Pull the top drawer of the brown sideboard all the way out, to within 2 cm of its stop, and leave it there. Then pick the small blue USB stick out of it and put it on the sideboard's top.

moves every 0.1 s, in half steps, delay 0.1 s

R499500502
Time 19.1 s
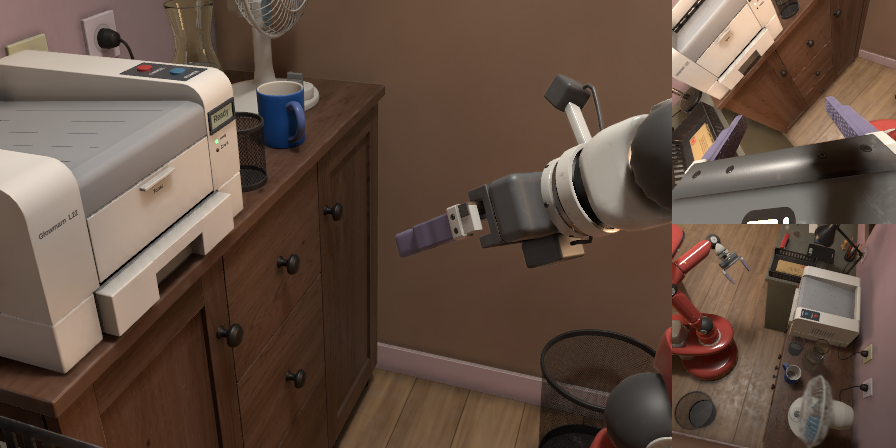C529 R523582394444559558581523554110e621575411

R499504502
R499518502e498518499
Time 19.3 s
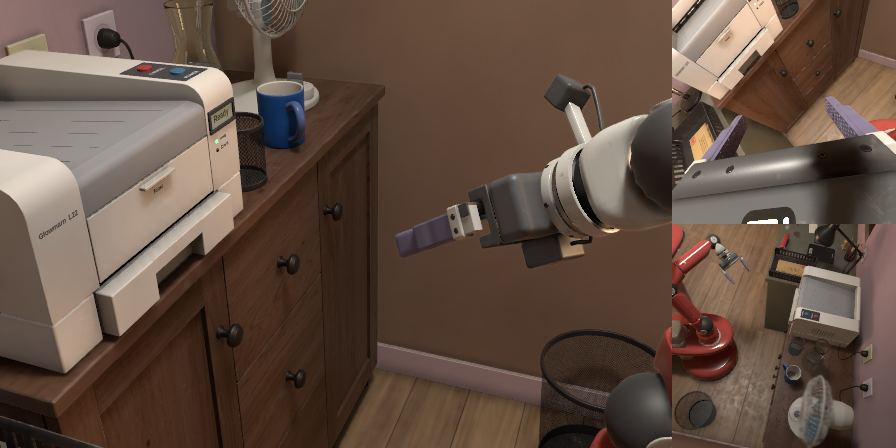C529 R523583394444559558581523555110e621575411

R499534502e498536499
R499548502e500546500
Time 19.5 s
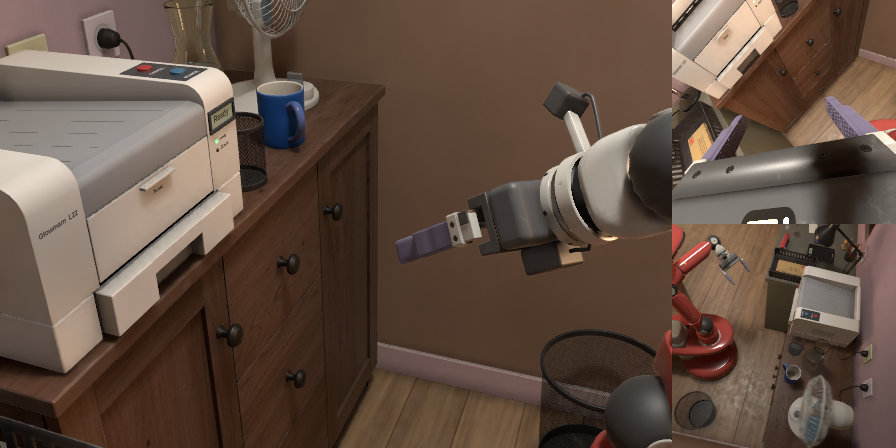C529 R523586394444559558581523555110e621578411

R499550502e502544501
R499550502e502544501
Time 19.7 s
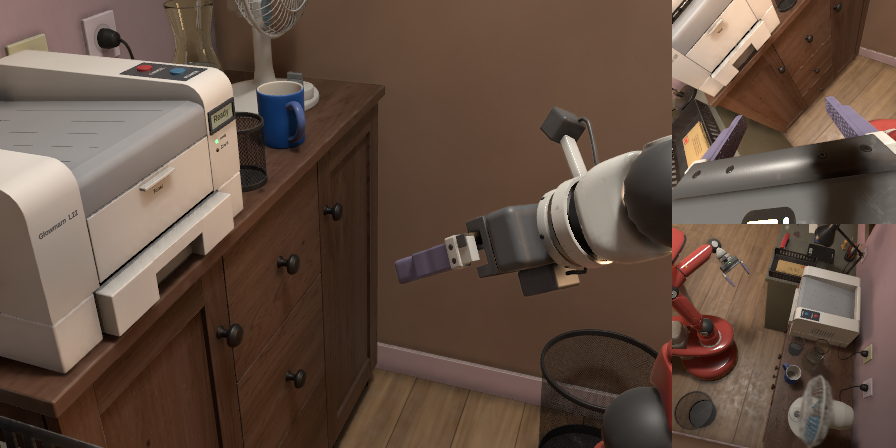C529 R523592394444559558581523555110e622583411

R499544502e500542500
R499540502e498542499
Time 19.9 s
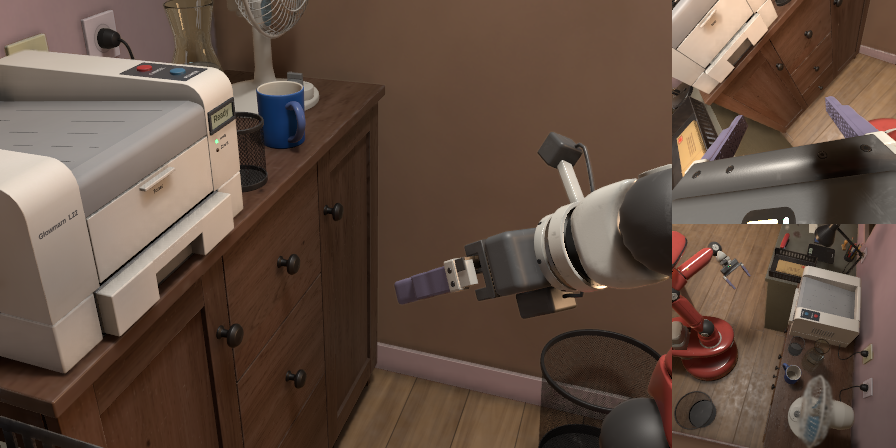C529 R523596394444559558581523555110e622585411

R499528502e494540498
hold
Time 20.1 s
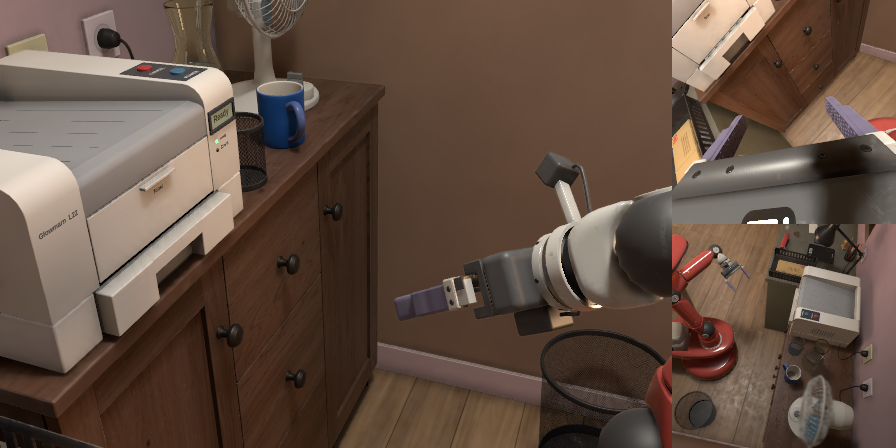C529 R523600394444559558581523555110e622590411

hold
hold
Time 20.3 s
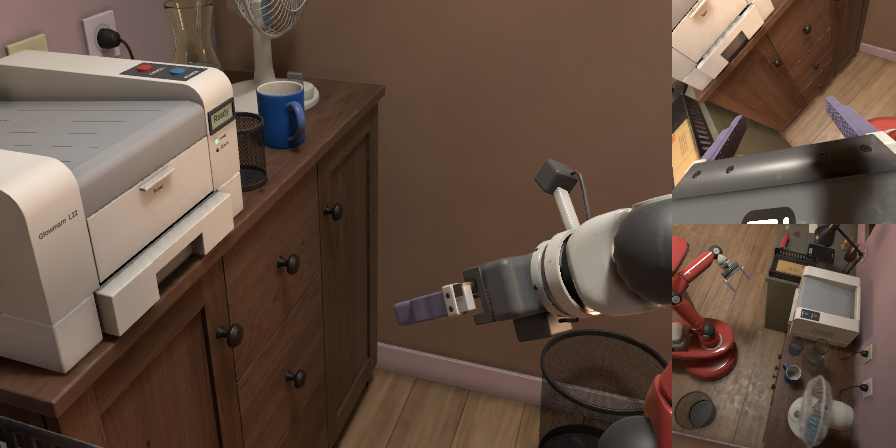C529 R523600394444559558581523555110e621593411

hold
hold
R501504513500498500494
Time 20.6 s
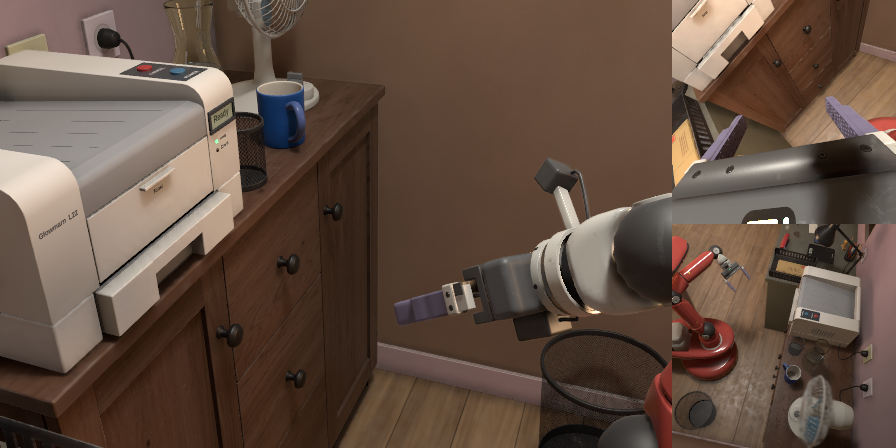C529 R523600394444559558581523555110e621593411

R499510527499496502487
R499520549499490502500
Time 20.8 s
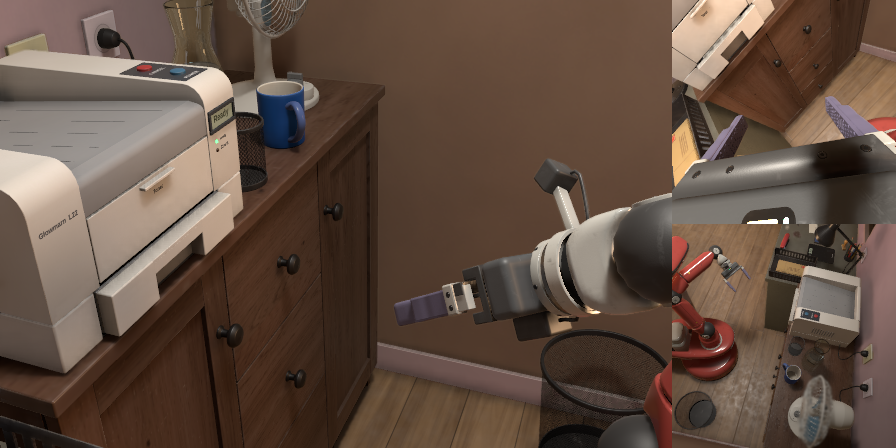C529 R523601395443559558580523555104e622593411

R497530567499486504494
R496536584501482504500
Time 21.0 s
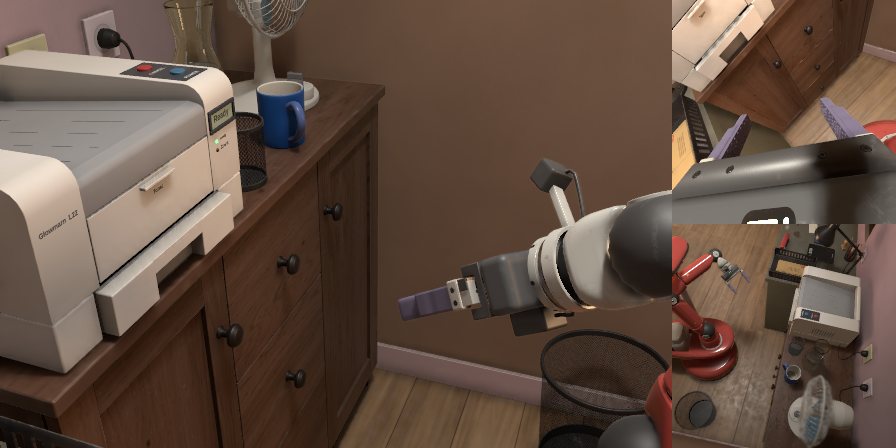C529 R522603399441558556578524557097e626594412

R494540594501480504493
R493540597499478502500
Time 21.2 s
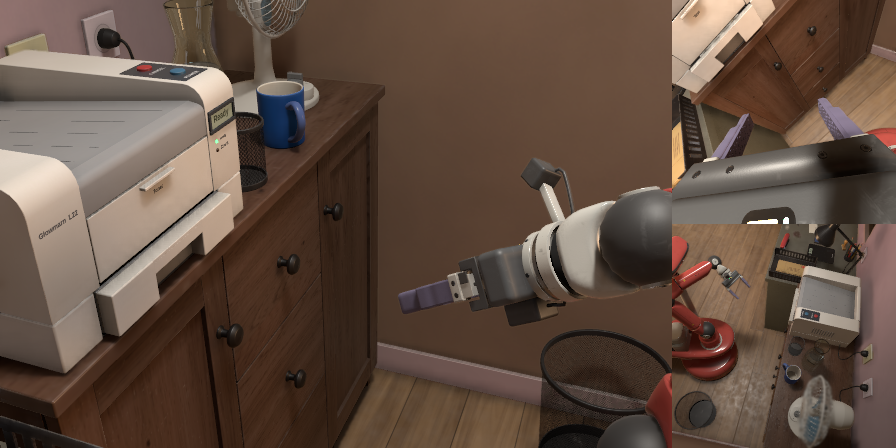C529 R522606408437557553574525562091e633597416

R491540597499478502494
R487540596500478500500
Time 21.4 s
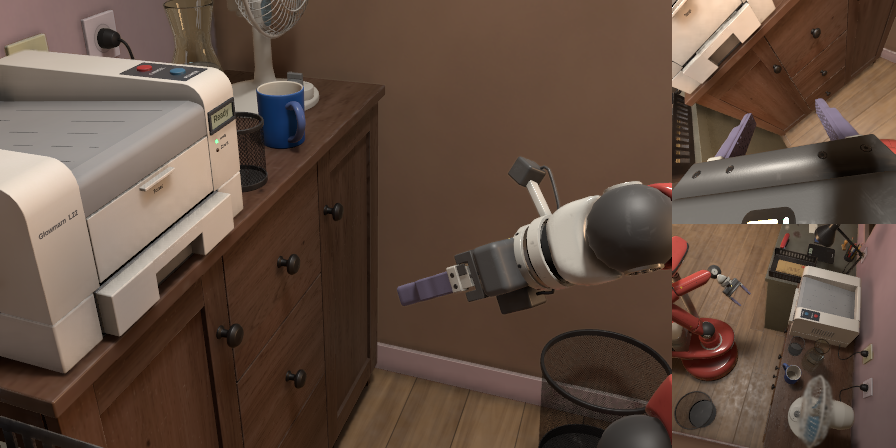C529 R521612420431556546567526569078e642601423

R485540597501476498494
R481538596499476496500
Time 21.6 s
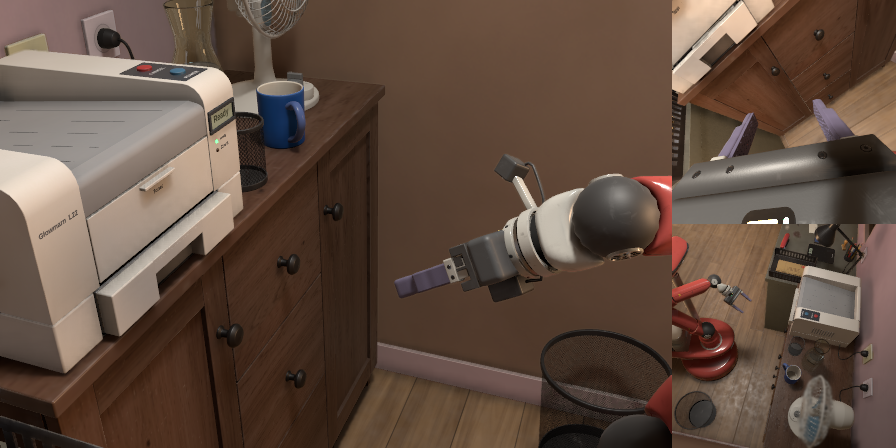C529 R520615428429556542563526573078e644602425

R477538595499478496493
R473538594500480494500
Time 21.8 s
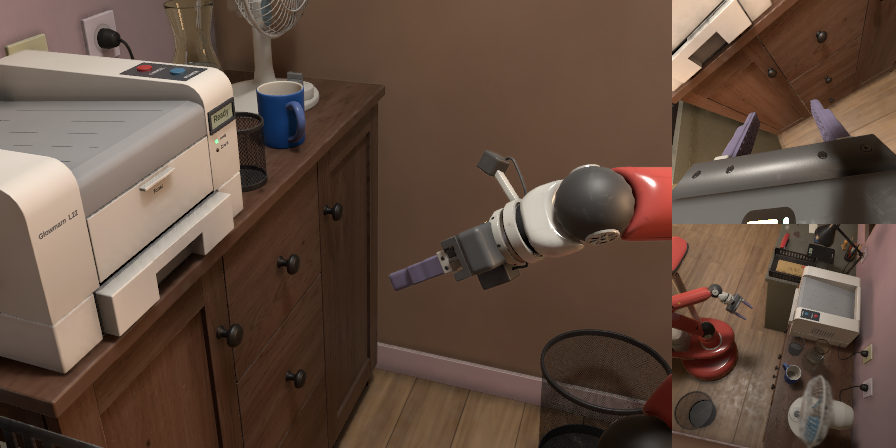C529 R518619438426557535556525579072e645604431

R470536596500480494495
R467536595498482491500
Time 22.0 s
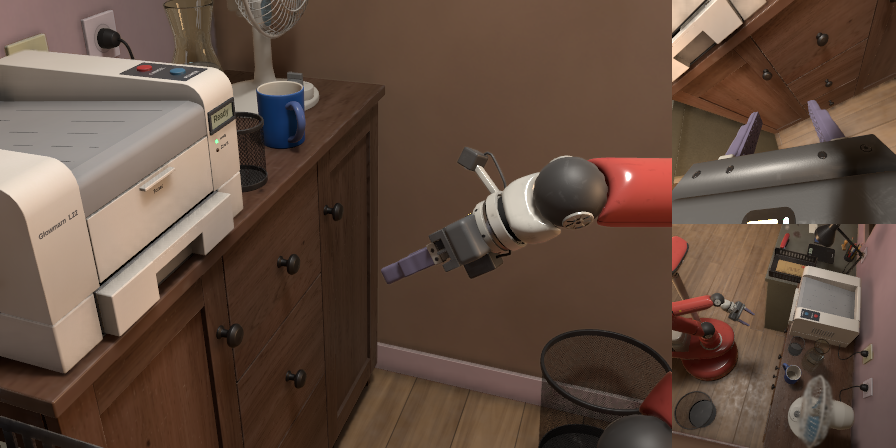C529 R515623448425559529551524583065e645605437

R463536594498484491500
R459536593500486492500
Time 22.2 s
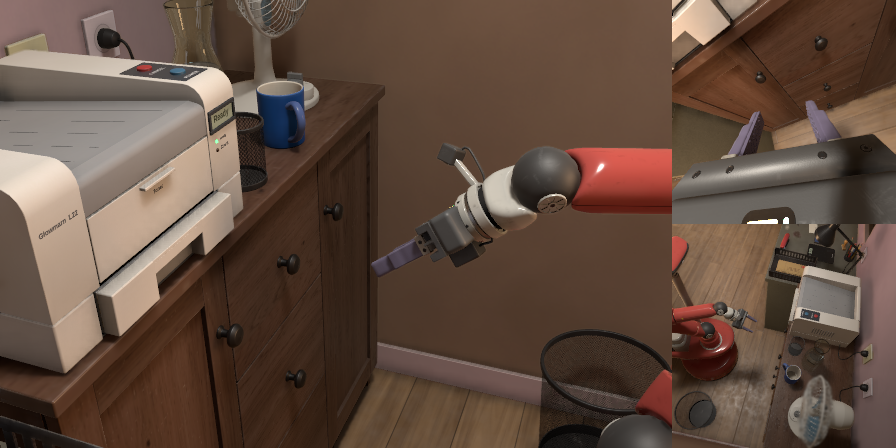C529 R512627458424561523545523586060e642605444

R457536592502490492500
R455534592502492492500
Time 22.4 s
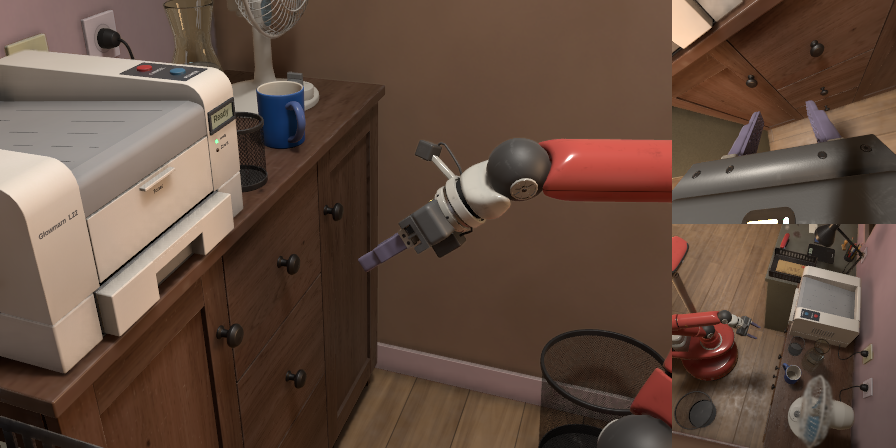C529 R506631470425564518540522589060e635604453

R453532591502494492500e443500557
R450534588502496494500e440510569
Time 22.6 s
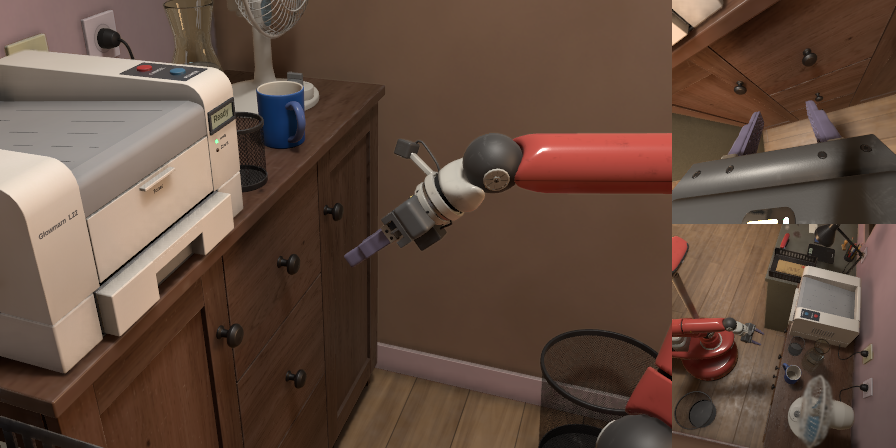C529 R503634477427566517539521590060e632603456

R447536583502498494500e442520578
R445540568503500497500e442518563
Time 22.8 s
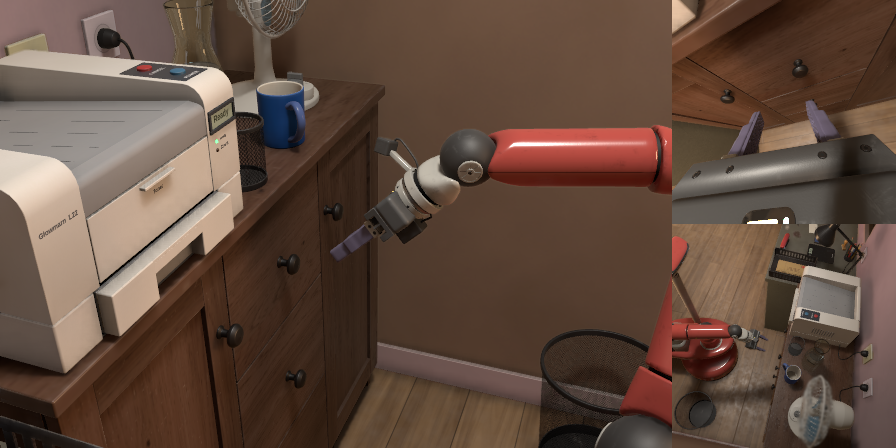C529 R498638486428568515537519591060e625604463

R447540552e446508539
R459530530
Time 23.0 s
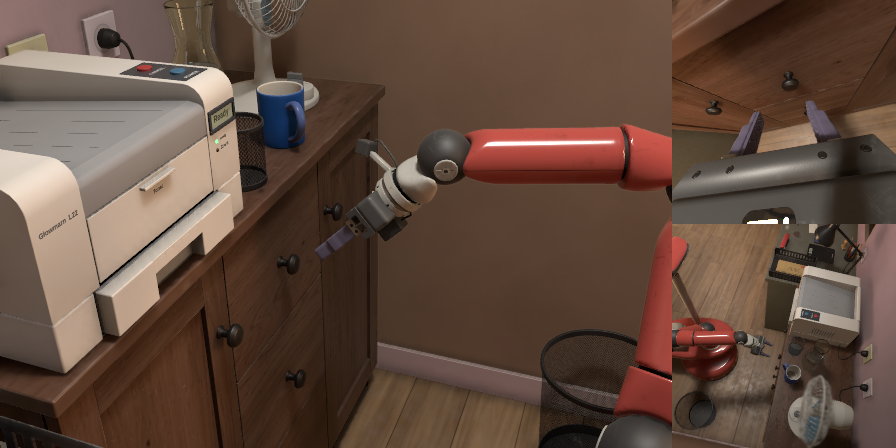C529 R490644495429569515537518591060e616607472

R474520514
R489508503
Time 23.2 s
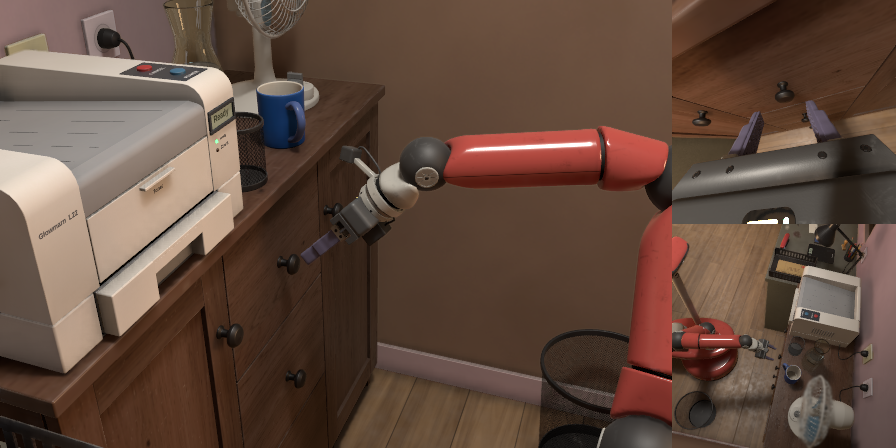C529 R487646498429569516537518591060e614607473

hold
hold
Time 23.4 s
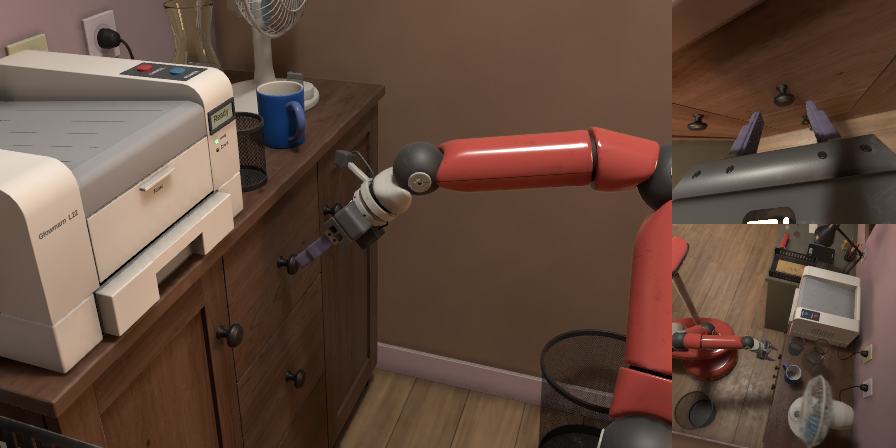C529 R485648498429569516537518591060e613607474

R501498498
hold
hold
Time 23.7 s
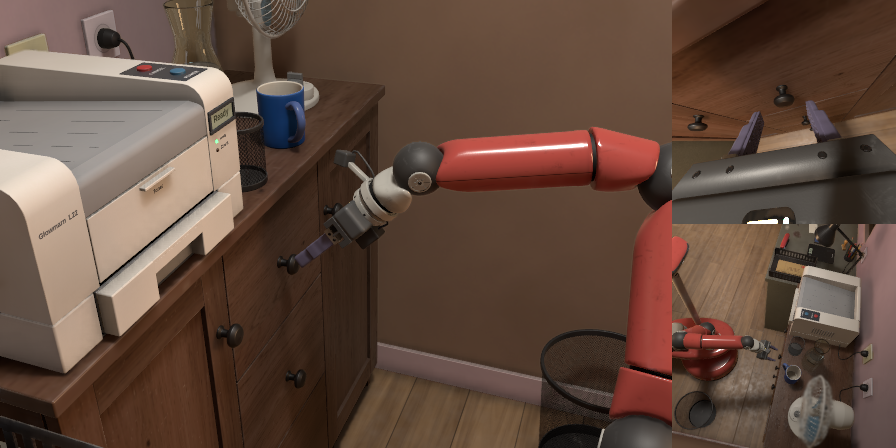C529 R485648498429568516538518591060e612607473

hold
R501496496
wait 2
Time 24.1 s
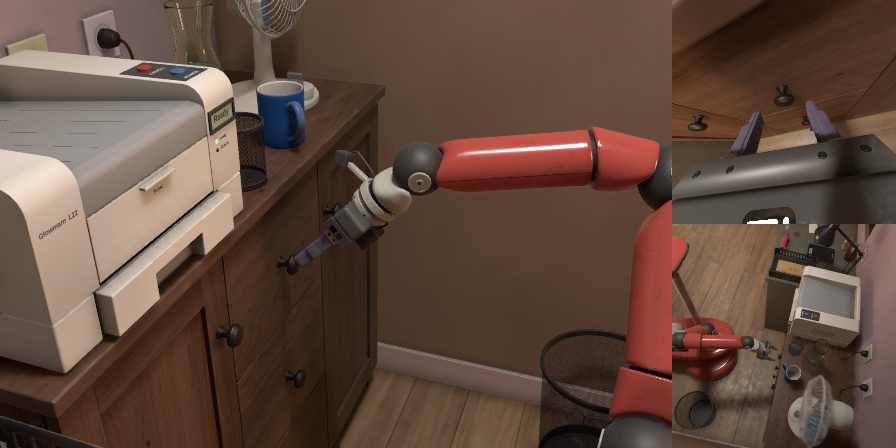C529 R485647498429568516538518591060e613607473

hold
R498502501
R491508502500500500497
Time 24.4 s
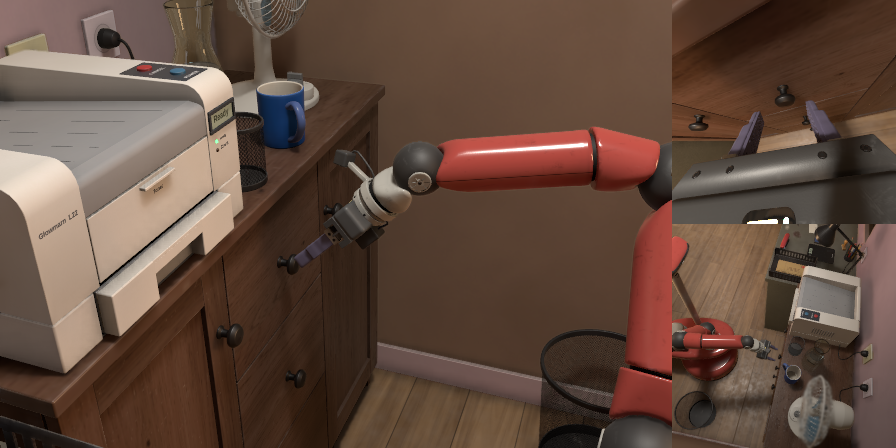C529 R485647498429568516538518591060e613607473

R481516503
R472524503
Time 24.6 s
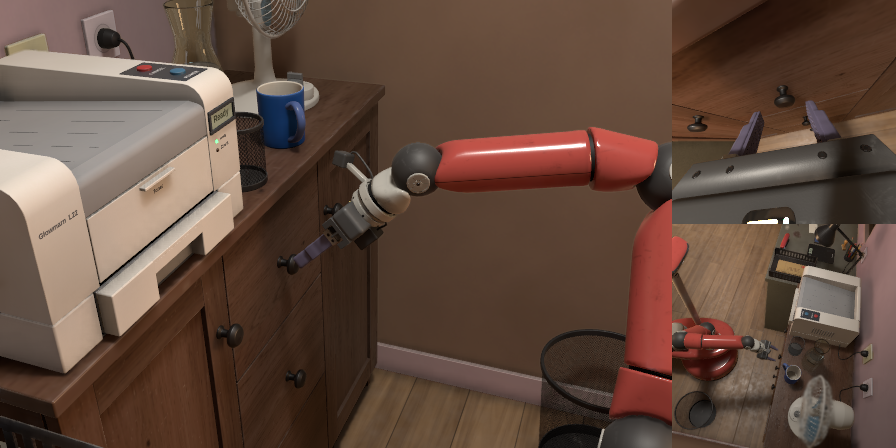C529 R484649498429569516538518591057e610607474

R468526504
R470526504500498500497
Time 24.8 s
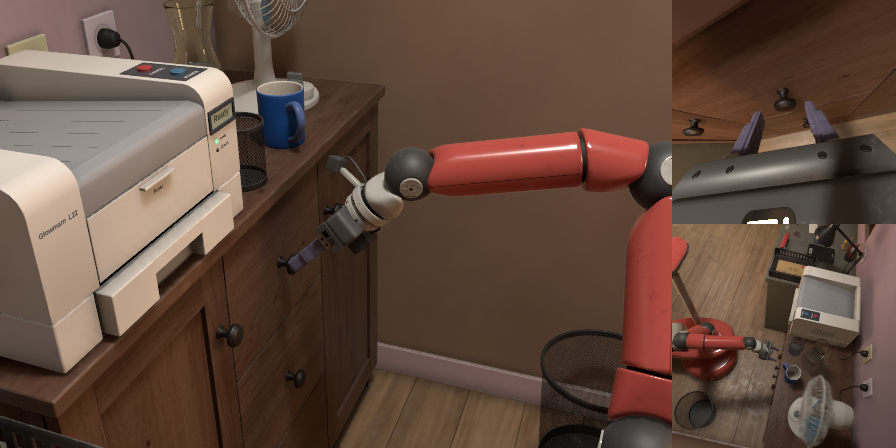C529 R481651499429569516538518591057e609607475

R478518505
R487512503
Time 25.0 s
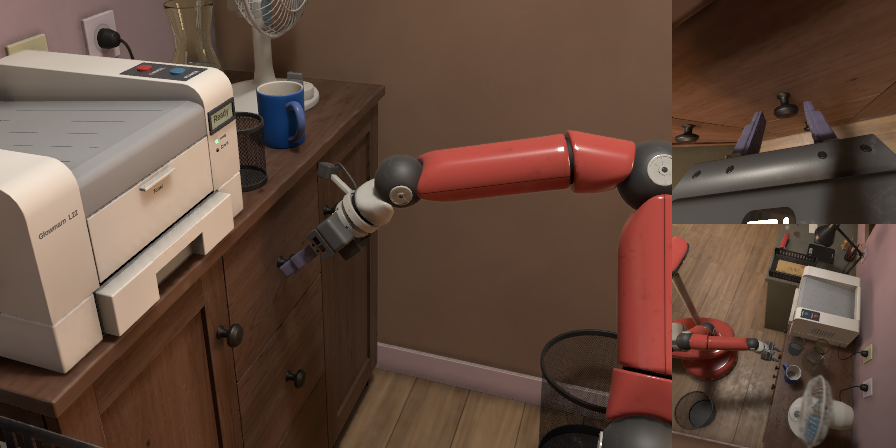C529 R477654500429569515537518591054e604607477

hold
hold
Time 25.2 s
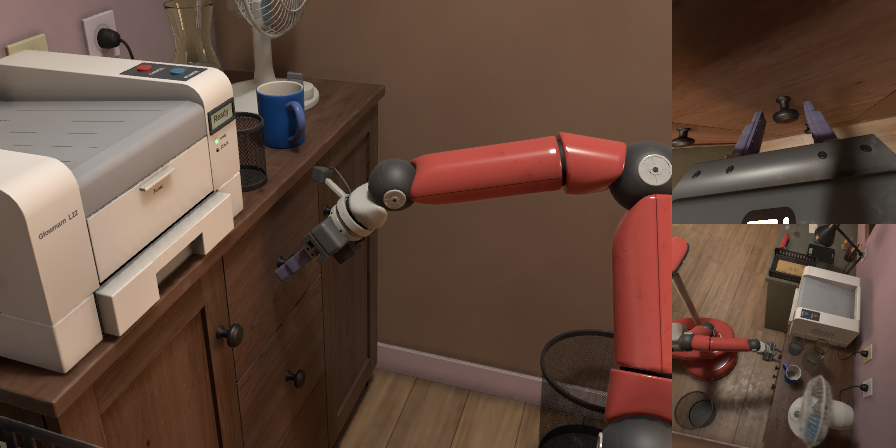C529 R476655500429569515537518591054e604607477

R501498498
R501498498502500501460
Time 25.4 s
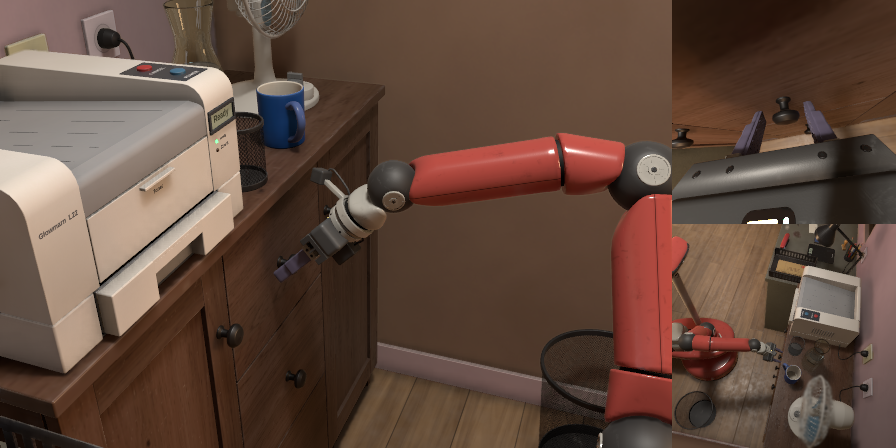C529 R476655500429569515537518591054e604607477

R501498498502500501460
R501498498500500500460
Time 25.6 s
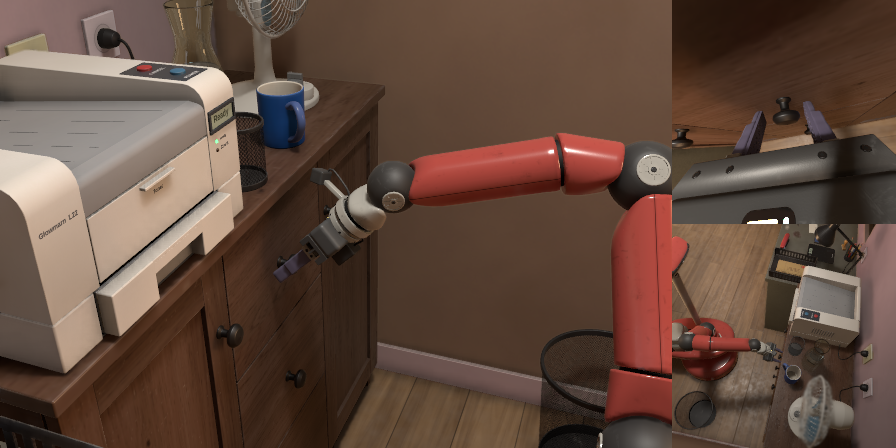C529 R476655500429569516537517591046e603607477

R501498498500500500460
hold
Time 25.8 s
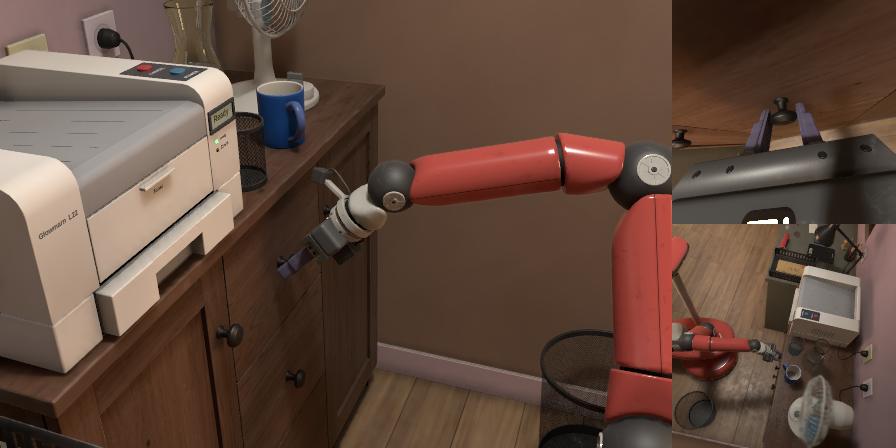C529 R476656501429569516537517591033e603607477

hold
R504496491
R511496489
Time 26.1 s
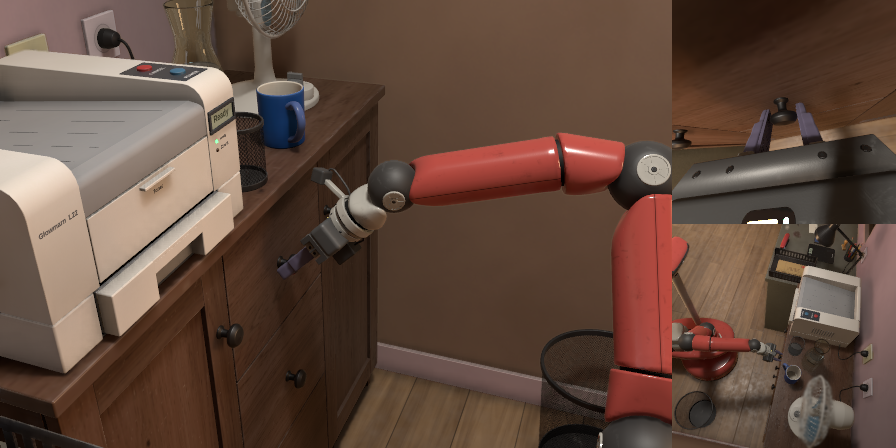C529 R476656501429569516537517591033e603607477

R528496481
R553496471
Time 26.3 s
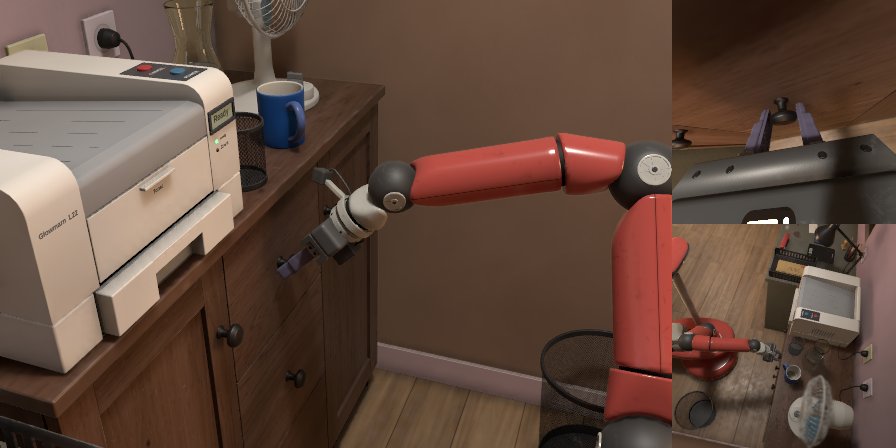C529 R477656500428568516537518591034e605607476

R577496460
R595496453
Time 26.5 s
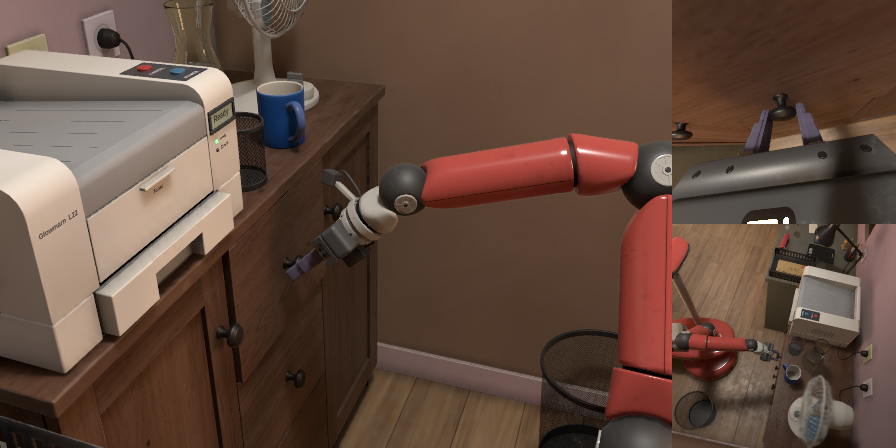C529 R482656499428568516537518591034e608607475

R605496449
R606496450
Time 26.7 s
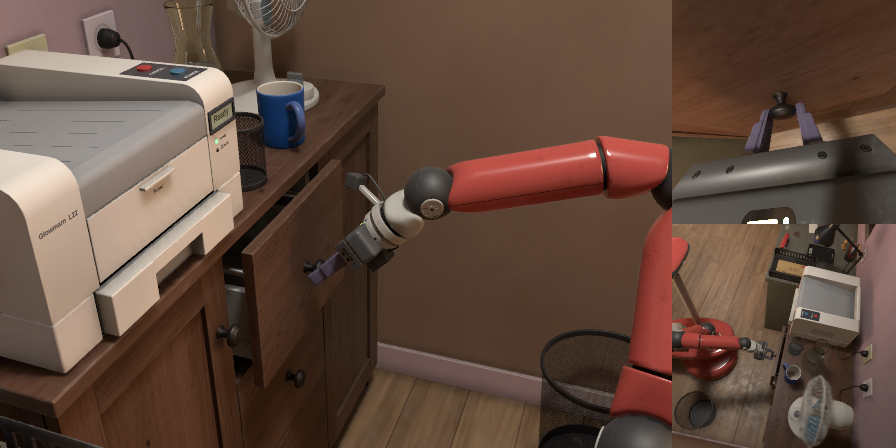C529 R491656495428568516537518591034e617606471

R605496449
R606496450
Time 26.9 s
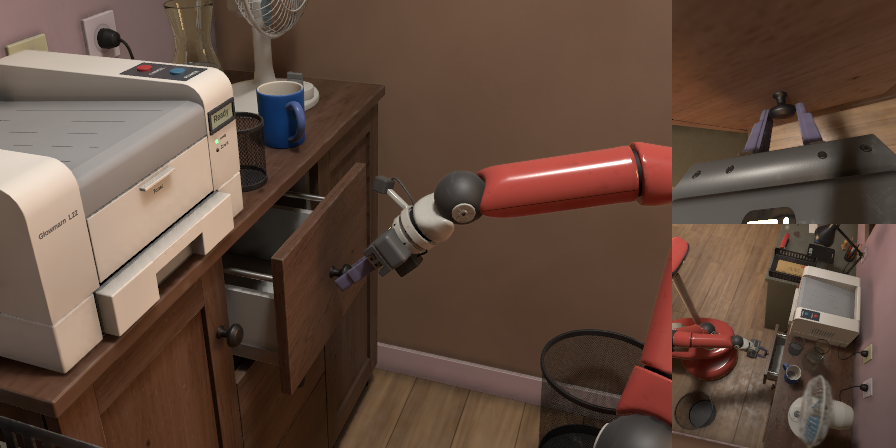C529 R502656490428568516537517591034e627608468

R606496450
R606496450
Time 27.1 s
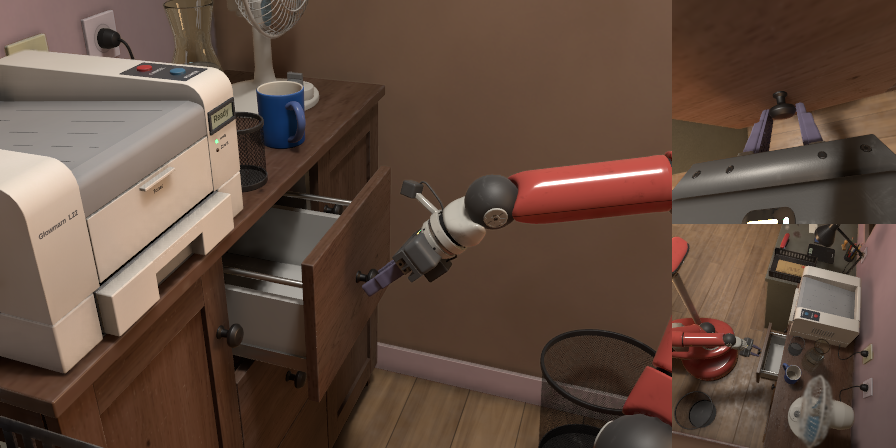C529 R512656486428568516537517591034e638611464

R604496451
R604496451
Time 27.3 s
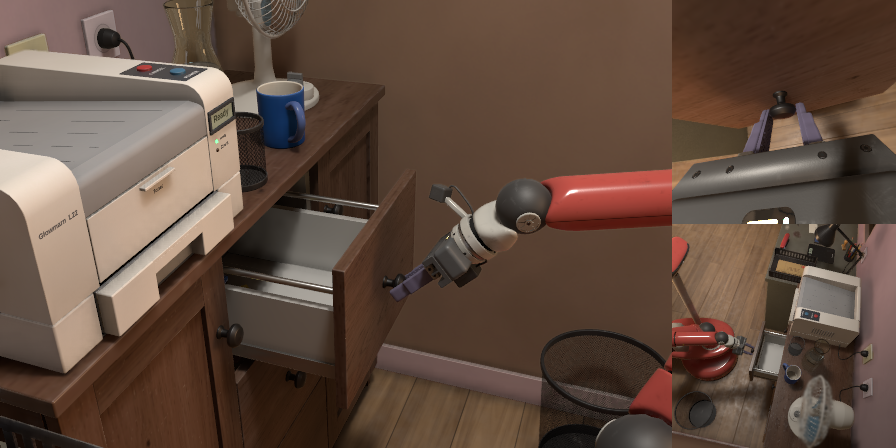C529 R522655482429568516537517591034e648616461

R597496453
R583496460
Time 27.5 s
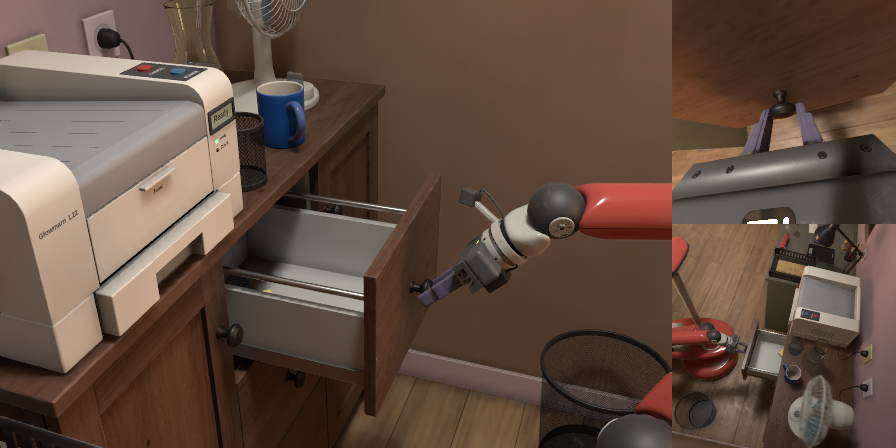C529 R532655478429568516537517591034e658623457

R562498469
R544498476
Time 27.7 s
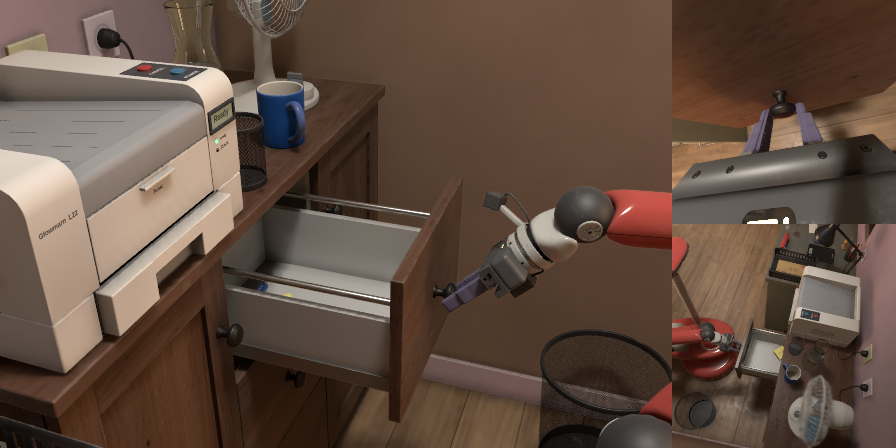C529 R539655475429568516537517591034e665630454

R527498482
R516498488
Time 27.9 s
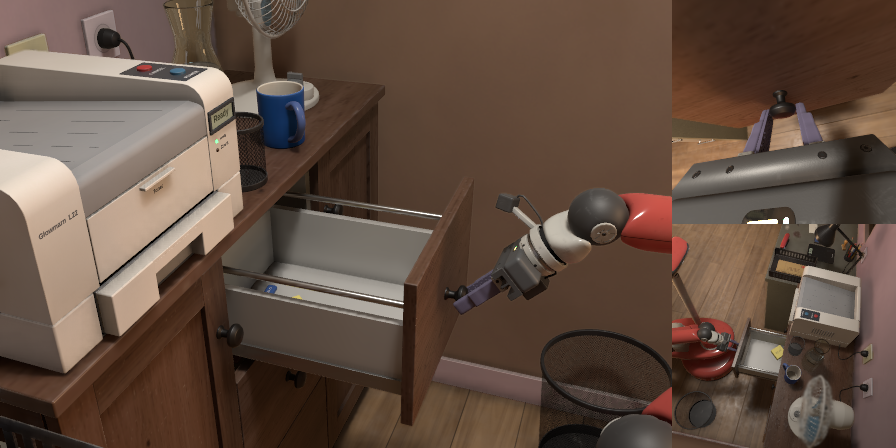C529 R543655474429568516537517591034e669634452

hold
hold
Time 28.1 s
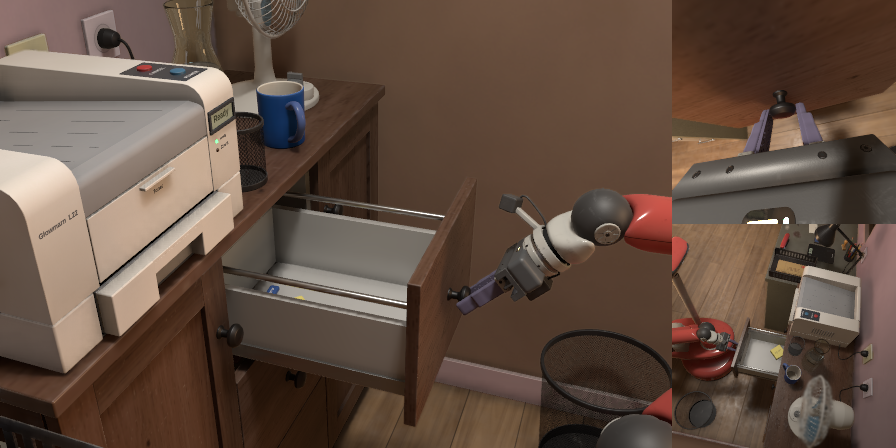C529 R543655474429568516537517591034e669635452

R511498490
R516498488
R518498486e512512487
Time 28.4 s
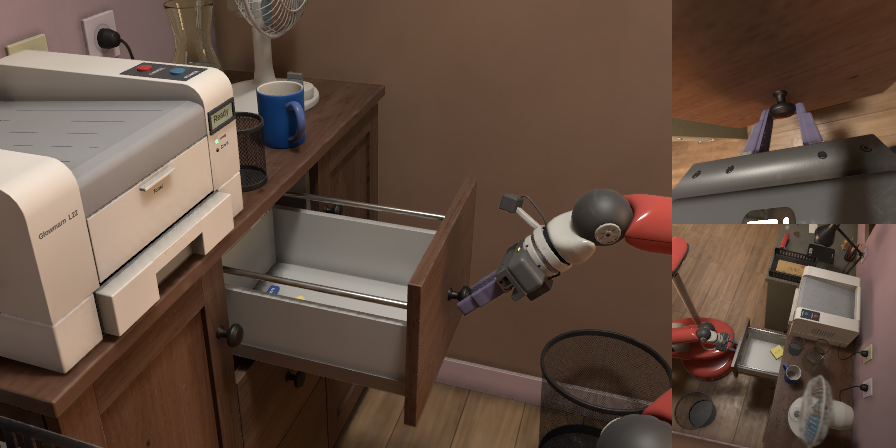C529 R543655473429568516537517591034e669635452

R520498487e512512487
R518498486
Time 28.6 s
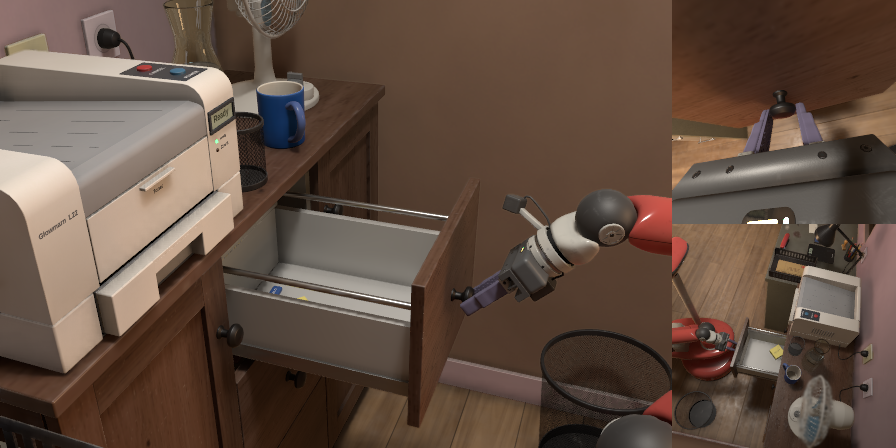C529 R544655473428568516537517591034e670636451

R518496486
R520496487
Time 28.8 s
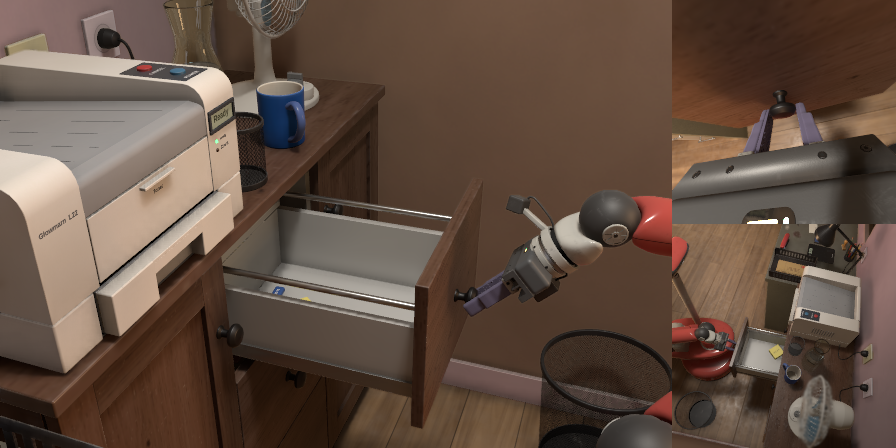C529 R546655473428568516537517591034e671637450

R520496487
R520498487
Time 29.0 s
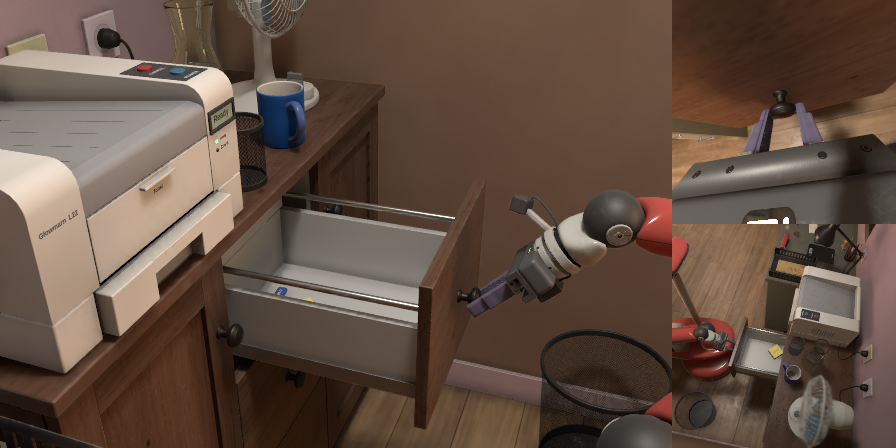C529 R547655472429568516537517591034e672638450

R520498487
R520498487
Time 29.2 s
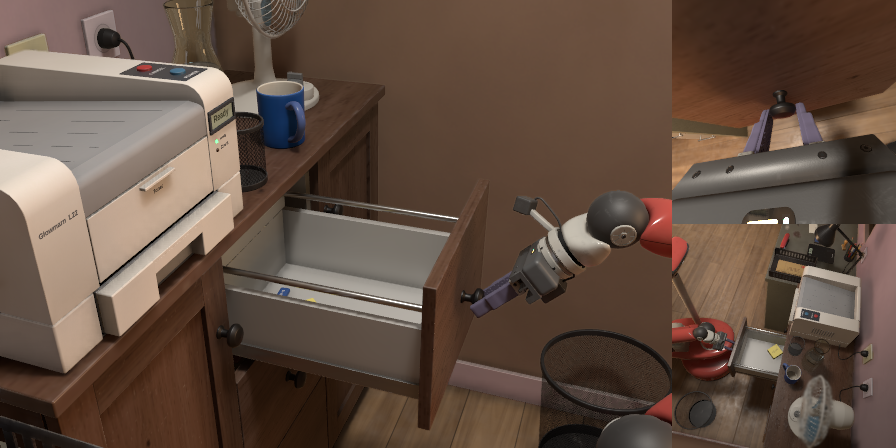C529 R548655471428568516537517591034e673639449

R518498486
R518498486
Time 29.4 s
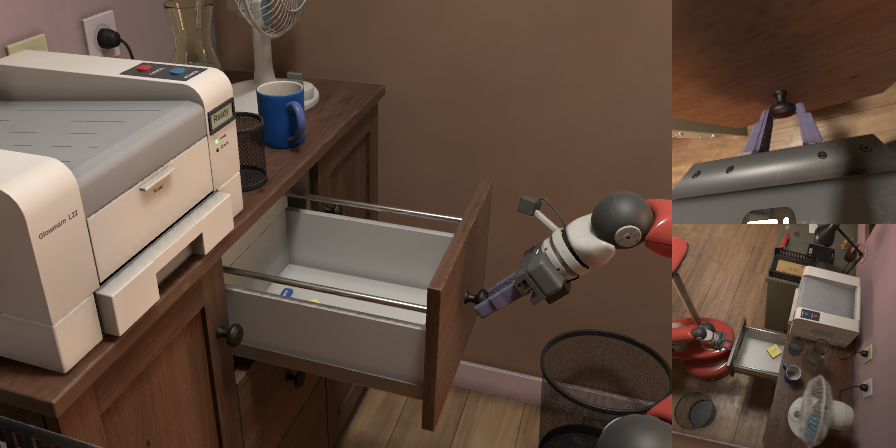C529 R549655471428568516537517591034e673640449

R520496487
R520496487
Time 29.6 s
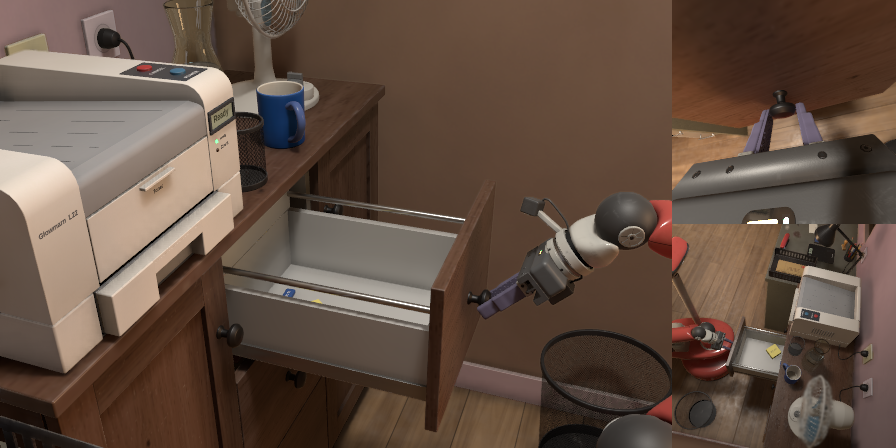C529 R550655471428568516537517591034e674642448

R523498485
R523498485
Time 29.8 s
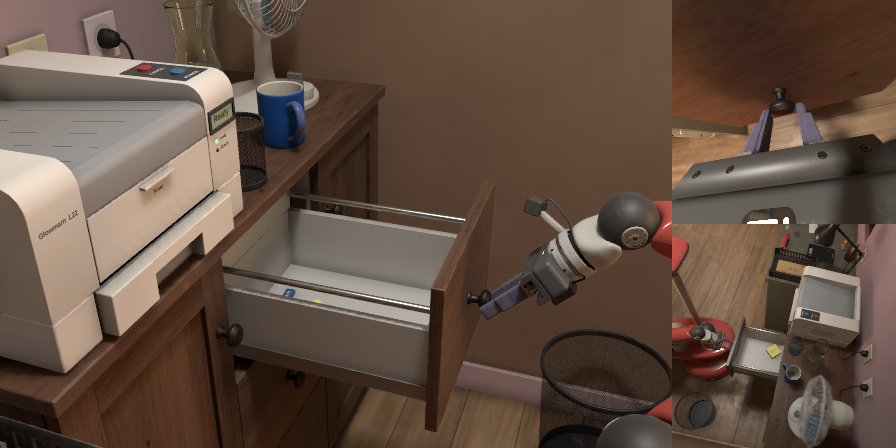C529 R551655470428568516537518591034e675643448

hold
R498498499500500500500
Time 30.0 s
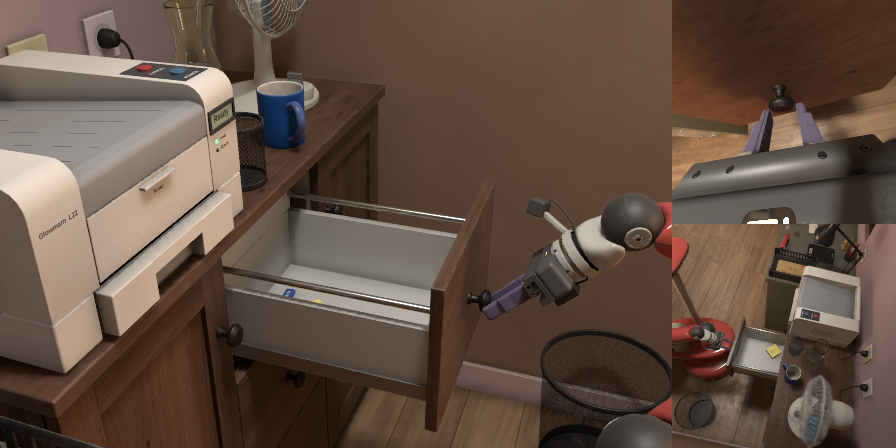C529 R552656470428568516537517591034e676643447

R494496498
hold
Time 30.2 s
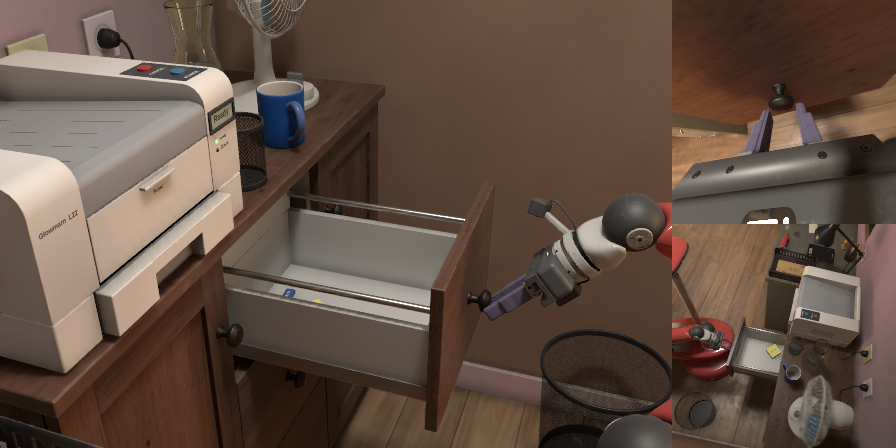C529 R552656470428568516537517591033e675643447

hold
R496496499
hold
R498500499500500500500
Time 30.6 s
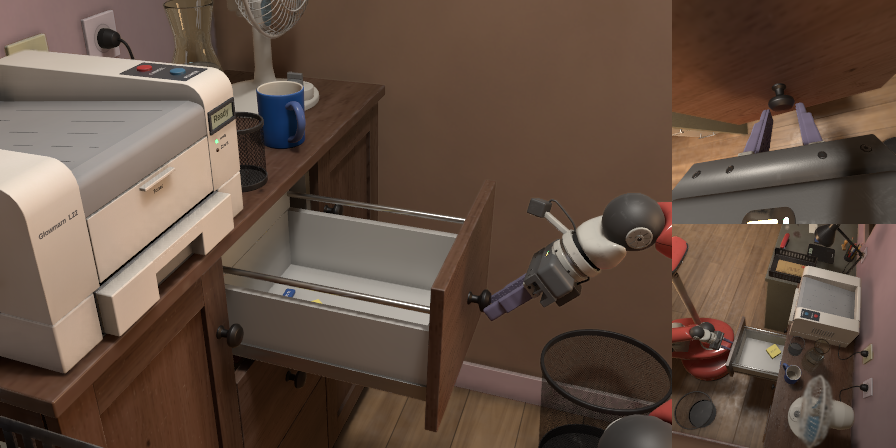C529 R552656470429568516537517591033e675643447

hold
hold
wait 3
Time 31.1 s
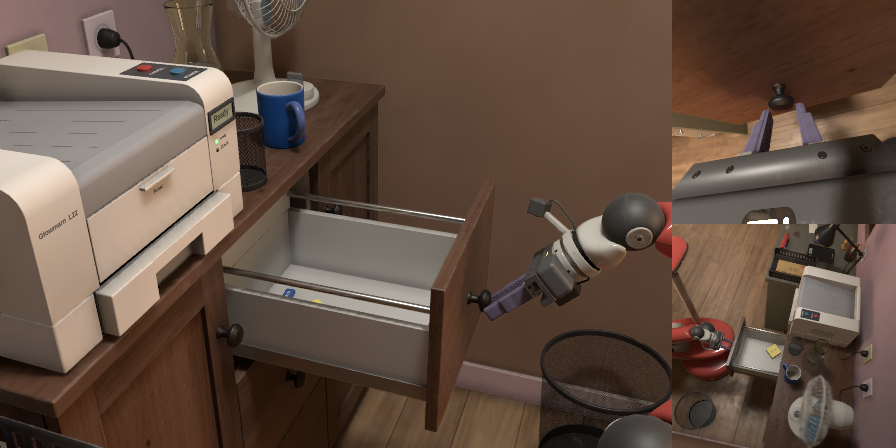C529 R552656470429568516537517591033e675643447

hold
hold
R498500499500500500517
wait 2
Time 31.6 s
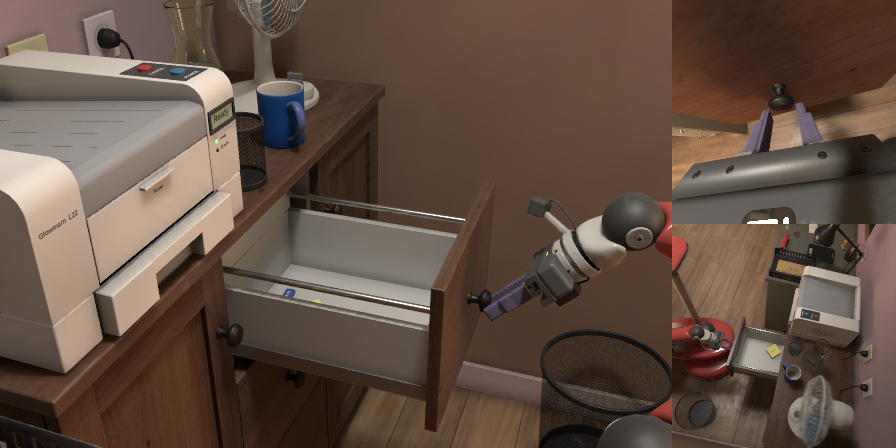C529 R552656470429568516537517591038e675643447

hold
hold
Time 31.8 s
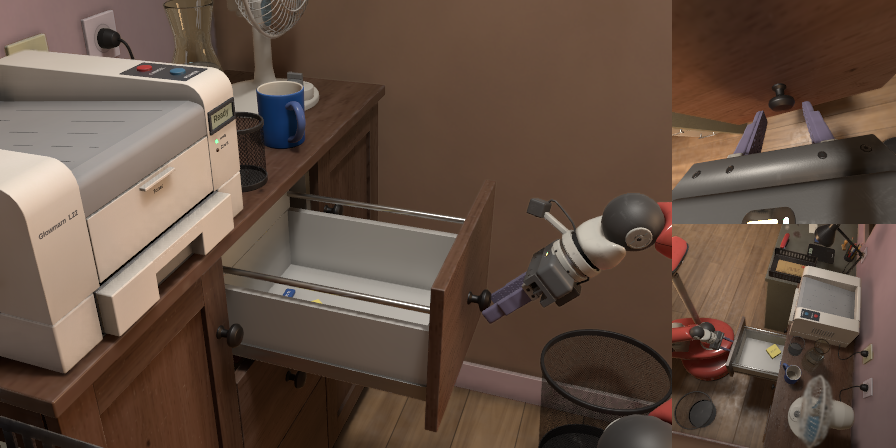C529 R552656470429568516537517591050e675643447

R501490498
R503476497
R503456497503498497500
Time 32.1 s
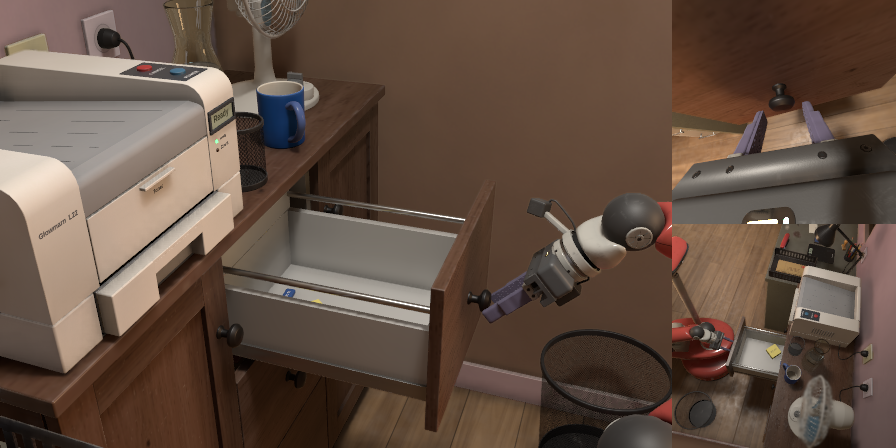C529 R552654470428568516537518591050e675642447

R504438499505498495500
R499426502508500494500
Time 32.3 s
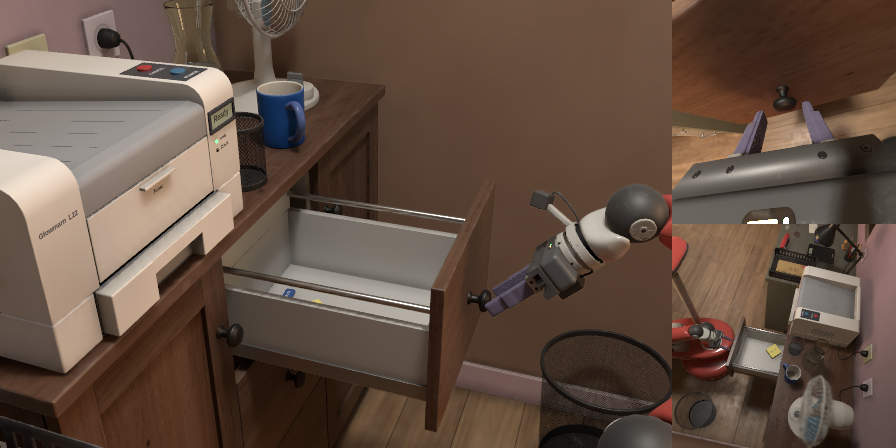C529 R553651469429568516537517591050e674641448

R497426505508500494500e474462512
R493440504507500496500e475474524
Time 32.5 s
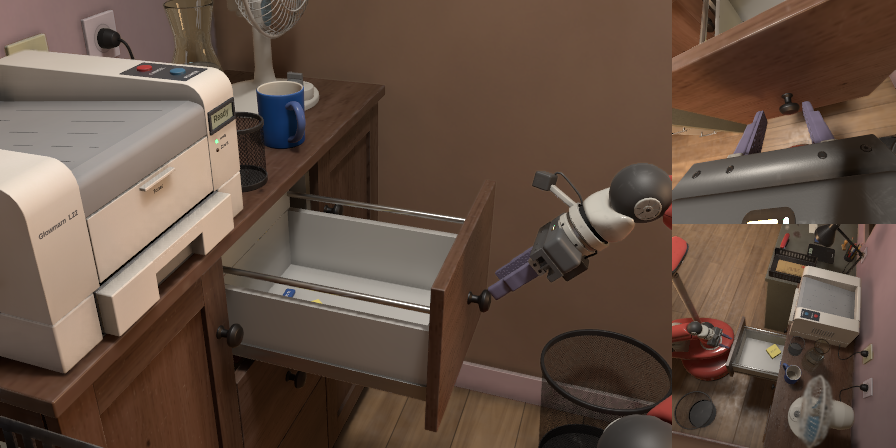C529 R553643470430569518537514592050e672638448

R495462503505500497500e483488526
R498480501e490496516
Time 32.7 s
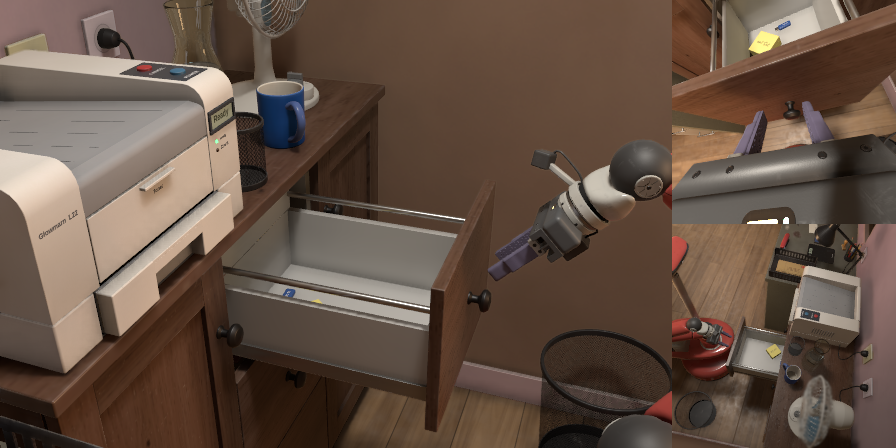C529 R553636470432570520537510592050e670634450

hold
hold
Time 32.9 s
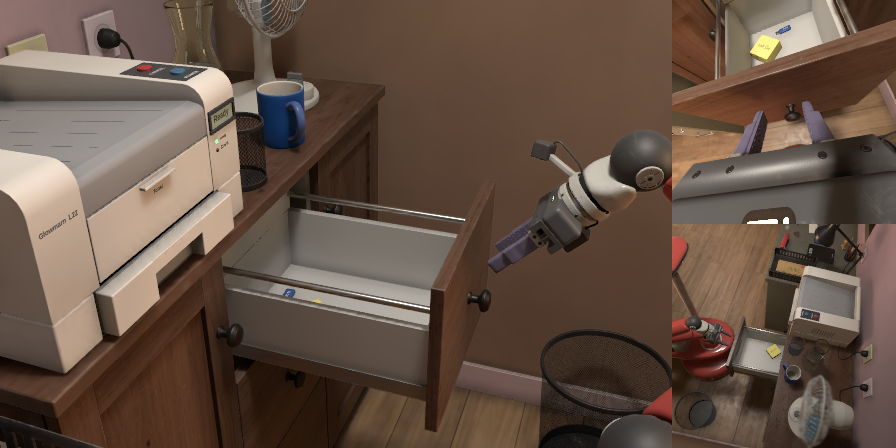C529 R552634470432570520537509592050e668634452

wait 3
R498502501
hold
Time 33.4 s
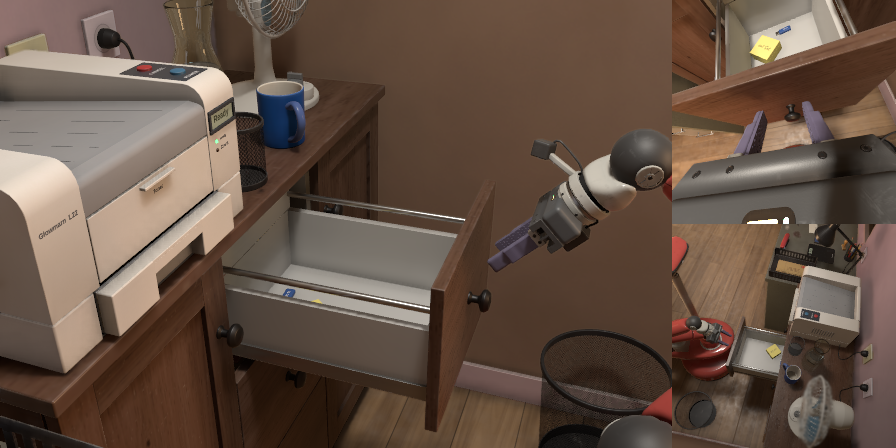C529 R552634470432570521537509592050e668634452

hold
R498500501
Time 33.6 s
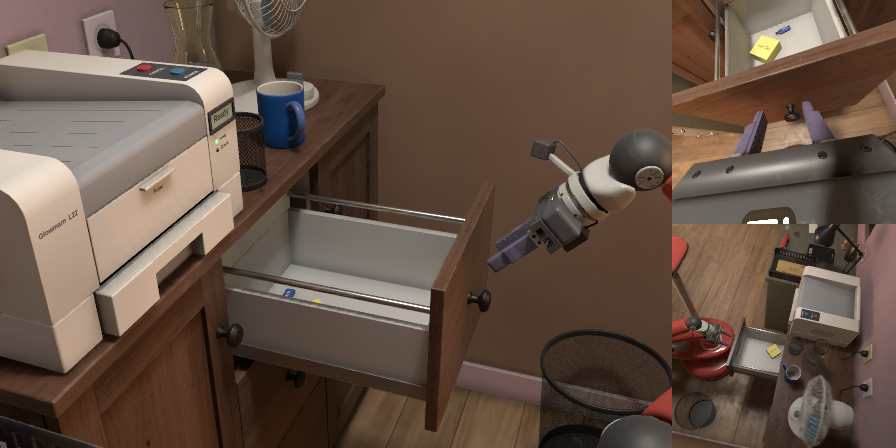C529 R552634470432570521537509592050e668634452

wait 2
R498494499e500492500
R498480499e501478498
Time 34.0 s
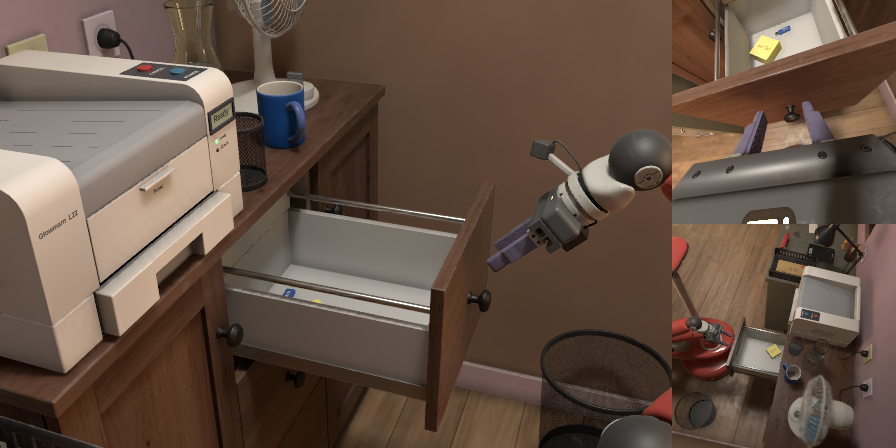C529 R552634471432570521537509592050e668634452

R498464499e500464500
R498450499e498454499
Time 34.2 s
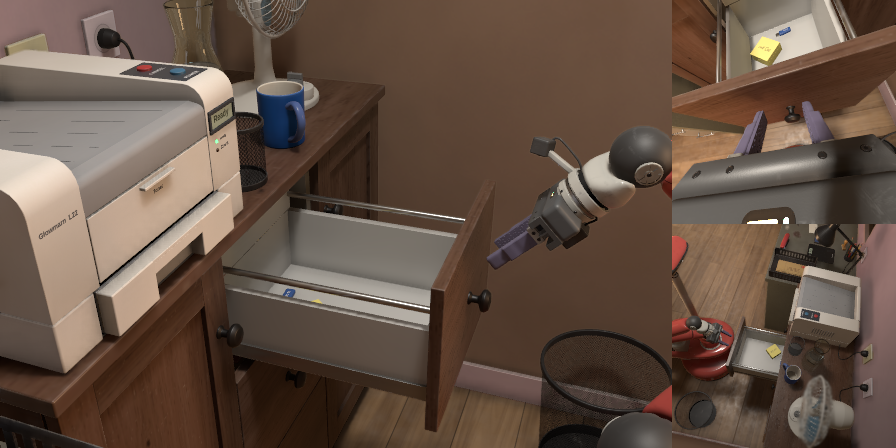C529 R552632471432570521537509592050e668632452

R498444499e496450501
R498450499e498454499
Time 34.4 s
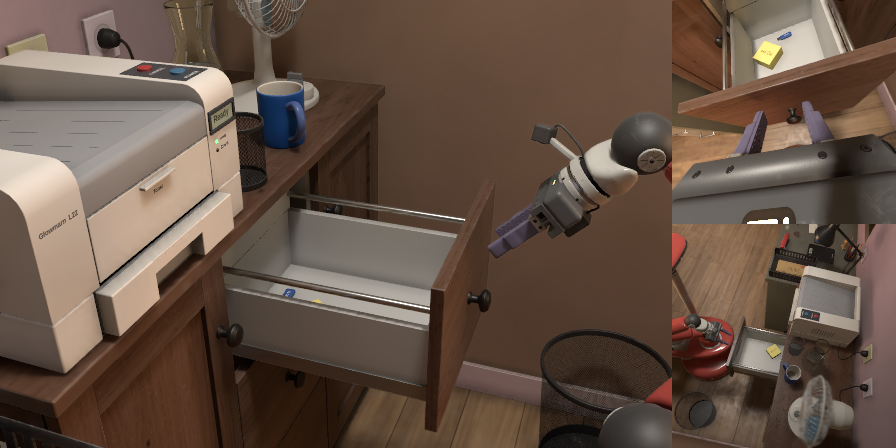C529 R552627471432570521537509592050e668627452

R498458499e500458500
R498460499e502460501
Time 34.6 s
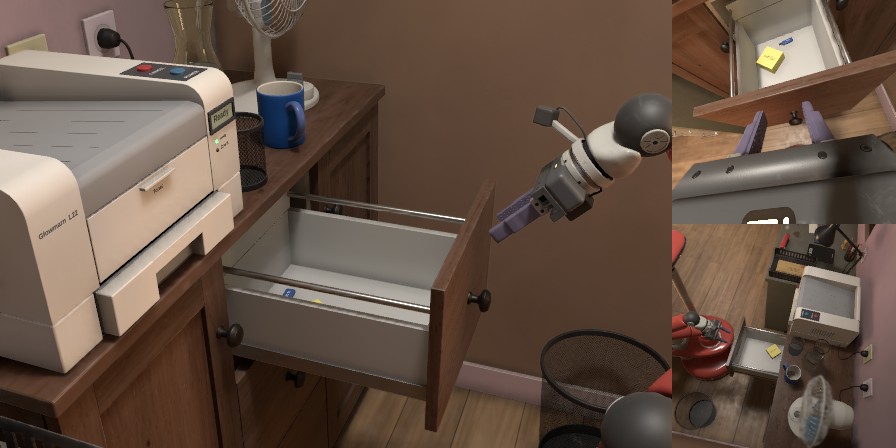C529 R552621471432570521537509592050e668622452

R498460499e502460501
R498464499e502462499
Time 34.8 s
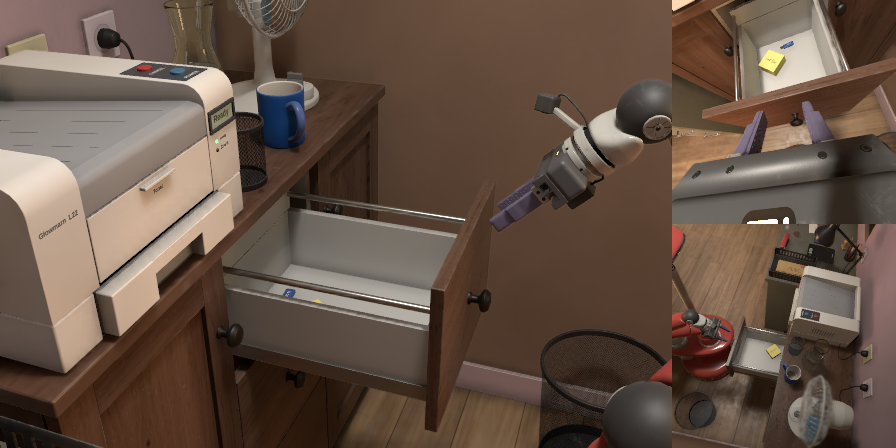C529 R552617471432570521537509592050e668618452

R500478500e504472499
hold
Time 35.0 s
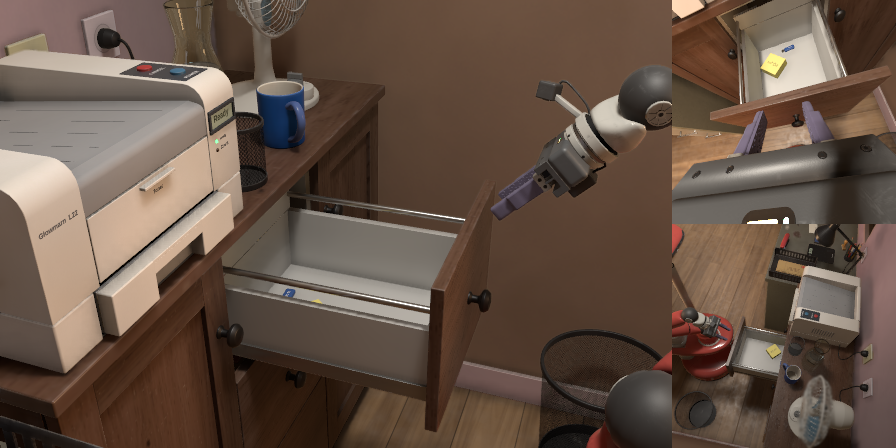C529 R552612471432570521537509592050e668612452

R498500499
hold
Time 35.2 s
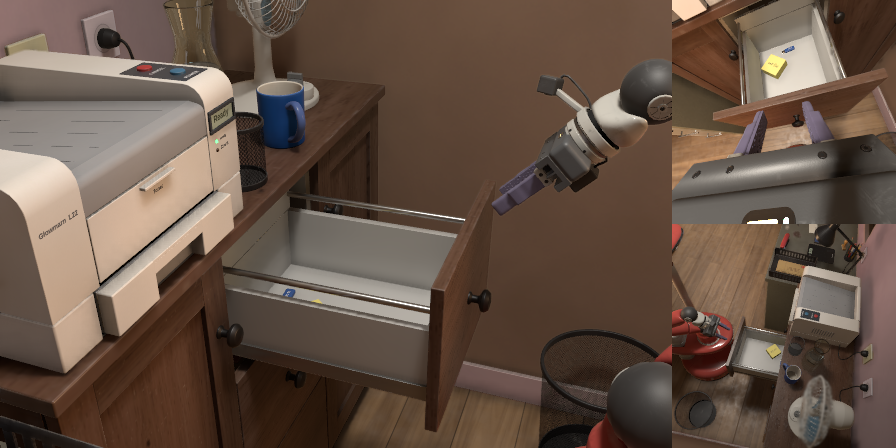C529 R552612471432570520537509592050e668612452

hold
hold
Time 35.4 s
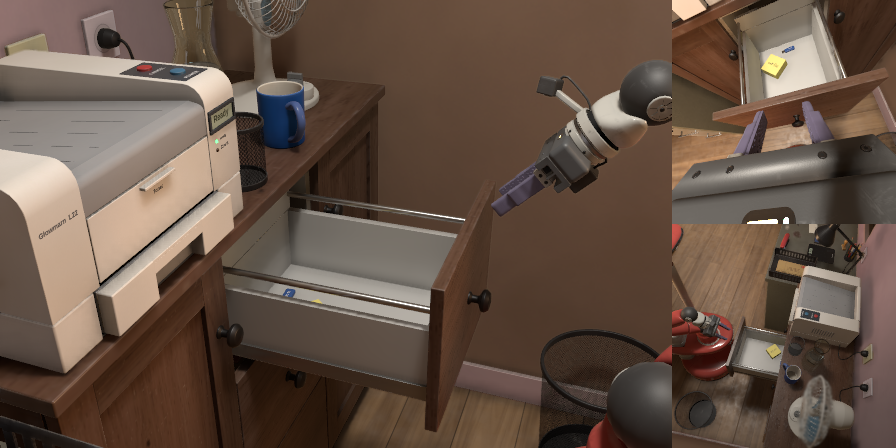C529 R552612470432570521537509592050e668612452

R488502507502498499503
R475504518502498499506
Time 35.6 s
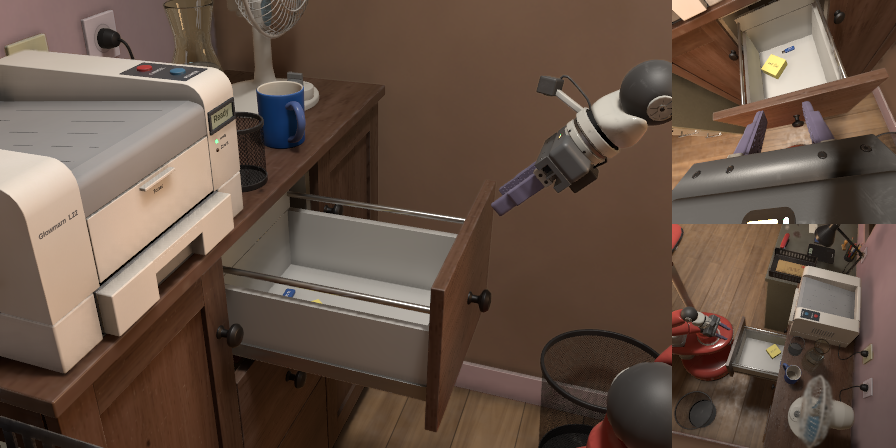C529 R552612471432570521537509592050e668612452

R453512535505496497500
R436518547505496497503e455482560
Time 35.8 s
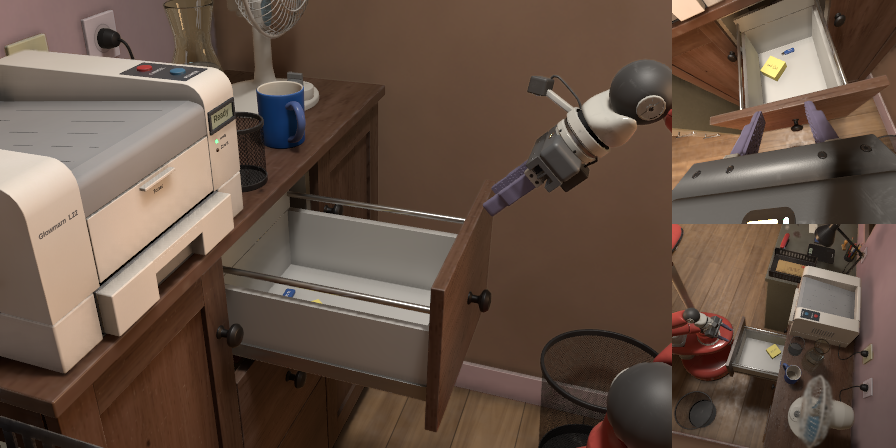C529 R549613473432571521536508593056e667610454

R419528555505496497500e442478570
R412534559505496497504e438470556
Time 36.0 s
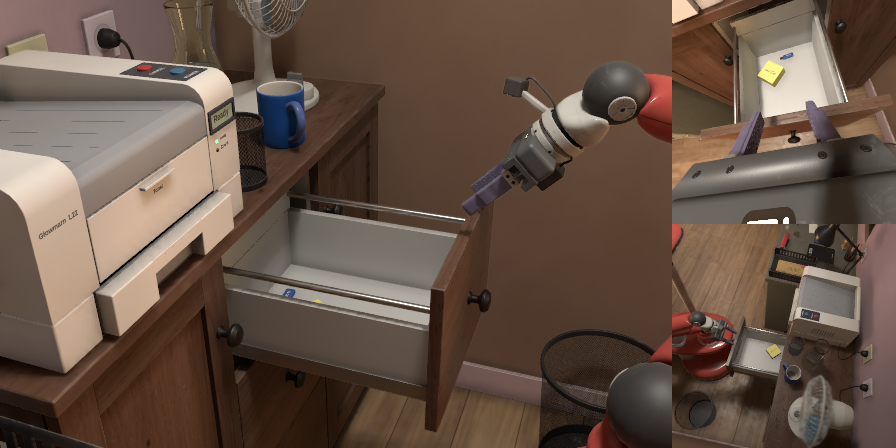C529 R541615478433571521535506594059e662608459

R412538557e438462539
R413544554502500499503e435464534
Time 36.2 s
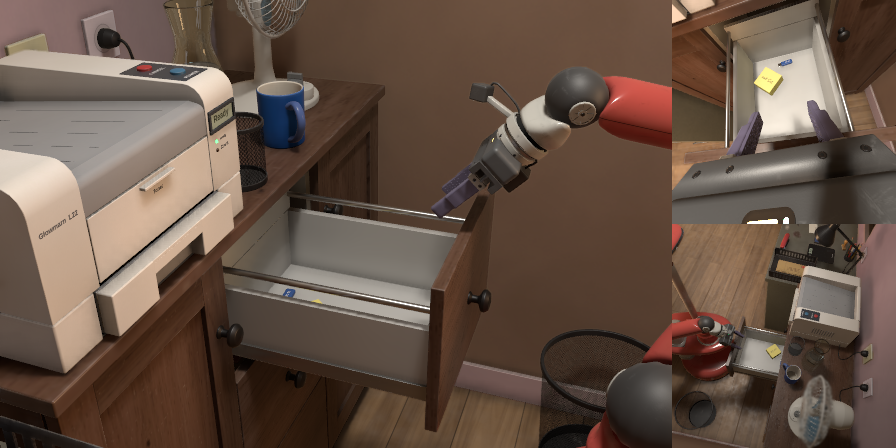C529 R532619485433572521533504594063e655605466

R413552547e434466532
R414558543502500501503
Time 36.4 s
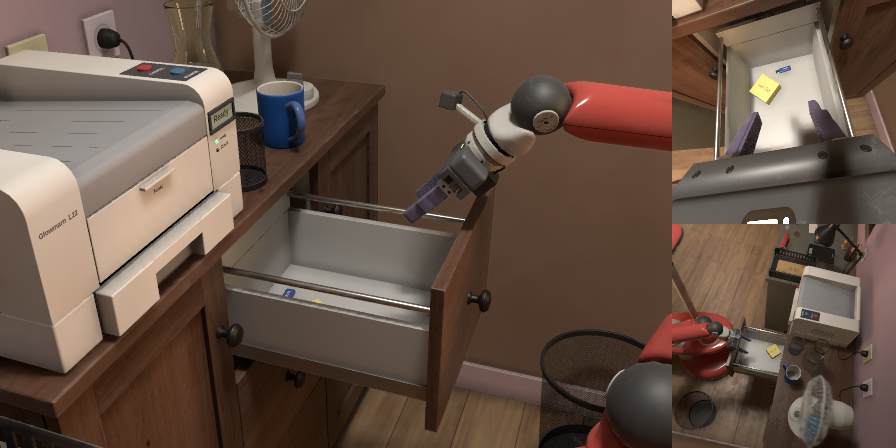C529 R523624490434572521533503594066e648601470

R415564540502502501500
R418568534
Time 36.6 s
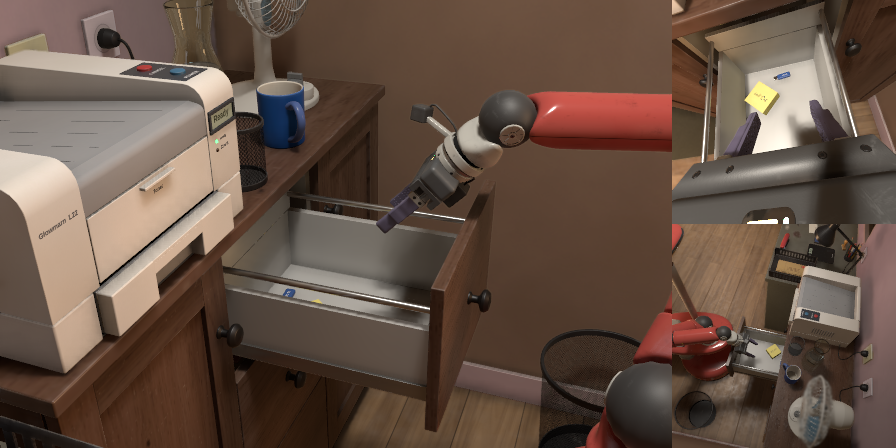C529 R512632496434572521533503594069e637596474

R420572528502502499500
R423576525
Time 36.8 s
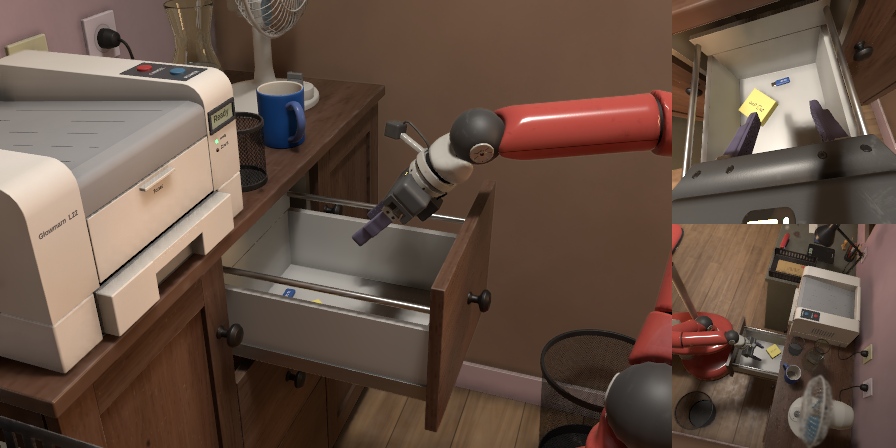C529 R505638498434572522534503594069e633594476

R425578519503500497500
R427576516501500496503e408490525
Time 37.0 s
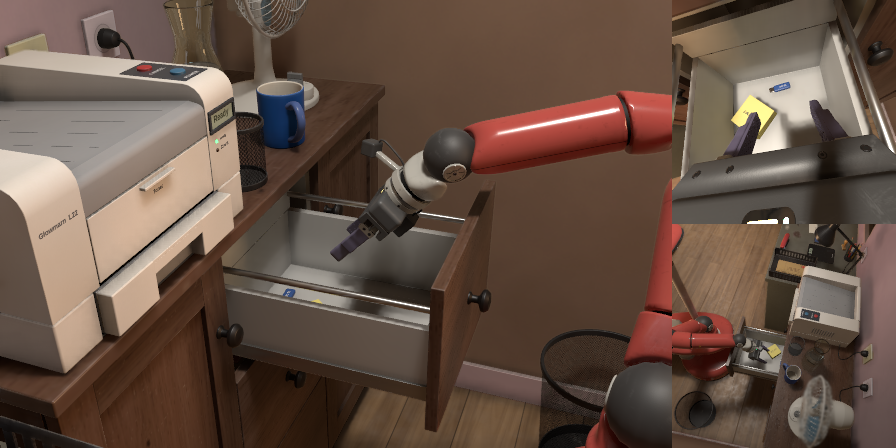C529 R497646501435573522534501594069e623591478

R437564510501500496500
R450552508
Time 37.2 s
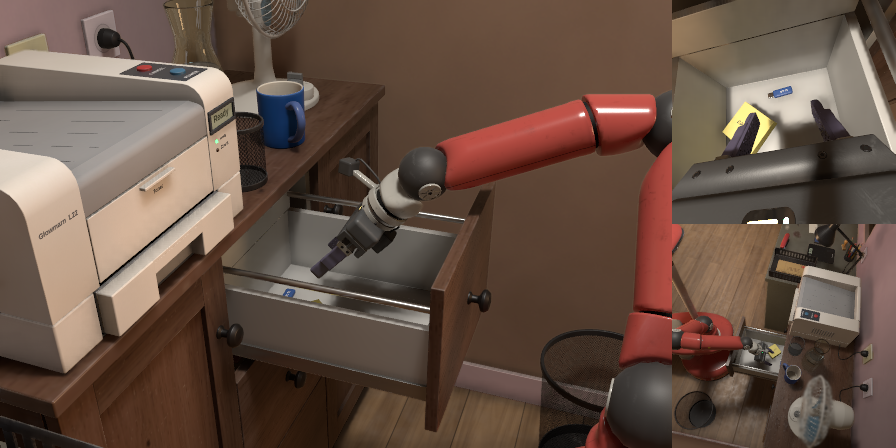C529 R488656503436574522534500594072e609590482

R465538505501500498500
R476526504
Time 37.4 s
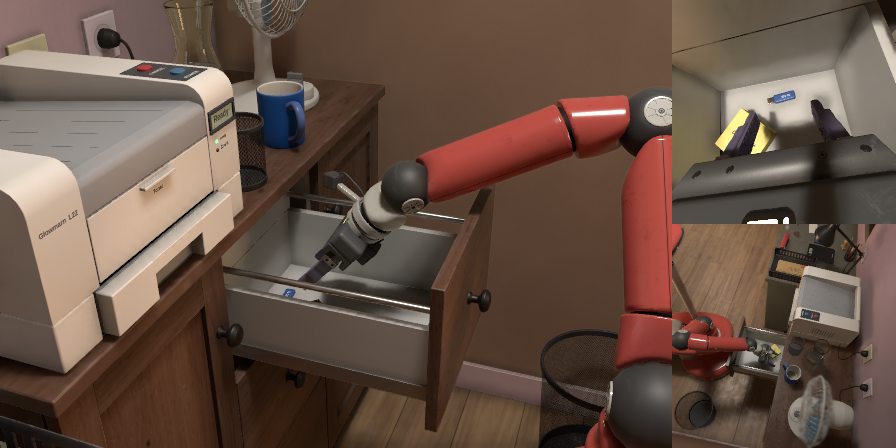C529 R484660503437574522533500594072e604591483

R482518504
R487514501
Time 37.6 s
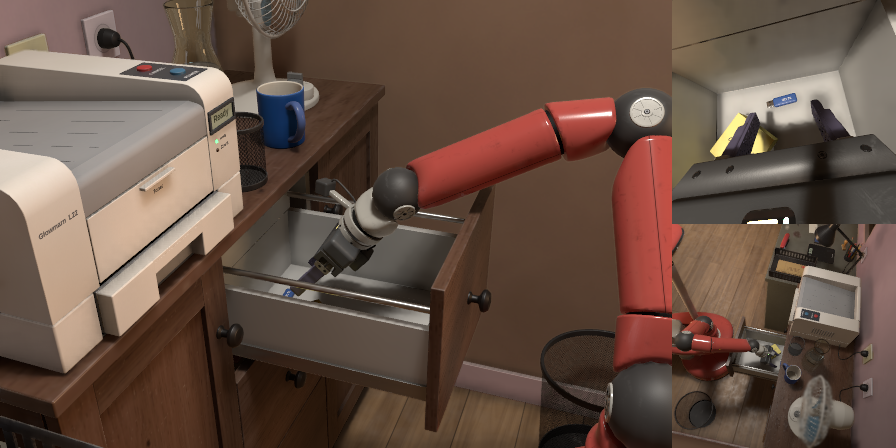C529 R482663504437575522534500594072e601591484

R494508500
hold
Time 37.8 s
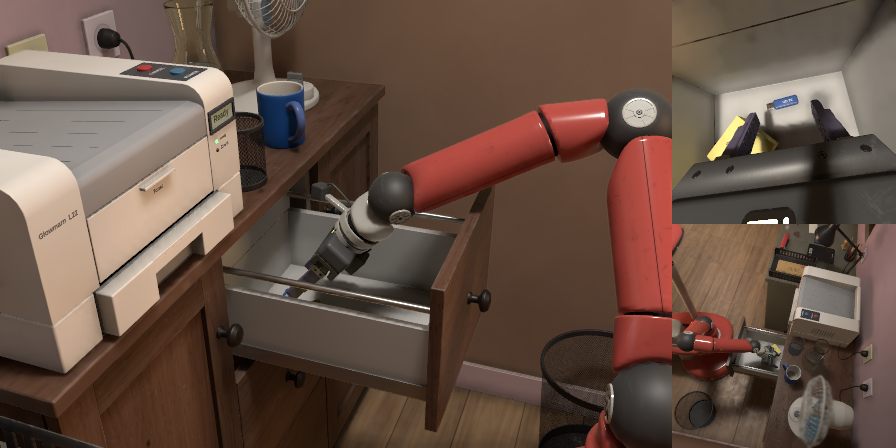C529 R481664504437575522534500594072e600591484

R501496498
hold
hold
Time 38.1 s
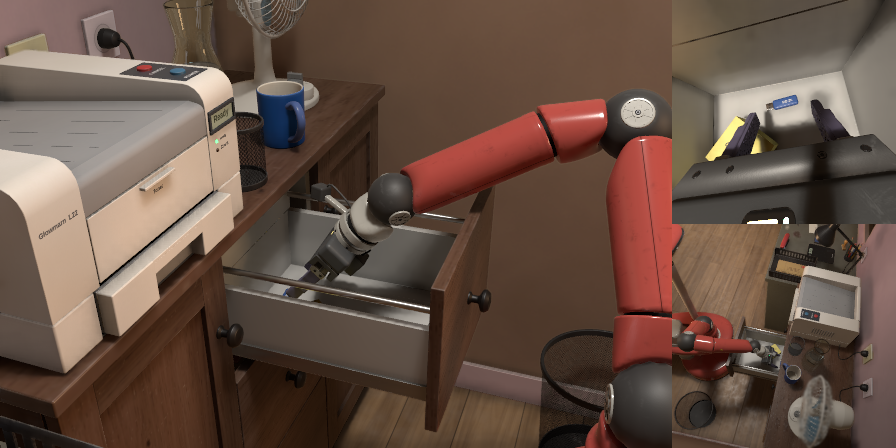C529 R481664504437574522534500594072e600591484

hold
R502496499
R503494497
hold
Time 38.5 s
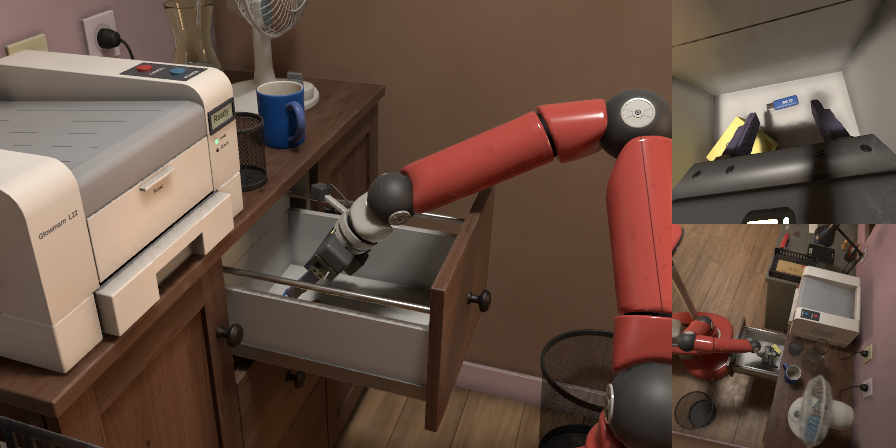C529 R481664504437574522534500594072e600591484

hold
hold
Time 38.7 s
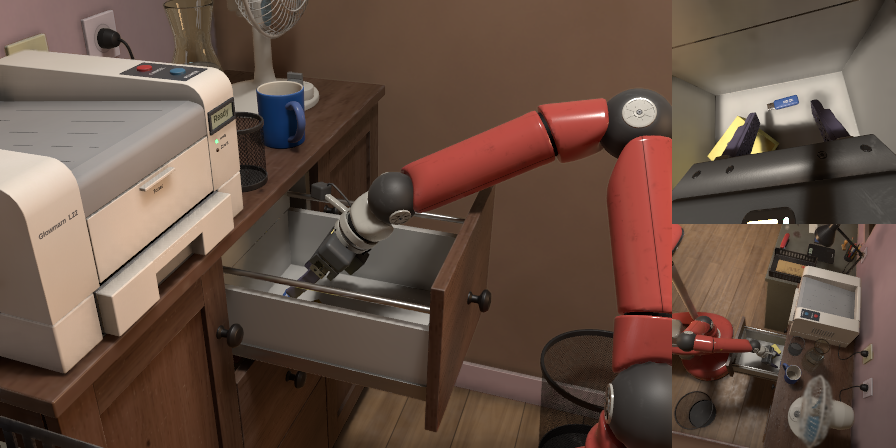C529 R481663504437574522534500594072e600591484

R498502499
R493508502
R484518504501502498500
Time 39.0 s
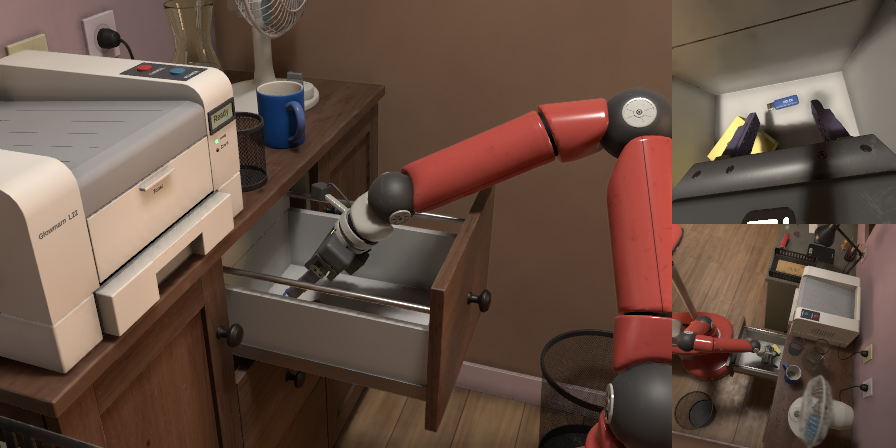C529 R481664504437574522534500594072e600591484

R478524505
R474528504
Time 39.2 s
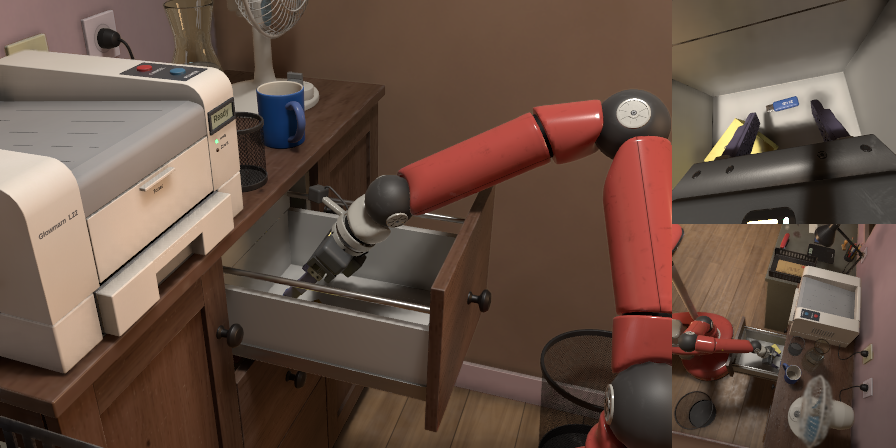C529 R479666505438575523534500594072e596592485

R476526504
R482520504500502500500
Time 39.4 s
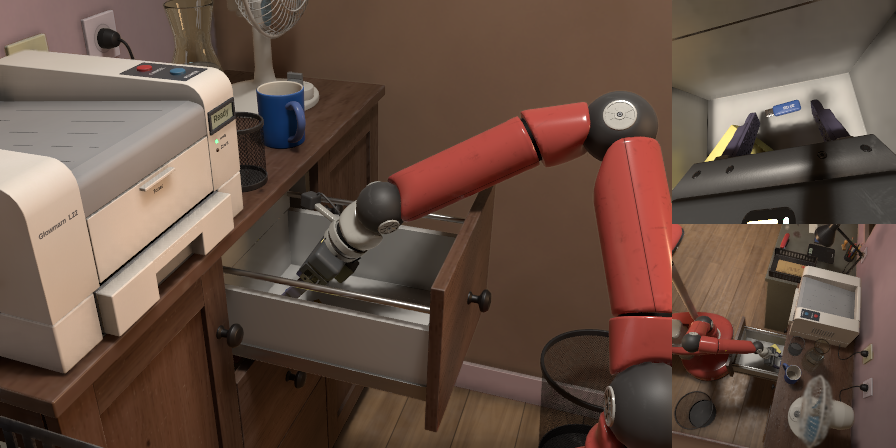C529 R476669505438575523534500594072e594593486

R489512501
hold
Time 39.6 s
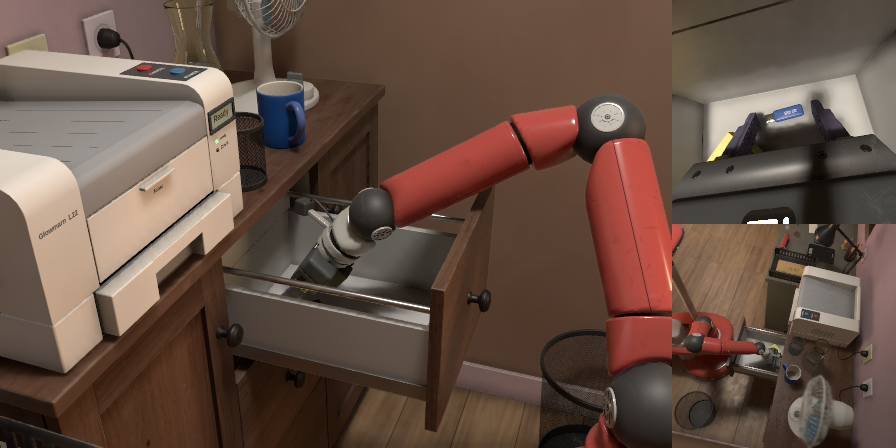C529 R474671506438575523535500594072e591594487

R500500500
hold
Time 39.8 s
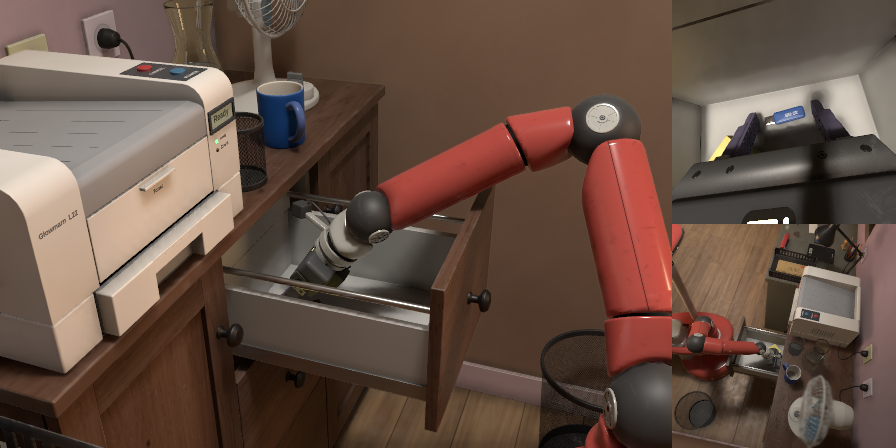C529 R474672506438575523535500594072e590594487

R500498500500500500460
R501496498500500500460
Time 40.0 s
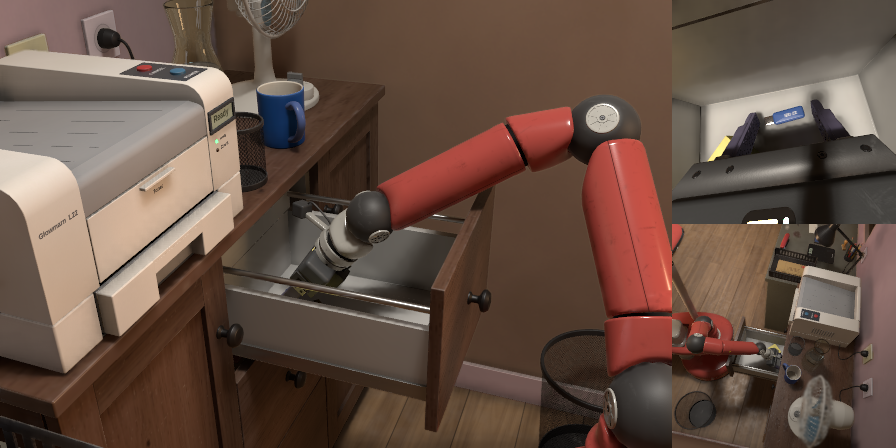C529 R474672506438575523535500594072e590594487

R501496498500500500460
R502498499500500500460
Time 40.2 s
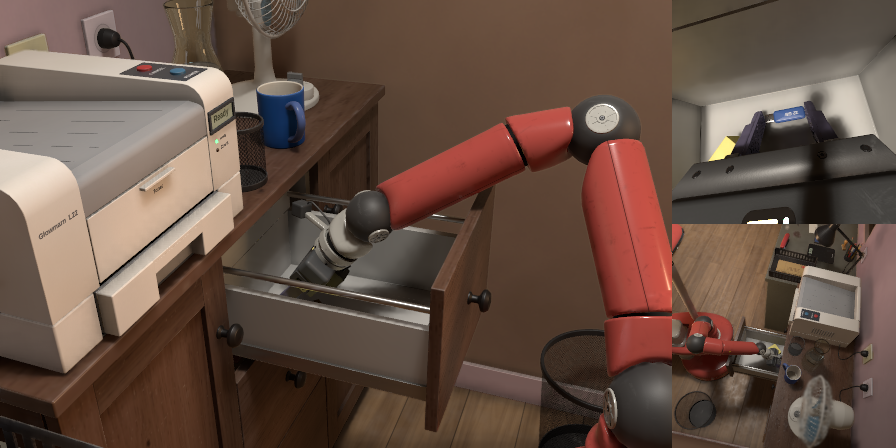C529 R473672506438575523535500594055e590594487

R502498499500500500490
R501498498500500500490
R502496499500500500490
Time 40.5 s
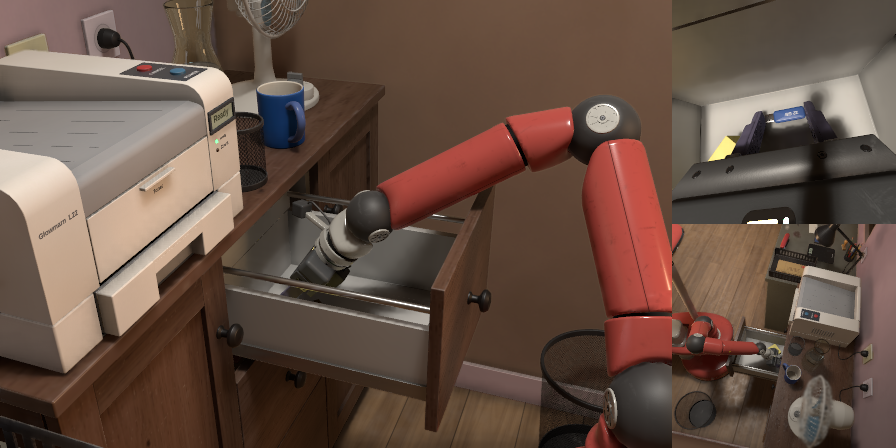C529 R474672506438575523535500594054e590594487

R507492498
R516484496
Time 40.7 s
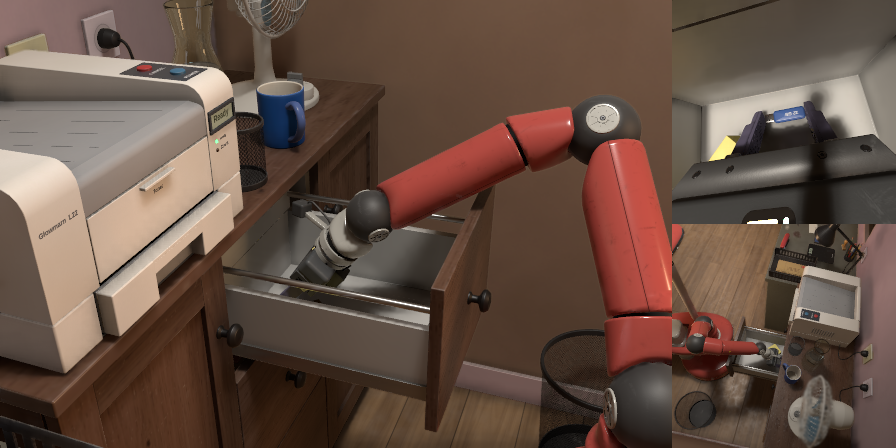C529 R474672506439575523535500594054e590594487

R525474492
R530468489
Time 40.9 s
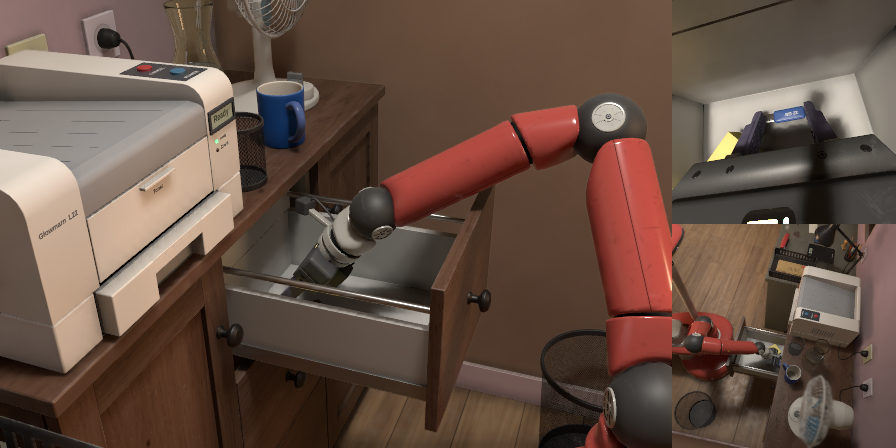C529 R476670505438575523535500594054e592594487

R529466491
R525470492
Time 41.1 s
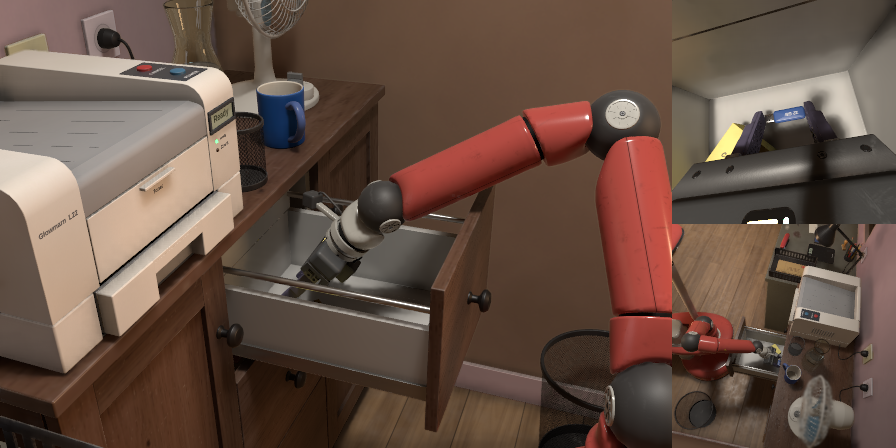C529 R479667504439575523535500594054e595592485

R518480494
R511488497
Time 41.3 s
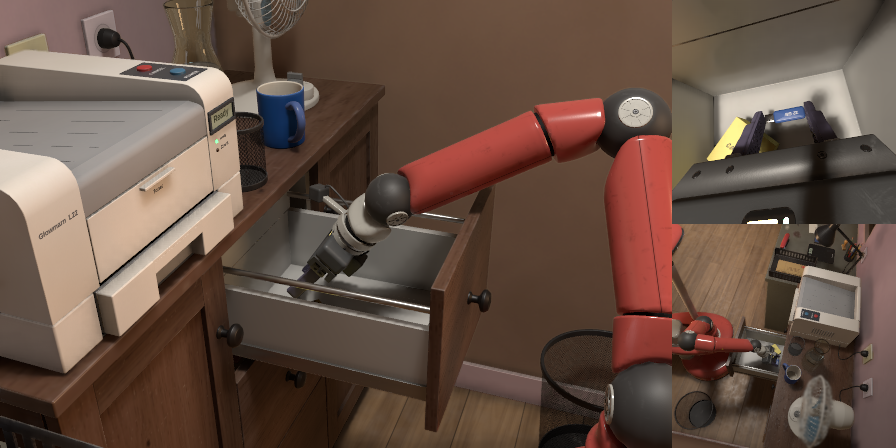C529 R481664504438575523535500594054e599591484

hold
hold
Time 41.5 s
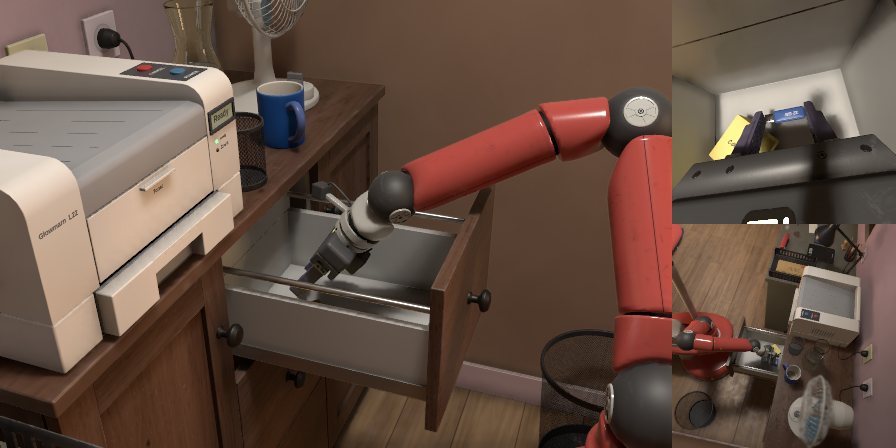C529 R482663503439575523535500594054e600590483

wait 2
R509488498
R515474498502502501500
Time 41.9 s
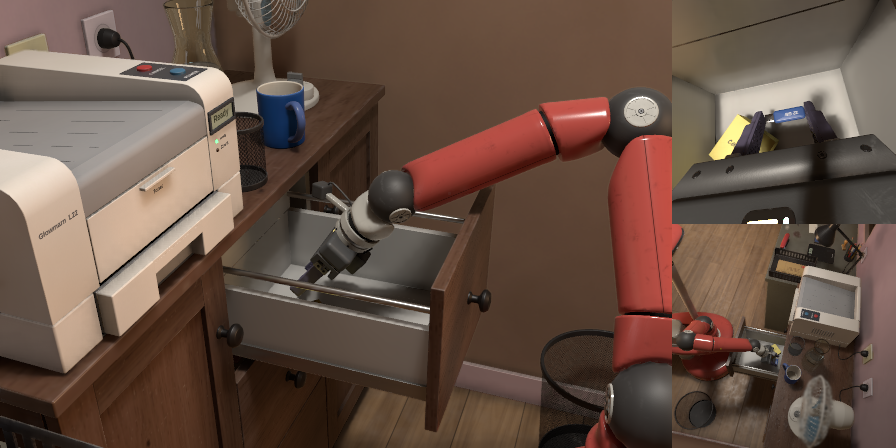C529 R482663504439575523535500594054e600591483

R524450502502504501500
R528428512499508502500
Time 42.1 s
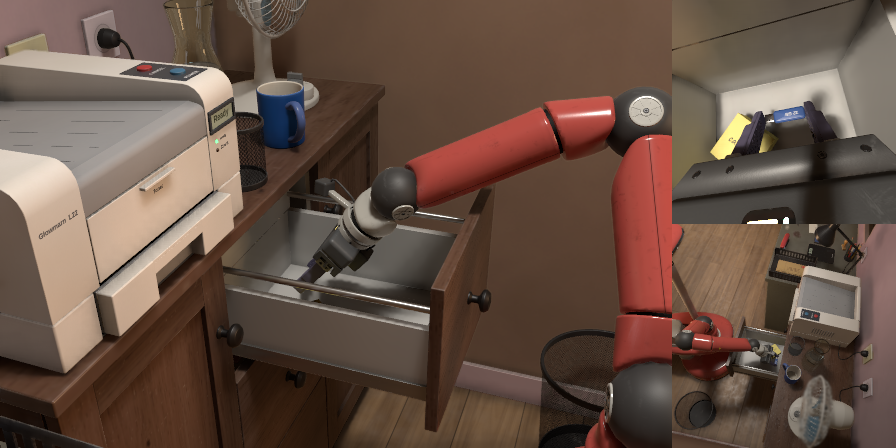C529 R483661504439575524536500593054e602590482

R531410525499512502500
R528402534499514502500
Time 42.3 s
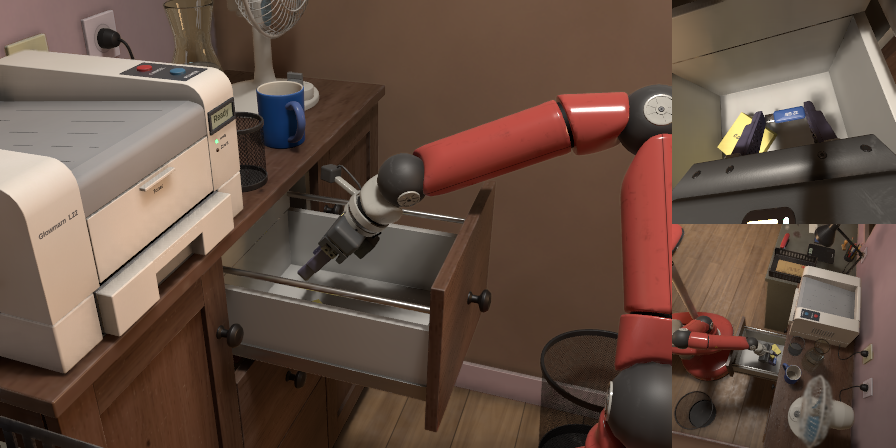C529 R487651505439575526539500592054e608588479

R526402544500512500500
R525408552500510500500
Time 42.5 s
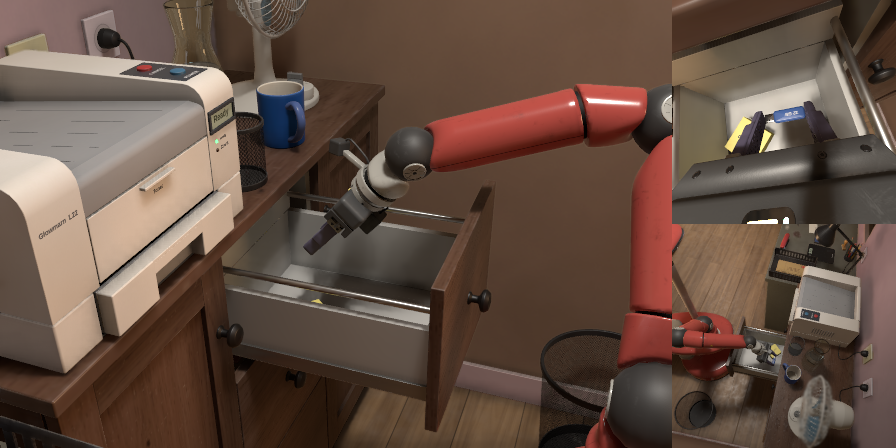C529 R489643508440575528543500590054e610588479

R525414562500508500500
R525420571500506500500
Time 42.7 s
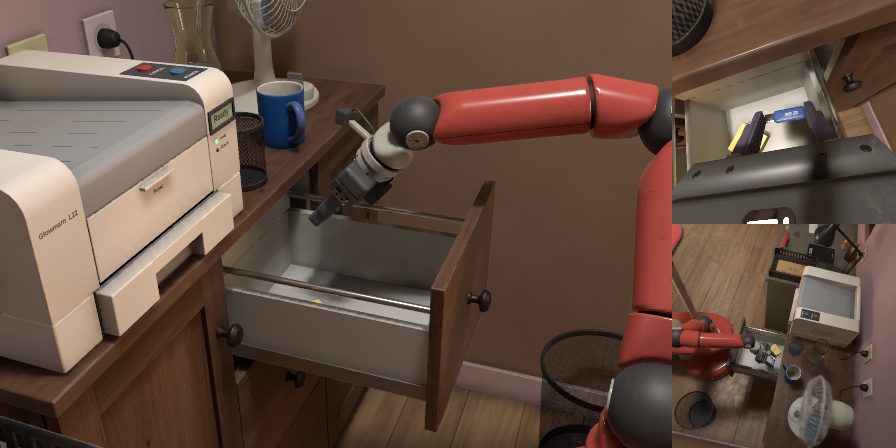C529 R492634514441575530546500589054e612589479

R525430579500506500500
R525436585500508500500
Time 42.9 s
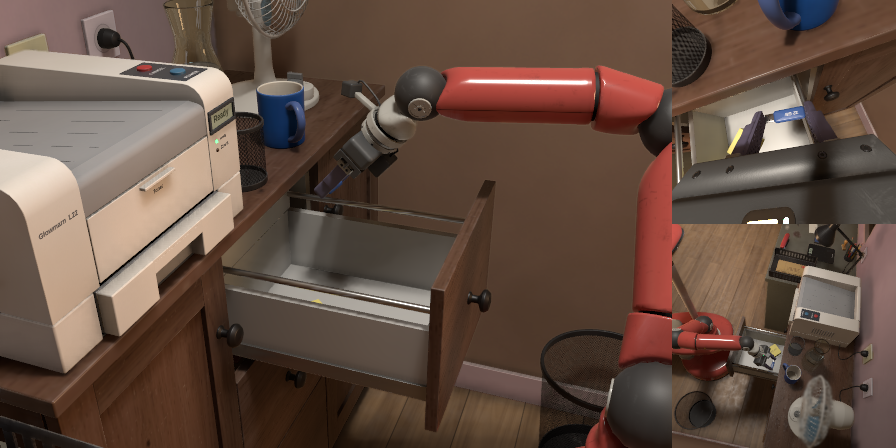C529 R495625521442575531548501588054e612590480

R520442590501512498500
R512446594499518498500
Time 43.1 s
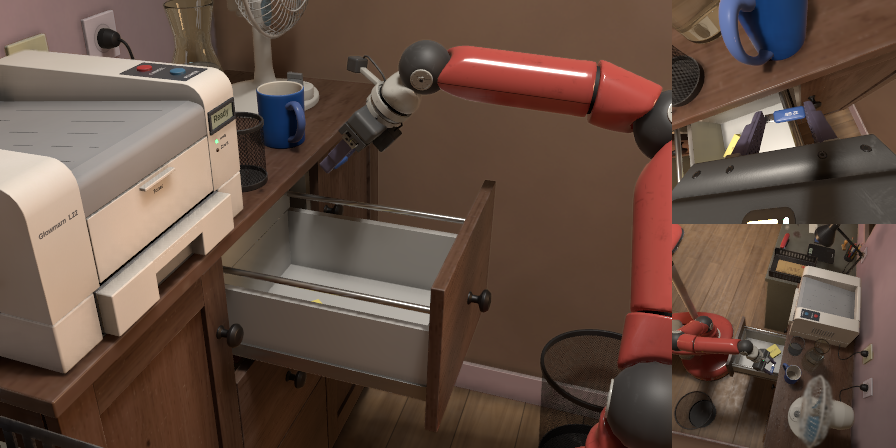C529 R498617533443575533551501586054e609592483

R501458599499524498500
R491468603501528498500
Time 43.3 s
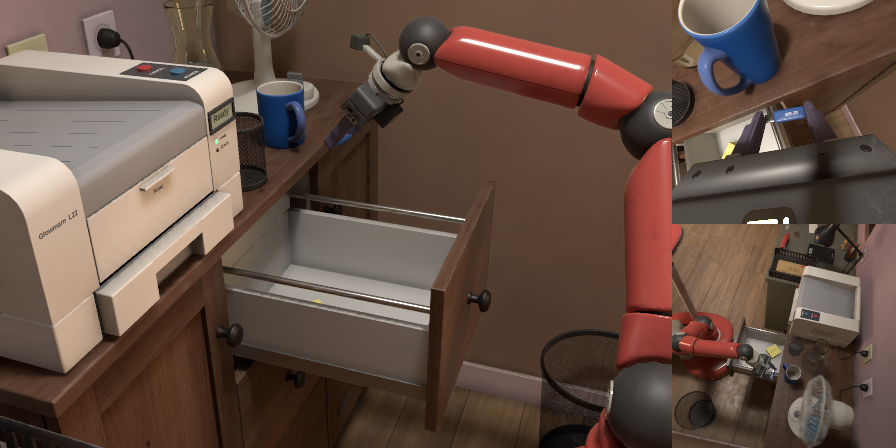C529 R498613540445576535555501583054e607592484

R482482605504528499500
R480492600504526499500
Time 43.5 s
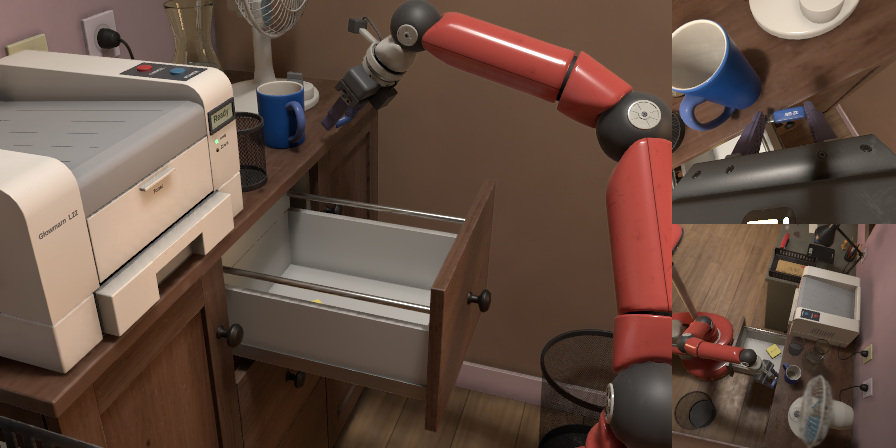C529 R498610551450577539563501578054e598594487

R479504586504520501500
R482510568504514501500
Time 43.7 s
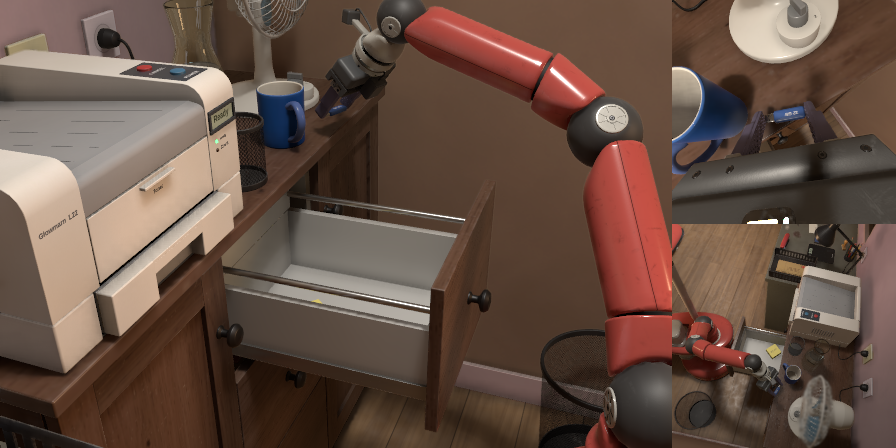C529 R496609562454577545570500572054e589596489

R490514547504510501500
R494516531504506501500
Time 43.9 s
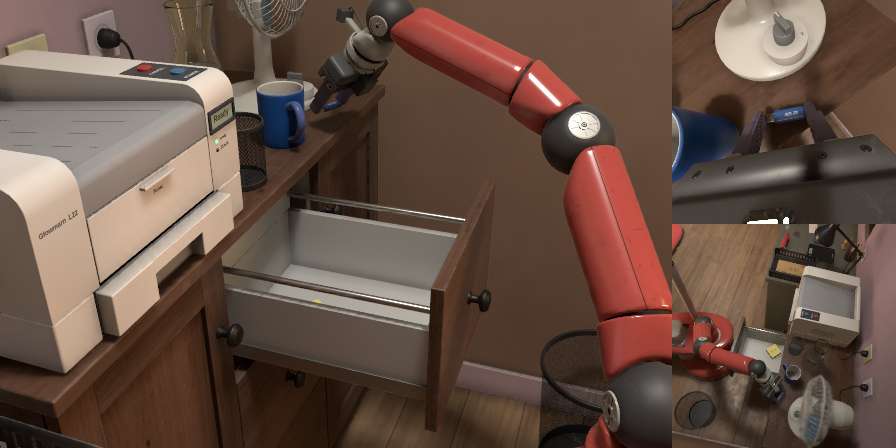C529 R493611571456576548574500567054e580601492

R497516518504504501500
R497516510
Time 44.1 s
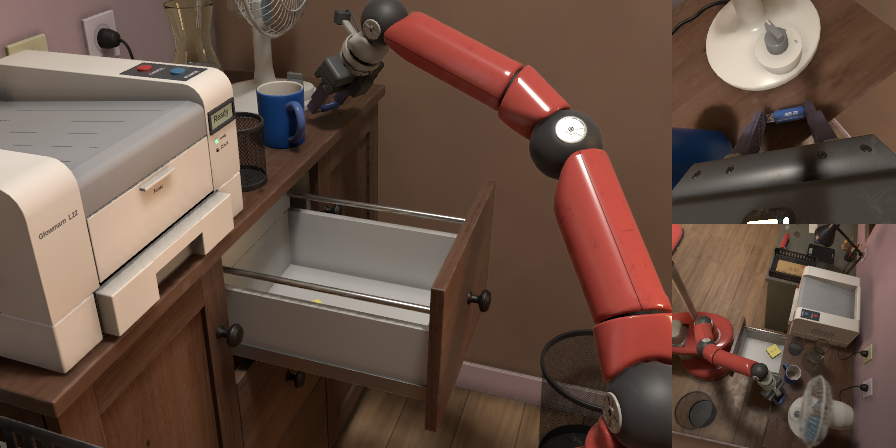C529 R493612573457576549575499566054e580601492

R499514504500502500500
R501512502
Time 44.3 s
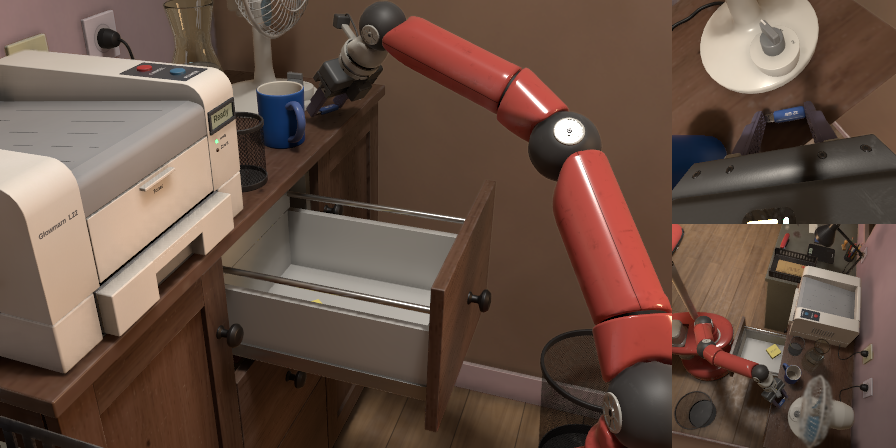C529 R492614575457575550576499565054e580602493

hold
R502500499
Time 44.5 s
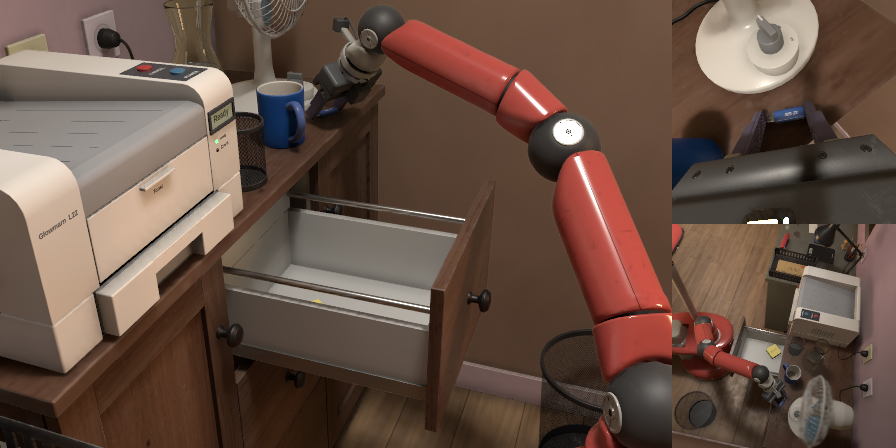C529 R492616575458575550576499565054e580603493

hold
hold
R501500498500500500520
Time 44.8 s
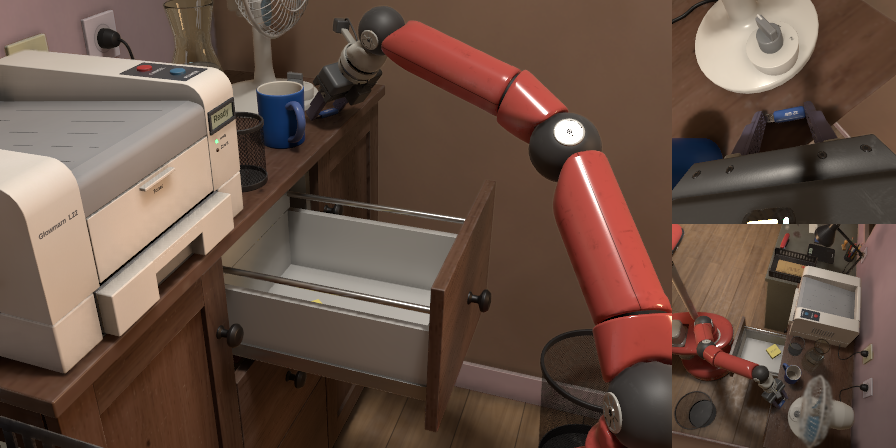C529 R492616575457575550576499565054e580603493

hold
hold
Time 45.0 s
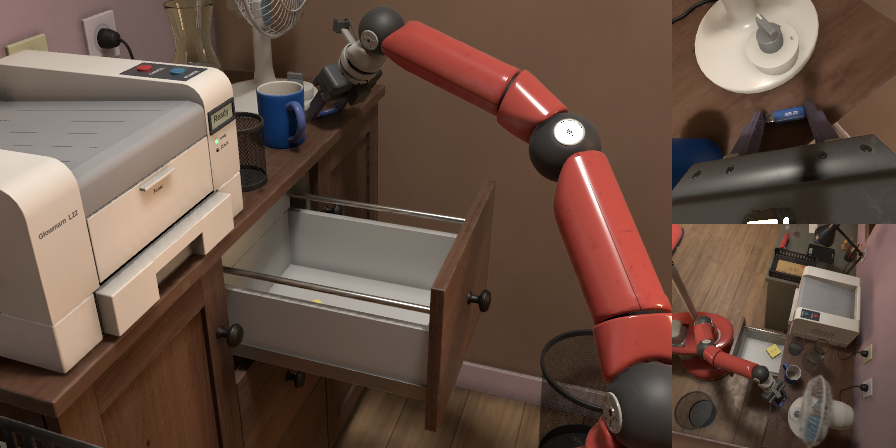C529 R492616575458575550576499565064e580603493

hold
R501494496
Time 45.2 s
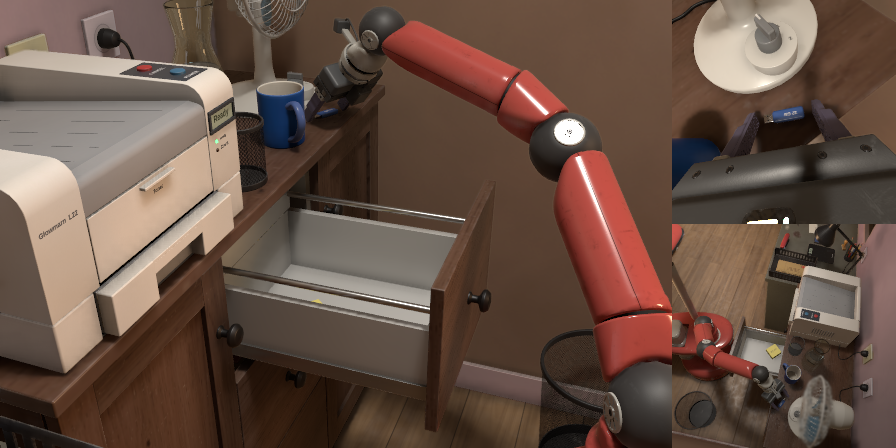C529 R492616575458575550576499565074e580603494

R504484493
R512464485
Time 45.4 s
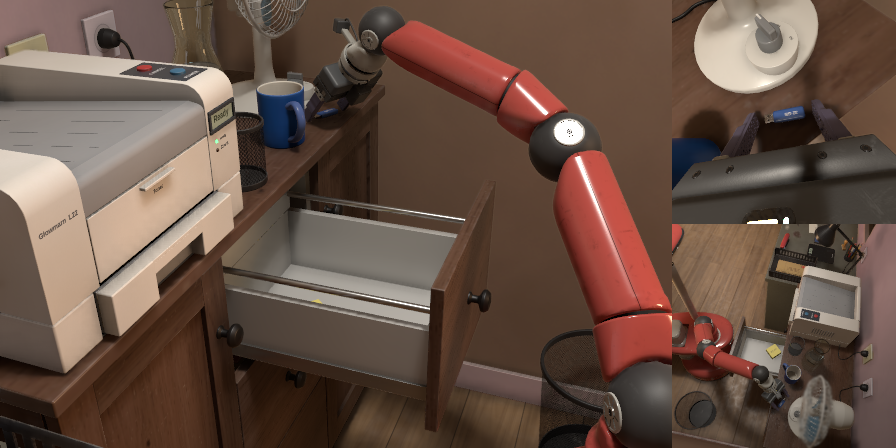C529 R492616575458575550576499565074e580603494

R525444476
R537436469
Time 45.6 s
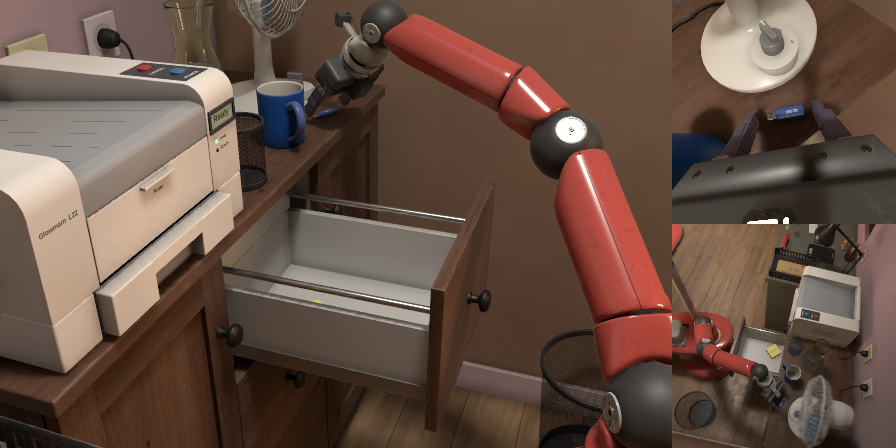C529 R494612573458575550576499565074e580601493

R543440462
R538452467
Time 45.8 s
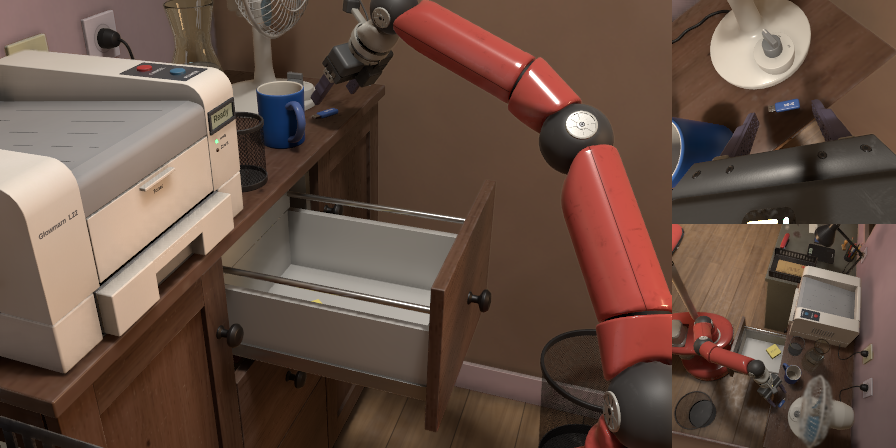C529 R498605570457575550576499565074e583598490

R527466476
R516480486
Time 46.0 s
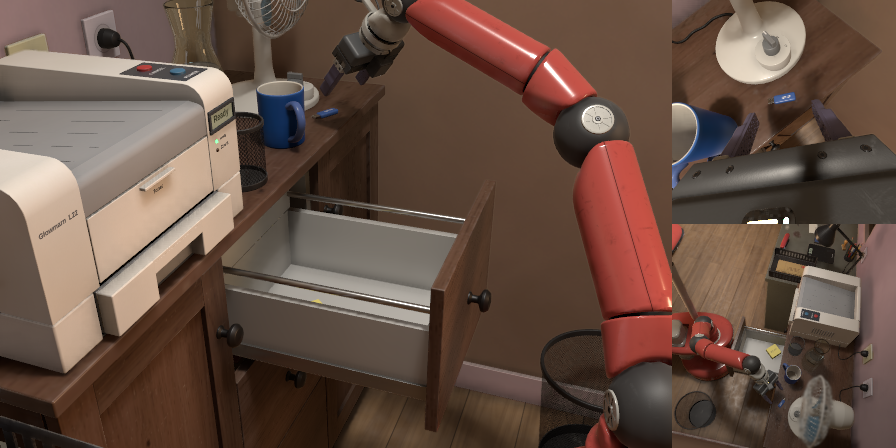C529 R501600567457575551576499565074e586595488

hold
hold
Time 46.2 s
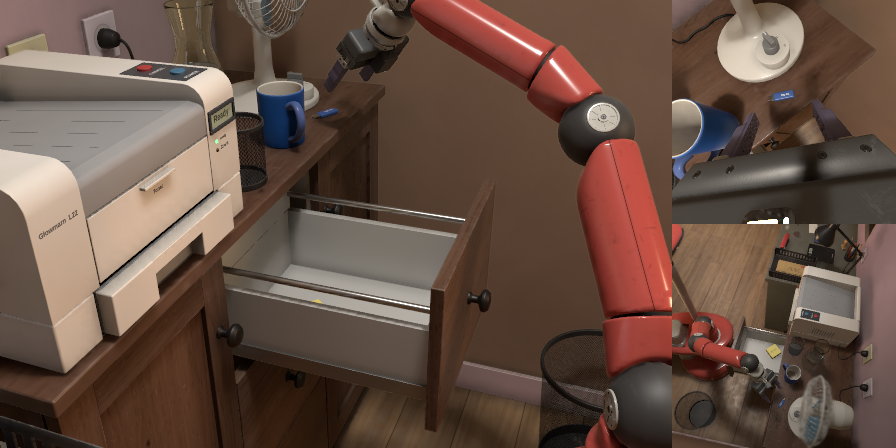C529 R503599566458575550576499565074e588594487

hold
hold
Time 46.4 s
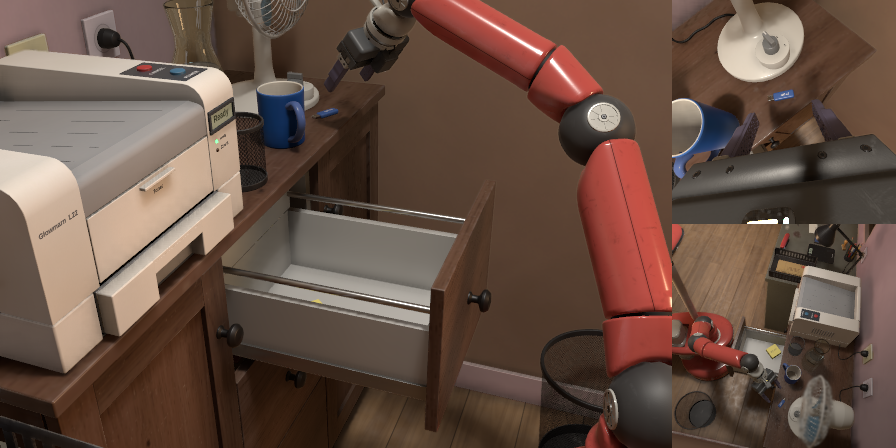C529 R503599566458575550576499565074e588594487

hold
hold
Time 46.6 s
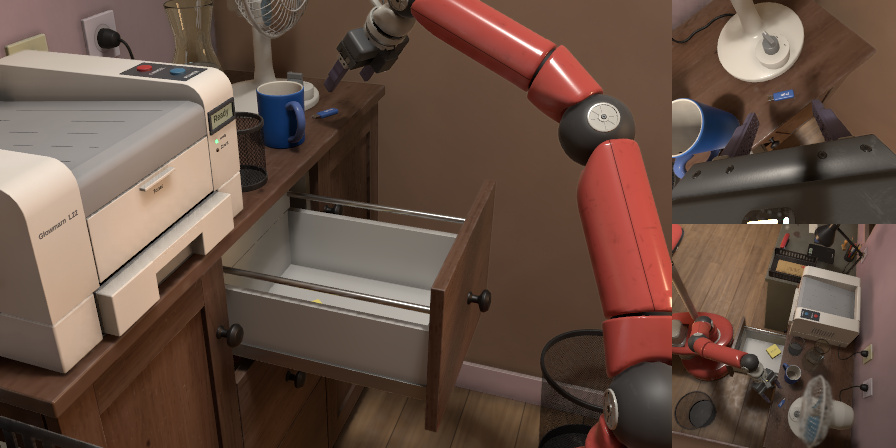C529 R503599566458575550576499565074e588594487

hold
hold
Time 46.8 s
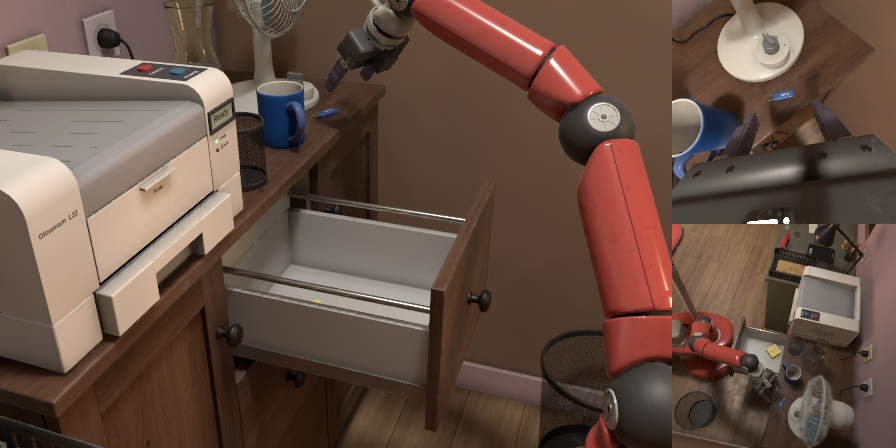C529 R503599566458575550576499565074e588594487

hold
hold
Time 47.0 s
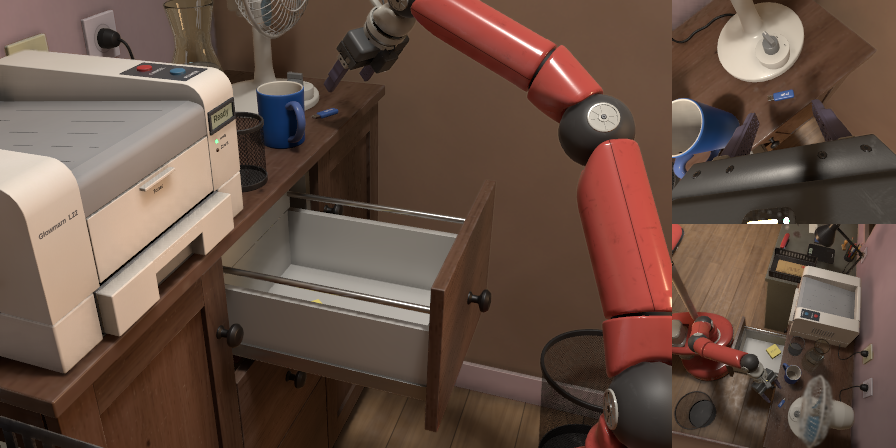C529 R503599566458575550576499565074e588594487

done
